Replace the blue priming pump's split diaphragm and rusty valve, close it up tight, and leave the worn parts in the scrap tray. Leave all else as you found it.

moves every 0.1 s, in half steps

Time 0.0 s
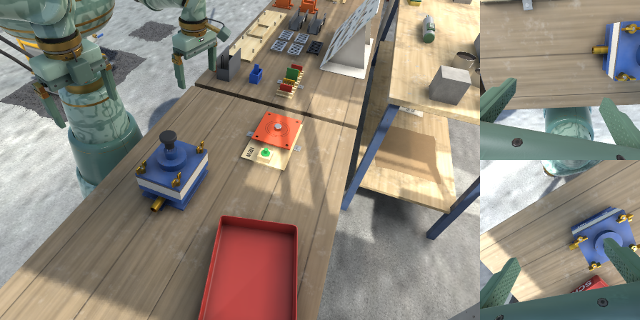C547 R426598377501600500562499578110e363524346 L476614436500600500438501422110e432573492

hold
Le508500506
Le521500516
Le529500522
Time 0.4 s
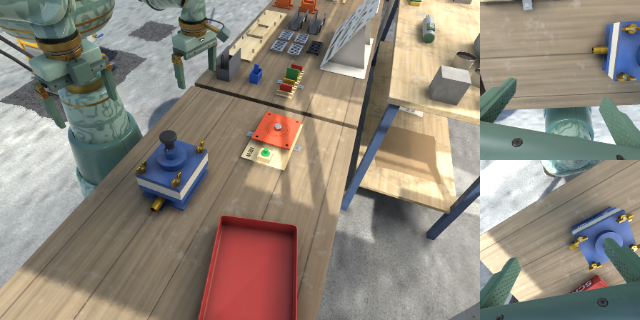C547 R426598377501600500562499578110e363524346 L476614436501600501438501422110e434573493

hold
hold
L499498501
hold
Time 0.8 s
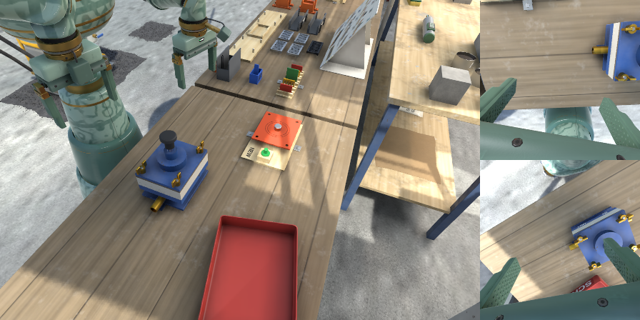C547 R426598377501600500562499578110e363524346 L476614436501600500438501422110e436573495

hold
hold
B502495505
B508485516
B515472530
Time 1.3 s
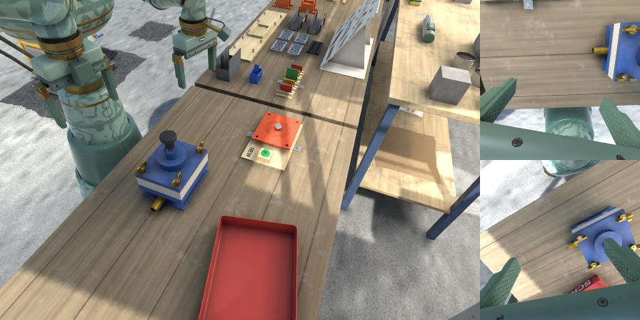C547 R427598376501600500561500580110e365524342 L476614436500600500439500420110e435573493

B521461542
B526453550
R499500496 L499500496 B528450554
B527451553
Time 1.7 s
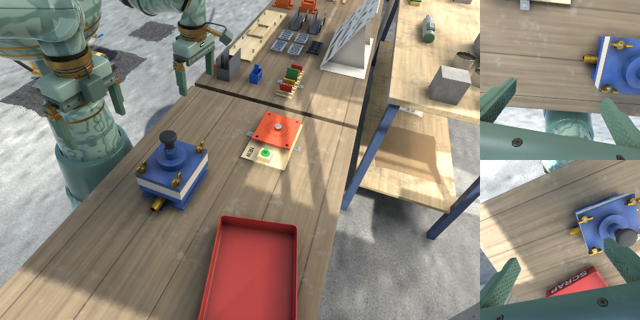C547 R436598362501600501549499587110e380524321 L477614428500600501451501413110e428573480

B524456547
B519465538
B512477525
B505490511
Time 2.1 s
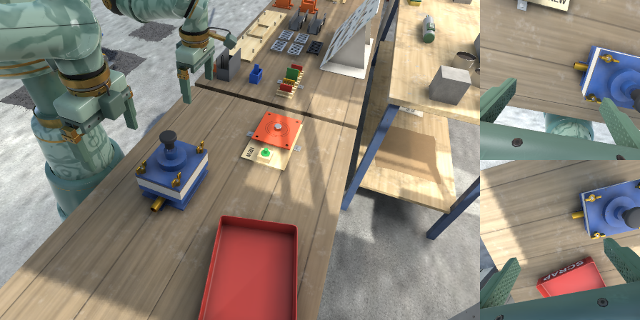C547 R446599351500600501539499592110e394524305 L478614421500600501462501408110e424573468

hold
hold
hold
hold
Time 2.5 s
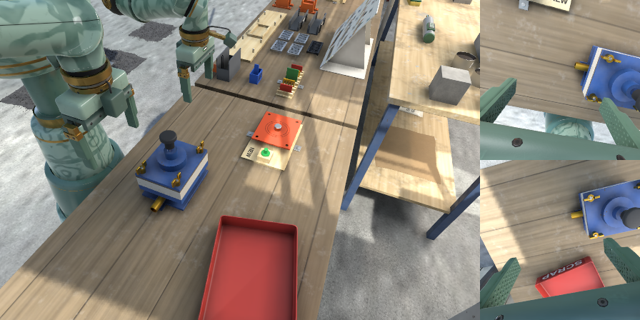C547 R446598353501600500538499592110e394524304 L478614423500600500462500408110e424573468

hold
hold
hold
hold
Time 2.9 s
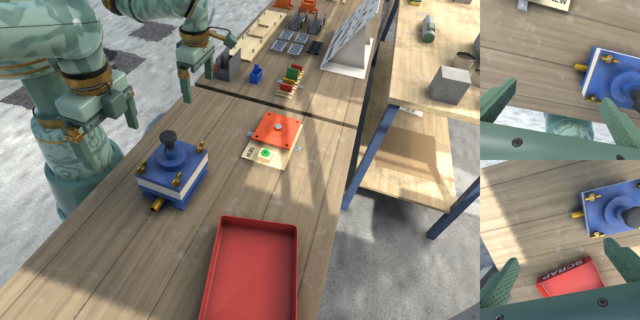C547 R446598352501600501538499592110e394524304 L478614422500600500462501408110e424573468

R500498500e499502498 L500498500e497506495
Re500506496 Le496516488
Re502512495 Le493524483
Re501514493 Le493526479
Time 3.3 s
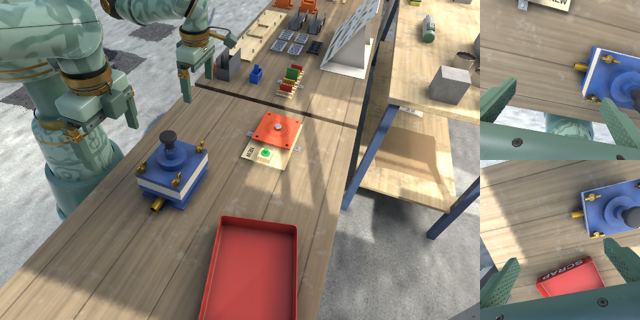C547 R446598352500600501538499592110e394525304 L478614422500600500462501408110e423576466

Re502512495 Le493524479
R500500500 L499500498e493518483
hold
hold
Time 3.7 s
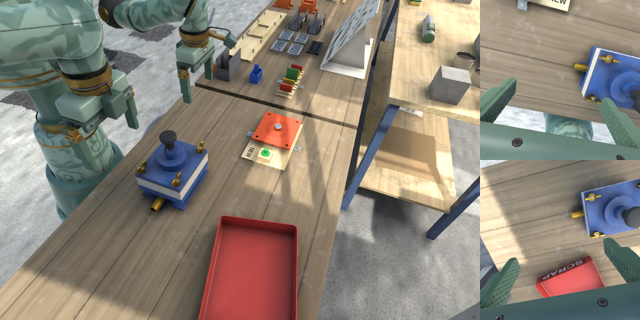C547 R446598352501600501538499592110e395527303 L478614422500600500462501408110e422580462

hold
hold
hold
hold
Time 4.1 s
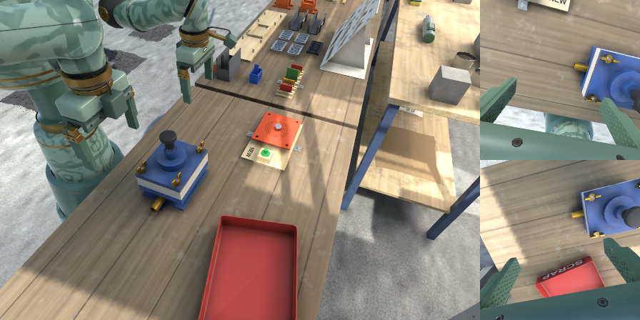C547 R446598352501600501538499592110e395527303 L478614422500600501462501408110e422580463

Le520502526
Le544498554
Le558492567
Le565484567
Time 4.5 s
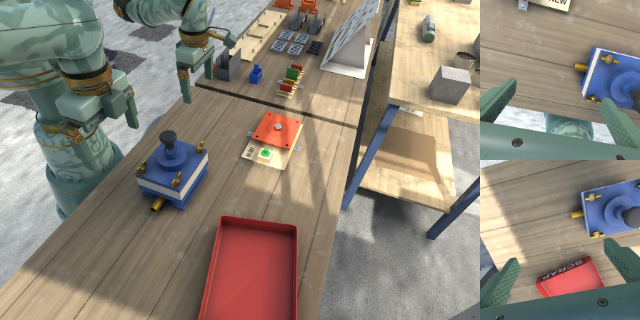C547 R446598352501600501538499592110e395527303 L478614422501600501462501408110e429579471

Le569476567
Le572466564
L499498503e573460557
Le571454549
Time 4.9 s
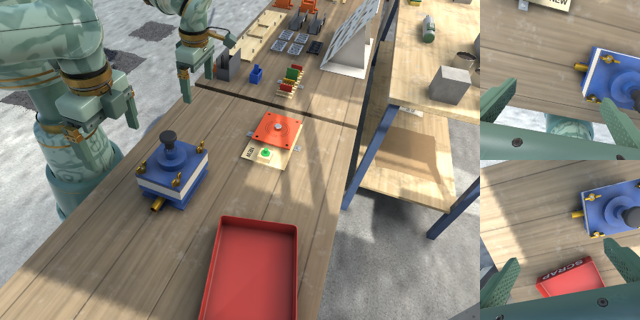C547 R446598352501600501538499592110e395527303 L478614422501600501462501408110e444573484

Le569448541
Le567442533
Le563440525
Le558438519
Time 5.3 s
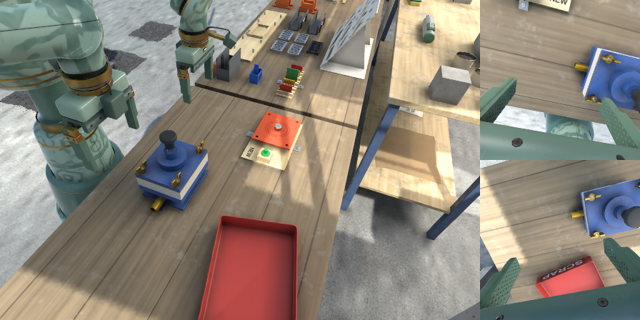C547 R446598352501600501538499592110e395527303 L478614422501600501462501408110e458562491

R498498501500500500460 L499500503501500502460e554438512
R500496500500512500460 L497494499500506500460e541450505
R502494499500530500460 L493484495498516501460
R503490496500552500460 L487476493498524501460
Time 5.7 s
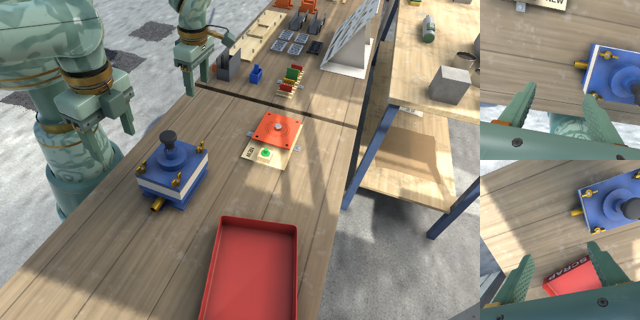C547 R446597352500600501551499586070e394528303 L477612422501600500455501411047e466552493

R504486495500572500460 L484474491501530502464
R506484494499584498467 L485472488500532500500
R508484494499588498500 L485472488500532500500
R506484494500588500500 L485472490500532500500
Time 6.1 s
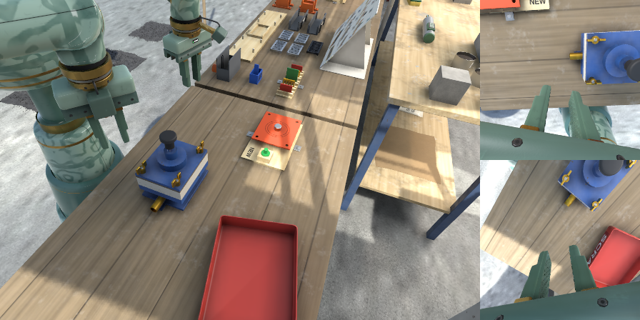C547 R448594350501600500592499540026e393530303 L474606419501600500435501424026e468550491

R507484496500588500500 L483472489500532500500
R508484498500588500500e499520507 L483472489500532500500
R509484500498588501500e500522509 L485470488500532500500e514480488
R508484503498588501500 L485472490501530502500
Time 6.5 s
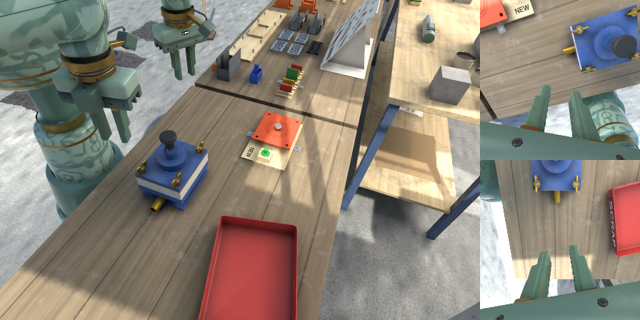C547 R450591350500600500597500476026e393533304 L471600417501600500419501441026e470547489

R510484502499586498500e507500505 L485472490500530500500
R511484503499586498500e509498504 L483472489500532500500
R512484505500588500500e514494504 L483470489500532500500
R511484508500588500500e517492507 L483472489500532500500
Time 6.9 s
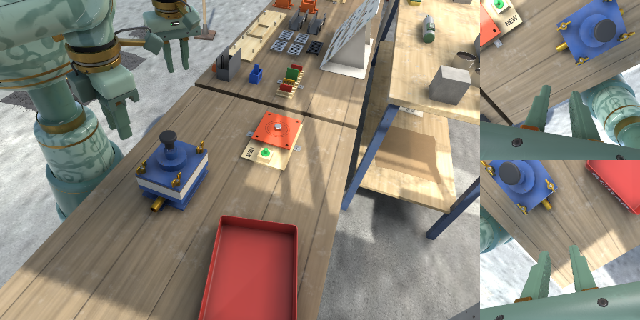C547 R452588351500600500569500428026e395533305 L467595415501600500409501459026e472544487

R514482509499588498500e517490507 L485470488500532500500
R513482511499588498500e517488507 L485470488501530502500
R515482515500588500500e522490511 L485472490501530502500
R516482517500588500500e525490514 L484474491500532500500
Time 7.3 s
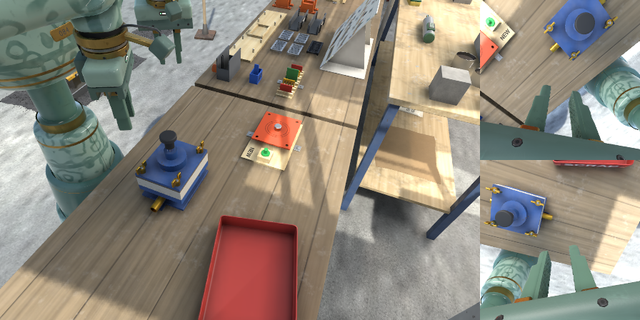C547 R455584353500600500504500400026e399531307 L464588412500600500401500484026e474541483

R516484517500588500500e522490511 L484474491500532500500
R517484518499586498500e524494515 L485474490500532500500
R517484518499588498500e524492515 L485472490500532500500
R517484520500588500500e524490515 L485472488500530500500
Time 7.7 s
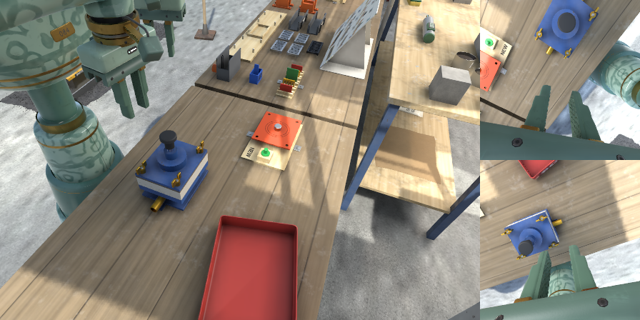C547 R459581357500600500443500418026e404529310 L461582409501600500400501508026e475538480

R517484520500588500500e525490516 L483472489500530500500
R518484525500588500500e525490516 L483472489501532502500
R518484525499588498500e524492519 L484472491501532502500
R519482524499588498500e524490519 L486476491500528500500
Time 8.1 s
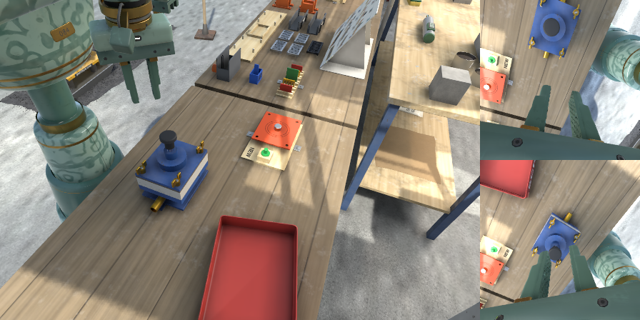C547 R463577362500600500405500469026e409527313 L458576407500600500405500531026e476535476

R519484524499588498500e524488519 L489480492500522500500
R518486522500582500500e525492521 L493488495500514500500
R516486521500572500500e518496517 L496494497
R511488517500556500500e513494511
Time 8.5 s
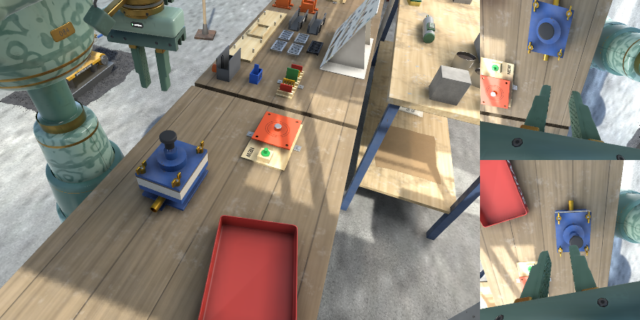C547 R467574367499600500403499526026e413526317 L456574406500600500408500539026e477534474

R508492511499538498500e512490510
R503496505499520498500
hold
hold
hold
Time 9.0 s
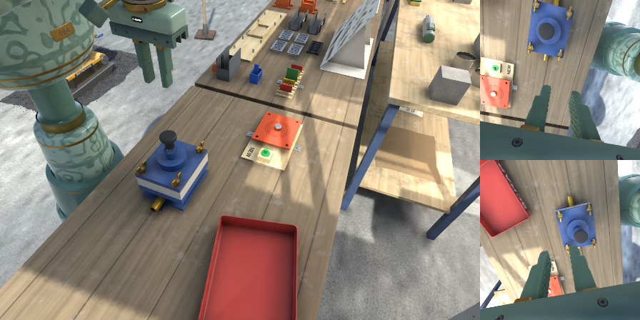C547 R468574368500600500407500538026e415525318 L456574406500600500408500538026e477534474

hold
R500502500 L498502501e504496503
R500510500e502508499 L498508501e510484502
R500520500e502516499 L500520500e514484501
R500530500e504526498 L500530500e514492501
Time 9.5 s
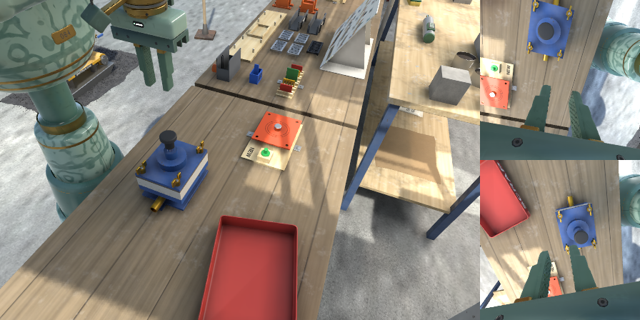C547 R468575368500600500407500538026e415526318 L456576406500600500408500538026e478531474

R500540500e503536496 L500540500e513504502
R498550501e503542496 L500548500e512514501
R498554501e503546496 L500554500e509522500
R498548501501500502500e504544498 L500548500e509524500
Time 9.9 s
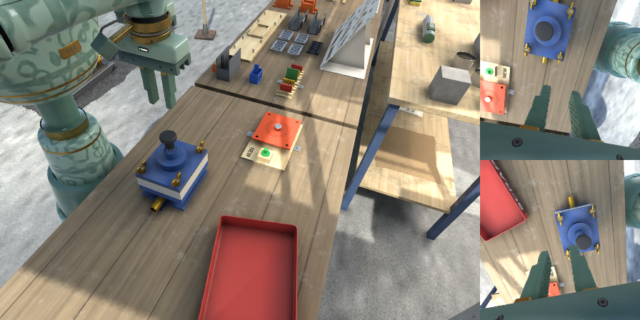C547 R468587368500600500407500538026e415535318 L456587406500600500408500539026e481534474

R500540500e504542498 L500540500e509524500
R500540500e503540496 L501540502e508524498
R500542500e503540496 L498542501e508526498
R500540500e503540496 L498540501e508526498
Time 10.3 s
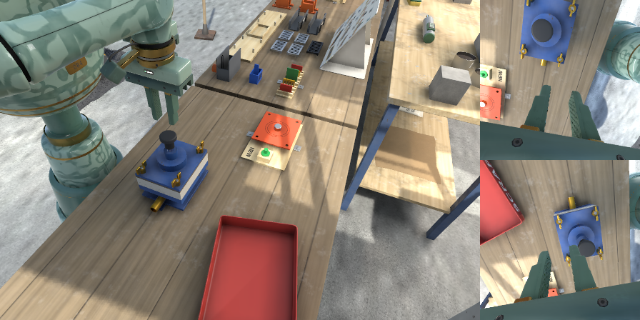C547 R468596368499600500407499538026e416544317 L456596406500600500408500538026e482540473

R500536500e504538495 L500536500e508526498
R498540501e504540495 L500540500e508528498
R498544501e504542495 L498542501e507530496
R500540500e504542495 L498540501e507530496
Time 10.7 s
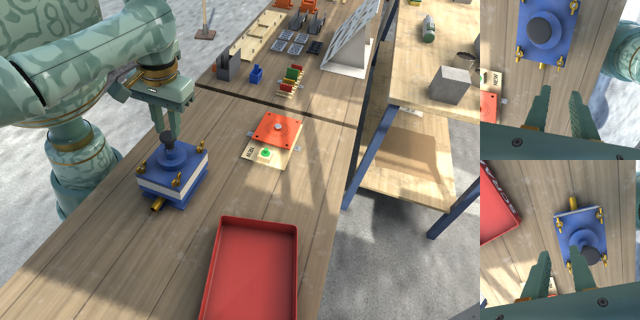C547 R468605368499600500407499538026e417553316 L456605406500600500408500539026e484546473

R500540500e504540495 L500540500501500502500e507528496
R498538501e504538495 L500538500e509526495
R498538501e506540494 L500538500e509526495
R500540500e506542494 L498540501e509530495
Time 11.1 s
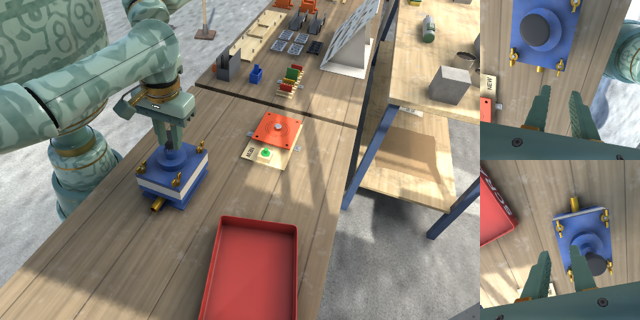C547 R468613368500600500407499538026e418561315 L456614406499600501408499539026e486552472

R500538500e506540494 L498538501e509528495
R498536501e506540494 L498536501e509526495
R498540501e506540494 L500540500e510524493
R500540500e508540494 L500540500e510522493
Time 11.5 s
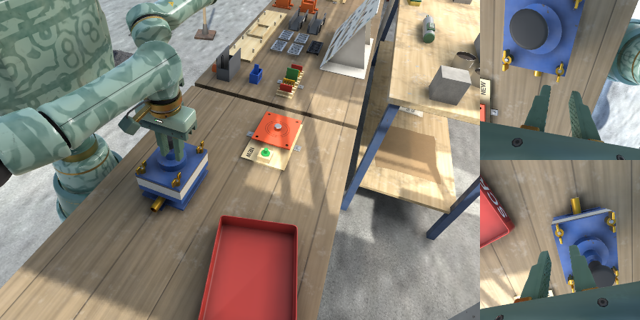C547 R468622368499600500407499538026e419570314 L456622406499600500408499539026e488557470

R500534500e507538492 L500534500e510518493
R498524501e509532491 L498524501e510514493
R498514501e506520494 L498514501499500498500e506502494
Re501506497 Le503492496
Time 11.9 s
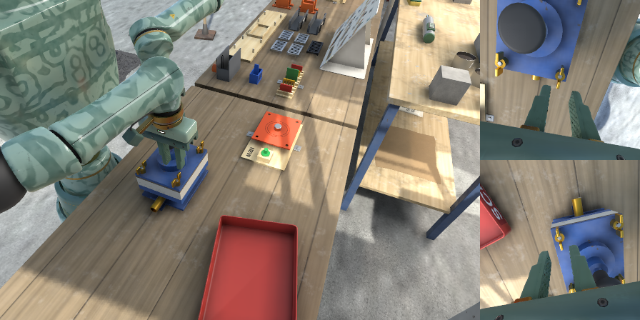C547 R468628368499600500407499538026e421577312 L456628406500600500408500539026e490560469

hold
hold
hold
hold
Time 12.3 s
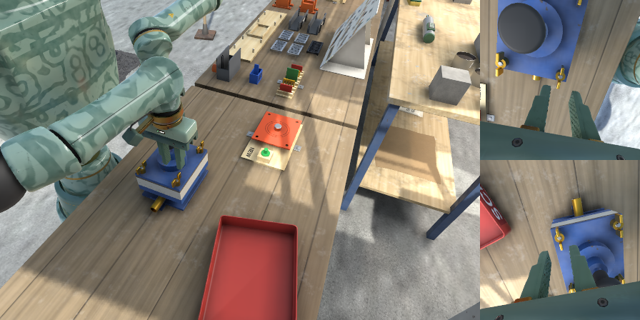C547 R468627368499600500407499538026e421576312 L456628406500600500408500539026e489559469

R497530499499496498500 L496528497500496500500
R497556499499494498500 L494552494501490502500
R499560498500492500500 L496558493501488502500
R502548499500492500500 L500546496500486500500
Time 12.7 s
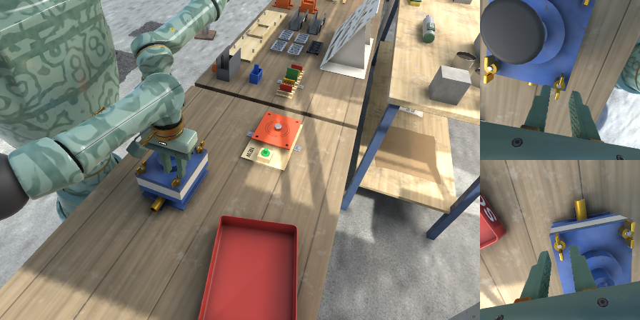C547 R468636367500600500406500534026e420581313 L456637405499600501406499533026e489565467

R498530501499490498500 L500530500499488498500
R498514501499492498500 L498514501497488499500
R498506501500494500500 L498506501
R500502500 L498502501500498500500
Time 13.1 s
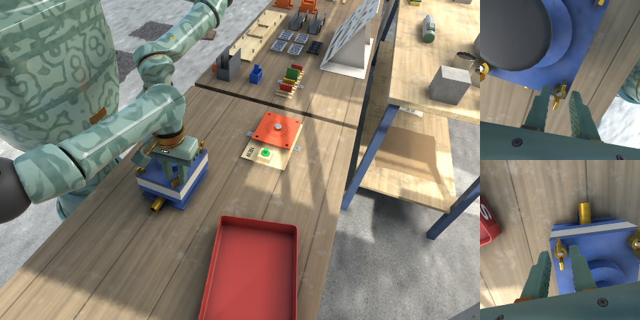C547 R468641367500600500404500529026e419583313 L456641405500600500403500526026e489568467

hold
R500498500500502500474 L500498500500500500474
hold
R498500501
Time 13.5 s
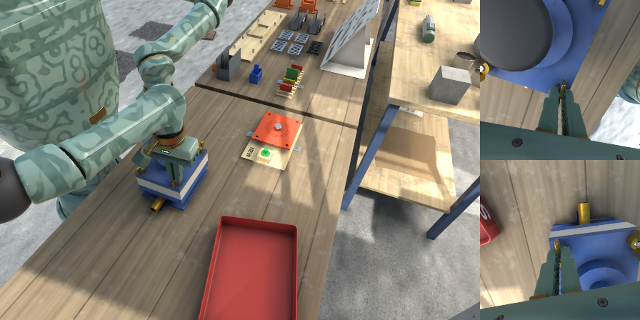C547 R467641367500600500404500529005e419583313 L456641405500600500403500526004e489568467

L498500501
R500500500500492500500 L498500501500492500500
R500500500500456500500 L498500501500456500500
R500500500500422500510 L498500501500424500510
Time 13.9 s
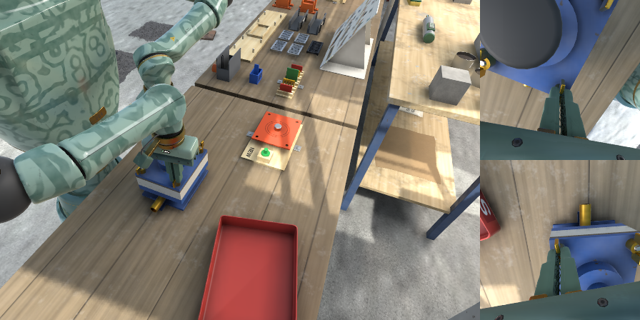C547 R467641367500600500401500516004e420582313 L456641405500600500401500513004e489567467

R500500500500440500500 L498500501500440500500
R500500500500476500500
L500500500501496502500
R500496500 L500498500
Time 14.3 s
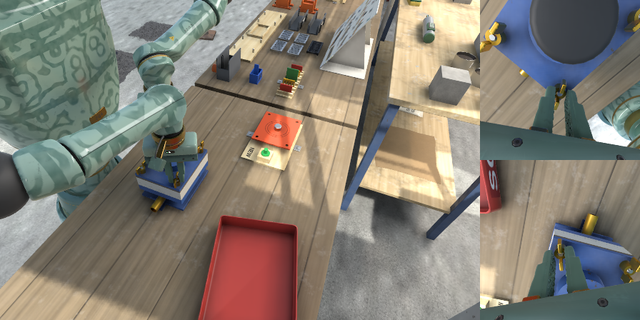C547 R468641367500600500401500489014e420580313 L456641405500600500401500486014e489565466

R500488500 L498488501500500500500
R495480498 L497478499
R480482488 L482482487
R467494477500500500486 L469494476500500500486
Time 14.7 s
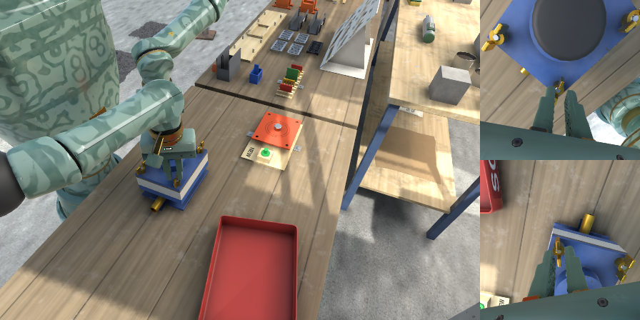C547 R466638367500600499401500489014e419578311 L455638404499600500401499486014e489563464

R475510482 L474510480
R493520490 L493520490
R521516489500502500500 L522516491500502500500
R541504483500506500500 L543506484500504500500
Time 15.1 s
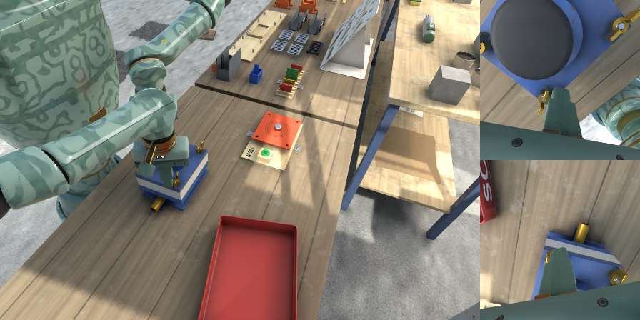C547 R464641363500600500401500489000e417580309 L452641401499600500401499486000e488565460

R549498499500506500500 L548500502500506500500
R551498523499506498500 L548498527499508498500
R529498550499506498500 L527498551
R500498561499506498500 L498498560500506500500e506504554
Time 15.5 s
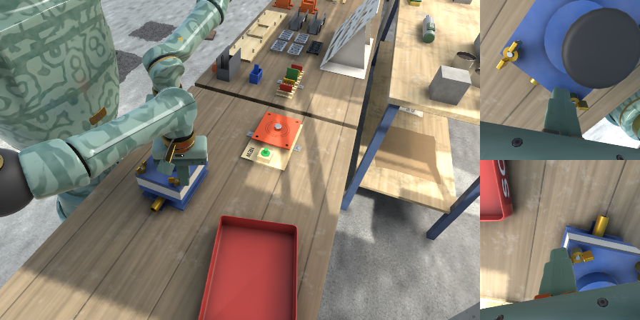C547 R473641367500600500400500494000e423579315 L462641405500600500400500491000e489565468

R469498548502506499500 L466500547500506500500
R448500525500506500500 L447500524500506500500
R443500494500506500500 L443498491502506499500
R449500468500506500500 L451498467503508501500
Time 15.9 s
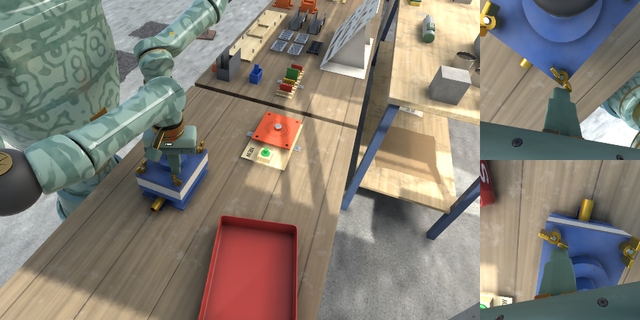C547 R465641372501600499400501498000e421581315 L453641410500600499400500495000e489566469

R476498450500506500500 L477498449501508502500
R504498444501508502500 L506498443500506500500
R535498455501508502500 L534498457500506500500
R553500476500506500500 L552500479498506501500
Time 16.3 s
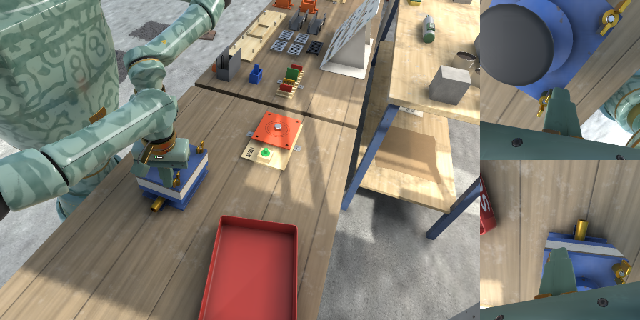C547 R465640362500600501400500504000e416580309 L453640400500600501400500500000e488566460

R556498511499506498500 L557500513498506501500
R546498539499506498500 L547500538499506498500
R517498554499506498500 L516498555499506498500
R487498557499506498500 L485498558500506500500
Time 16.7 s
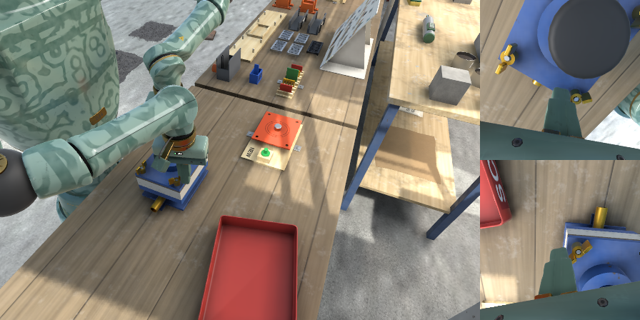C547 R473640368500600500400500508000e423581316 L462640405500600500400500505000e489566470

R461498541500506500500 L458498540500506500500
R444498518500506500500 L444498514500506500500
R442500485500506500500 L443500482502506499500e496506454
R456500460500506500500 L458500459502506499500e493508440
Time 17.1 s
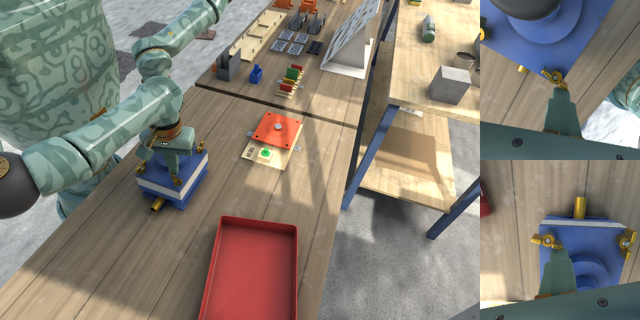C547 R464640372501600499401501512000e420582314 L452640409500600500400500509000e489566468

R487500446501506502500 L487498446501506502500
R516498444501506502500 L517498446501506502500
R543498462500506500500 L542498464498506501500
R557498488500506500500 L556498491498506501500
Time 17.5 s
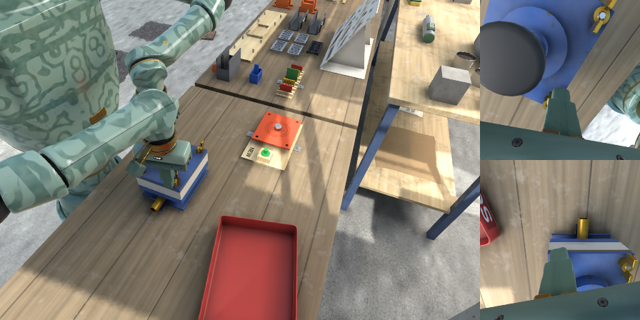C547 R466640362500600500401500517000e416581309 L454640399499600501401499513000e488567461

R554498521500506500500 L553500524499506498500
R536500547498506501500 L536500547499506498500
R505498556499506498500 L505500556500506500500
R477498555499506498500 L476498553500506500500
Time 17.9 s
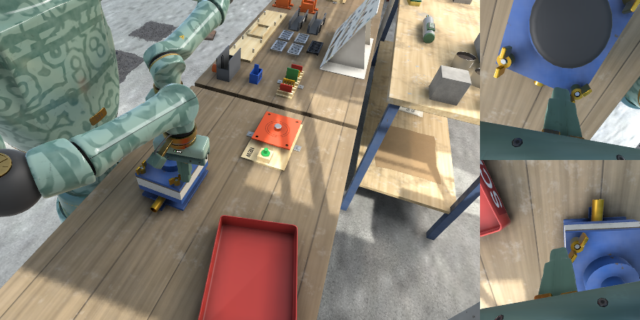C547 R473640369500600500402500521000e423582316 L461640407499600500402499518000e490567471

R452498532500506500500 L451498531500506500500
R442500506500506500500 L441498504500508500500
R447500476500506500500 L448498475503508501500
R467498454500506500500 L468498452502506499500
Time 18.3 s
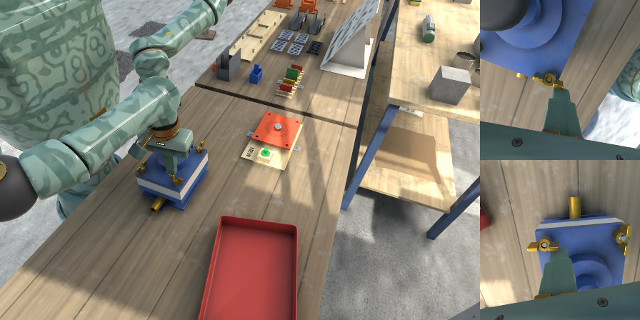C547 R463640371501600499403501525000e420583313 L452640409500600500403500523000e489567467

R498498445501506502500 L500498444500506500500
R524500447501508502500 L525498448498506501500e495512478
R548500470500508500500 L548500475498506501500
R558498499499506498500 L558500503498506501500
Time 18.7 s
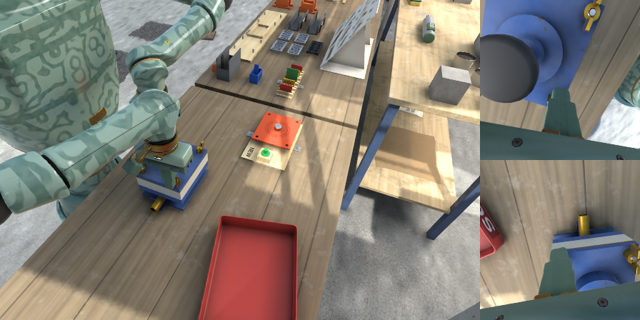C547 R466640362500600500405500530000e416582310 L455640399499600500404499527000e488568462

R550498530499506498500 L548500531500506500500
R529498550499506498500 L527500551500506500500
R496498556499506498500 L494498557499506498500
R468498551500506500500 L467498549499506498500
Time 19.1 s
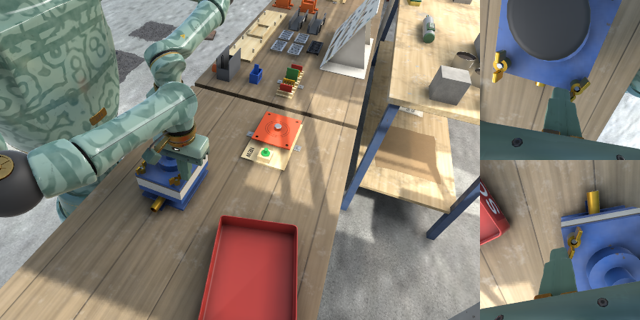C547 R473640370501600500406501535000e423583317 L461640408499600499405500531000e490568472

R447498524500506500500 L446498522502506499500
R441498495500506500500 L441500495503506501500
R457498466500506500500 L458498468503506501500
R480498454501506502500 L482496453501506502500
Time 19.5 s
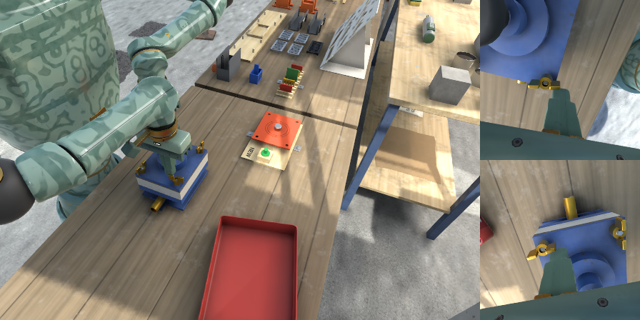C547 R464640372501600500408501538000e419584313 L452640409500600500406500535000e489568467

R495486464 L495484464
R503476485 L501476486
R521478505 L521480505
R534490514500500500528 L534490514499500498528
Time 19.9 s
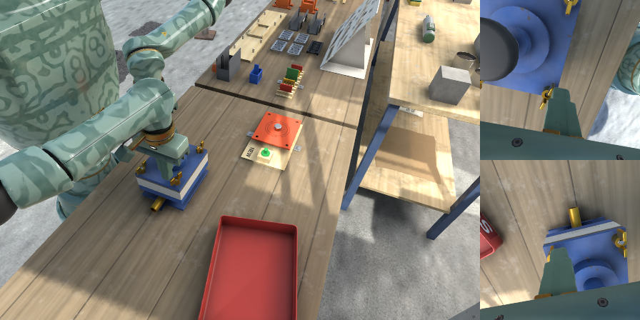C547 R464636366500600500408500540000e417582311 L452636404499600500407499537000e489565464

R528496510 L526498511
R511498503 L511500503
R500498500499500498500
R497502499 L498500501
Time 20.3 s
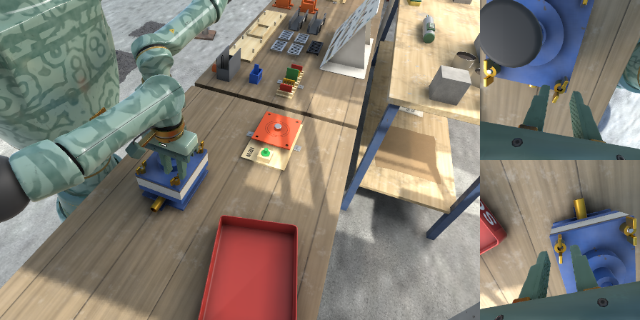C547 R468636367500600500408500540028e420581313 L456636405500600500407500537028e489565467

R498514501 L498512501
R500524500 L498524501
R500520500 L500520500
L500508500
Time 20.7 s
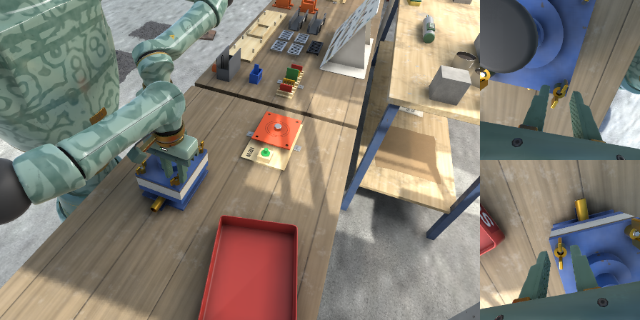C547 R468639367501600500408500540028e419583313 L456640405500600500407500537028e489567467

R498502501 L498502501
hold
hold
R500500500500500500472 L500500500500500500472
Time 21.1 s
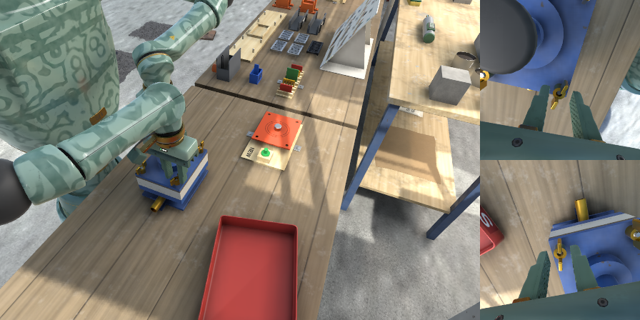C547 R468640367501600500408501540028e419584313 L456640405500600500407500537028e489568467

hold
hold
hold
R500498500500492500500 L500500500500494500500e499506503
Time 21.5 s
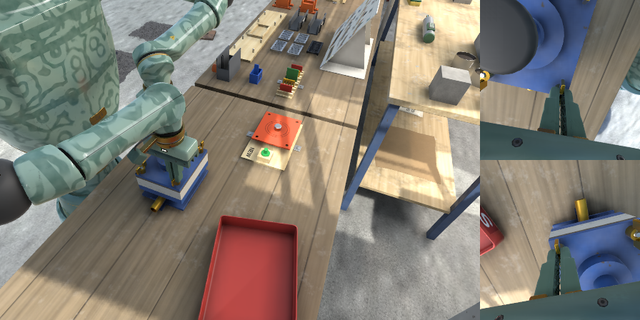C547 R468640367500600500408500540004e419584313 L456640405500600500407500537004e489568467

R500498500500456500500 L500500500500456500500
R500498500500424500500 L498498501500422500500
R500494500500440500500 L498496501500440500500
R500492500500476500500 L498492501
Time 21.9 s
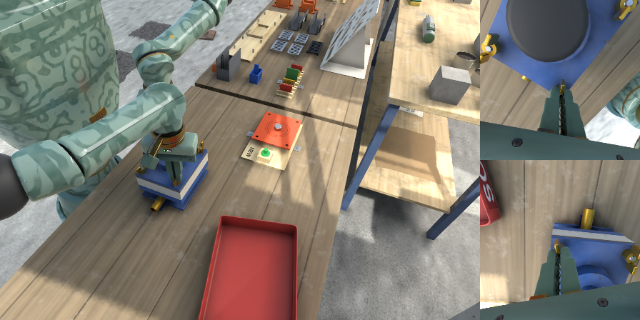C547 R468640367500600500400500503004e420580313 L456640405500600500400500499004e489566467

R500494500 L498494501501496502500
L500496500
L500498500500500500500
hold
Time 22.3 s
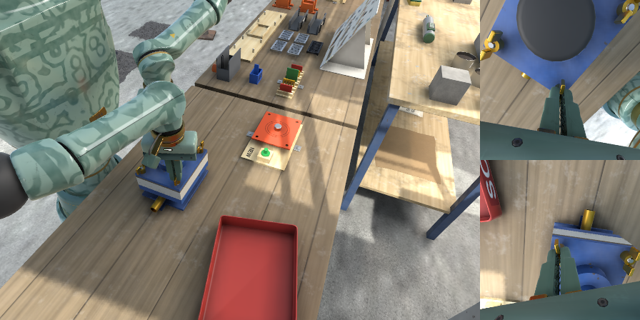C547 R468639367500600500400500501004e420580313 L456639405499600500400499498004e489565467

L498496501
L498480501
R500494500 L499464503500502500500
R498478501 L506464515500510500500
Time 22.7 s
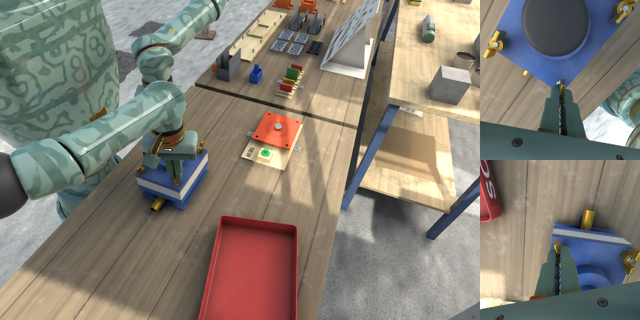C547 R468639367500600500400500501004e420579313 L456635405500600500400500498004e489562467

R498464496499502498500 L511474530500518500500
R491466478500510500500 L519490544500526500500
R482476457500520500500 L521510552501530502500
R474502442500530500500 L522532554501528502500
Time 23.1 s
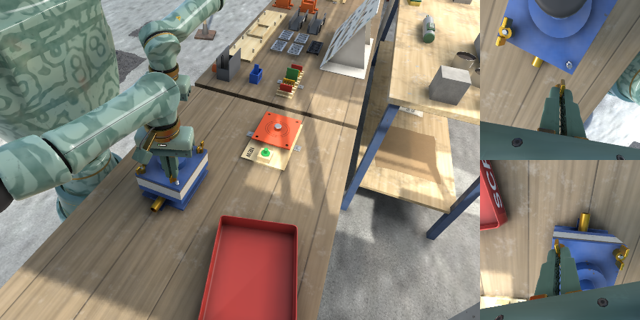C547 R466632363501600500400501509004e417576309 L460633414499600500401499516004e490562477

R470530434500532500500 L522548550500522500500
R473560440500520500500 L519566544502512499500e490556550
R478582450500508500500 L515580537
R484588461 L511582530
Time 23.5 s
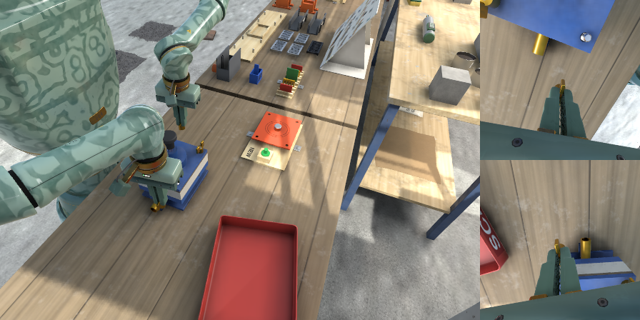C547 R461644350501600500403501524004e406582302 L464647423499600501403499526004e488573488

R487584471 L508572523499500498500
R491572482 L505560513
R496560493 L501552506
R499544498 L499540503
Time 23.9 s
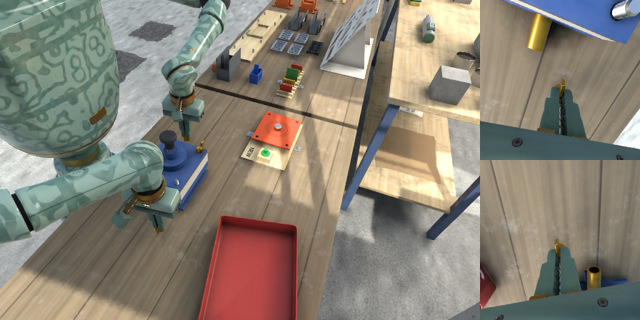C547 R459660346501600500403501524004e402590303 L465660426499600501403499526004e485582491

R500530500 L500526500
R498516501 L500514500
R498506501500500500524 L497506499498500501524
hold
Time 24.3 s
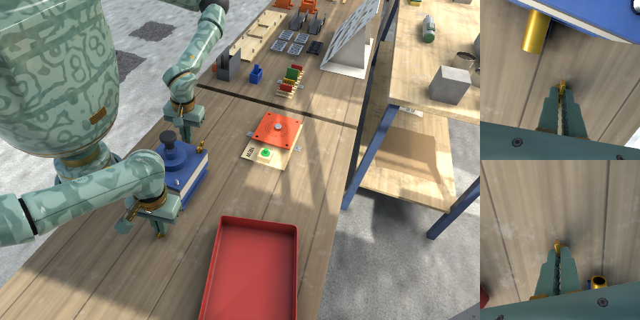C547 R459664346501600500403501524009e402592304 L465665426499600500403499526021e485584491

L500500500500500500500
hold
hold
hold
R500480500 L500478500
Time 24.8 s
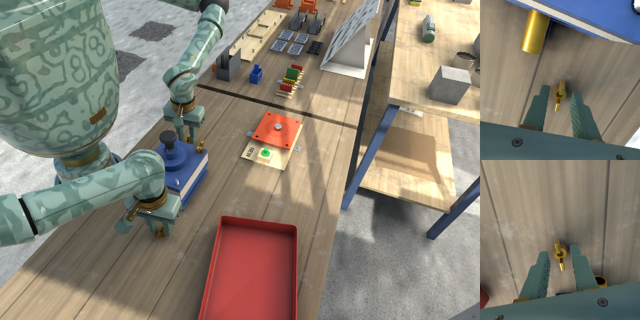C547 R459664346501600500403501524028e402592304 L465665426499600500403499526028e485584491

R498456501 L502454499
R492430506500504500500 L506430494500504500500
R486414512500508500500 L511416490500508500500
R478408518500512500500 L520408483500512500500
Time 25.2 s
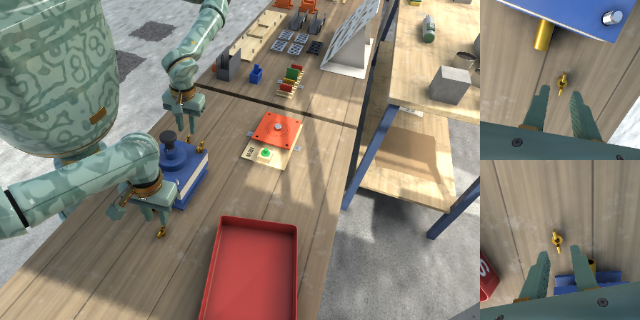C547 R457651347501600500404501527028e402586301 L466651425499600500404499529028e487576492

R471412527499516503497 L527410474500514500497
R469422544499516503500 L529422457500514500500
R468434560501512502500 L532436440500512500500
R468456576 L530456423
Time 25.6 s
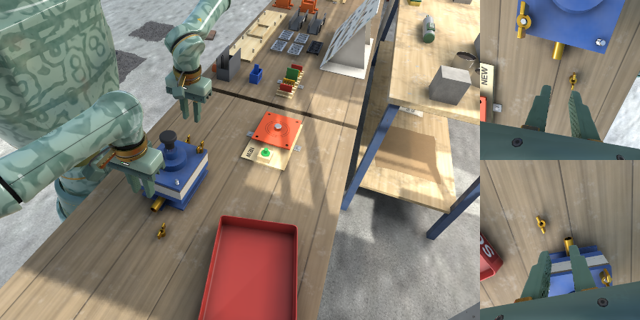C547 R451635356501600500407501537025e404580300 L473635417499600500407499538025e489565485

R471474586500502500500 L528474415
R474486584 L522486418499500498500
R480490574 L519490429
R485492553 L513492448
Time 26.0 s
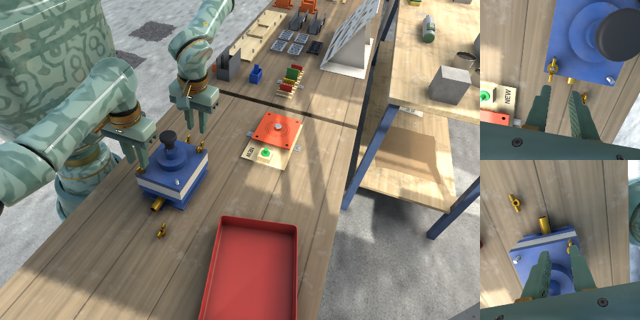C547 R446631373501600499407501538025e414581308 L478631400500600500408500539025e490563470

R490494532 L507494467
R494498514 L503498485
hold
R498500501
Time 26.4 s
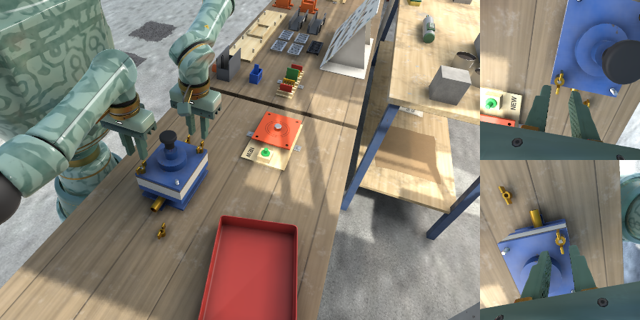C547 R444630377501600500407501538025e417582310 L479630395500600500408500539025e489563466

hold
R498502501 L500502500
R499518503500496500500 L501518502500496500500
R499536503501492502500 L499538503500490500500
R500544500501490502500 L499546503500486500500
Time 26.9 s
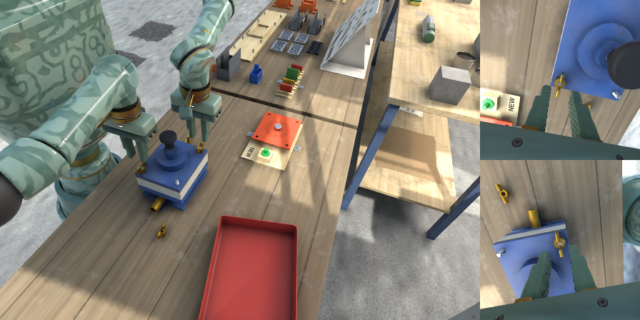C547 R444633377500600500407500536025e416584311 L479633395500600500407500537025e489565466

R499542498500492500500 L500542500500488500500
R498530501499490498500 L500528500500488500500
R500514500499490498500 L498514501500488500500
R500504500
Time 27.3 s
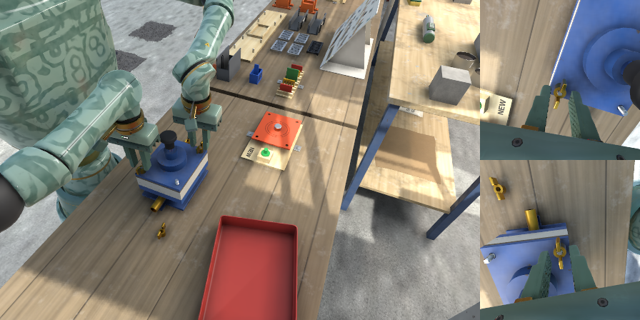C547 R444641377500600500404500528025e415587311 L479640395500600500404500527025e489569465

L500502500
hold
R498500501500500500475 L498500501500500500475
L498498501
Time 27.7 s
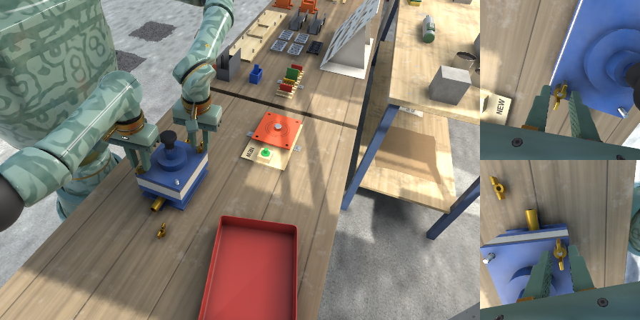C547 R444641377500600500404500528023e415587311 L479641395500600500403500526025e489569465

hold
hold
R500498500500476500500 L500498500500476500500
R500498500501434502500 L500498500500434500500
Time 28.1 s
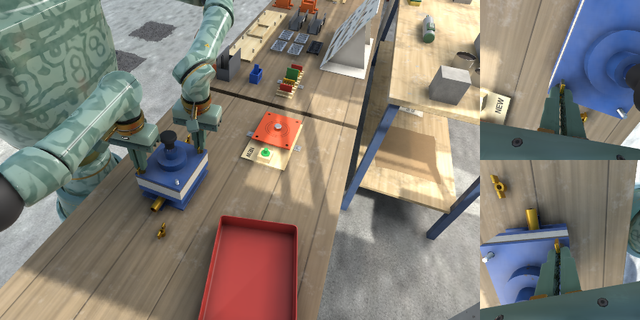C547 R444641377500600500402500521004e415586311 L479641395500600500402500520004e489569465

R500498500501428502510 L500498500500426500510
R500498500500460500500 L500498500500458500500
hold
R498500501
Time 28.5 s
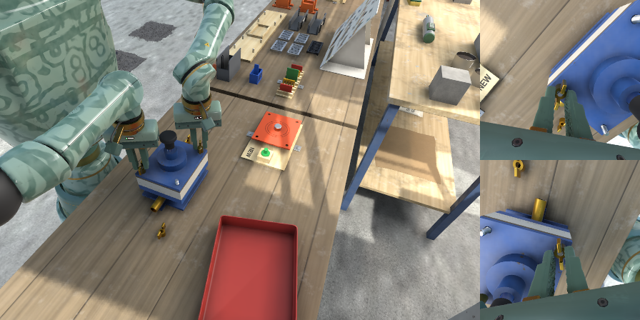C547 R444641377500600500401500488014e417583310 L479641395500600500401500486014e489566465

R498494501500500500500 L498492501
R498482501 L498482501
R490478494 L490480494
R474488480 L472488481
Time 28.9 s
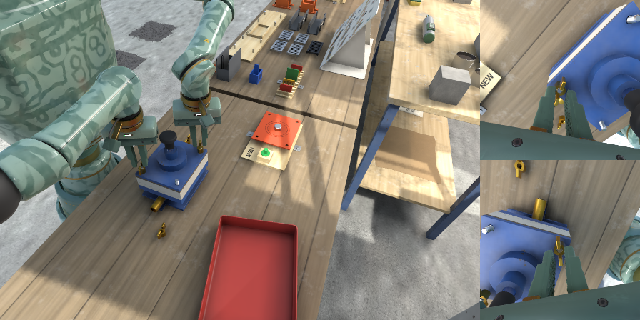C547 R444638377500600500401500488014e416581310 L479638395500600500401500486014e489565464

R470504477502500499486 L467502477500500500486
R482516487 L481516485
R506518490500502500500 L509518491500502500500
R532510483498504501500 L535510486500504500500
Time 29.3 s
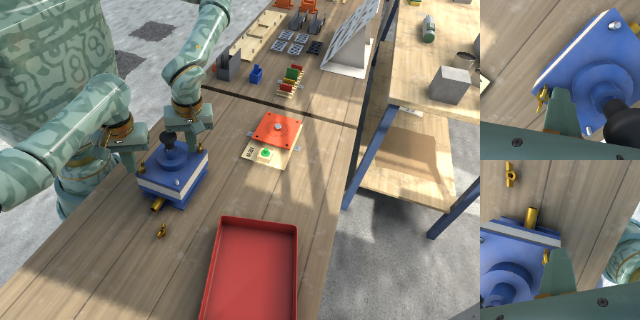C547 R441640373500600500401500488000e412582306 L475640391500600500401500486000e488566460

R547502491498506501500 L547502491500506500500
R554498512500506500500 L552498513499506498500
R541498539500506500500 L539500540499506498500
R515498558499506498500 L513500559500506500500
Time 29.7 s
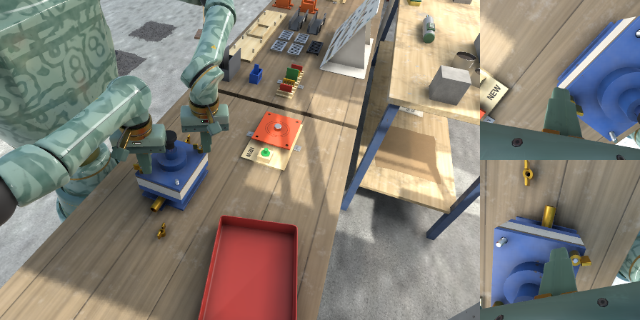C547 R450641375499600500400499493000e417582311 L485641393500600500400500491000e488567464

R482498555501506497500 L481498553500506500500
R454498538502506499500 L454498538500506500500
R444498509500506500500e491504491 L443498508500506500500
R444498480500506500500e473498471 L444498480503506501500
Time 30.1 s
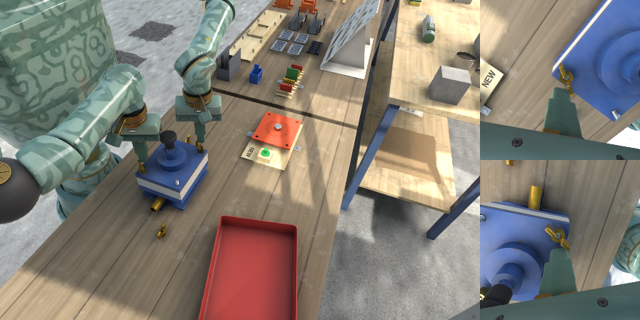C547 R443640383500600500400500497000e420584314 L478641401500600499400500495000e489566470

R461498457500506500500e460494458 L461498457501506502500
R488500443501506502500 L490498442500506500500
R520500449501506502500 L522498448500506500500
R547500464498508501500 L548500466498508501500
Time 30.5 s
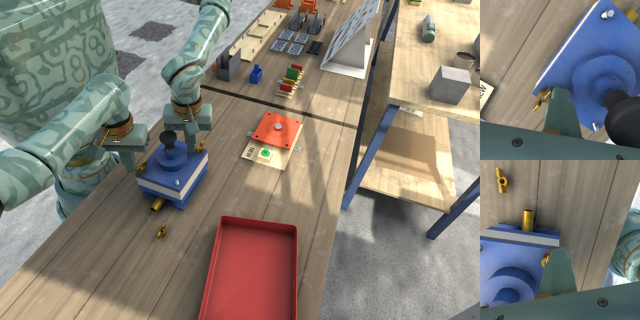C547 R439640374500600501400500501000e412583306 L474640392500600500400500499000e488567460

R556498495498508501500 L555500498498506501500
R554498526499506498500 L552498527500506500500
R532498548499506498500 L531498547499506498500
R501498558499506498500 L500498556499506498500
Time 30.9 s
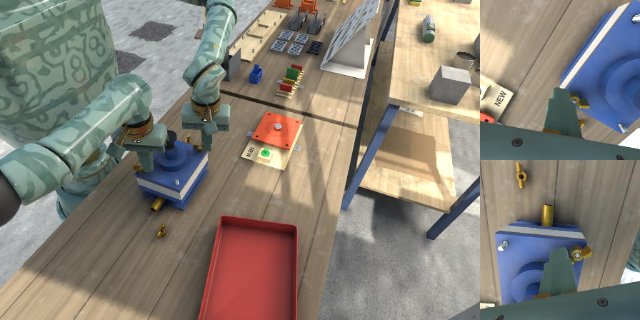C547 R450640376500600500400500506000e418583311 L485640394500600500400500504000e489568465

R473498551500506500500 L471500552500506500500
R450498529500506500500 L449500532500506500500
R443498499500506500500 L443498499502506499500
R448500471500506500500 L449498468502506499500
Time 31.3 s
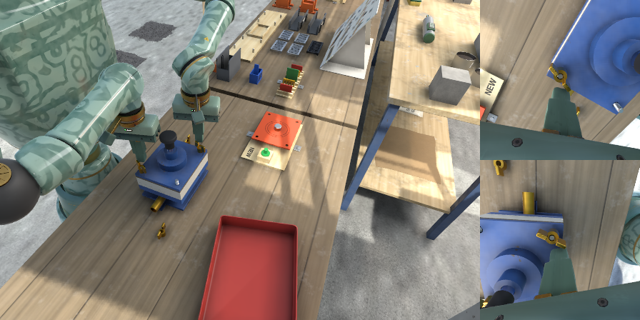C547 R444640383500600500401500510000e419585314 L478640401500600499400500508000e489567470

R472500451500506500500 L473498449501506502500
R501500443501506502500 L501498443501508502500
R529500453501506502500 L529498453500508500500
R550498476500506500500 L551498477497506499500
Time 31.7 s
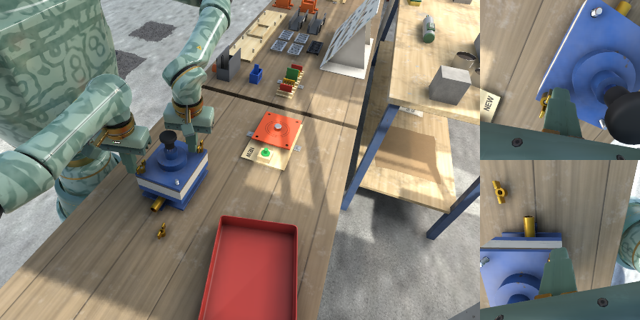C547 R441640372500600501401500515000e411584306 L476640390500600501401500514000e488568459

R557498506499506498500 L557500509497506499500
R550498535499506498500 L548500536500506500500
R523498551499506498500 L521500552500506500500
R491498557499506498500 L491498557499506498500
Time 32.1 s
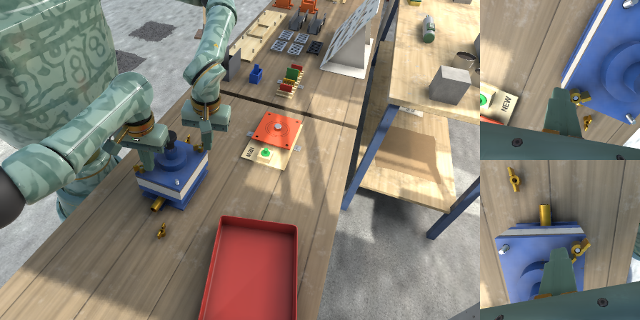C547 R450640377500600500402500520000e418584312 L485640395499600500402499518000e489568466

R463498546500506500500 L463498546499506498500
R445498520500506500500 L445498520500506500500
R443500490500506500500 L442498488503506501500
R454500461500506500500 L456498460503506501500
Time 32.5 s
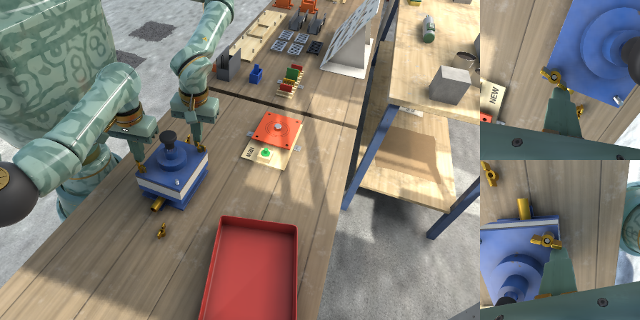C547 R441640382501600500403501524000e418587313 L476640400500600500402500522000e489568469

R481500447501506502500 L483498446500506500500
R511500444501508502500 L511498444498506501500
R538498460500508500500 L538498460500506500500
R556498486500506500500 L554500487500506500500
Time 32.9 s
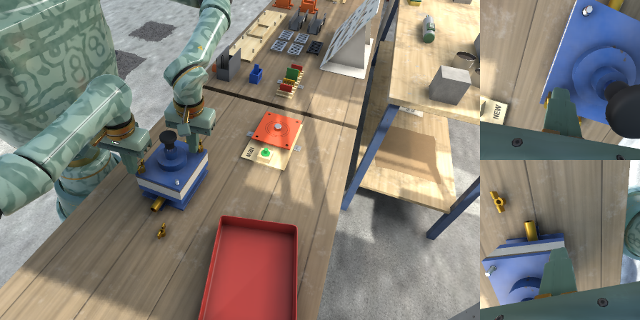C547 R442640372500600500404500529000e411585306 L477640390500600500404500526000e488568460

R556498516500506500500 L554500517498506501500
R540498542499506498500 L539500545498506501500
R511498555499506498500 L510498558499506498500
R480498556499506498500 L481498558501506497500
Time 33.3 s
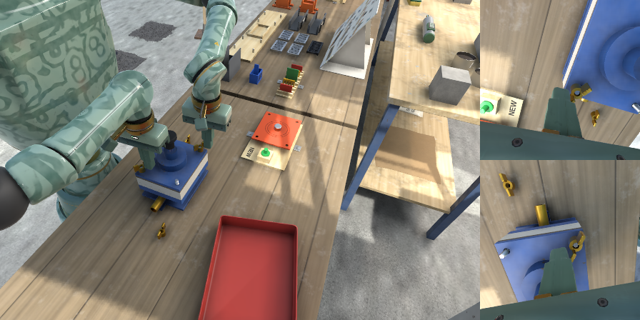C547 R450640378500600500406500533000e418586313 L485640397500600499405500531000e489569468

R456498537500506500500 L455498535502506499500
R442498510500506500500 L441500508503506501500
R447500481501506502500 L449500480501508502500
R470500457501506502500 L472498456500508500500
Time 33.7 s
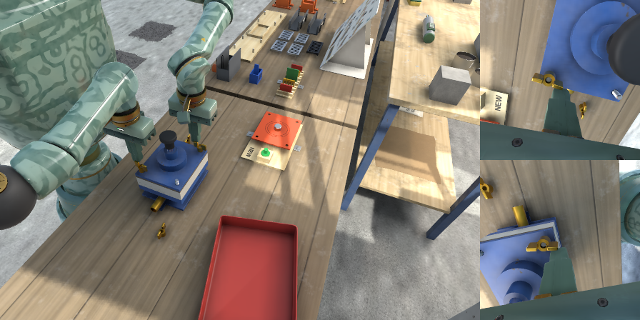C547 R440639381500600500407500537000e416588313 L475640400500600500406500535000e489568469

R490492455 L490490455
R496480475 L497478472
R510476497 L509474495
R531484511 L529484512
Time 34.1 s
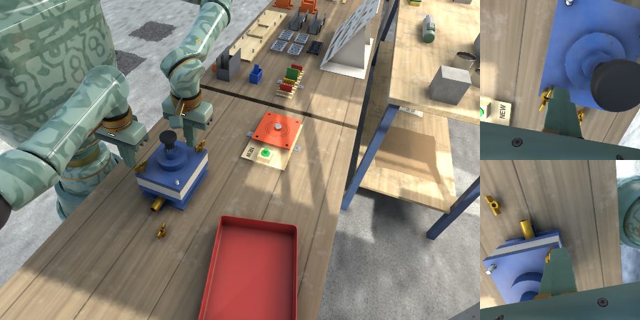C547 R440636376500600500408500539000e413586308 L474636394500600500407500537000e488566463

R533494512500502500528 L535496515500500500528
R519498506
L503500501500500500500
L497498499
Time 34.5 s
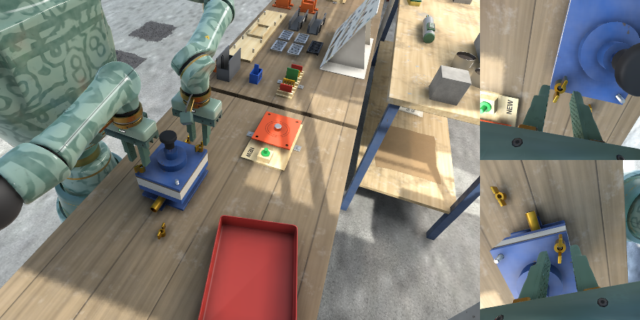C547 R444636377500600500408500539028e416585310 L479636395500600500407500537028e489566466

R498506501 L498506501
R501520502 L501518502
R500524500 L500522500
R498514501 L500514500
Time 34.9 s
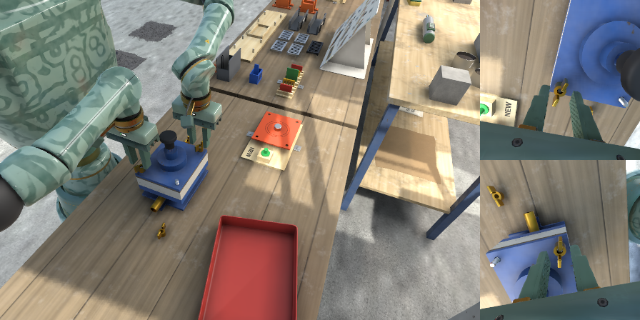C547 R444639377500600500408500539028e415587311 L479639396500600500407500537028e489568465

R498506501 L498506501
L498502501
hold
R500498500500500500472 L500500500500500500472
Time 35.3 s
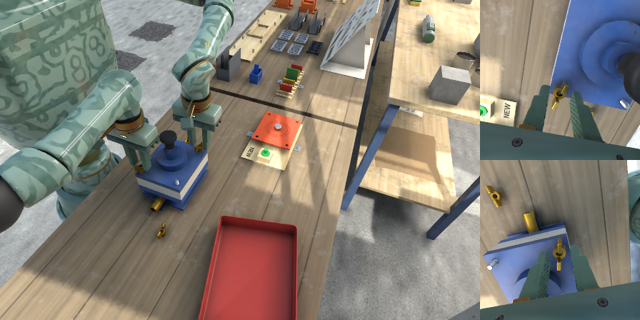C547 R444640377500600500408500539028e415587311 L479640396500600500407500537028e489569465

hold
hold
hold
R498500501500492500500 L498498501500494500500
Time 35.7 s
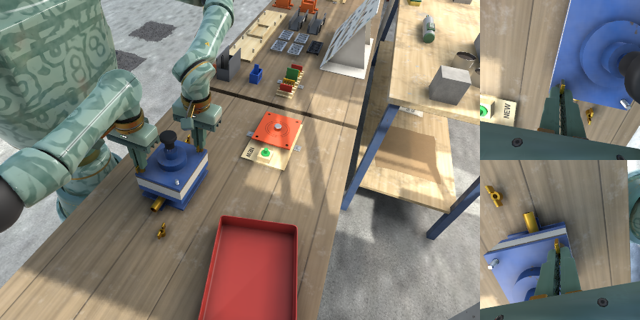C547 R444640377500600500408500539004e415587311 L479640396500600500407500537004e489569465

R498500501500454500500 L498498501500456500500
R500498500500422500500 L500498500500422500500
R500494500500440500500 L500494500500440500500
R500492500 L498492501500476500500
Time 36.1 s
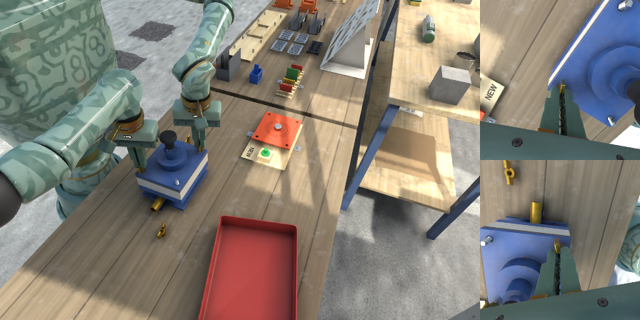C547 R444639377500600500400500501004e416583310 L479639396500600500400500500004e489566465

L498494501
R498498501500500500500
hold
hold
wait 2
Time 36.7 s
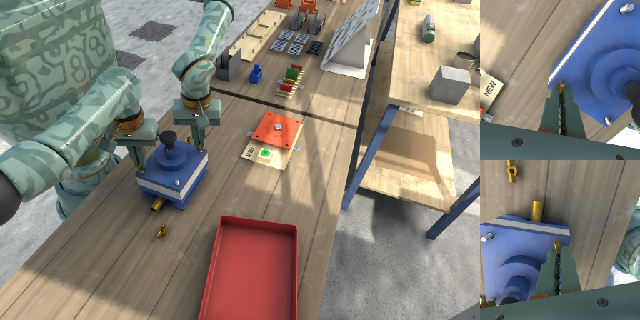C547 R444639377500600500400500500004e416583310 L479639396500600500400500498004e489566465

L500480500
R500496500 L499462503500502500500
R499478498 L506460515500510500500
R498464496500502500500 L512472532500518500500
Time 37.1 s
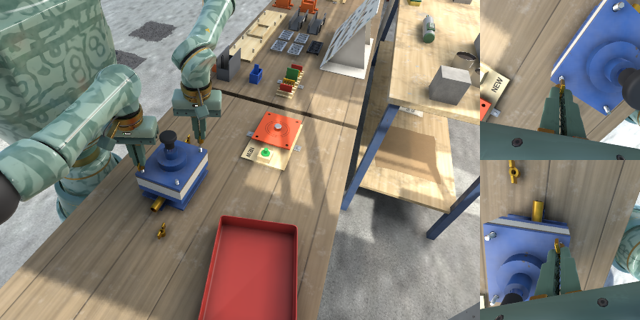C547 R444636377500600500400500500004e417582310 L480632398500600500400500503004e489562467

R490464481500512500500 L517492545500526500500
R483476459500522500500 L521512552500530500500e502522555
R476500442500530500500 L521532552500528500500e499536555
R474526437500532500500e436508457 L520548551500522500500
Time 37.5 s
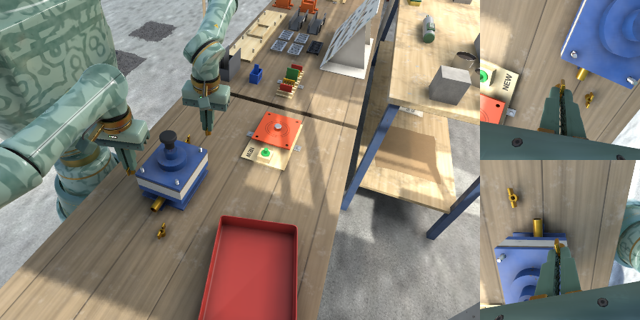C547 R441633369500600501401500514004e410580304 L484635407500600499402500521004e490566478

R473558440498522501500 L519568544
R477580449498510501500 L516580539
R481590460 L511580530502500499500
R486586469 L508570520
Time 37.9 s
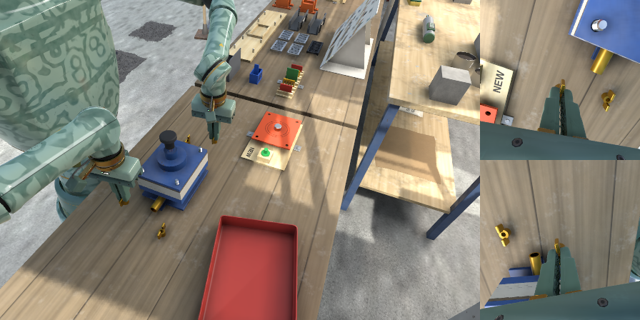C547 R436650358499600500403499524004e397586298 L488653416499600500403499526004e488576485

R490574481 L504560512
R495560491 L501552506
R499544498 L499540503
R500530500 L500526500
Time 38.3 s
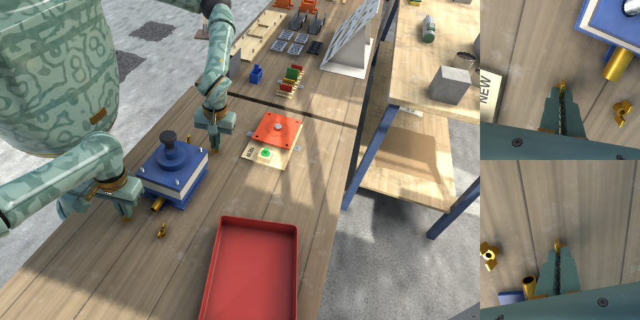C547 R436663356500600500403500524004e393592299 L488663417500600500403500525004e486583485

R500518500 L499512498
R498508501500500500524 L497506499500500500524
hold
hold
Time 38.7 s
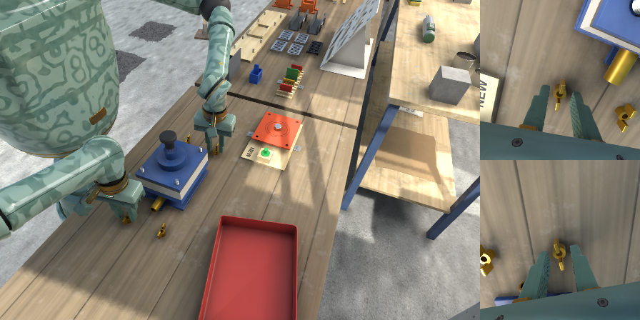C547 R436664356500600500403500524028e393593300 L488664417500600500403500526028e486584484

L500498500
R500498500
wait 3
R500478500 L500476500
R500456500500498500517 L498452501500502500540
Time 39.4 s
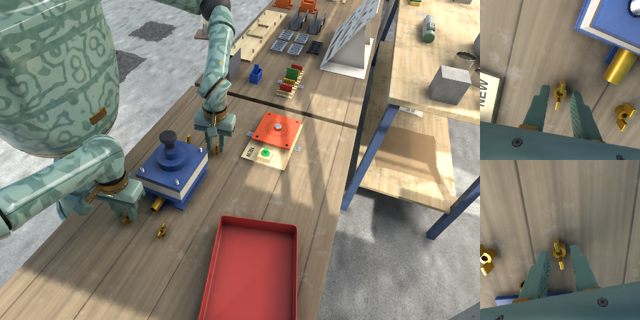C547 R436663356500600500403500524028e393592299 L488663417500600500403500525028e486583485

R505444493499492498500 L487428500500506500540
R509446484496486497500 L472414499500512500540
R516458474494478497500 L460410492500518500532
R521470466492470497500 L448418482500520500500
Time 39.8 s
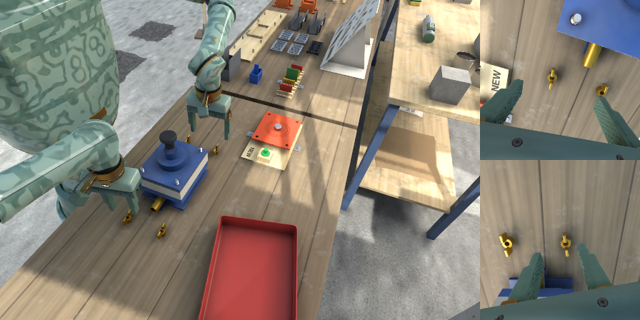C547 R438652352502600498401502514045e394586297 L483646416500600500406500533100e488573486

R523476463492466497500 L438438460500514500500
R525478462491466496500e502464490 L436458439
R527478461491466496500e502464490 L439476423
R525476462491466496500 L446488415
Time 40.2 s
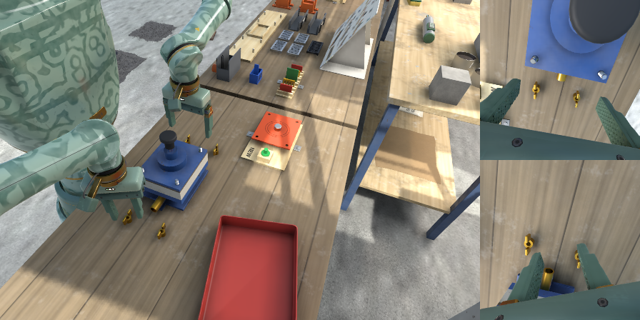C547 R443647344506600492401505489045e394578295 L470636404501600500408501539100e490567473

R526476464493466495500 L452496414
R526476464493468495500 L462500419
R525476462491468496500 L473516440
R526476464490466494500 L483532464
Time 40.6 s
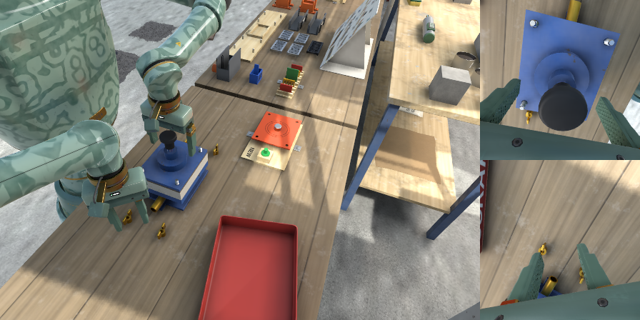C547 R449642336512599488407507465045e392573293 L462637388500600500408500539100e486568455

R525476466490466494500 L493534486
R523478467491468496500 L498526496
R519482472494476497500 L500516500
R512488480496484497500
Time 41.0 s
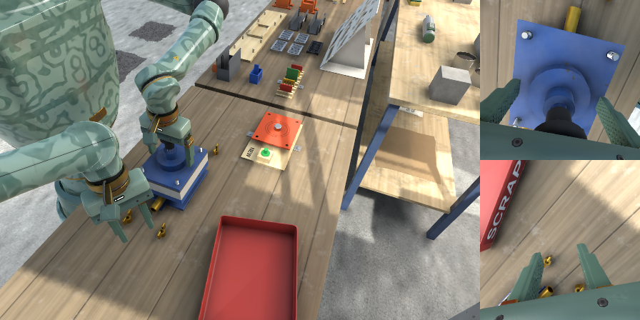C547 R454638329518597486417507444045e390569291 L461643386500600500408500539100e485572452

R505494493497492499500
R502498499
hold
L500500500500500500460
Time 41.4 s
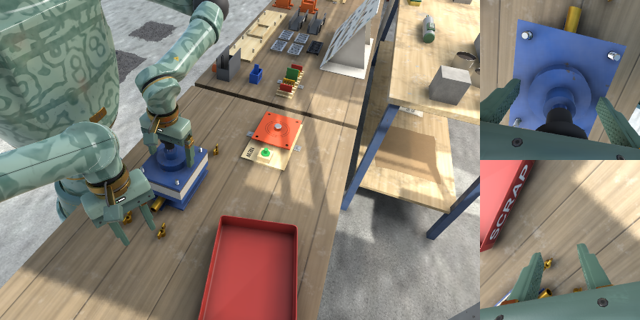C547 R455637328519597485419506441045e390568291 L462643386500600500408500539100e485572453

L498500501500500500460
L498500501500500500460
L498500501500500500460
L500500500500500500490
L500500500500500500490
L500500500500500500490
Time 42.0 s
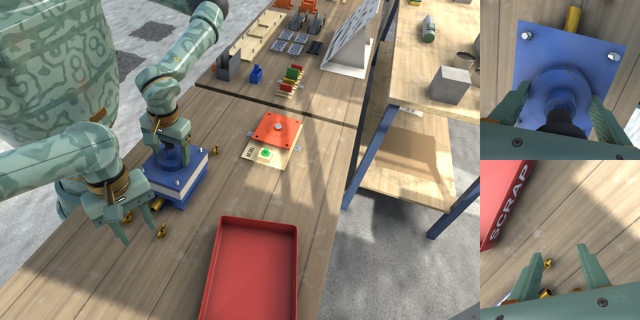C547 R455637328519597485419507441045e390568291 L461643386500600500408500539076e485572453

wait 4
L500488500
L498474501
L498452501
L501436506
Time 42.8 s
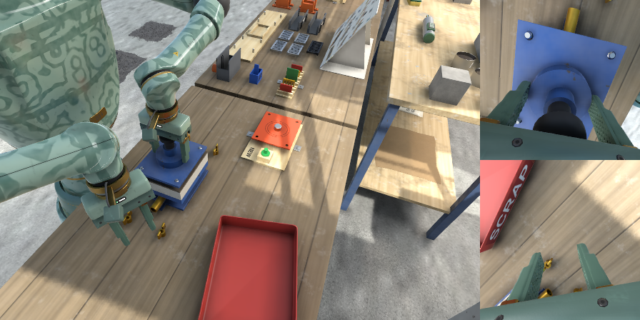C547 R455637328519597485419506441045e390568291 L461638386500600500408500539076e486569453

L512440536
L526456570
L533476593
L538490602
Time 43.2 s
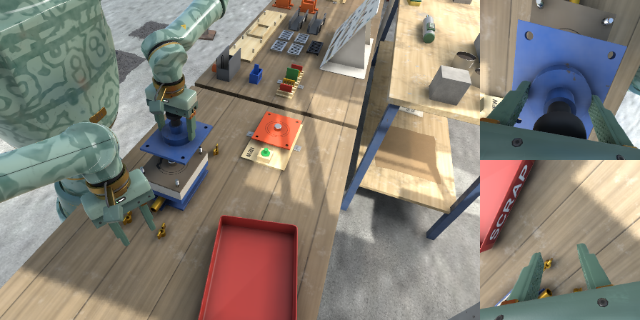C547 R455637328519597485419507441045e390568291 L466630398500600499408501539076e489562466

L538498607
L538502607
L537512605
R497498504500498500500 L536526603
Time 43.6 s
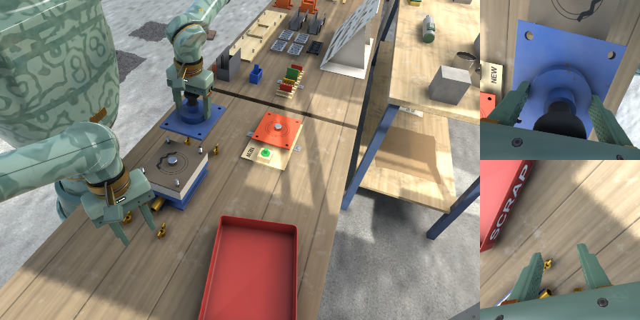C547 R455637328519597485419507441045e390568291 L474631420500600499408501539076e489563490

R500498521499494498500 L535540597
R505498543497488499500 L531552590
R510496570495482498500 L530560586
R513494588494476497500 L529564580
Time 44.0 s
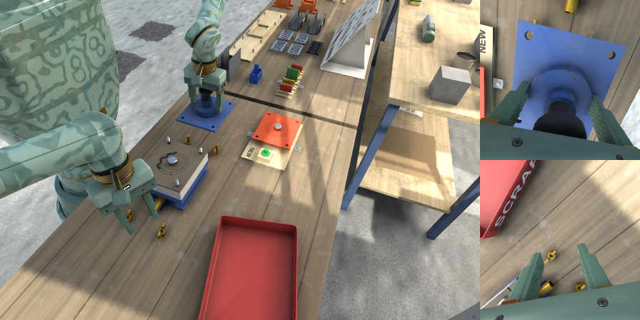C547 R456637337521597485425506435045e396569293 L482642440500600499408500539076e482569510

R511494598494474497500e573498536 L521562561
R511494598495474498500e578494545 L513558541
R514494599495472498500e579496551 L507556521
R514496599494472497500e578496558 L502552508
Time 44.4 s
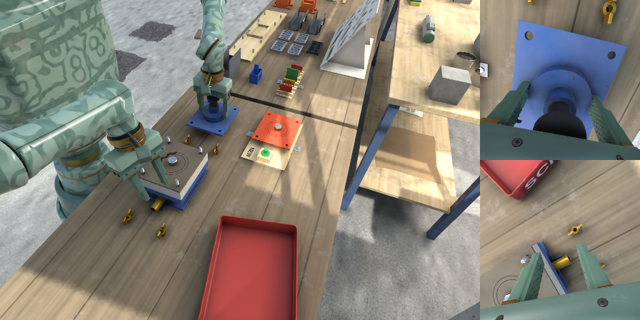C547 R459636358525596485439504421045e412568303 L485656450500600500408500539076e477575517

R512496600494474497500e574498563 L500542500
R511492598496474497500 L499528498
R509494590496476497500 L497512499
R508496575496480497500e551478563 L497506499500500500524
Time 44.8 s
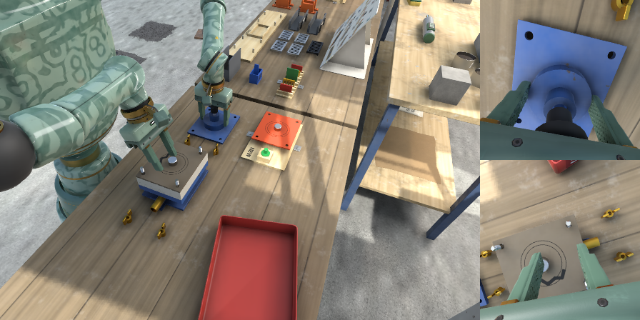C547 R461635378530594486455501411045e427568317 L485664450500600500408500539076e477579515

R506496554497486499500e536474547
R503496532499490498500 L498500501
R500498513
R499500503500498500500
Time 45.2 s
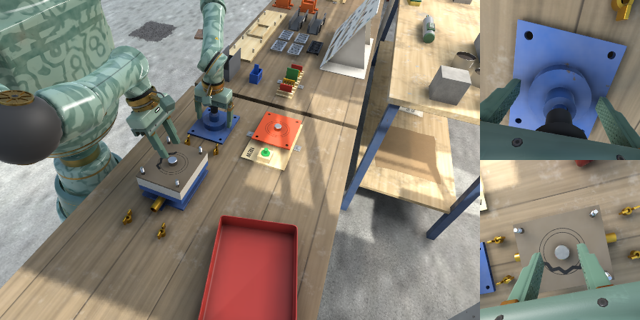C547 R462634386532594487462500407045e432565324 L485664450500600500408500539100e477579515

hold
hold
R500514500
R498532501
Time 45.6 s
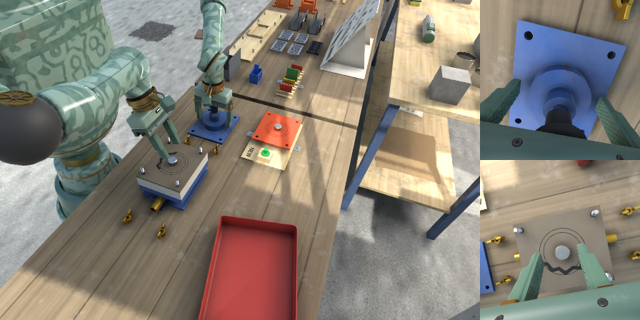C547 R462635386532594487462500407045e432565324 L485664450500600500408500539100e477579515

R498542501e503516505
R500542500e506508511
R498534501e504508507
R498522501
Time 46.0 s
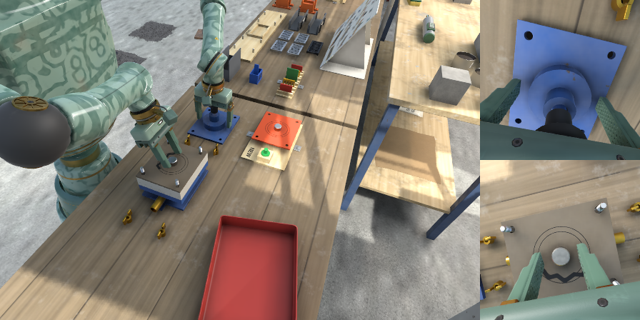C547 R462644386532594487462500407045e433568326 L485664450500600500408500539100e477579515

R497510499
R500504500
hold
hold
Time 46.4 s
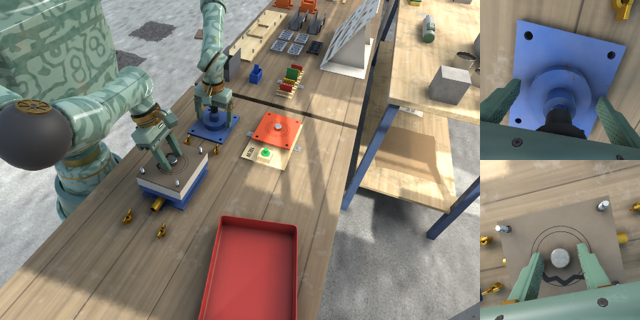C547 R462646386532594487462500407045e433569326 L485664450500600500408500539100e477579515

R498498501500500500460
R498498501500500500460
R498498501500500500460
hold
R500500500
R500500500500500500463
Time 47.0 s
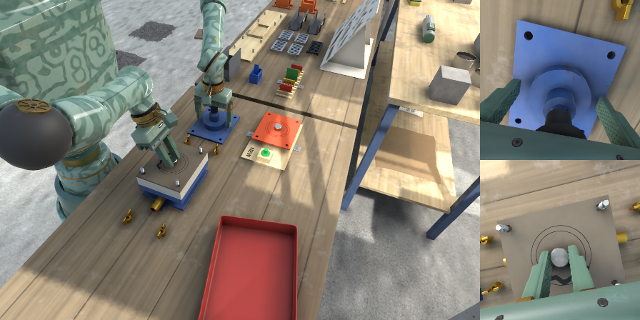C547 R462646387532594487462500407023e433569327 L485664450500600500408500539100e477579515

hold
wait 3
R499488498 L498476501
R499472498 L498452501
R498448501 L500426500
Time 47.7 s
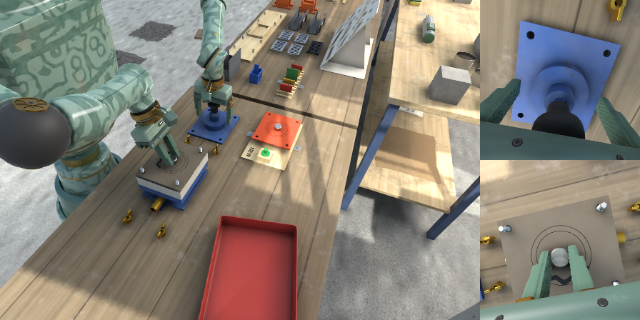C547 R462643386532594487462500407023e433568326 L485659450500600500408500539100e477577516

R503434496 L502410499
R523442474500498500500 L507404492
R544462447500494500500 L517414482
R559484428500492500500 L539446459
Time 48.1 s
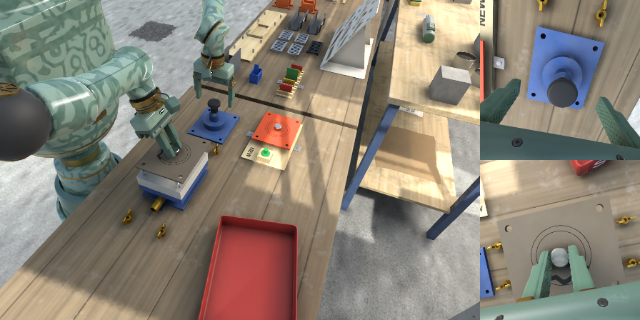C547 R467632381532594488464500407023e430560321 L487641448501600500408501539100e478568518

R564498421500492500500 L561480441
R566504420500492500500 L572500430
R566506420500492500500 L574506429499500498460
R564510421499492498500 L572512430499500498460
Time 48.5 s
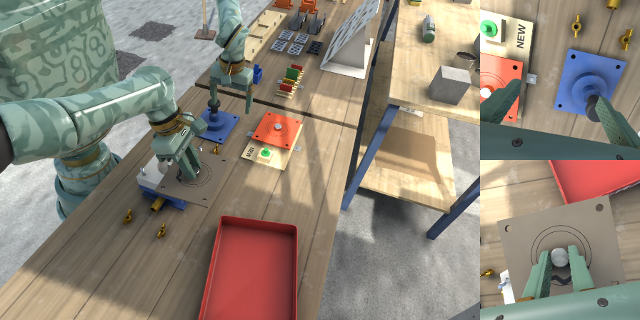C547 R481633364532594490470500405023e424561313 L501639435500600500408500539085e485568503

R564514421499490498500 L572518430499500498460
R564520421499490498500 L570524431499500498471
R565522423501492497500 L569528434
R562528424500492500500 L565526439
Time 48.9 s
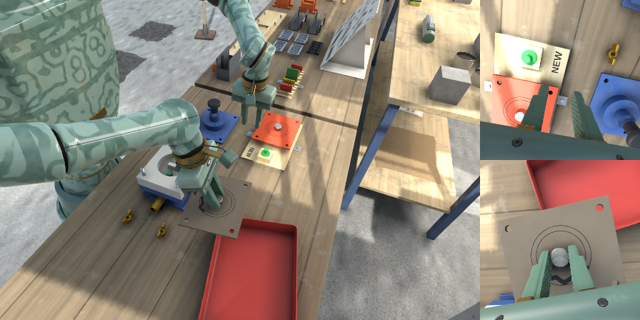C547 R495637347533594492477500403023e421565310 L516643420500600500408500539030e489573485

R562530424500492500500 L556524448
R563532426499492498500 L541516462
R560532430499492498500 L524512476
R548536445499492498500 L511506490499500498500
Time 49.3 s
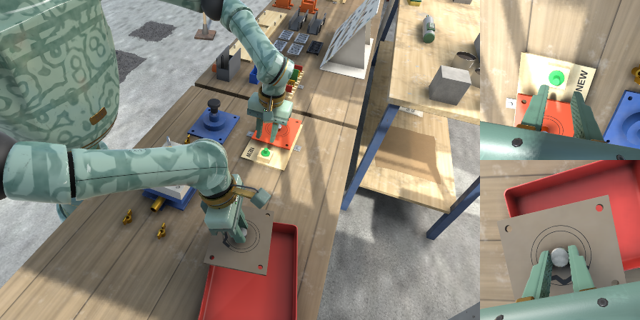C547 R509644331533594495483501402023e424571314 L525647411500600500408500539030e488576472

R536540461
R518548479499498498500
R506552494
R501556502
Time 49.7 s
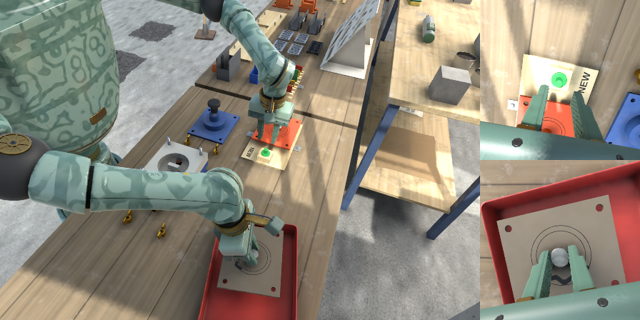C547 R514654325534594495485500401023e427579320 L526648411500600500408500539030e488577471

R499554503
R499542503
R499528503
R499514503
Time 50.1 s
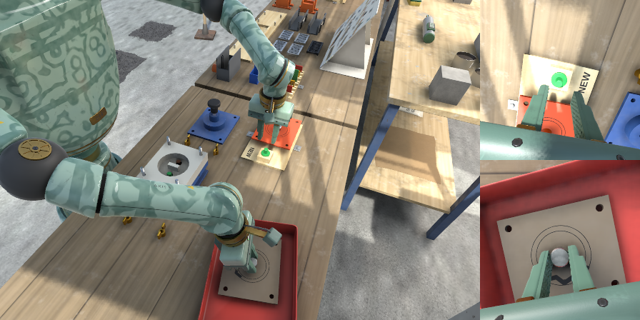C547 R514664325534594495485500401023e428585325 L526648411500600500408500539030e488577471

R498506501500500500521
hold
hold
hold
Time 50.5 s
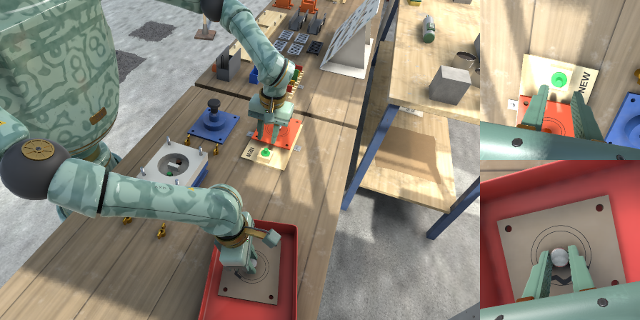C547 R514665325534594495485500401023e428585325 L526648411500600500408500539030e488577471

hold
hold
hold
L500498500
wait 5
L498498501
hold
hold
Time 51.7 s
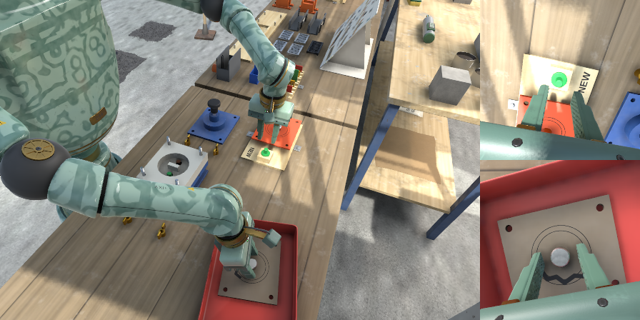C547 R514665325534594495485500401044e428585325 L526648411500600500408500539030e488577471

R498478501501510502500
R497458499504520503500
R494442501505528502500
R490440507506534503500
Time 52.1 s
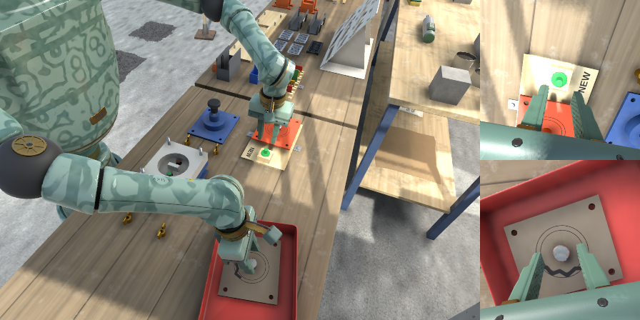C547 R513657325532594493473502404044e428580322 L526648411500600500408500539030e488577471

R480446522507536505500
R469458535507538505500
R458468545507538505500
R455474551506536503500
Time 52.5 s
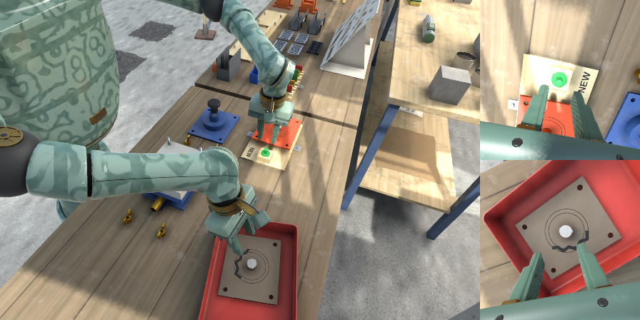C547 R509648331528596491450506413044e426573318 L526648411500600500408500539030e488577471

R452478555506536503500e496474488
R452480555507536505500
R453478556507536505500
R453478556507538505500
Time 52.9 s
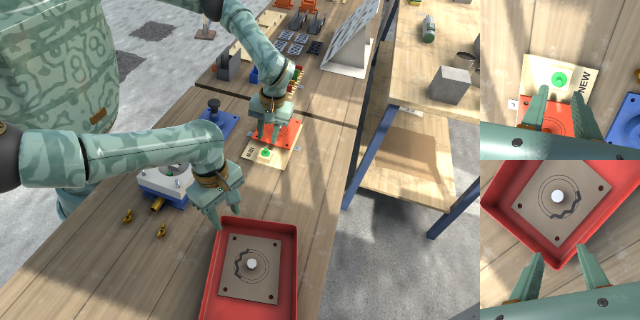C547 R498643343522597488427508432044e425568316 L526648411500600500408500539030e488577471

R453478556509538504500
R453482556509536504500
R454484554507536505500
R454486554507536505500
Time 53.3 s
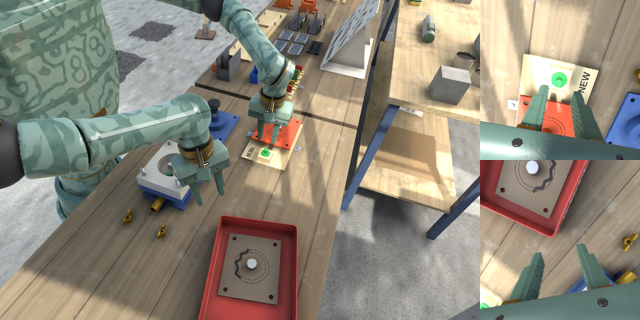C547 R489640353516598489413509452044e426567316 L526648411500600500408500539030e488577471

R453488557507536505500
R450490560507536505500
R449492563507536505500
R449494561509536504500
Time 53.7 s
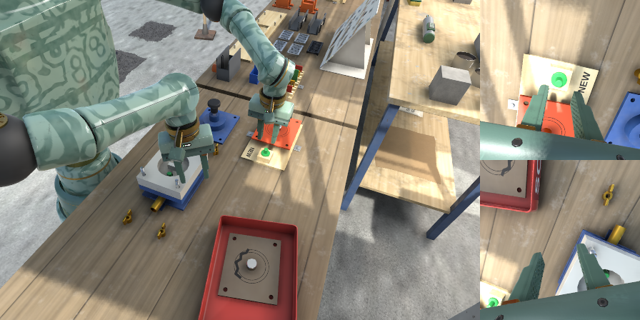C547 R478637367510599491402508481044e427567318 L526648411500600500408500539030e488576471

R450498560509536504500
R450500560507536505500
R452502559507538505500
R455506556507538505500
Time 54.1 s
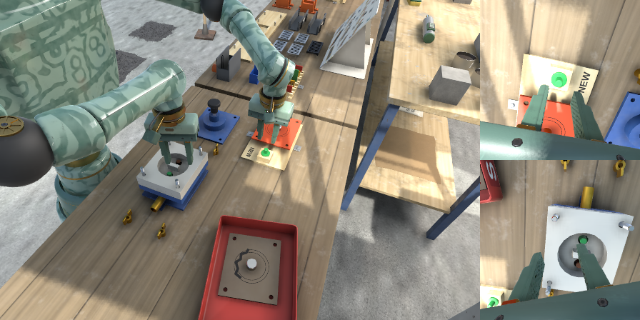C547 R467637380505600495401505509044e429572321 L526648411500600500408500539030e488576471

R463524542507536505500
R476540528506534503500
R487552514506528503500
R496556505505520502500
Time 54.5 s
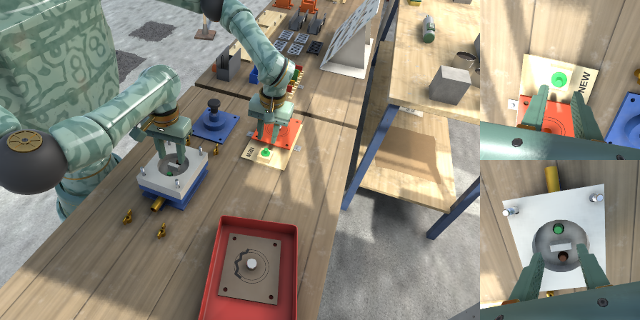C547 R462644387500600499406501533044e428581323 L526648411500600500408500539030e488576471

R498546501503512501500
R498532501
R500516500
R500506500
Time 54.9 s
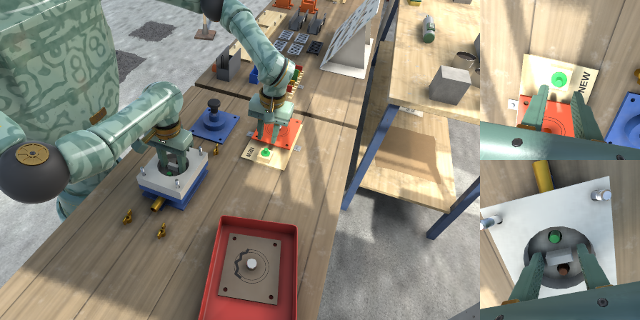C547 R462652387500600500408500538044e427586324 L526647411500600500408500539030e488576471

R500502500
hold
hold
R500498500500500500460
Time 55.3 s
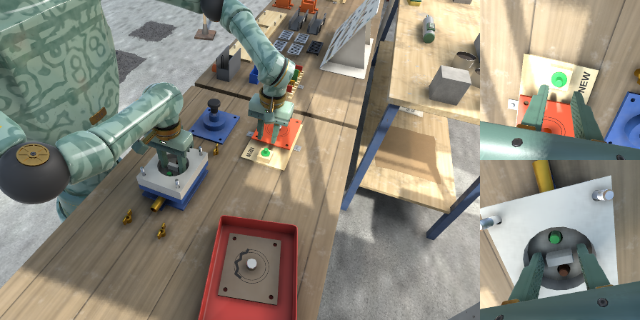C547 R462653387500600500407500538044e427586324 L526647411500600500408500539030e488576471

R500498500500500500460
R500498500500500500469
hold
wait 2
R498468501
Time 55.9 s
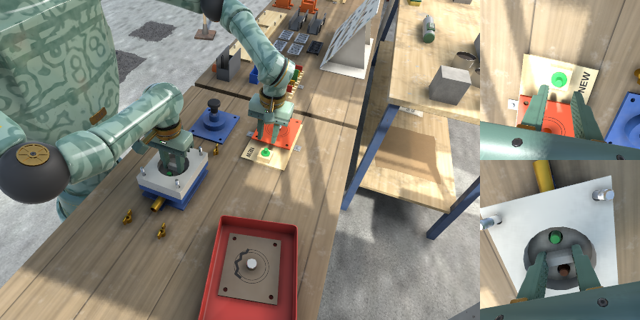C547 R462652387500600500407500538032e427586324 L526648411500600500408500539030e488576471

R498440501
R498430501
R498432501
R500434500
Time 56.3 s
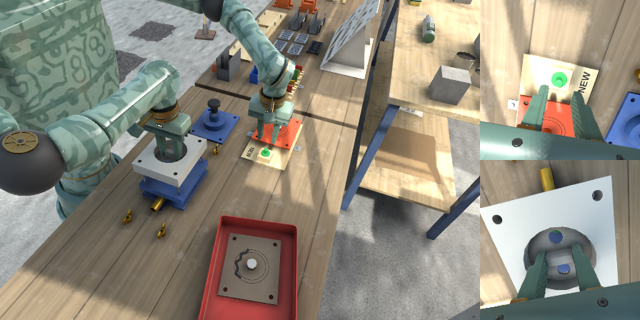C547 R462638387500600500407500538032e428579323 L526647411500600500408500539030e488576471

R497438495
R482452466
R467466434
R457482410
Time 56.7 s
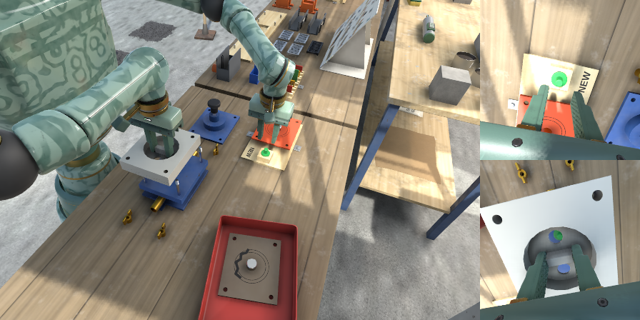C547 R457629377500600500407500538032e425572315 L526648411500600500408500539030e488577471

R452496401e424484420
R451504399e415486425
R451508399e408490433 L498498501
R452518401e403498440
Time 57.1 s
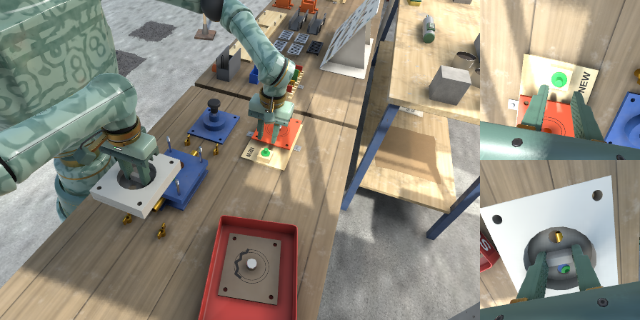C547 R448631356500600500407500538032e407570299 L526647411500600500408500539030e488576471

R453530403e404500451
R456544408e407506461
R457554414e415510472
R460562419e424512481
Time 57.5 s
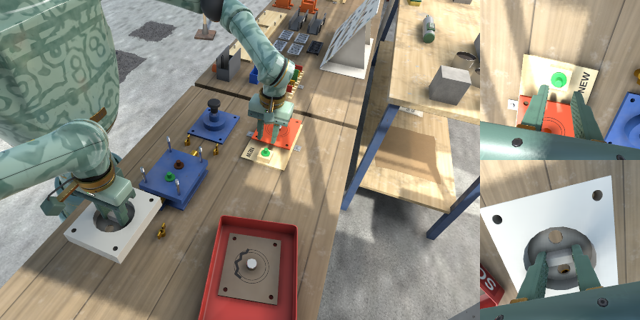C547 R439642336500600500407500538032e387571291 L526648411500600500408500539030e488576471

R463566425
R469564442
R479558461
R492556480
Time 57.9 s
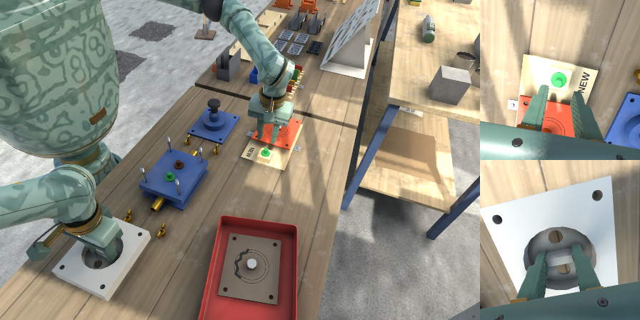C547 R433656325500600500407500538032e376575289 L526647411500600500408500539030e488576471

R496554493
R498544501
R498528501
R498514501
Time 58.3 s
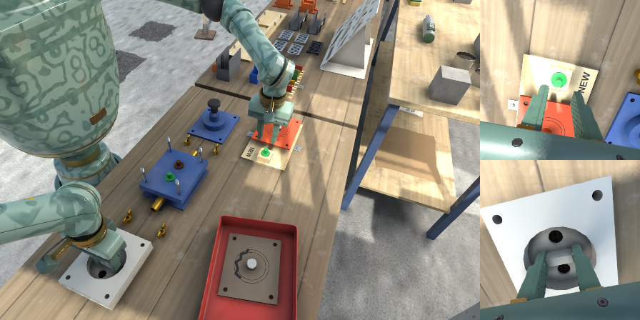C547 R433665324500600500407500538032e377579290 L526647411500600500408500539030e488576471

R499506503500500500512
hold
hold
hold
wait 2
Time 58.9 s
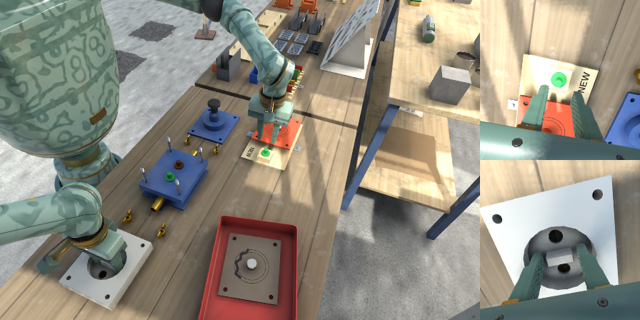C547 R433665325500600500407500538044e377580290 L526647411500600500408500539030e488576471

R500478500497490499500
R500456500495480498482
R507440510494472497500
R516438521494466497500
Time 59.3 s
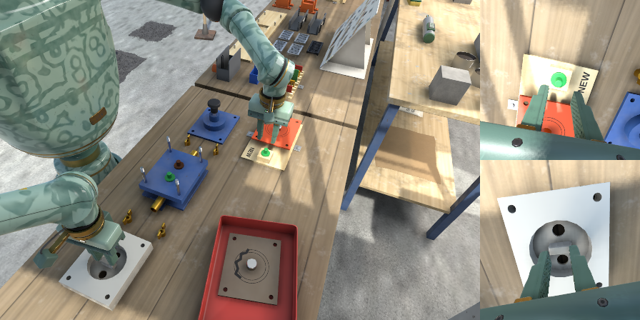C547 R434657325502600497403503526026e377576289 L526647411500600500408500539030e488576471

R527446538492462497500e542474503
R536456551492462497500
R542460559492462497500
R543462561492464497500
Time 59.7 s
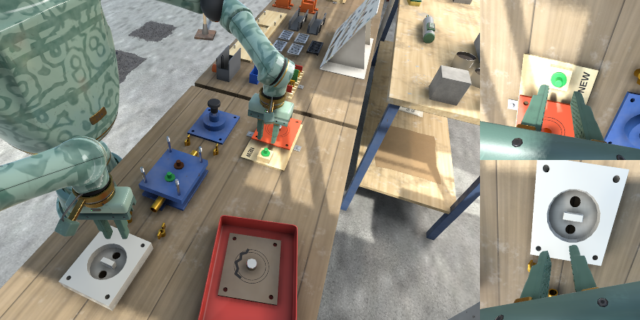C547 R441647335505599492400505498026e388572291 L526647411500600500408500539030e488576471

R541464564491464496500
R539468565491462496500
R538472568491462496500
R535478570492462497500
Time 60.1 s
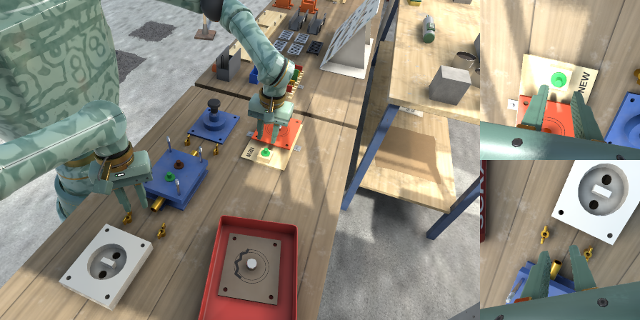C547 R449640349511599487405507470026e404569298 L526647411500600500408500539030e488576471

R532484574494462497500
R528490575493464495500e570486551
R528494578491464496500
R526496579492462497500
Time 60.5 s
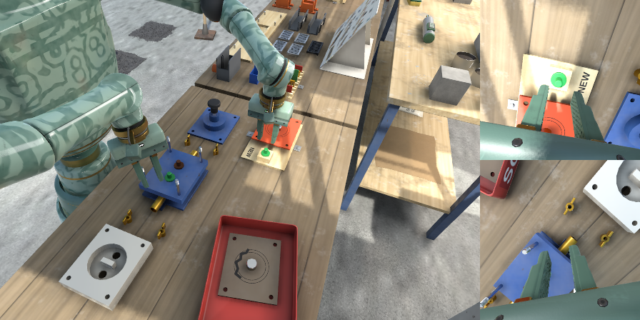C547 R456638365517597485417506445026e419567309 L526647411500600500408500539030e488577471

R524498580494462497500
R524498580493462495500
R524498580493462495500
R523502578492464497500 L500502500
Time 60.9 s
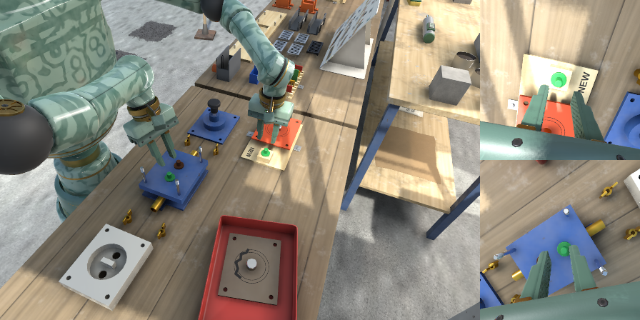C547 R461638382524596485436504424026e431565323 L526647411500600500408500539030e488576471

R519518562492464497500 L501516502
R513538541493464495500 L501534502
R506556520495468496500 L501546502
R501560506496476497500 L500548500
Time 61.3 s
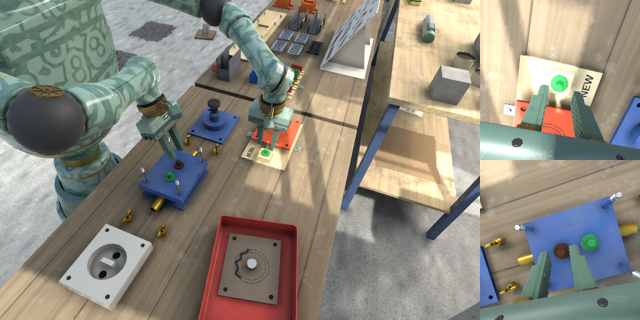C547 R464645392530594486457501410026e436569332 L526654411500600500408500539030e487580470

R500550500497486499500 L500538500
R499534498 L500524500
R498518501 L498512501
L498506501
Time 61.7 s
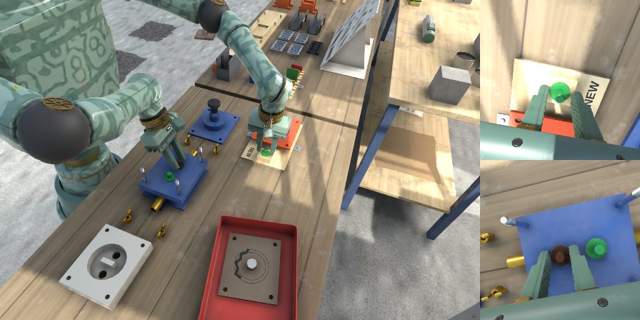C547 R465653392531594487463500407026e436574333 L526660411500600500408500539030e486584468

hold
R499500498
R499500498500500500474 L500498500500500500470
hold
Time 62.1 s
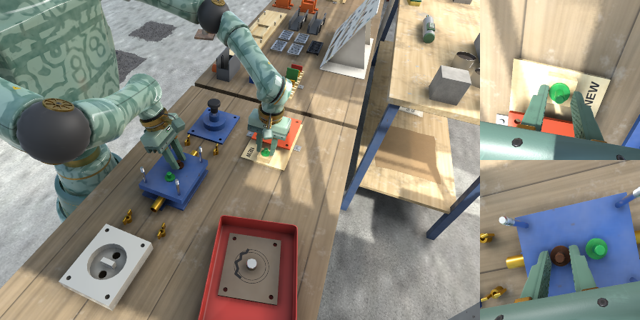C547 R464654392531594487463500407014e436574333 L526660412500600500408500539029e486584468

hold
hold
hold
hold
R498474501
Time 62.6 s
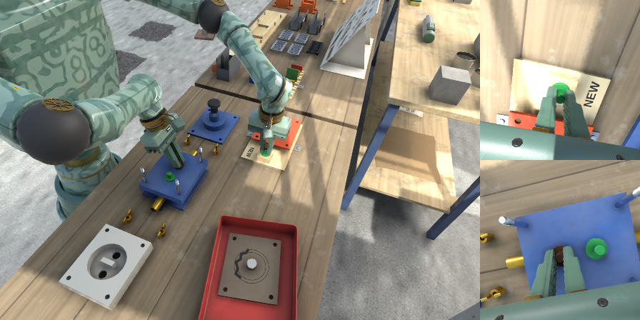C547 R464653392531594487463500407011e436574333 L526660411500600500408500539011e486584468

R498448501
R500420500
R502408495
R512426467500502500500
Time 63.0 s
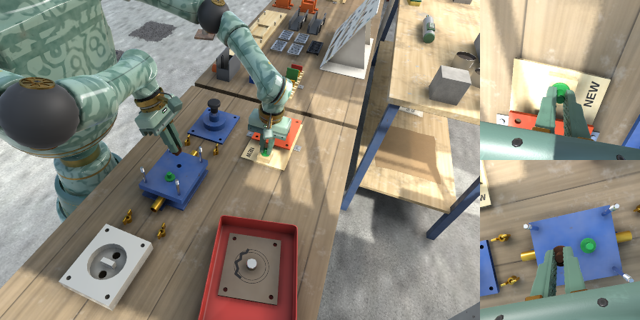C547 R465636391532594487463500407011e436564331 L526660412500600500408500539011e486584468

R523456436 L497494499
R530482412 L499472498
R535498403 L495446498e512464514
R534504401 L473428492
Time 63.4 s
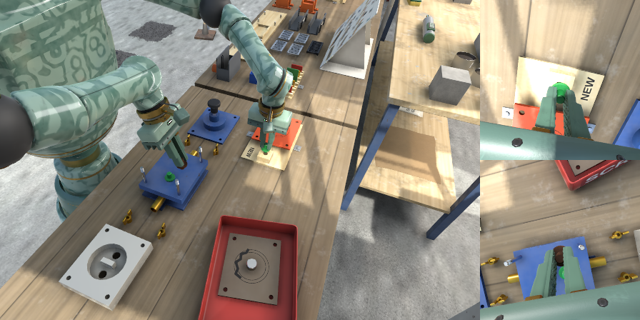C547 R472634372531594487462500407011e428559318 L525653411501600500408501539011e487580470

R534504401e453494446 L447422485
R534506401e454496452 L423430478
R535508400e458502459 L408442472
R536512402e464506467 L400452469
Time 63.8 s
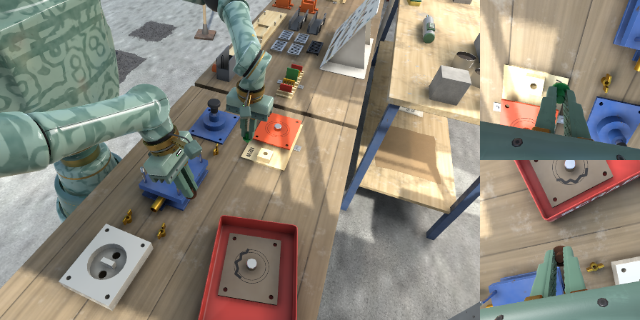C547 R479635351531594487462500407011e418559307 L509639406501600499408501539011e489571474

R539514403500500500500 L398456470
R540514404 L396464469
R541516406 L392474467
R541518406 L391486465
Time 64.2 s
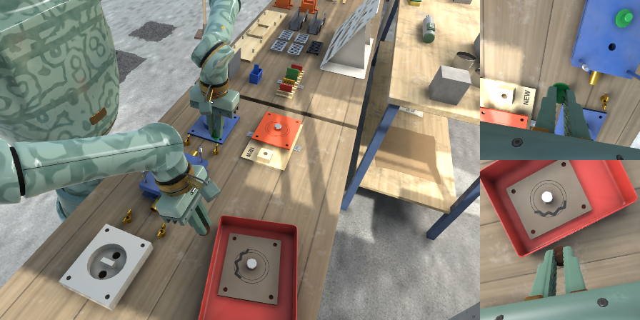C547 R488639330531594487462500407011e413562303 L487632399501600499408501539011e490565471

R541522406 L391494465
R544522407 L394504466
R543522410 L403514470501500502500
R541522415 L435538480
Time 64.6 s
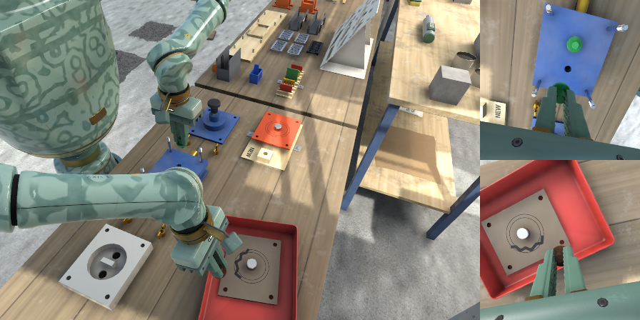C547 R497644310531594488462500407011e413567303 L466634392501600500408500539011e488564461

R535526425 L468560490
R524536451 L490558498
R512546476 L496540502
R505552493 L498518501
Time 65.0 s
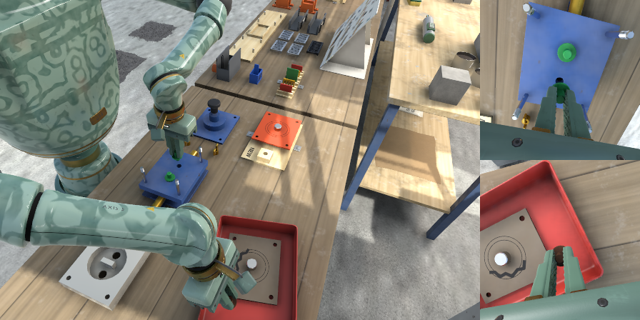C547 R502653300531594487462500408011e417573307 L464645391500600500408500539011e487571457

R500552500
R499544503
R499530503
R499516503
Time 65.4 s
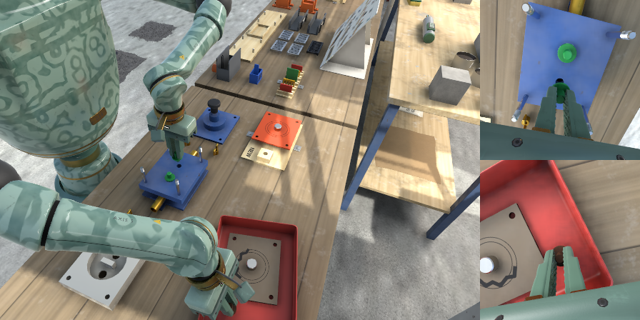C547 R502661301532594487462500407011e418580311 L464645391500600500408500539011e487572457

R500506500500500500512
hold
hold
hold
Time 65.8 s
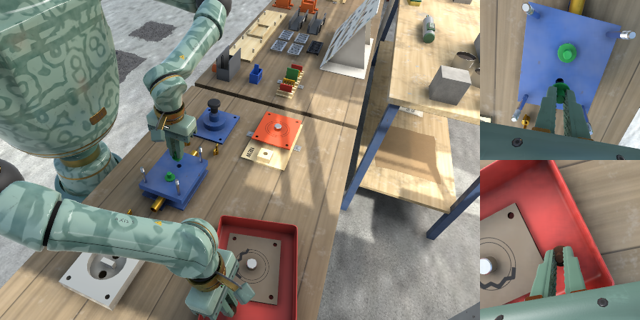C547 R502662301531594487462500407011e419580311 L464645391500600500408500539011e487572458

hold
hold
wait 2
L498502501
L498506501
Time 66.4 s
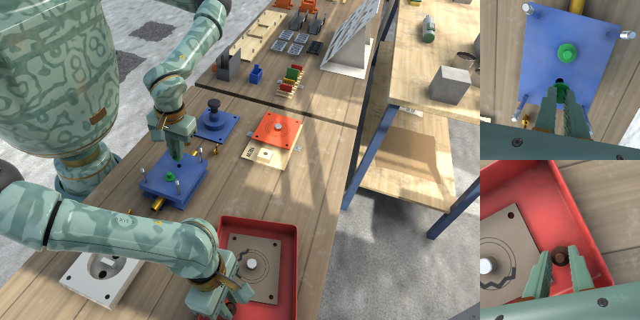C547 R502662301532594487462500407023e419580311 L464645391500600500408500539011e487572458

L498510501
L501512502
L500512500
L498510501
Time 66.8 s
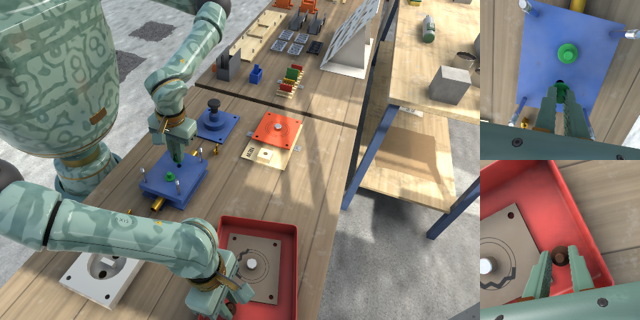C547 R502662301531594487462500407023e419580311 L464648391500600500408500539011e486574457

L498510501
L498510501
L500510500
L500510500
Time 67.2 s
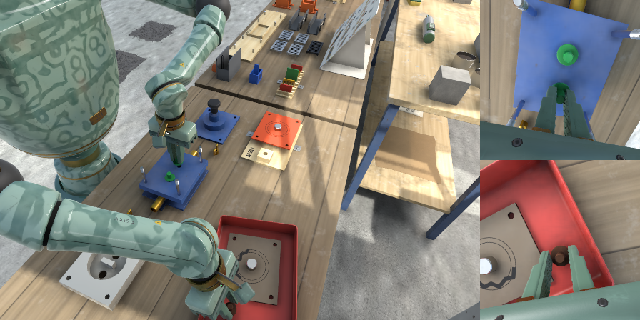C547 R502662301531594487462500407023e419580311 L464650392500600500408500539011e486575457

L500510500
L498510501
L498510501
L498510501
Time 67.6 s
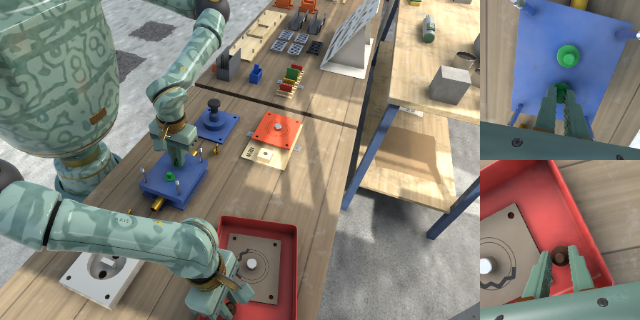C547 R502662301531594487462500407023e419580311 L464653392500600500408500539011e486577457

L500512500
L500510500
hold
hold
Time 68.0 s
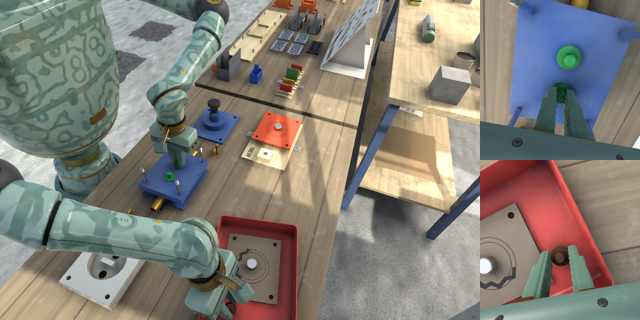C547 R502662301532594487462500407023e419580311 L464654391500600500408500539011e485578457

L500500500
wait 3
L498500501500500500519
hold
hold
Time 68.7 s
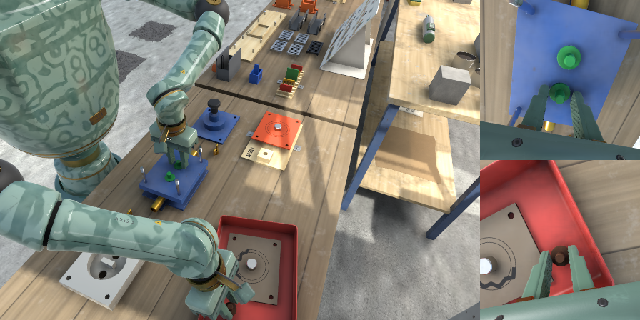C547 R502662301531594487462500407023e419580311 L464654391500600500408500539030e485578457

L500498500
hold
R498486501501506502500 L500480500
R498468501503516501500 L498458501
R498452501505526502500 L508434507
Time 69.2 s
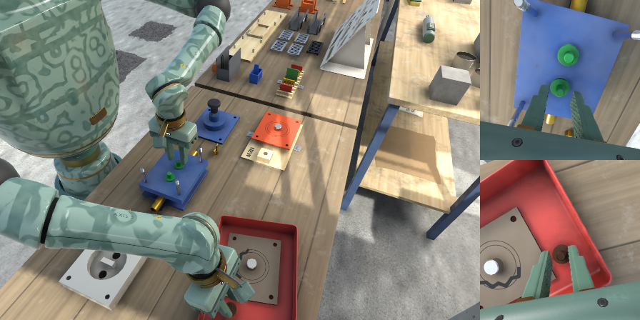C547 R502657301530594486455501411023e419578310 L464649392500600500408500539030e486575457

R494442501506532503521 L521418514
R484444504508534503500 L547436529
R473456510508534503500 L575472544
R457474513507536505500 L592494553
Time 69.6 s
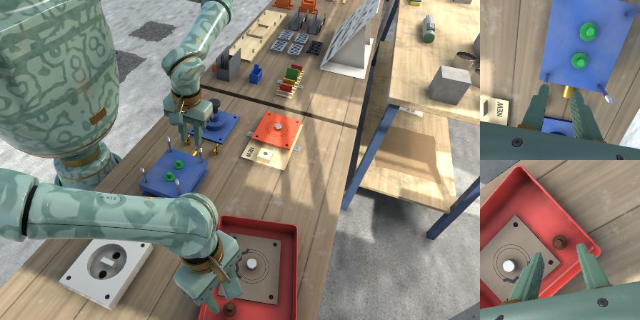C547 R498647302524596485434505425044e417571307 L476638399500600500408500539030e489567466

R445486520507536505500 L596500558
R436494520508534503500 L594502559
R432496522508534503500 L593504557500500500514
R433496524509536504500 L593506560
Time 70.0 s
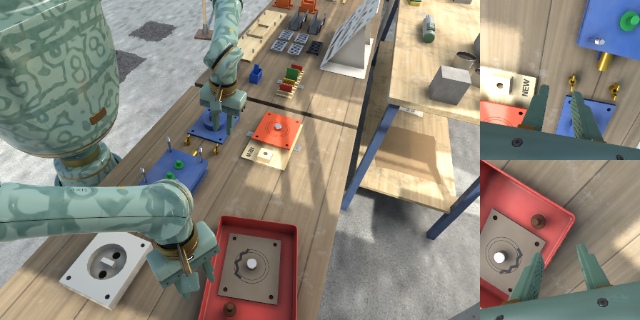C547 R484646306518597485417507445044e409568300 L497639411499600500408499539043e490568480

R433496524509536504500 L593508560
R433498524509534504500 L591512561
R433498524509534504500 L589514562
R432500525509534504500 L589514562
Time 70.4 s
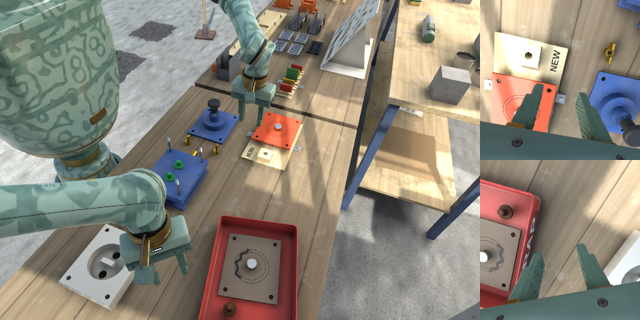C547 R471645311512598487405508468044e401566295 L516641424499600500408499539044e488570488

R432504525509536504500 L590516563
R433506524509536504500 L585516559
R433506524509534504500 L578516554
R434506526509534504500e464500487 L560510541
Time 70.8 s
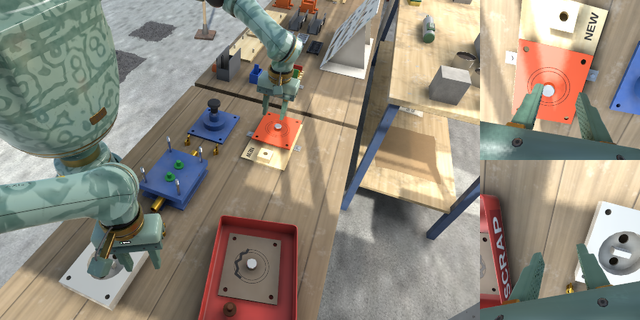C547 R457646316507599491400506494044e392567292 L534645436499600500408499539044e488573490

R434506526509534504500 L539506527
R433506524509536504500 L521502514
R433506524507536505500 L506500503501502497500
R436504525507534505500
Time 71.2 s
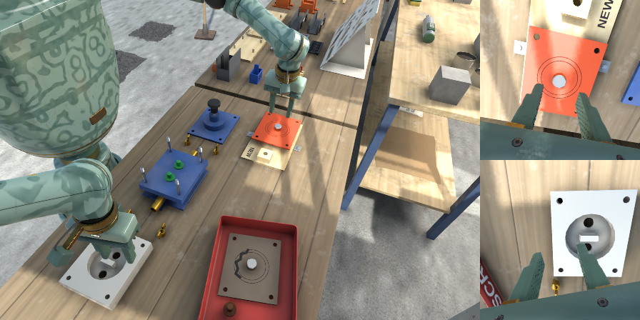C547 R443647321502600495402503521044e383568289 L537646439500600500408500540044e488574489

R438504524509532504500 L499500498499500498500
R450504517506526503500 L500500500
R466504513504518503500
R483500507503510501500
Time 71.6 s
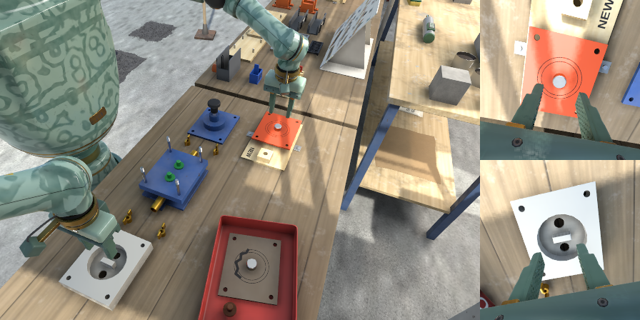C547 R434648325500600499407500537044e376570288 L538646439500600500408500540044e488574489

hold
R498500501
hold
hold
hold
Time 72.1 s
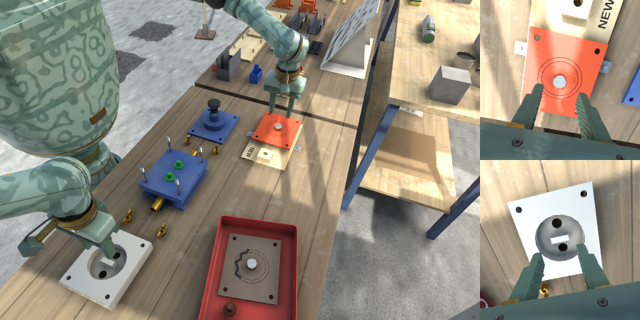C547 R433648325500600500408500538044e375570288 L538646439500600500408500540044e488574489

R498522501 L499520503
R498548501 L501542506500498500500
R497562499 L501558506
R499562498e514522506 L500558504
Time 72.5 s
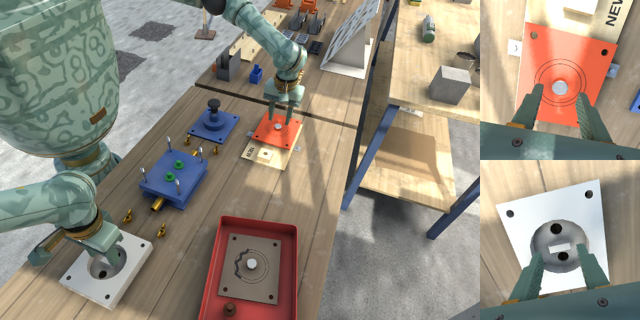C547 R433658325500600500408500538044e377574289 L538655440500600500408500539044e487578487

R498550501 L499546503
R498532501 L498530501
R498516501 L500514500
R500506500 L498506501
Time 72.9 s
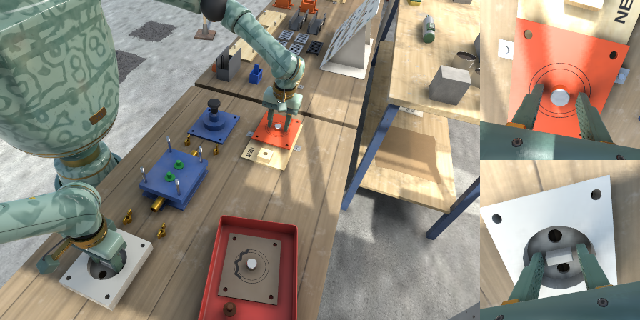C547 R433665325500600500408500538044e379577290 L538661440500600500408500539044e486582485

hold
R500500500500498500500
hold
R498498501500500500460 L500498500500500500460
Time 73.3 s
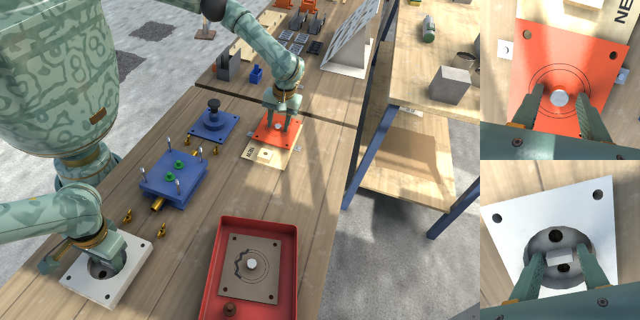C547 R433665325500600500407500537039e379577290 L538661440500600500408500539044e486583485

R498498501500500500460 L500498500500500500460
R500498500500500500469 L500500500500500500460
L500500500500500500490
L498500501500500500490
L498500501500500500490
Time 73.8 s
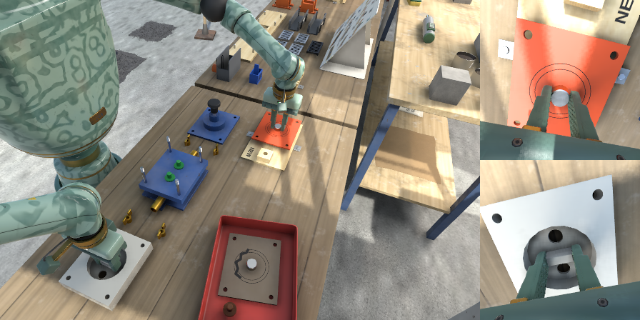C547 R433665325500600500407500537032e379577290 L538661440500600500408500539023e486583485

hold
hold
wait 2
R498472501
R500444504
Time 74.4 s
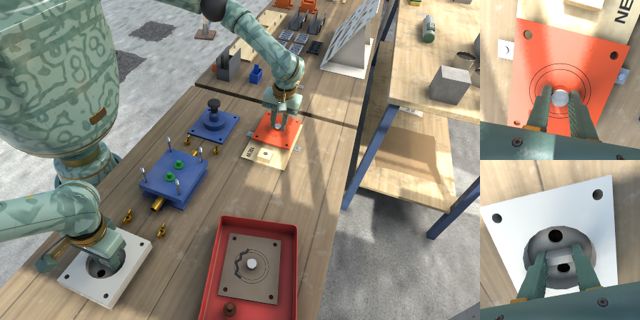C547 R433662325500600500407500537032e379576290 L538661440500600500408500539023e486583485

R510422519
R518410538
R526412558
R534422573e563476512
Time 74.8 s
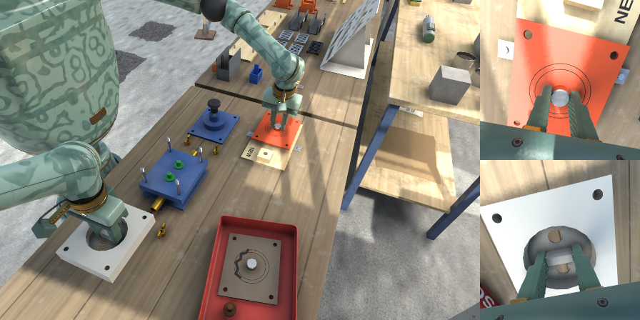C547 R437644334500600500407500538032e382570289 L538661440500600500408500539023e486583485

R538432581e578478520
R540438585e585482528
R541450591e588488535
R543464595e592494546
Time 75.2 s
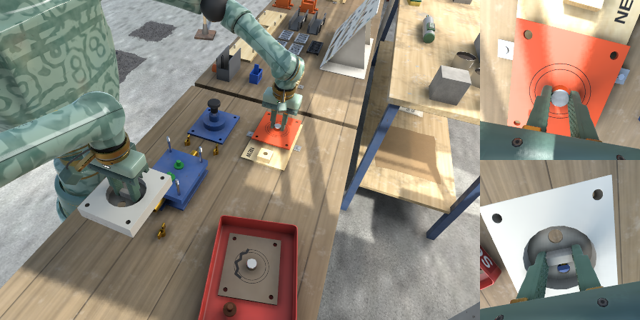C547 R446633352499600500407500537032e399566295 L538661440500600500408500539023e486583485

R545478598e592500555
R545488598e591504565
R545494598501500497500
R547496597
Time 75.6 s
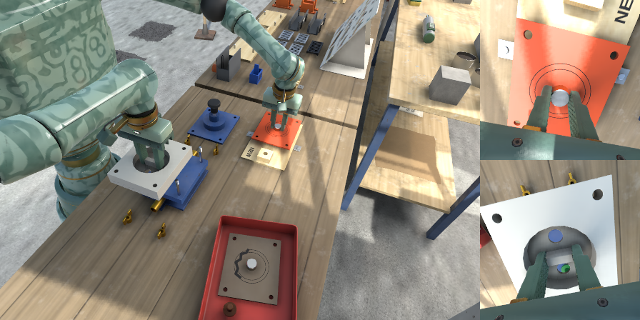C547 R455631373500600500407500538032e419567308 L538661440500600500408500539023e486583485

R543500590
R536504576
R520514546
R507520517500500500500
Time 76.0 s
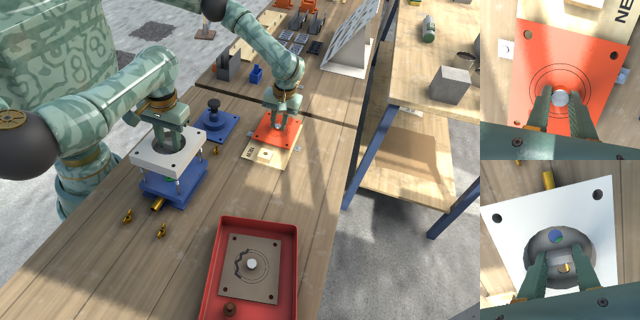C547 R462633387500600500407500538032e430570322 L538661440500600500408500539023e486583485

R501516502
hold
hold
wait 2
R499502498
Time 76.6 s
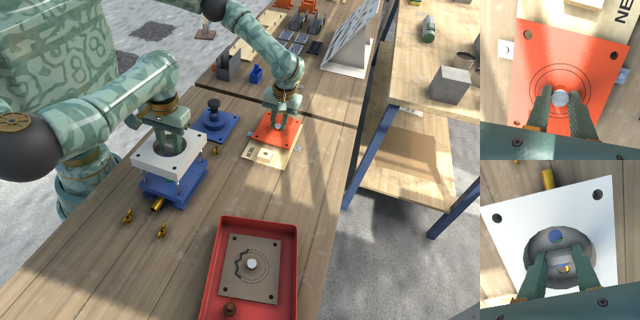C547 R462635387500600500407500538032e430571322 L538661440500600500408500539023e486583485

R499506498
R500508500
R498508501
R498508501
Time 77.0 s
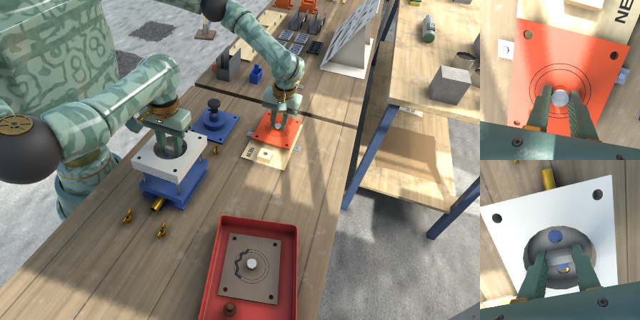C547 R462637387500600500407500538032e430572322 L538661440500600500408500539023e486583485

R498508501
R500508500
R498508501
R497508499
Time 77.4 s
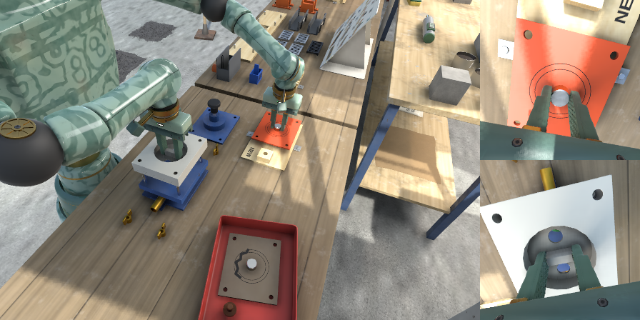C547 R462639387500600500407500538032e430574323 L538661440500600500408500539023e486583485

R497508499
R500504500
hold
hold
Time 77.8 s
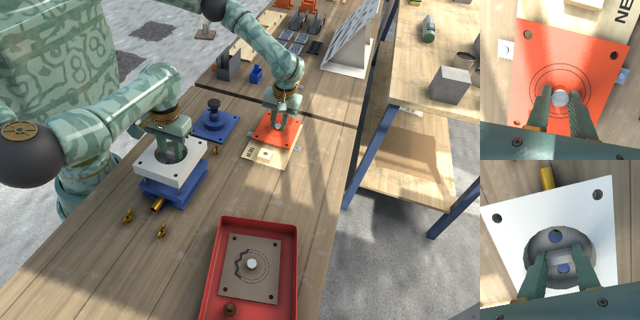C547 R462641387500600500407500538032e430575323 L538661440500600500408500539023e486583485

hold
R498512501
R498528501
R498538501
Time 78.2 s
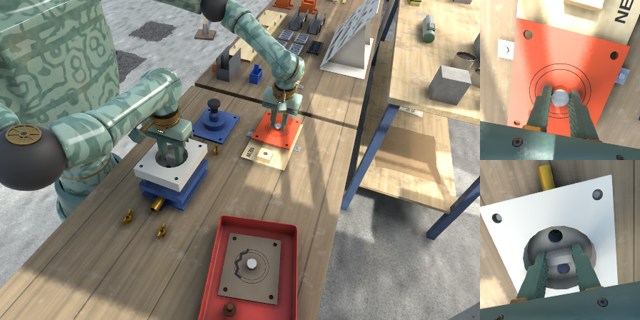C547 R462644387500600500407500538032e429577323 L538661440500600500408500539023e486583485

R499540498
R499532498
R498522501
R498512501
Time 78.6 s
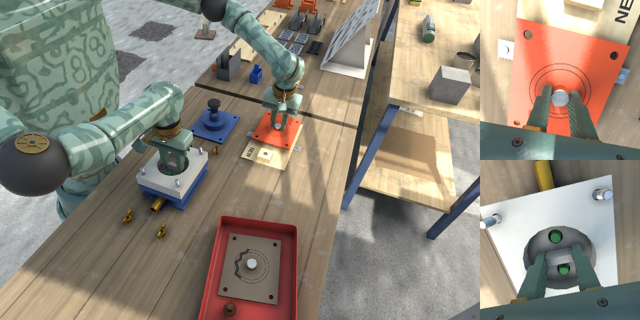C547 R462652387500600500407500538032e429581324 L538661440500600500408500539023e486583485

R498506501500500500512
hold
R500500500
hold
R500496500 L500496500
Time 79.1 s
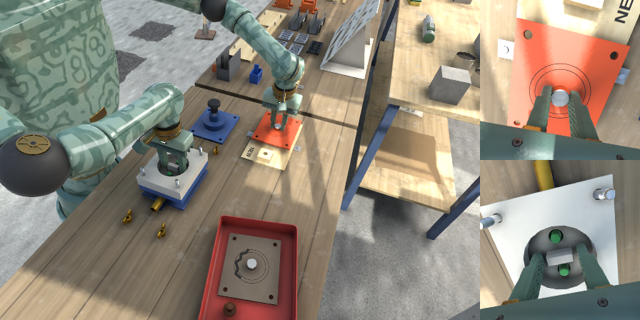C547 R462652387500600500407500538044e429582324 L538661440500600500408500539023e486583485

R497478499 L500476500
R498454496 L494452497
R496430488 L469438480e507460521
R493422474 L443436460
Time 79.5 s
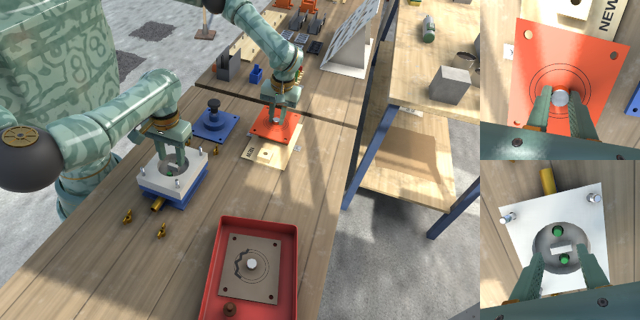C547 R462641385500600500407500538044e429577322 L534652437501600500408501539023e487578489

R488448443 L428444450
R484480414 L421454444
R483498398 L419458441
R483506398500500500484 L417458442
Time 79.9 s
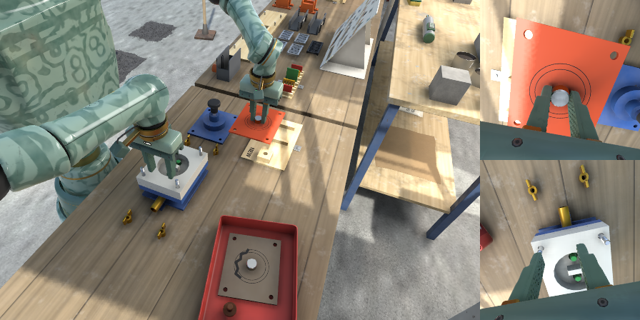C547 R459637367500600500407500538043e419571310 L518642425501600500408501539023e488572490

R487526407500494500500 L417458442
R495546417500488500500 L417460442
R502558431498484501500 L416466440501502502500
R503558446498484501500e480514488 L415472441
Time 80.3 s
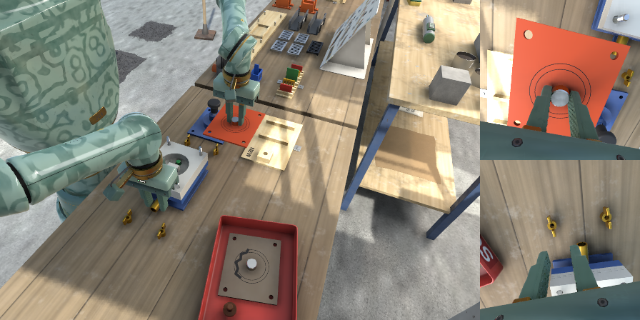C547 R458647350500600500404500529028e409573301 L500634413500600500408500539023e489567485

R504542464499488498500 L412480440
R502526478499494498500 L412488440
R501512488 L413494437
L413498437
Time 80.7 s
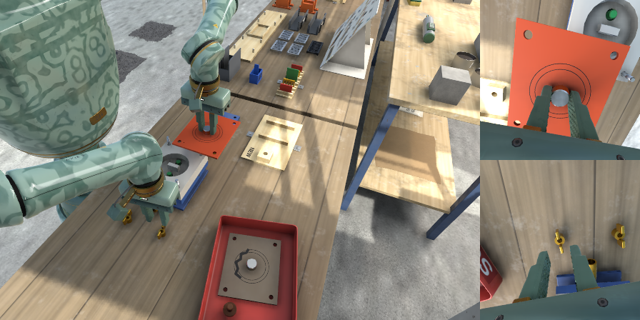C547 R459652346500600500403500525028e407575300 L484632402500600500408500539023e490564473

L414498439
R499498503 L415498441
R499498503500498500500 L422500446
L435506455
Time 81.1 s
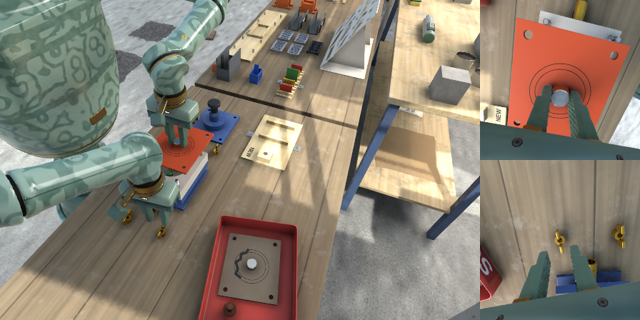C547 R459652346500600500403500524028e407575300 L465633388500600500408500539023e487563457

R500500500500500500500 L462514475
L485520492
L497514499
hold
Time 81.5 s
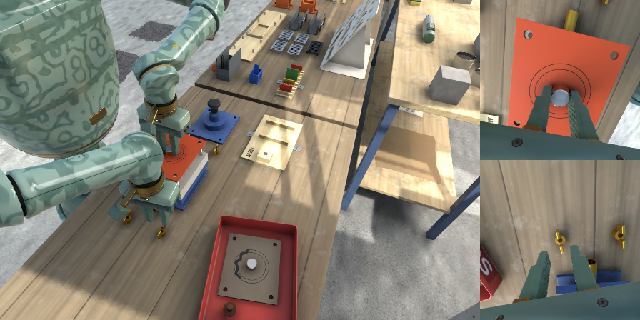C547 R459653346500600500403500525028e407575300 L461636386500600500408500539023e486566452

R498498501
hold
hold
L501504502
L501508502500498500500
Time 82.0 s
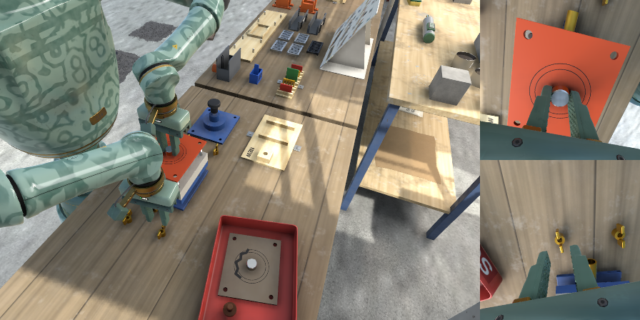C547 R459652346500600500403500525028e407575300 L462636386500600500408500539023e486566452

L500510500
L500510500
L498510501
L498510501
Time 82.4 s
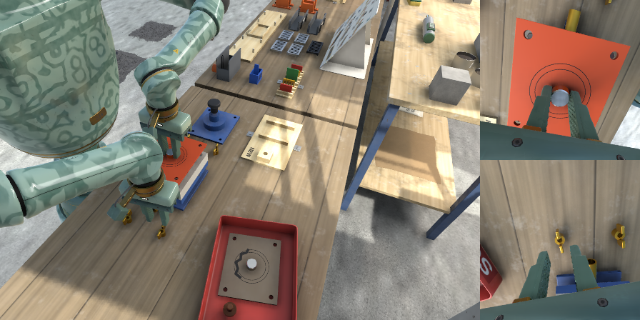C547 R459652346500600500403500525028e407575300 L462639386500600500408500538023e486568452

L498510501
L498512501
L500514500
L500510500
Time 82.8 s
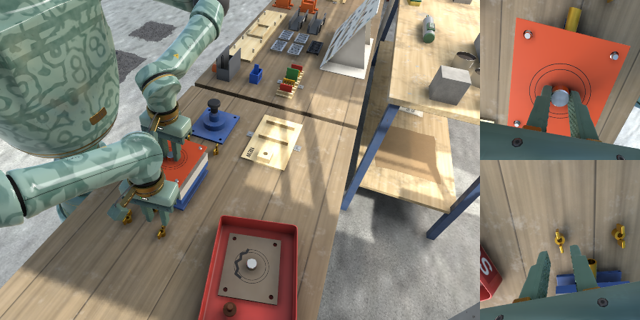C547 R459652346500600500403500525028e407575300 L462642386500600500408500539023e485569452

L498508501
L498508501
L500510500
L500510500
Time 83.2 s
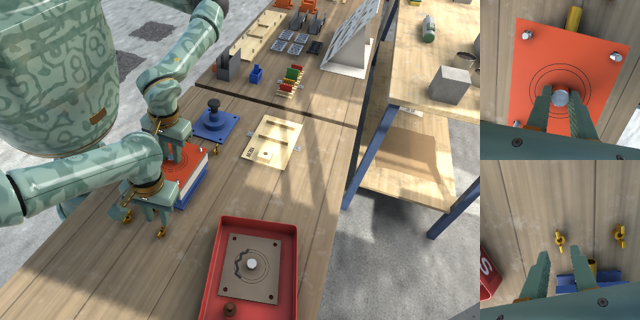C547 R459652346500600500403500525028e407575300 L462644386500600500408500539023e485571452

L498510501
L498510501
L500508500
L500504500
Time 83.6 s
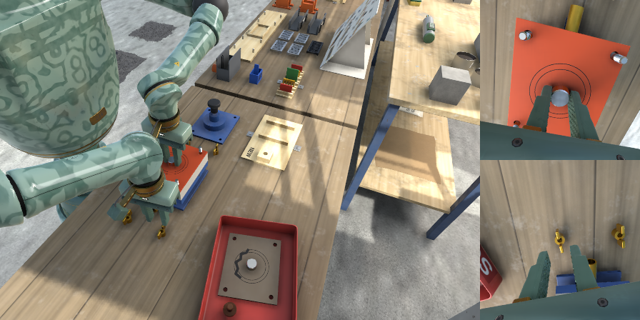C547 R459652346500600500403500525028e407575300 L462646386500600500408500539023e485573452

hold
hold
L498500501500500500521
hold
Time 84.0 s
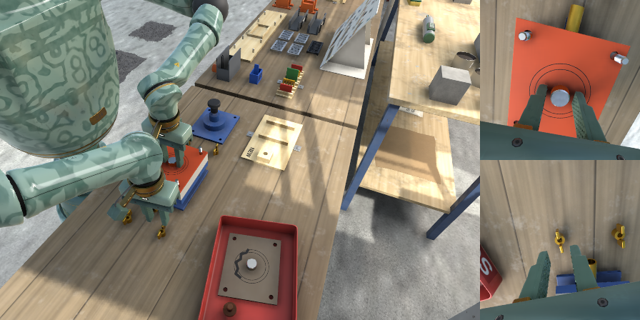C547 R459652346500600500403500525028e407575300 L462647386500600500408500539044e485573452

hold
hold
L500492500
L500470500
L504452512
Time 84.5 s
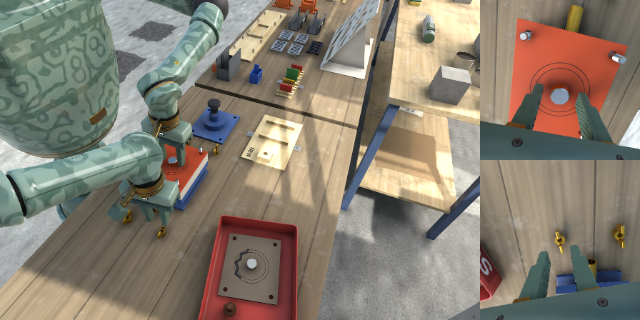C547 R459652346500600500403500525028e407575300 L462644386500600500408500539044e485571452

L514454544
L527468576
L534486595
L535496601
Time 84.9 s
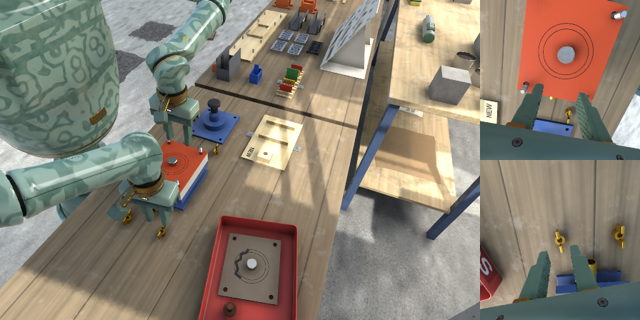C547 R459652346500600500403500525028e407575300 L467637399500600499408500539044e489565466

L535502601
L535504601500500500540
L536506603502500499540
L536508603503500501540
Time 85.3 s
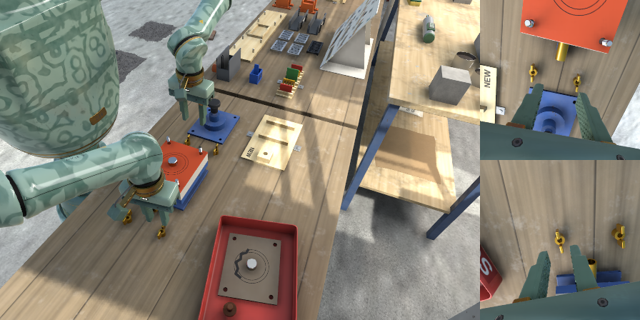C547 R459652346500600500403500525028e407575300 L473637418500600499408501539044e489565490

L535510601503500501540
L536510599500500500540
L532510591500500500540
L528508578502500499523
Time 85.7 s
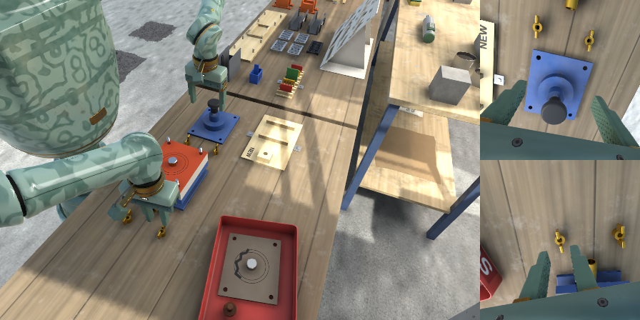C547 R459652346500600500403500525028e407575300 L482640441500600499408500539086e482566512

L520506555
L512502532
L505500513
hold
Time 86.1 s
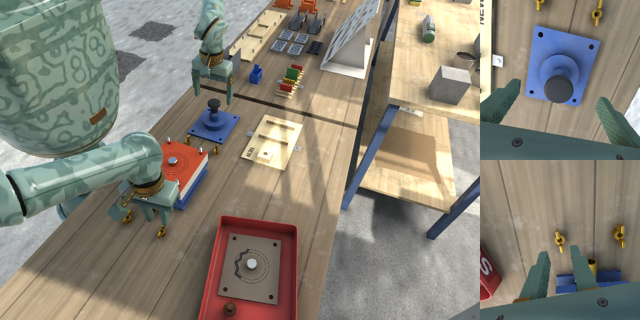C547 R459652346500600500403500525028e407575300 L485641450500600500408500539100e477566519

hold
L501518502
L501542502
L501566502
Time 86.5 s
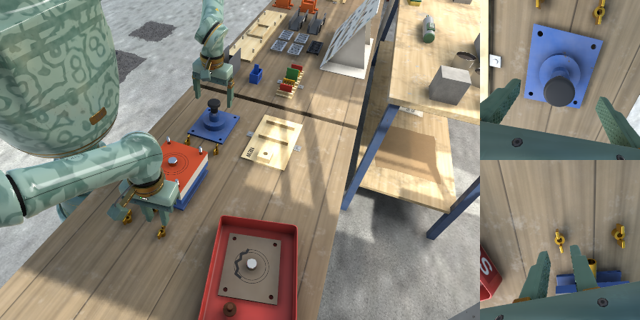C547 R459652346500600500403500525028e407575300 L485645450500600500408500539100e478568518

L500578500
L498576501
L498562501
L498540501
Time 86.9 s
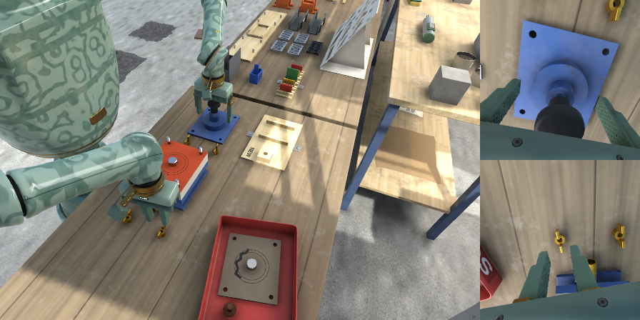C547 R459652346500600500403500525028e407575300 L485661450500600500408500539100e478576515

L500524500
L500512500
L499506498
hold
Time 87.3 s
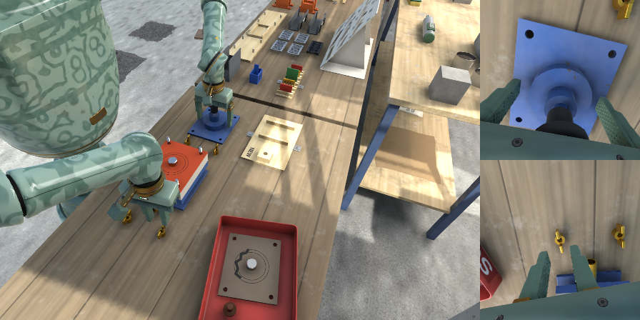C547 R459652346500600500403500525028e407575300 L485664450500600500408500539100e478578515

hold
L498498501500500500460
L498498501500500500460
L500498500500500500460
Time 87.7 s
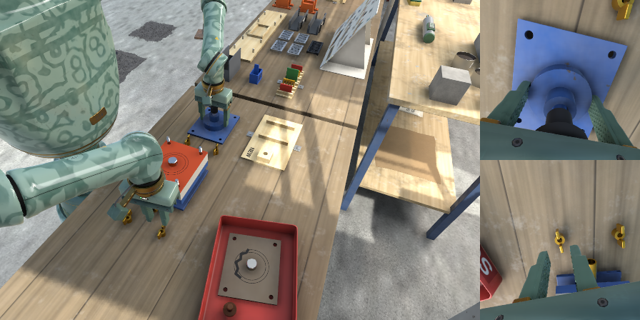C547 R459652346500600500403500525028e407575300 L485664450500600500408500539075e478578515

L500500500500500500490
L500500500500500500490
L500500500500500500490
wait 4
L500474500
L499446498
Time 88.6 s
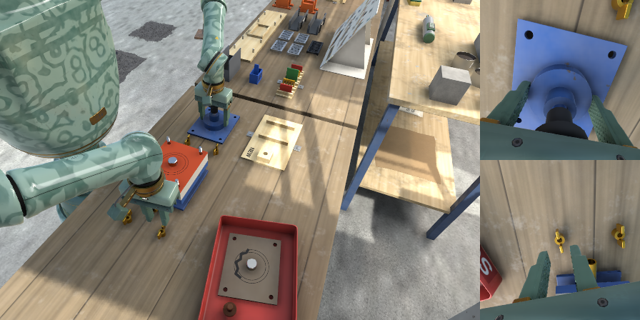C547 R459652346500600500403500525028e407575300 L485663450500600500408500539076e478577515

L492420481
L484406461e519454481
L476406438e529454457
L471418423e534460437
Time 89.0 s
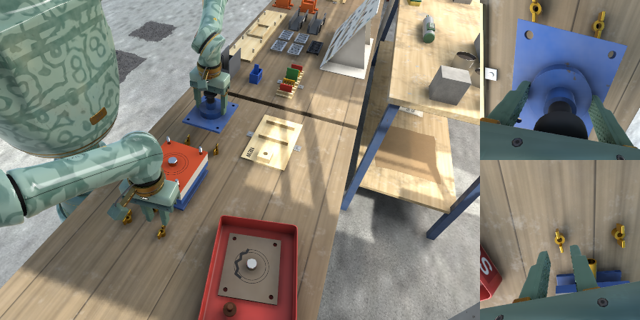C547 R459652346500600500403500525028e407575300 L483646443500600500408500539076e481569512

L469428415e535464421
L468434413e531464413
L465446408e527466406
L463460404
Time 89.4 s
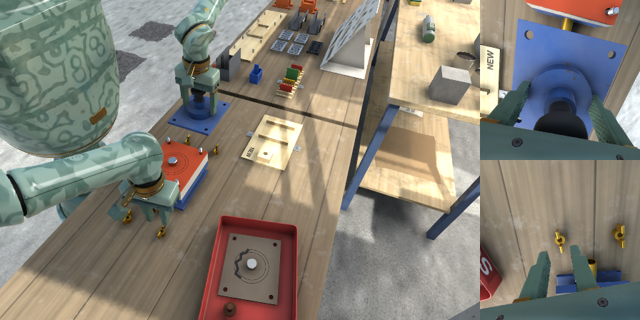C547 R459652346500600500403500525028e407575300 L476633424500600500408500539076e488562493

L460476399
L461486396
L461492396
L460494399
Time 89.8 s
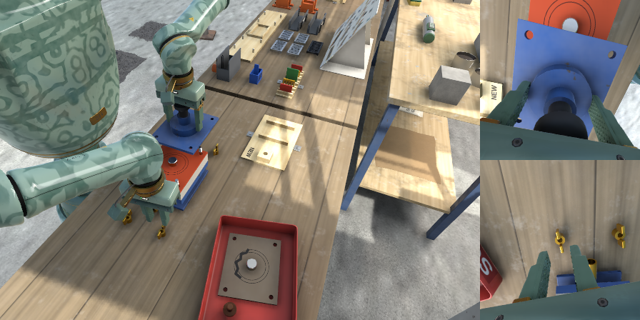C547 R459652346500600500403500525028e407575300 L469630405500600501408500539076e490559469

L465496408
L471500423
L482510453
L492518481
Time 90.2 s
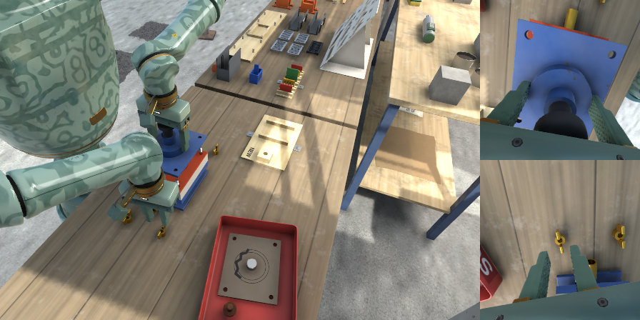C547 R459652346500600500403500525028e407575300 L462631387500600501408500539076e486560452

L499514498
hold
hold
hold
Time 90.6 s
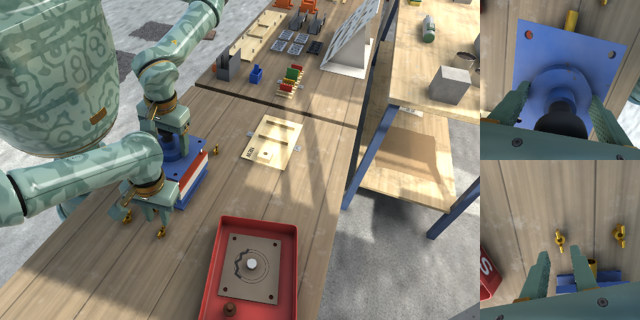C547 R459652346500600500403500525028e407575300 L462634386500600500408500539076e486562452

L501498502
L501502502
L499506503
L499506503
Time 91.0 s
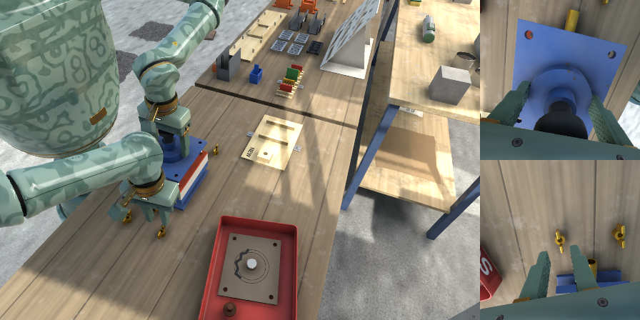C547 R459652346500600500403500525028e407575300 L462635386500600500408500539076e486563452

L498506501
L498506501
L498506501
L500506500
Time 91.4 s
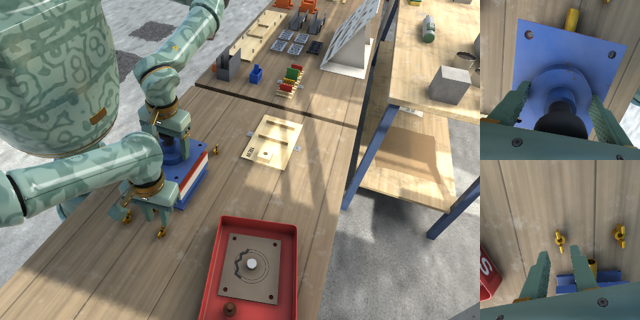C547 R459652346500600500403500525028e407575300 L462638386500600500408500539076e486565452

L498508501
L498508501
L498506501
L498506501
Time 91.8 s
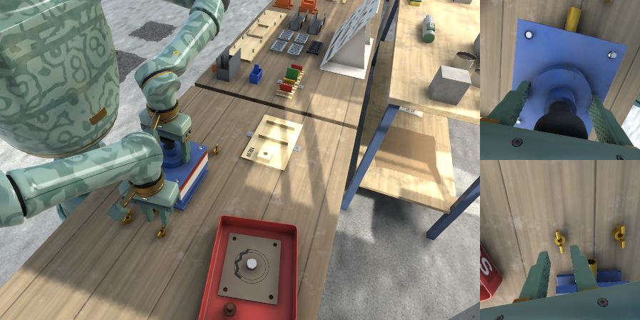C547 R459652346500600500403500525028e407575300 L462640386500600500408500539076e486567452

L498506501
L498508501
L498508501
L498506501
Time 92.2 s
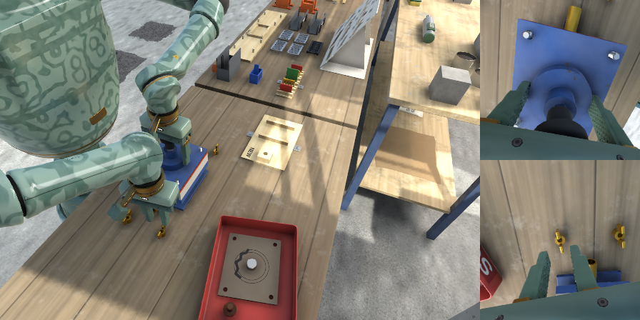C547 R459652346500600500403500525028e407575300 L462643386500600500408500539076e485568452

hold
hold
hold
L501500502500500500524
hold
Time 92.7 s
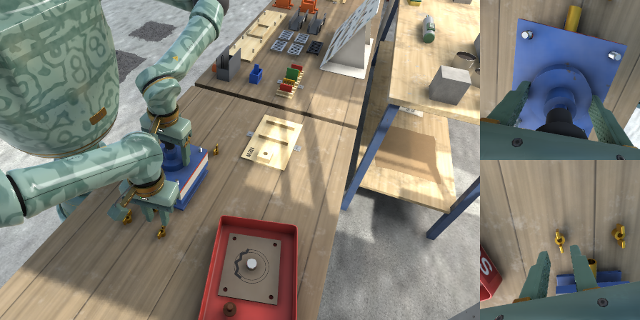C547 R459652346500600500403500525028e407575300 L462643386500600500408500539077e485569452

hold
hold
L498490501
L500468504
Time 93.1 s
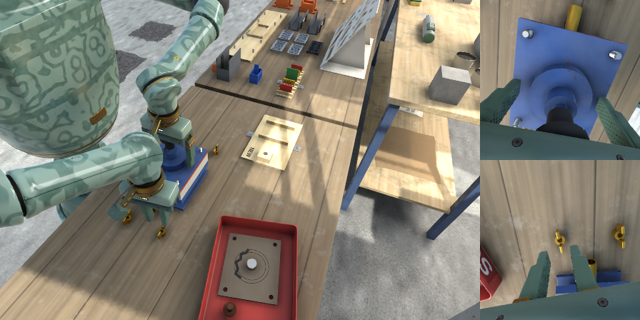C547 R459652346500600500403500525028e407575300 L462643386500600500408500539100e485568452

L507454517
L520464555
L531484590
L527500608
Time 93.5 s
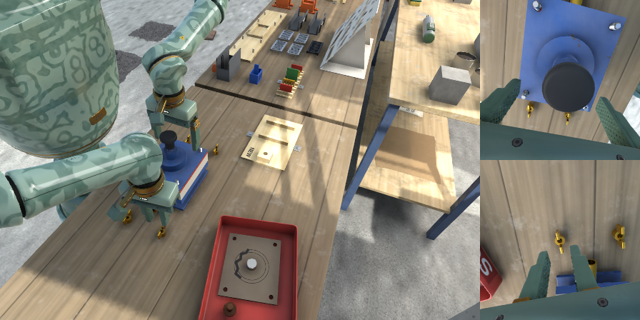C547 R459652346500600500403500525028e407575300 L466636396500600500408500539100e489563463

L515514610503500501460
L502528607503498501460e501524606
L495542598500494500460e493534594
L488560576500486500468
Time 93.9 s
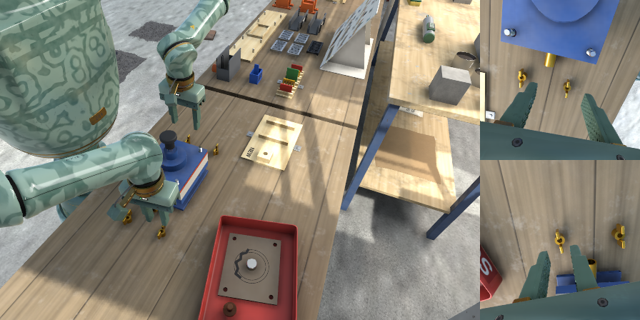C547 R459652346500600500403500525028e407575300 L467641419500600500407500537045e489567485

L486566550500480500500
L488552529503484501500
L492530515500490500500
L497514508
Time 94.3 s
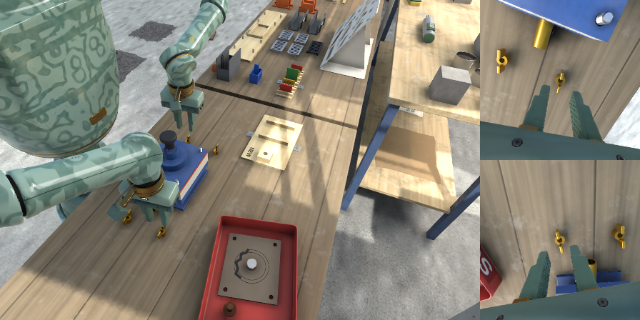C547 R459652346500600500403500525028e407575300 L465652426500600500404500526028e488574491

L497504504500498500500
hold
hold
R500516500500496500500 L500514500
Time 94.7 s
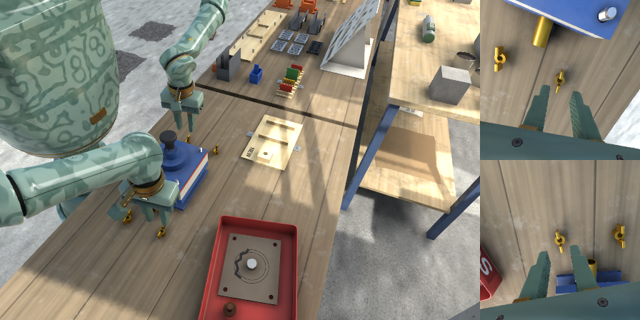C547 R459652346500600500403500525028e407575300 L465653426500600500403500525028e487574491

R499532503500494500500 L498532501500498500500
R499544503500494500500 L498544501
R498544501 L500546500
R500534500 L498536501
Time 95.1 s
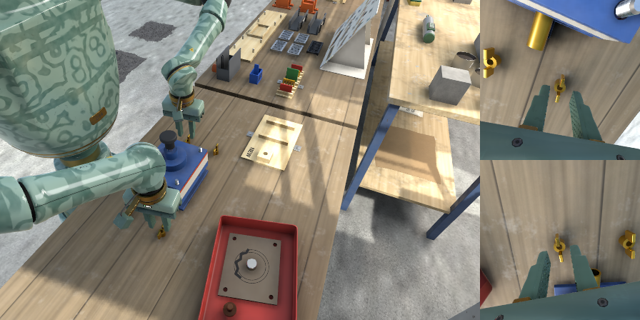C547 R459661346500600500402500521028e408580302 L465661426500600500403500525028e486580490

R500522500 L498522501
R500512500 L498510501
L500504500
hold
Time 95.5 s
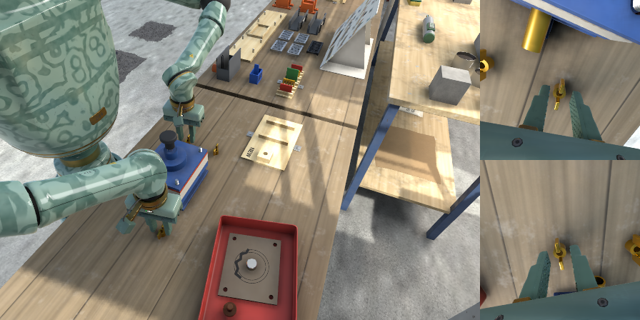C547 R459664346500600500402500521028e408582303 L465664427500600500403500525028e486582490

hold
R500500500500500500472 L499500498500500500472
hold
hold
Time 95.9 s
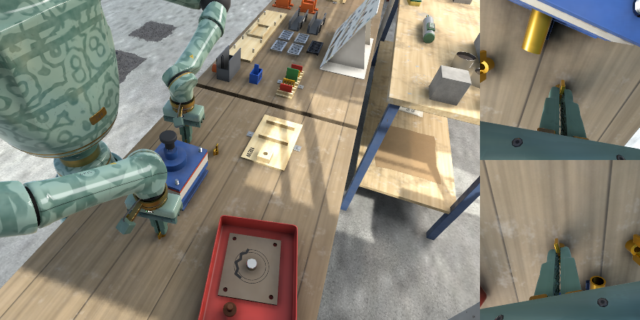C547 R459664346500600500402500521004e408582303 L465664426500600500403500525004e486582490

R498498501 L498498501
hold
hold
hold
R500478500 L500478500
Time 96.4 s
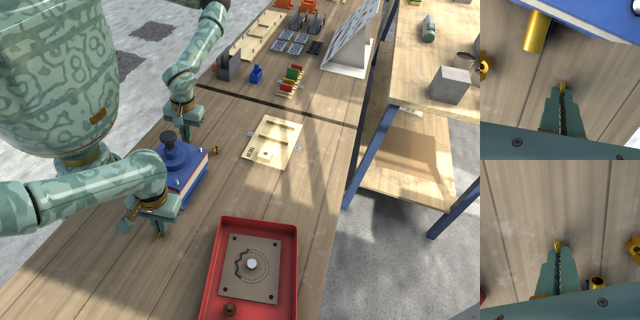C547 R459664346500600500402500521004e408582303 L465664426500600500403500525004e486582490

R501452502 L499452498
R503426510 L495426491
R506408520500502500500 L491410482
R510402527500504500500 L489402474
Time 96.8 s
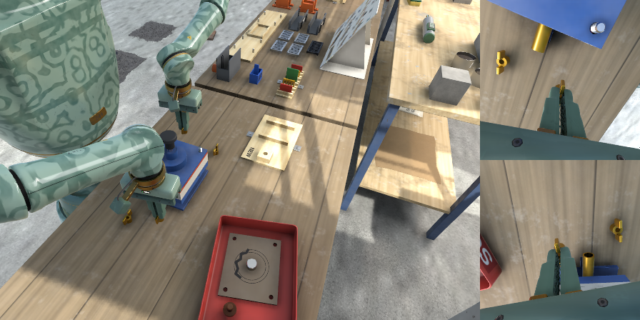C547 R459650348500600500402500522004e408574301 L464650424500600499403500524004e488573489

R513406534500504500500e525446509 L485404467
R519418549501504502500 L479418452501502502500
R526432563500504500500 L474434437
R530458570500502500500 L472458429
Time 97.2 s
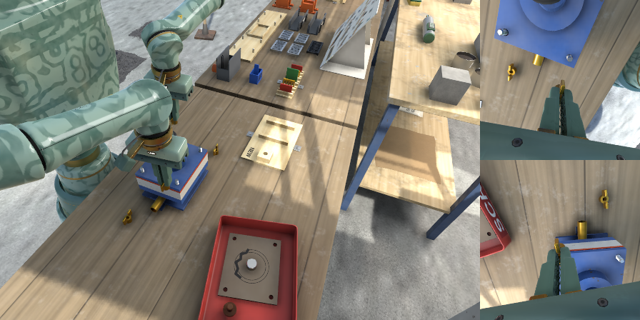C547 R463632358500600500403500525004e415565305 L460633415499600500403499525004e490560478

R527482565 L472480434
R518504543 L482502457
R506516520 L491516482
R500514504 L498514496499500498500
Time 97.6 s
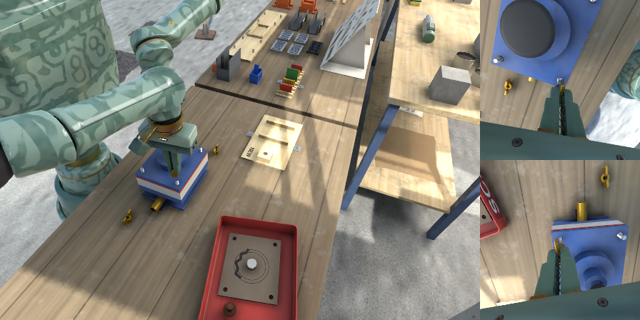C547 R467632368500600500403500525004e422566312 L456633405499600500403499525004e489559467

hold
L498500501
hold
R498500501
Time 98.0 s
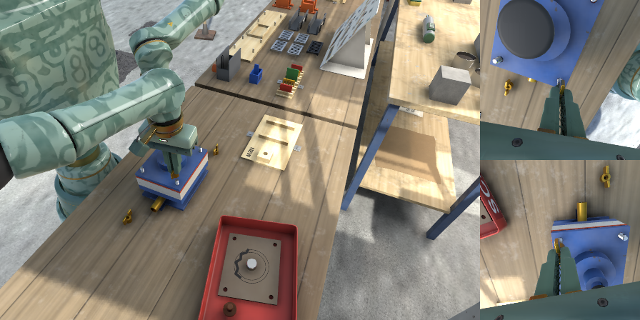C547 R467633368500600500403500525004e422566312 L456633405500600500403500525004e489560466

R499504503 L500504500
R499508503 L500508500500502500500
R500510500 L498512501
R500510500 L498512501
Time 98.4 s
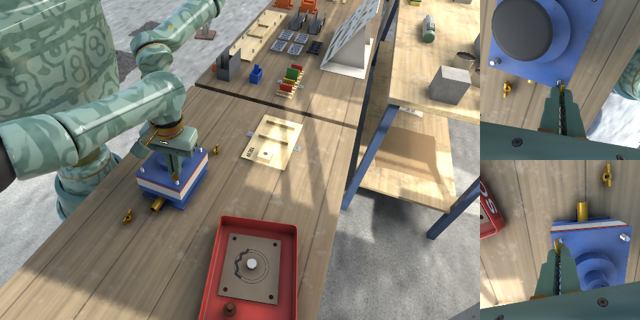C547 R468635368500600500403500525004e423567312 L456635405500600500404500526004e489561466

R500510500 L500510500
R498510501 L500510500
R498510501 L498510501
R498510501 L498510501
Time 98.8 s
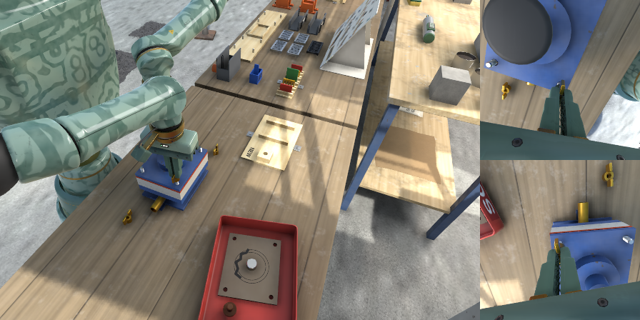C547 R467637368500600500403500525004e423569312 L456637405500600500404500526004e489563466

R500510500 L500510500
R500510500 L500510500
hold
hold
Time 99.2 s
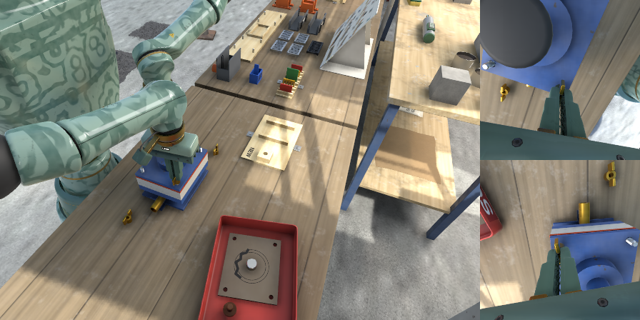C547 R468639368500600500403500525004e423570313 L456639405500600500404500526004e489564466

hold
R498504501 L498504501
R498510501 L498508501
L500506500
R500502500500508500500 L500502500500506500500
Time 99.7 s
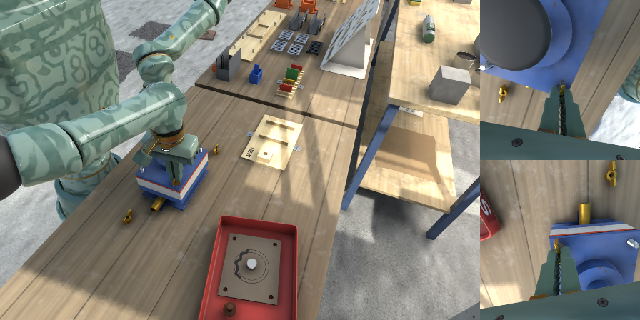C547 R467640368500600500403500525004e423570313 L456640405500600500404500526004e489565466

R500502500500544500500 L500500500498544501500
R500502500500578500511 L500502500498576501511
R498502501500562500500 L500502500500560500500
L498500501500524500500
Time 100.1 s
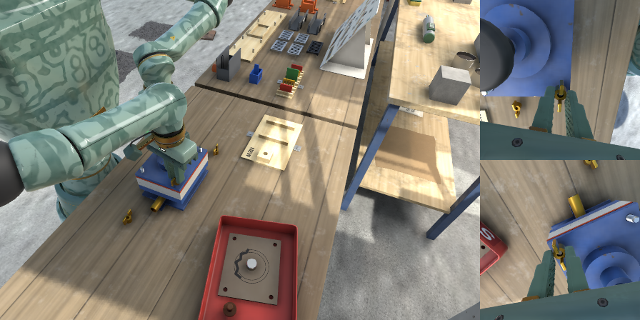C547 R468640368500600500419500559015e422574313 L456640405500600500420500560015e489567467

hold
R500496500 L498496501
R500484500 L500484500
R496472502 L496472502
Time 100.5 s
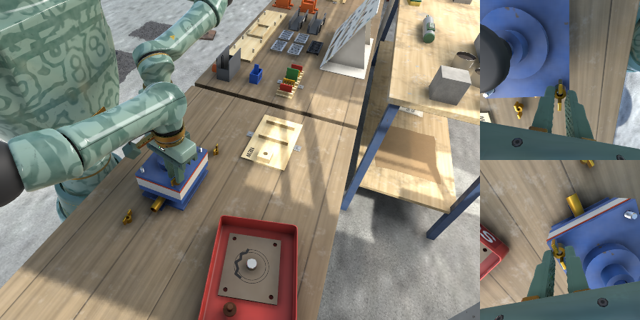C547 R468639368500600500420500560015e422573313 L456639405500600500421500561015e489566467

R481478512 L482478514
R471492522500500500485 L472494524500500500485e502500508
R478512518 L476512519e501516506
R494524510 L494524510
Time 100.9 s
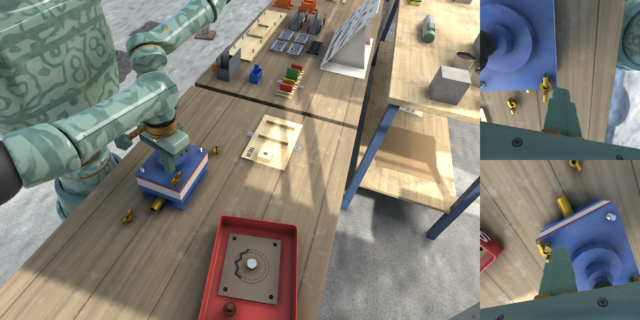C547 R463637371500600500420500560000e422573312 L452637408500600500421500561000e489566468

R518518513500498500500 L518518513500498500500
R537506519500494500500 L537506519500494500500
R548498504500492500500 L547500503500492500500
R546498476499492498500 L546500476500492500500
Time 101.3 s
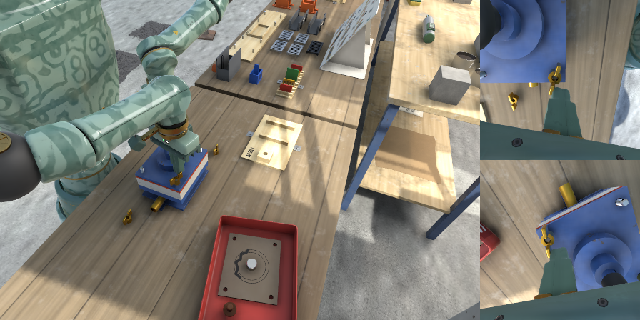C547 R470640373499600500418500558000e425574317 L458640410499600500419500558000e490567473

R527500452499494498500 L528500451499492498500
R501502443500494500500 L501500443500492500500
R470500452500492500500 L470498452500494500500
R450498470500492500500 L450498470499492498500
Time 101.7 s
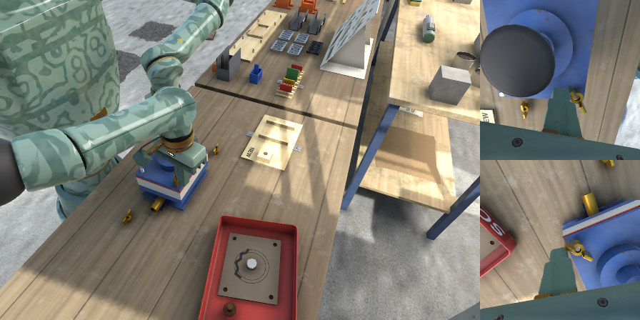C547 R471640363500600500415500553000e421573312 L460640400499600500416499554000e489567464

R443498499500492500500 L444498500499492498500
R450500529500492500500e494494494 L450498529500492500500
R470500550500492500500e516498517 L470498550499492503500
R499498557500494500500 L499500557500494500500
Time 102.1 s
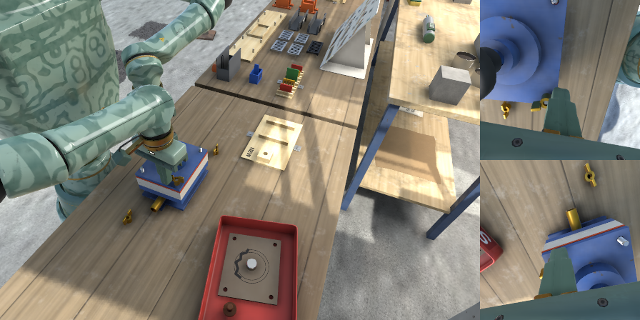C547 R462640367501600500412501548000e419572310 L450640404500600500413500549000e489566463

R528498549500494500500 L528500549500494500500
R548500531500492500500 L550500530500492500500
R555498501500492500500 L555500501500492500500
R550498474500492500500 L549500472502492499500
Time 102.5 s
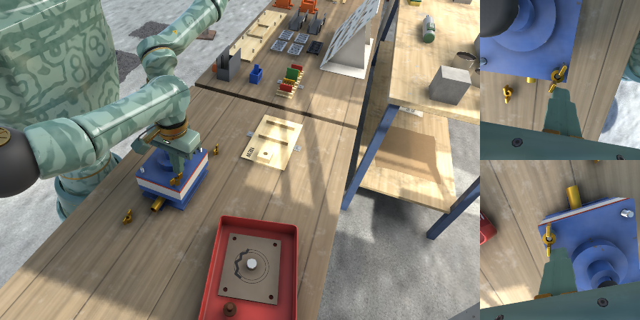C547 R470640373500600499410500544000e426572317 L458640410500600499410500544000e490566473

R527498452502492499500 L528500451502492499500
R500500444500492500500 L501500443500492500500
R469500451500492500500 L470498452500492500500e493508447
R449500468499494498500 L448498471499494498500
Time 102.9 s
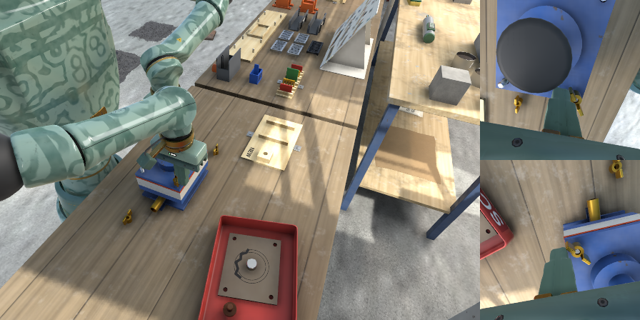C547 R471640363500600500408500538000e422571312 L460640400500600500408499539000e489566464

R444500500500494500500 L442500501499494498500
R450500529498492501500 L450498529498492501500
R470500550498492501500 L472498551498492501500
R497500558500492500500 L499500557500492500500
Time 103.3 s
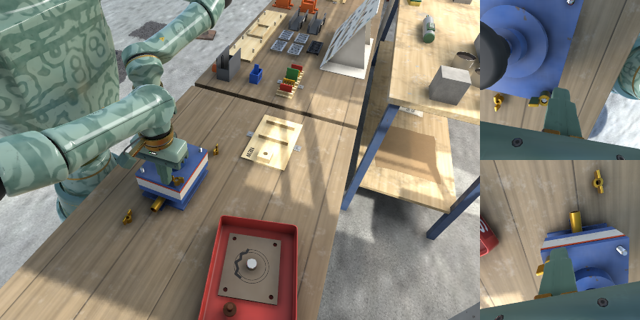C547 R462640367501600499406501533000e420571310 L450640404500600499406500534000e489566463

R528500549501492502500 L527502547501492502500
R548498531501492502500 L549500528501492502500
R555498498500494500500 L556500500500492500500
R549498472502492499500 L549500472502494499500
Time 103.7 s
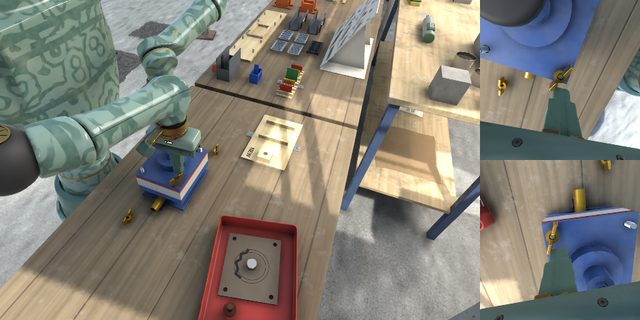C547 R470640373499600500404500528000e426572317 L458640410499600499404500529000e490565472

R527500452502492499500 L527500452502494499500
R500500444499492498500 L499498442499492498500
R469500451499494498500 L470498452499492498500
R450498470500494500500 L450498470500492500500
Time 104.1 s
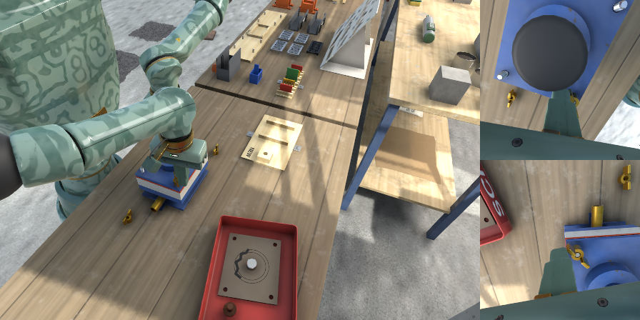C547 R472640364500600500403500523000e422570312 L460640401500600500403500524000e489565463

R444500500500492500500 L445498502500492500500
R450500529498492501500 L450498529500492500500
R470500550498492501500 L472500549500494500500
R499498557500492500500 L499500557498494501500
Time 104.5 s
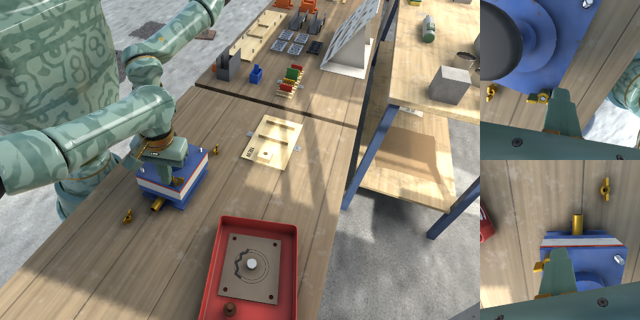C547 R462640367501600499402501517000e420571310 L450640404500600500402500518000e488564462

R529498550501492502500 L528500549498492501500
R548498531501492502500 L548500531500492500500
R554500499500494500500 L554500499503492501500e502504526
R548500470501494497500 L550500471502492499500
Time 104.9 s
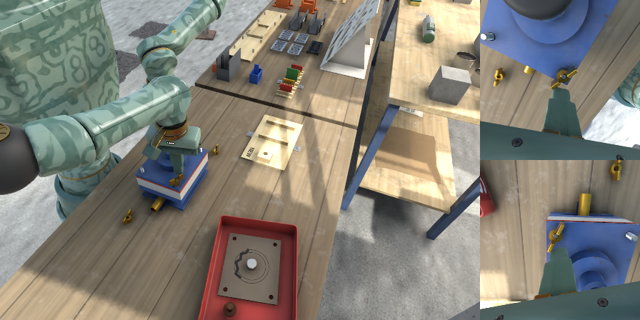C547 R470640373500600500401500512000e426571317 L458640410499600500401499513000e490564472

R526500450502492499500 L528500451502492499500
R499498442500492500500 L499498442500492500500
R470498452499492498500 L469498451499492498500
R451500472499492498500 L449500472499494498500
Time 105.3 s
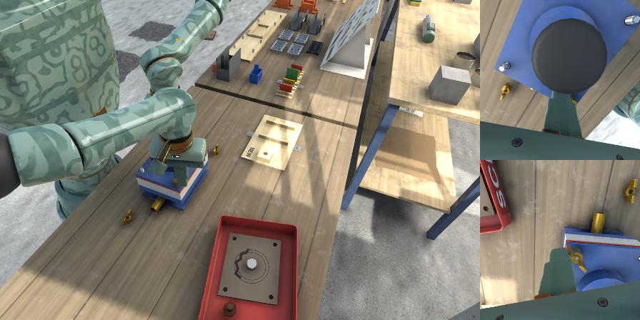C547 R471640363500600500400500506000e422570312 L459640400500600500400500507000e489564462

R445500502500492500500 L444498505500494500500
R449500527498494501500e498492496 L451498531500492500500
R475500547498494501500e518496517 L477500546500492500500
R502496551499492503500 L502498551498494501500
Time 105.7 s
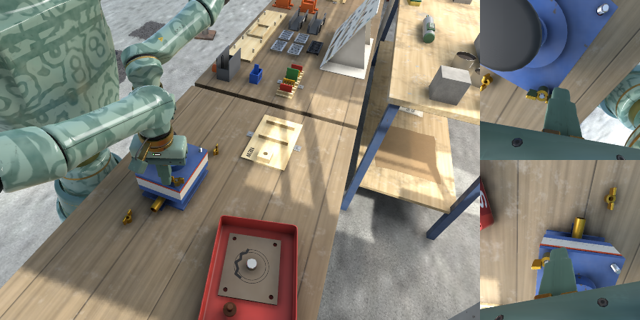C547 R462640366501600499400501501000e420569310 L450640404500600500400500502000e488563461

R509486538501494502500 L511488537501496502500
R507478514500496500500 L507478514500496500500
R516480487502486499500 L516480487500486500500
R526490473502478499528 L526490473502476499528
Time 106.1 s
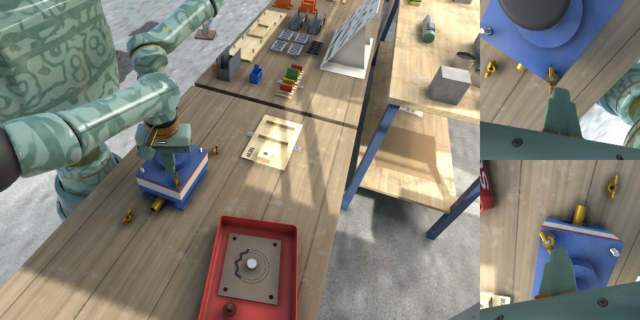C547 R465637370500600500400500495000e423567313 L453637407500600499400500496000e489560466

R522498482500482500500 L523498479502482499500
L508500494500492500500
R500498500
R498500501 L499500503
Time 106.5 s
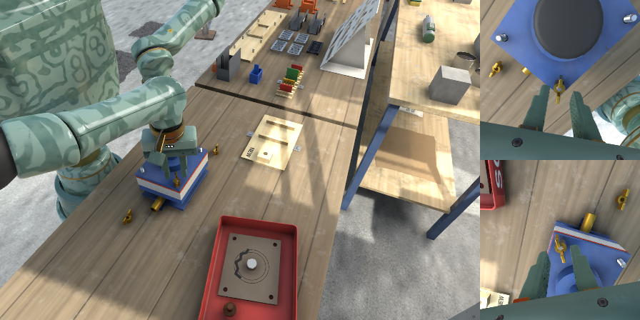C547 R468637368500600500401500487028e423566313 L456637405500600500401500487028e489559465

R499510498 L500510500
R500520500 L500520500
R498518501 L500518500
R498510501 L498510501
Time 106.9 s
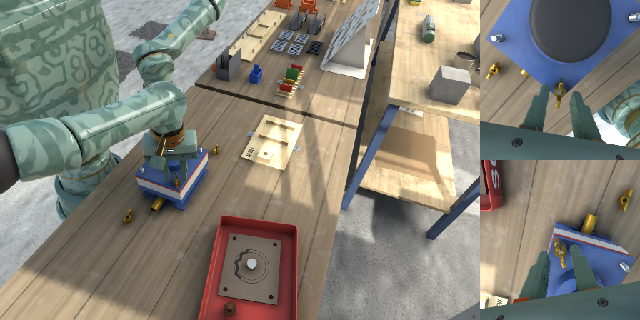C547 R468640368500600500401500487028e423568313 L456640405500600500401500487028e489562465

hold
hold
R500498500500500500472 L500498500500500500472
hold
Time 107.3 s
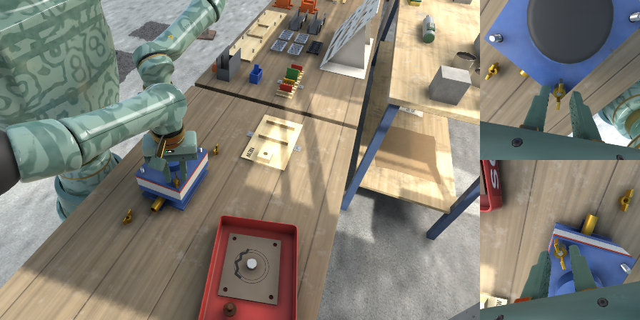C547 R468640368500600500401500487011e423568313 L456641405500600500401500487014e489562465

hold
hold
R501498502500506500500 L498500501500506500500
R501498502500534500500 L498500501500534500500
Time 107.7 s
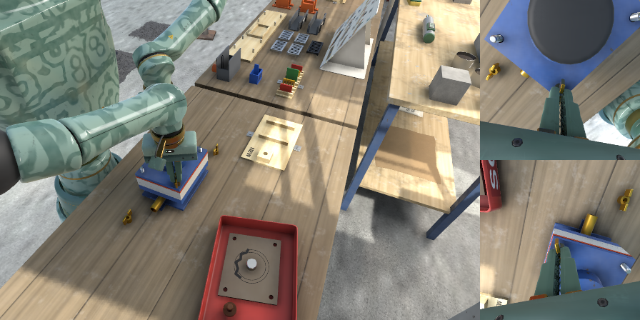C547 R467640368500600500401500488004e423568313 L456641405500600500401500489004e489562465

R501498502499564498500 L498500501500564500500
R501498502499580498500 L498500501500580500500
R501498502499578498500 L498500501500578500500e501524511
R501498502500552500500 L498500501500550500500
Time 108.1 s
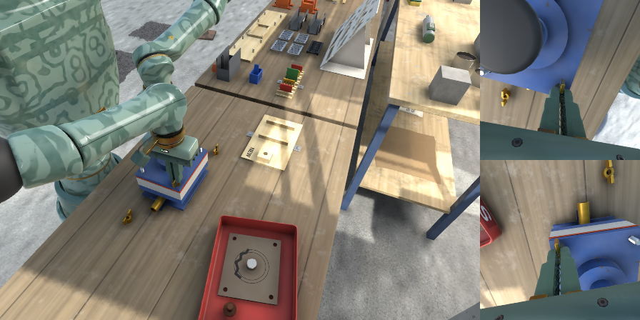C547 R467640367500600499407500537004e422572313 L456641405500600500408500538004e489565466

L500498500500522500500
hold
hold
R501498502502506499524 L500500500500504500524
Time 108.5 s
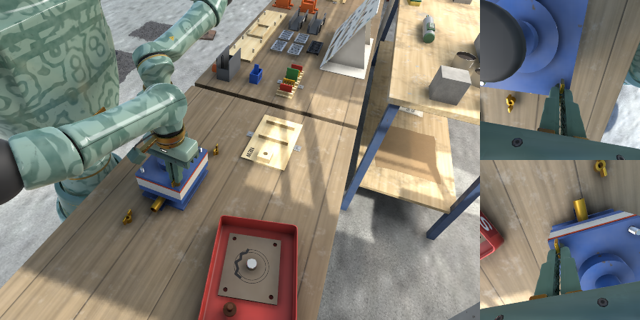C547 R467640367500600500410500544005e422573313 L456641405500600500411500545004e489566466

hold
R498500501
L498498501
R498496501 L498494501
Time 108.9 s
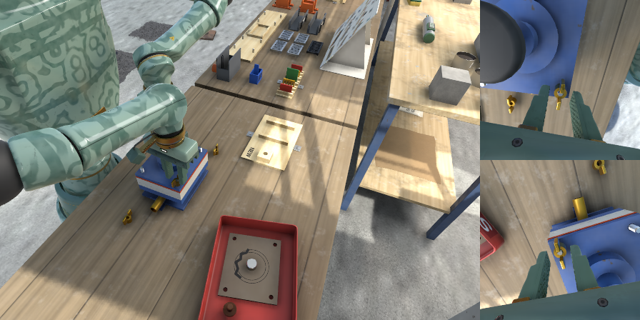C547 R468640368500600500411500546029e422573312 L456641405500600500411500547028e489566466

R497480499 L500478500
R491464496 L506464503
R462468484500494500500 L536470517500494500500
R430486471498488501500 L568488530500488500500
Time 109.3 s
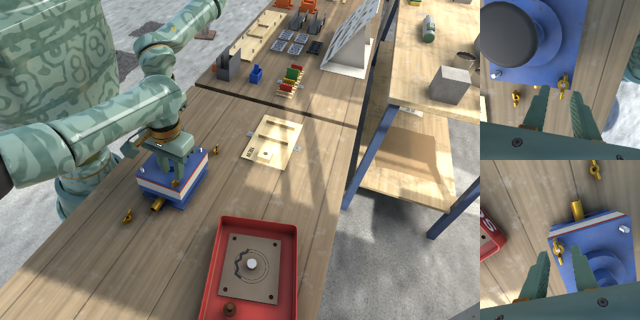C547 R464635366500600500410500544029e420570310 L459635406500600500411500545028e490562469

R414504466500486500500 L585506537500484500500
R412518465500484500500 L587518536500484500500
R417538467500484500500 L581536530500484500500
R427554473499484503500 L571552523500484500500
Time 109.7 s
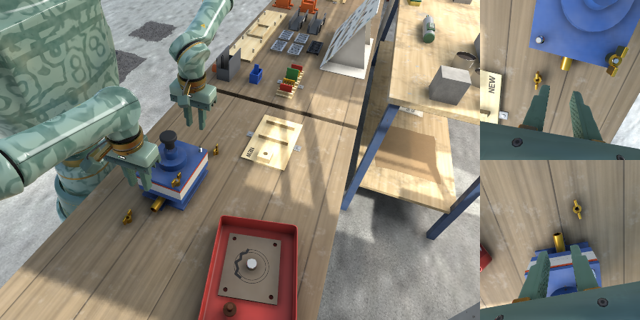C547 R447639359501600500406501534029e407571299 L477639413500600500406500535028e490565482

R441560482499486503500e463522481 L557560518500486500500
R453558489500488500500e471520488 L543558513499490498500
R469542492500492500500 L530544509499492498500
R479526495 L516526505
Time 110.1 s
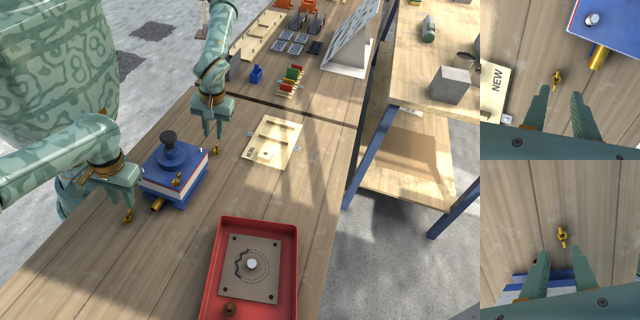C547 R437651356500600500403500526029e400575296 L487651416499600500404499527028e489572485

R490512498500498500500 L506512503
hold
hold
hold
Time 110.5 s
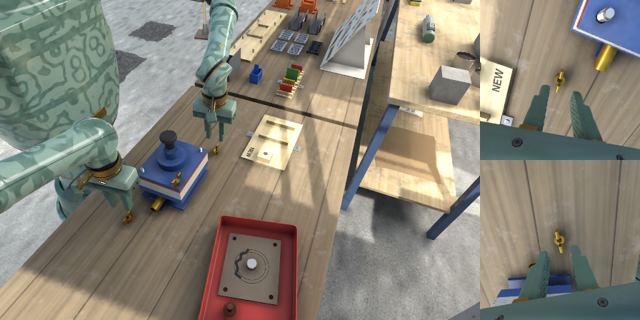C547 R435652355500600500403500525029e399576296 L488652417500600500404500526028e488573485

R500516500500498500500 L499514498500498500500
R500532500 L499532498502496499500
R500544500 L498544501
R501546502 L498544501
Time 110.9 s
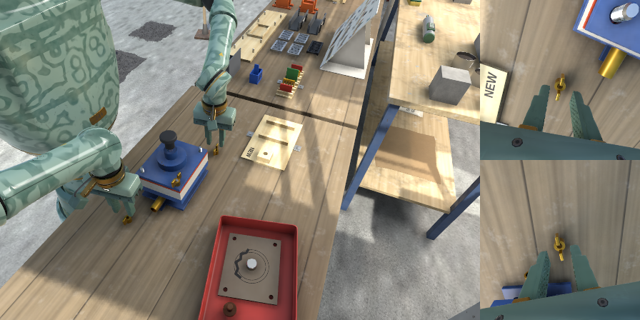C547 R436659355500600500403500524029e399580297 L488660417500600501403500524028e488577484

R500536500 L498536501
R498522501 L500522500
R498510501 L500510500
R500504500 L498504501
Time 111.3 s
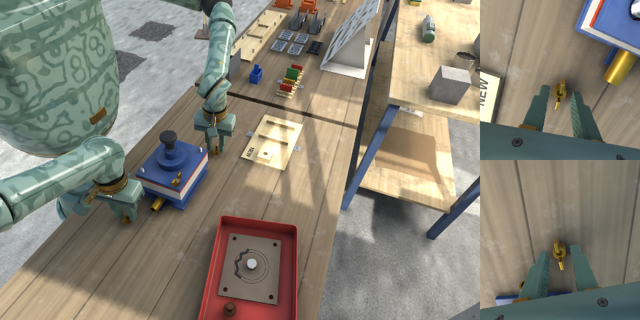C547 R436664355500600500403500524029e399583298 L488664417500600501403500525028e487580483

L498502501
hold
hold
R500500500500498500472 L500498500500500500472
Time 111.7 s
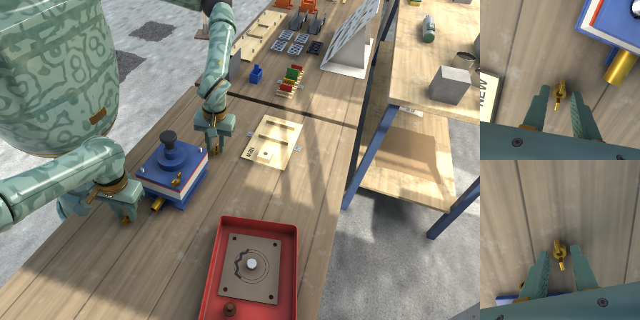C547 R436664355500600500403500524029e399583298 L488664417500600500403500525028e487580483

hold
hold
hold
hold
hold
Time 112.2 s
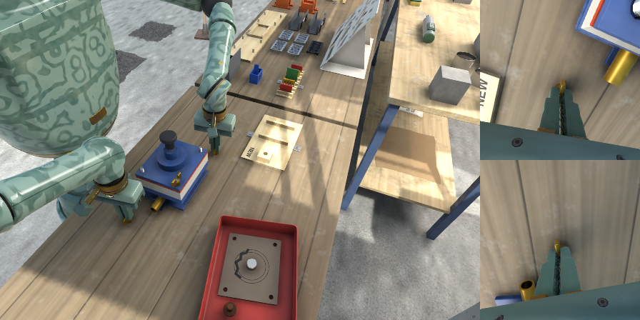C547 R436664355500600500403500523004e399583298 L488664417500600500403500525004e487580483

R498476501 L498478501
R499452503 L499452498
R503426510500502500500 L495424491
R508410519e522450500 L491408482
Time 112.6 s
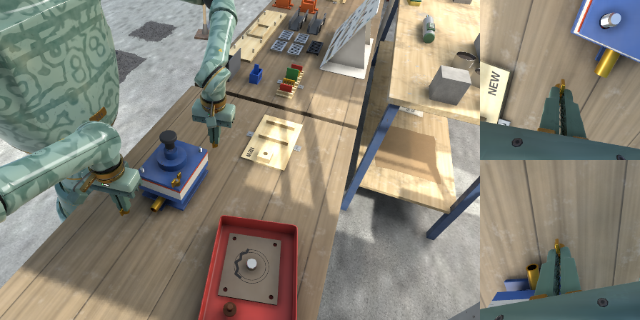C547 R436653357501600500403501524004e400579297 L487653415500600500403500524004e488575484

R510402528 L489402474
R513406534 L487406466
R519418549499502503500 L479416452500502500500
R525434564 L472432438
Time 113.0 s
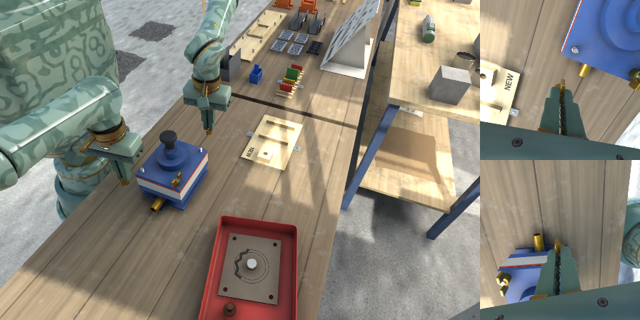C547 R440634366500600499403500525004e408569300 L484634407501600500403500525004e490563478

R528458571 L470458430
R528482566 L473482433
R518504543502500499500 L482504457
R508516519 L491514482
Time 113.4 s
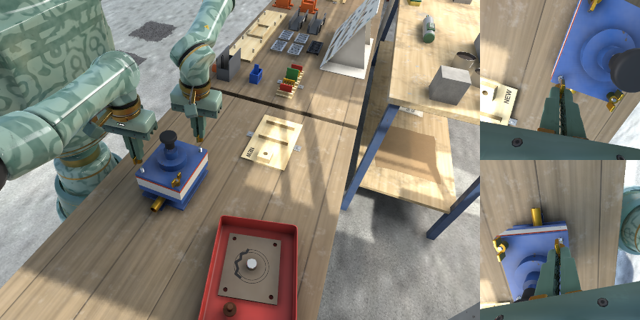C547 R444631377499600500403499525004e420568309 L479631395500600501403500525004e489560465

R500514504 L496514497
hold
hold
hold
R498500501
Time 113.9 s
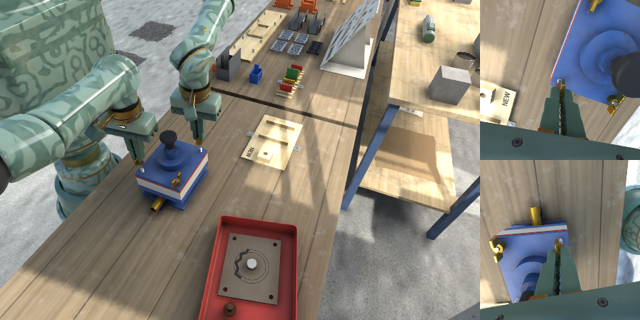C547 R444633377500600500403500525004e420569309 L479633395500600500403500525004e489561465

R498504501 L500504500
R501508502 L499508498
R501510502 L499510498
R500510500 L500510500
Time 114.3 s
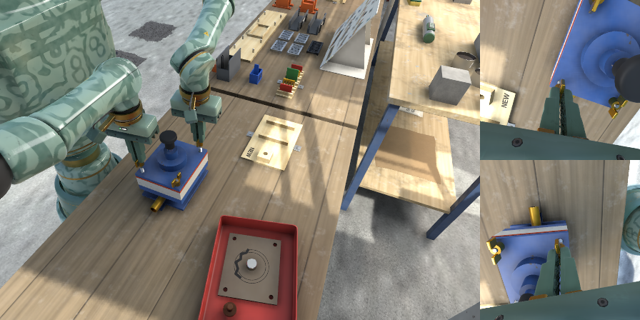C547 R444635377500600500403500525004e420570310 L479634395500600500403500525004e489562465

R498510501 L498510501
R498512501 L498510501
R498512501 L498510501
R499510498 L500510500
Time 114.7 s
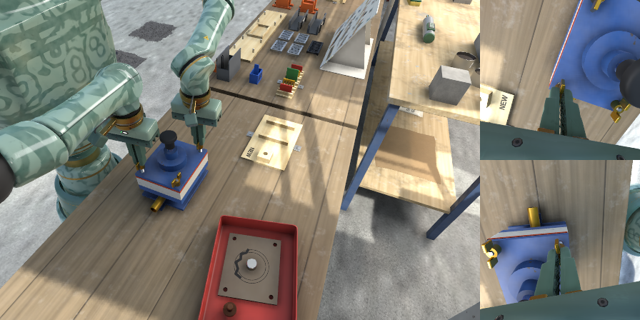C547 R444637377500600500403500525004e420572310 L479637395500600500403500525004e489564464

R499510498 L500510500
R500510500 L500510500
hold
hold
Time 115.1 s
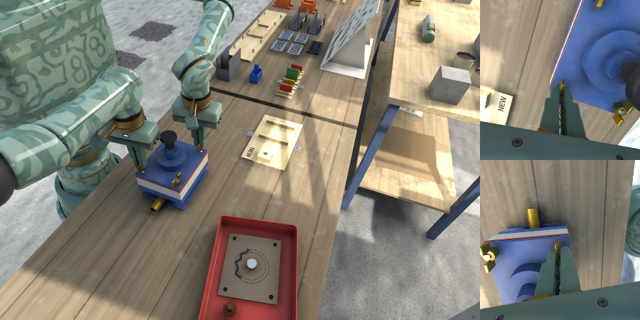C547 R444639377499600500403499525004e420573310 L479639395500600500403500525004e489565464

hold
R498504501 L499506498
R500508500 L499510498
R500508500 L499508498
R501502502502506499500 L499502498500508500500
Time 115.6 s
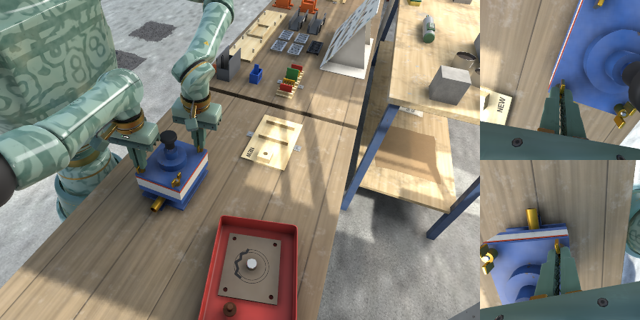C547 R444640377500600500403500525004e420574310 L479640395500600501403500525004e489566464

R501502502499544498500 L499502498498544501500
R501502502499578498511e493524499 L499502498498578501511
R501502502502562499500 L499502498498562501500
hold
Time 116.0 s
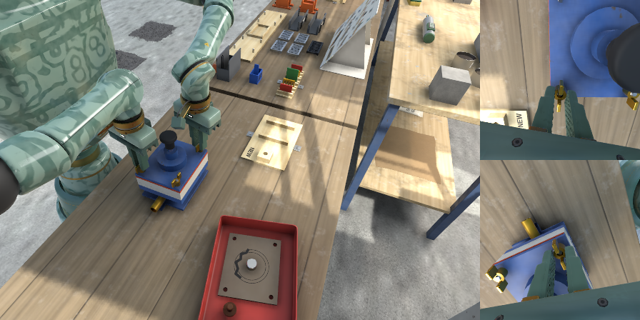C547 R445640377500600500420500559015e418577310 L479640395500600500420500560015e489569465

R497500499500504500500 L500500500
R498496501 L500496500
R498484501 L498484501
R496472502 L496472505
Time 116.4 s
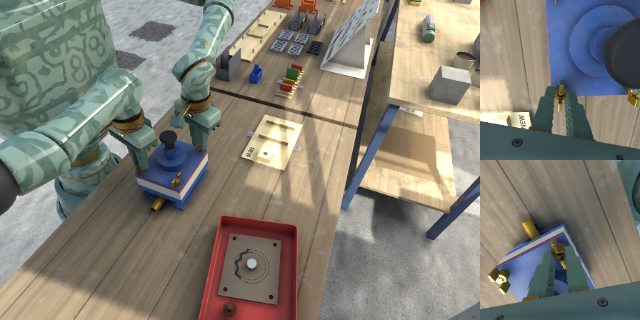C547 R444639377500600500421500561015e418577310 L479639395500600500421500561015e489568465

R481478512 L482476514
R469494523500500500485 L469492523500500500485
R476512519 L476512519
R494522510e502524508 L494524510
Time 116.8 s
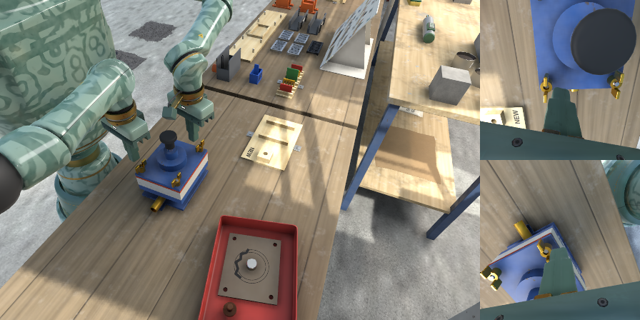C547 R440637380500600500421500561000e420577311 L475637399500600499421500561000e489566468

R518518513500496500500 L520518512500498500500
R537508519500494500500 L539508518500494500500
R549500503500492500500 L547500503500492500500
R547498477500492500500 L544500477500492500500
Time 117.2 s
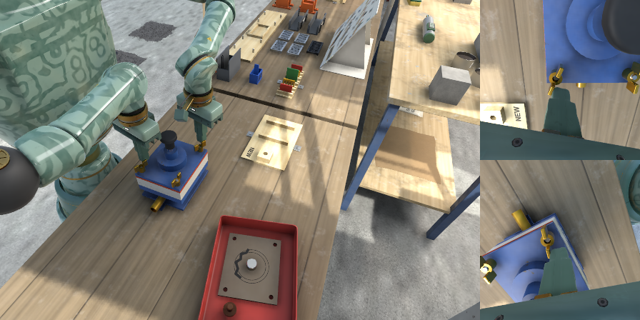C547 R446640383499600500418500558000e422579315 L481640401500600500419500558000e489568470

R528498451501492497500 L528498451500492500500
R501500443500494500500 L503498442500492500500
R470500452500494500500 L470498452500494500500
R450500470500492500500 L448498471499494498500
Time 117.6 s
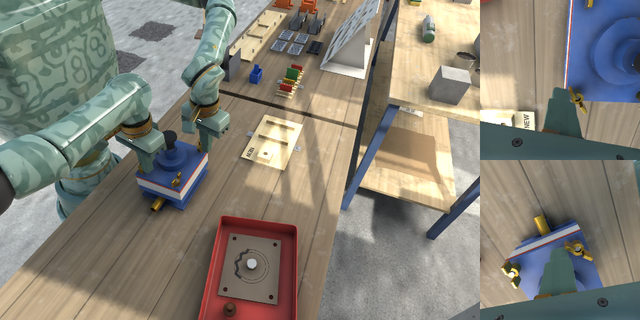C547 R448640373500600500416500554000e417577308 L483640391499600500416499554000e488569461

R443500499500492500500 L442498501499492498500
R449500527498492501500 L450498529500492500500
R470500550498492501500 L472500549501492502500
R495500559500492500500 L499500557500492500500
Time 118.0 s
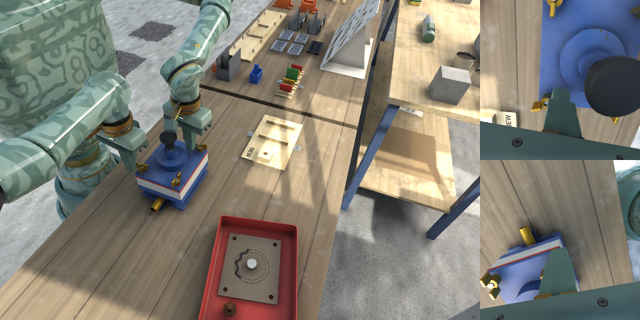C547 R439640376500600500412500548000e416578308 L473640394500600500413500549000e489567463

R526500550500492500500 L528500549500492500500
R548498531500492500500 L548500531501492502500
R556498500500494500500 L555500501501494502500
R549500472502494499500 L549500472500494500500
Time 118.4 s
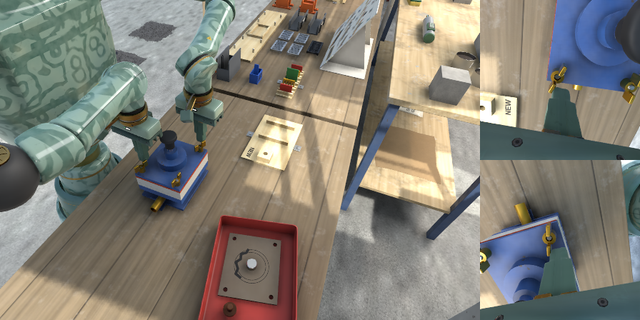C547 R445640383500600499410500544000e423578315 L480640401499600500410499545000e489567470

R527500452502492499500 L528500451501492497500
R500500444500492500500 L500500444502492499500
R470498452500492500500 L469498453500492500500
R450498470500494500500 L449498468497492499500
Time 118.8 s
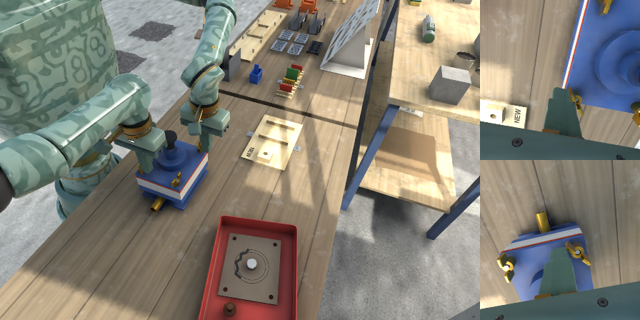C547 R448640373500600500408500538000e417576308 L483640391500600501408499539000e488568461

R444500500500494500500e484494486 L444498500499492498500
R450500529498492501500 L450498529500494500500
R470498550498492501500 L470498550498494501500
R497500558500492500500 L499500557500492500500
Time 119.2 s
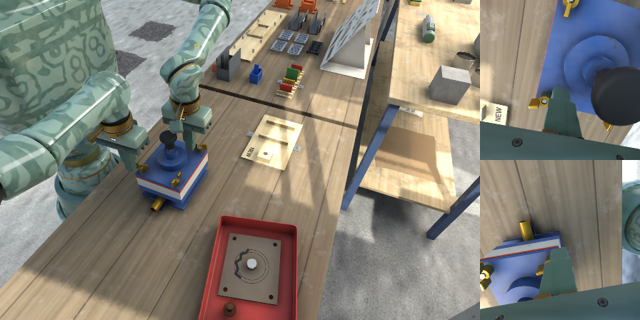C547 R439640376500600500406501534000e417576308 L473640394501600499406501534000e489566463

R528500549501492502500 L530500548501492502500
R548498531501492502500 L550500530501492502500
R556498500500492500500 L555500501500492500500
R549500472501492497500 L550500474502492499500
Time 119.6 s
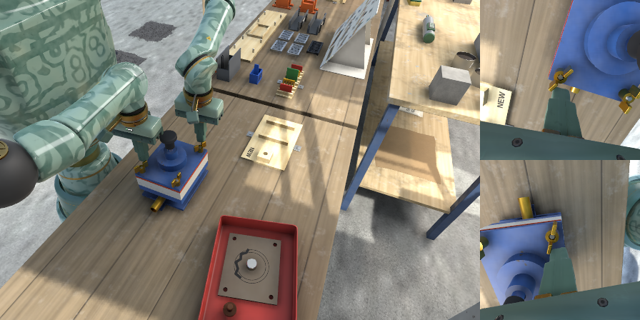C547 R446640383499600500404499528000e423576315 L481640401500600499404500529000e489566470

R526500450502494499500 L528500449502492499500
R499500442500494500500 L499498442500492500500
R470498452500492500500 L468498451499494498500
R451498472499492498500 L448498471499494498500
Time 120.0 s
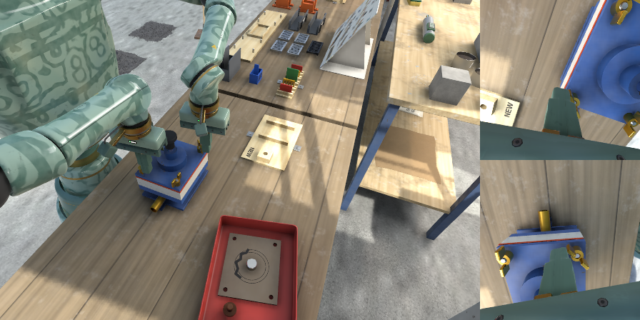C547 R448640372500600500403500523000e417574308 L483640391500600500403500523000e488566460

R445500502499492498500 L443498503500492500500
R448500530498492501500 L450498529498492501500
R472500549498492501500 L474500550498492501500
R499500557499492503500 L500500556500492500500
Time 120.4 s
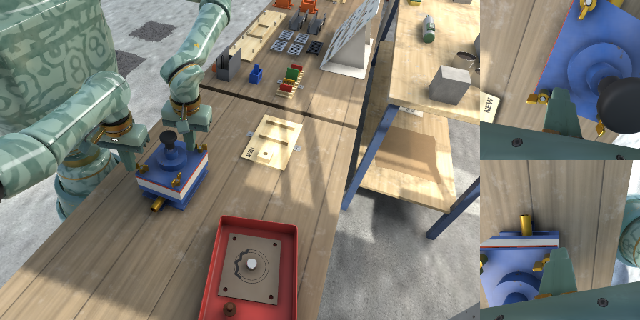C547 R439640376501600499402501517000e417575308 L473640394500600499402500518000e489565463

R528500549501492502500 L530500548500492500500
R548498531500494500500 L548500531501494502500
R554498499502494499500 L554500499501494502500
R550498471502492499500 L550500471502492499500
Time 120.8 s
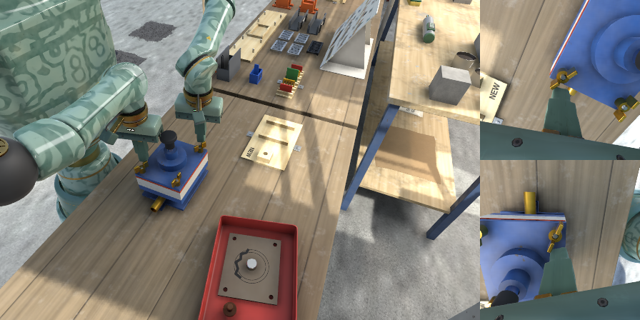C547 R446640383500600500401500512000e423575315 L481640401499600499401499513000e489565470

R526500450502492499500 L528500449501492497500
R499500442499492498500 L497498443499492498500
R470500452499492498500 L469498453500492500500
R449500472500492500500e468488469 L449498472500492500500
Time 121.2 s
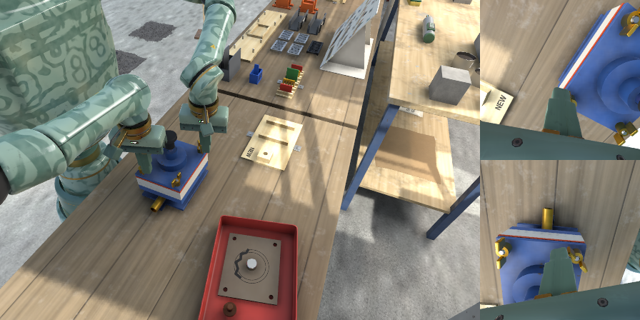C547 R448640372500600500400500506000e417573308 L482640391500600500400500507000e488565460

R443500503500494500500 L443500503500492500500
R450500529498494501500 L450498529500494500500
R475498547498492501500 L478498548500494500500
R502496551500492500500 L504498550500492500500
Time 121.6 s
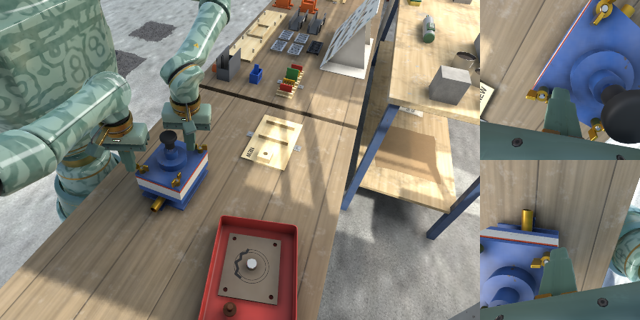C547 R439640376500600500400500501000e418573308 L473640394500600500400500502000e488564462

R510486536 L512488535
R507478512500496500500 L507478514500496500500
R516482487500486500500 L516480487500486500500
R527492474501476502528 L526490473500478500528
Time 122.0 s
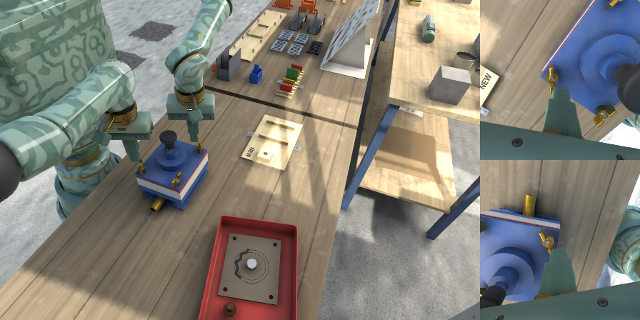C547 R441637380500600500400500497000e421571311 L475637399500600500400500498000e489561466

R522498482501482502500 L521498480500482500500
R510498493
R500498500
R498500501 L498500501
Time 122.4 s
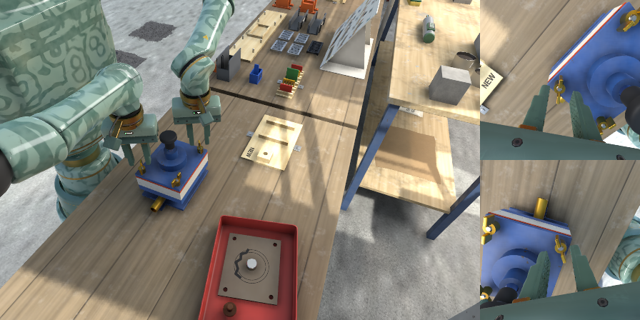C547 R444637377500600500401500487028e420569310 L479637395500600500401500487028e489561464

R498510501 L500510500
R498520501 L500520500
R498518501 L500518500
R500510500
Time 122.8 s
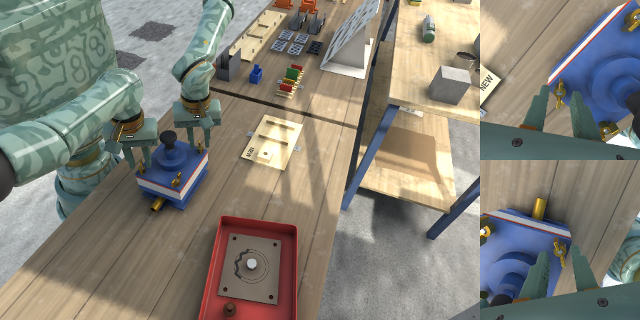C547 R444640377500600500401500487028e420571310 L479640395500600500401500487028e489563463

L498502501
hold
hold
R498500501500500500472 L500500500500500500472
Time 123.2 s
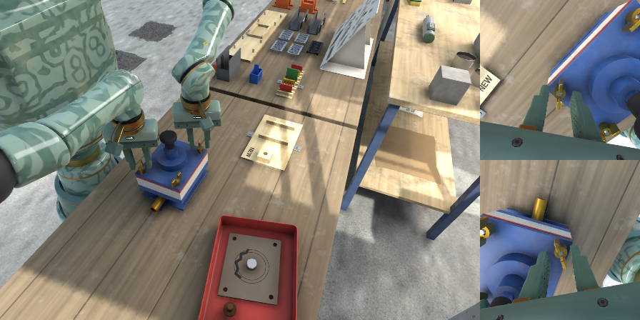C547 R444640377500600500401500487026e420572310 L479640395500600500401500487027e489563463

hold
hold
hold
R500498500499506498500 L498498501500506500500
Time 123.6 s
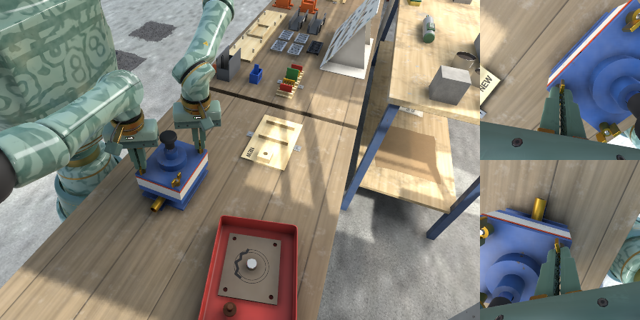C547 R444640377500600500401500487004e420572310 L479640395500600500401500488004e489563463

R500498500499534498500 L498498501500534500500
R500498500500564500500 L498498501500564500500
R500498500500580500500 L498498501500580500500
R500498500500578500500 L500498500500578500500
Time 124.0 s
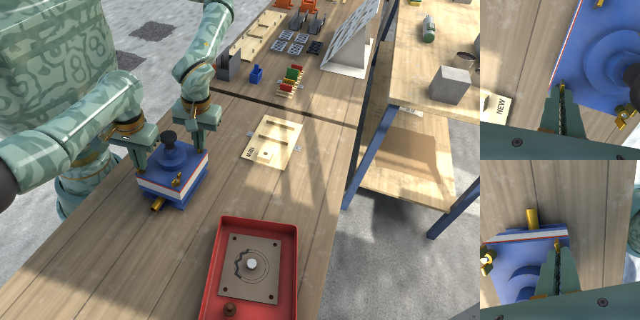C547 R444640377500600500405500532004e419576310 L479640395500600500405500533004e489566464

R500498500500550500500 L500498500500550500500
hold
hold
hold
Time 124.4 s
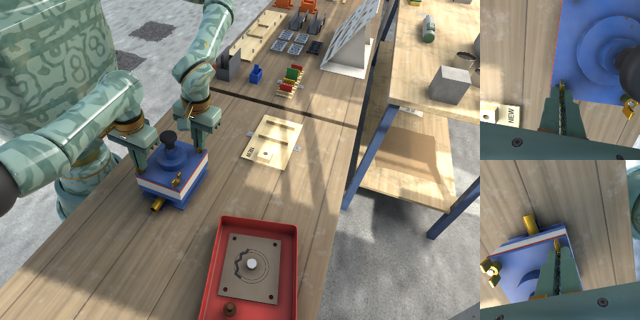C547 R444640377500600500410500544004e418578310 L479640395500600500411500545004e489567465

R500498500500504500536 L500498500500504500536
hold
hold
R498500501
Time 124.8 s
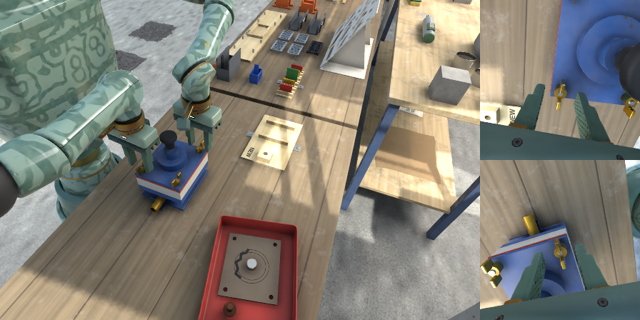C547 R444640377500600500411500546040e418578310 L479640395500600500411500546040e489567464

R498488501 L498488501
R498466501 L498468501
R500450487499500498540 L501452515500500500540
R499444460500500500540 L504442538500500500540
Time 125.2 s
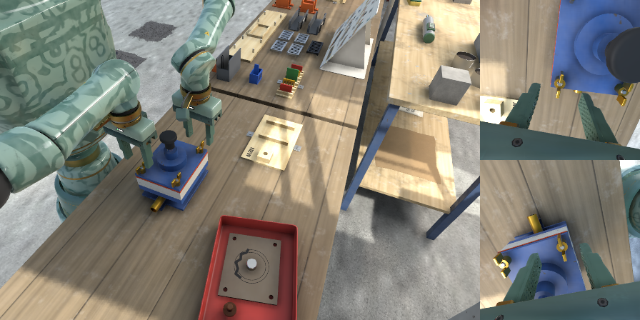C547 R444633375500600500411500546067e418575309 L479633397500600500412500547067e489563466

R499448433500500500540e454452452 L507446564500500500540
R498460415500500500529 L509458581500500500529
R498468406 L510470592
R499472403 L512472595
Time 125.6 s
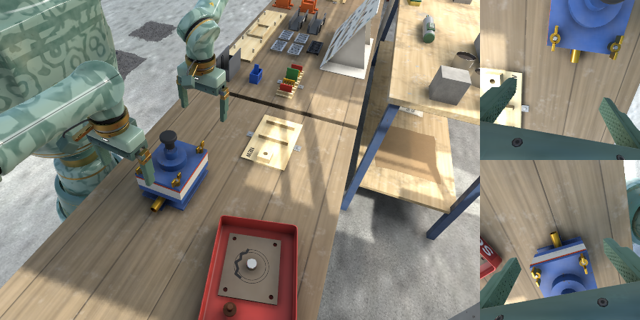C547 R444625356500600500411500546110e405566298 L482625415500600499412501547110e490557483

R499474408 L510474592
R498476415 L509478581
R500480432 L507482564
R499488455 L505488545
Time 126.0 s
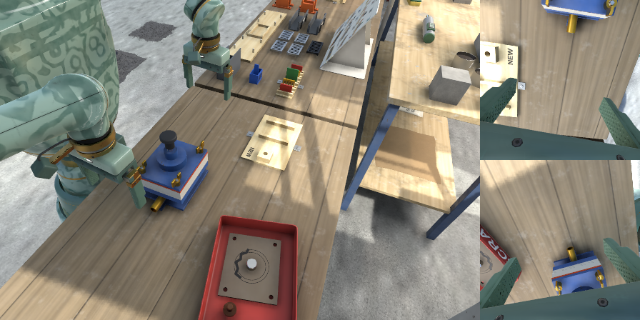C547 R444620340501600500411500546110e392562291 L483620430500600499412501547110e486554501

R499494476 L502494526
R500498491
hold
hold
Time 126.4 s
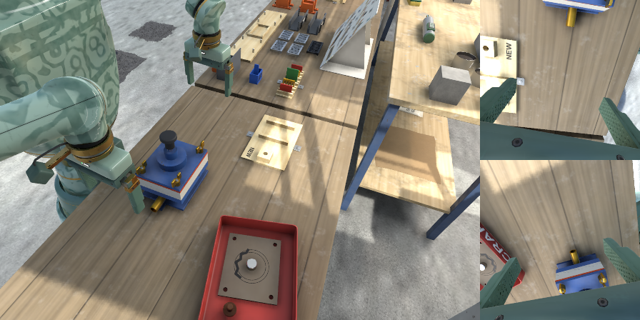C547 R444620338500600500411500546110e390561291 L484620432500600500412500547110e485554504

hold
hold
hold
hold
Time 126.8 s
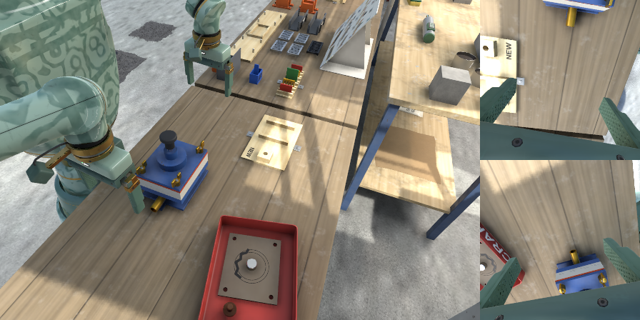C547 R444620338500600500411500546110e390561291 L484620432500600500412500547110e485554504

hold
hold
hold
hold
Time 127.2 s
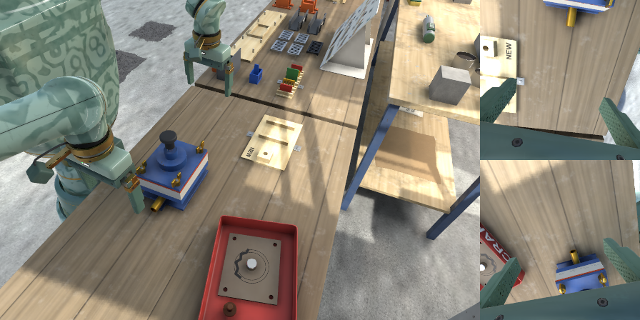C547 R444620338500600500411500546110e390561291 L484620432500600500412500547110e485554504

done
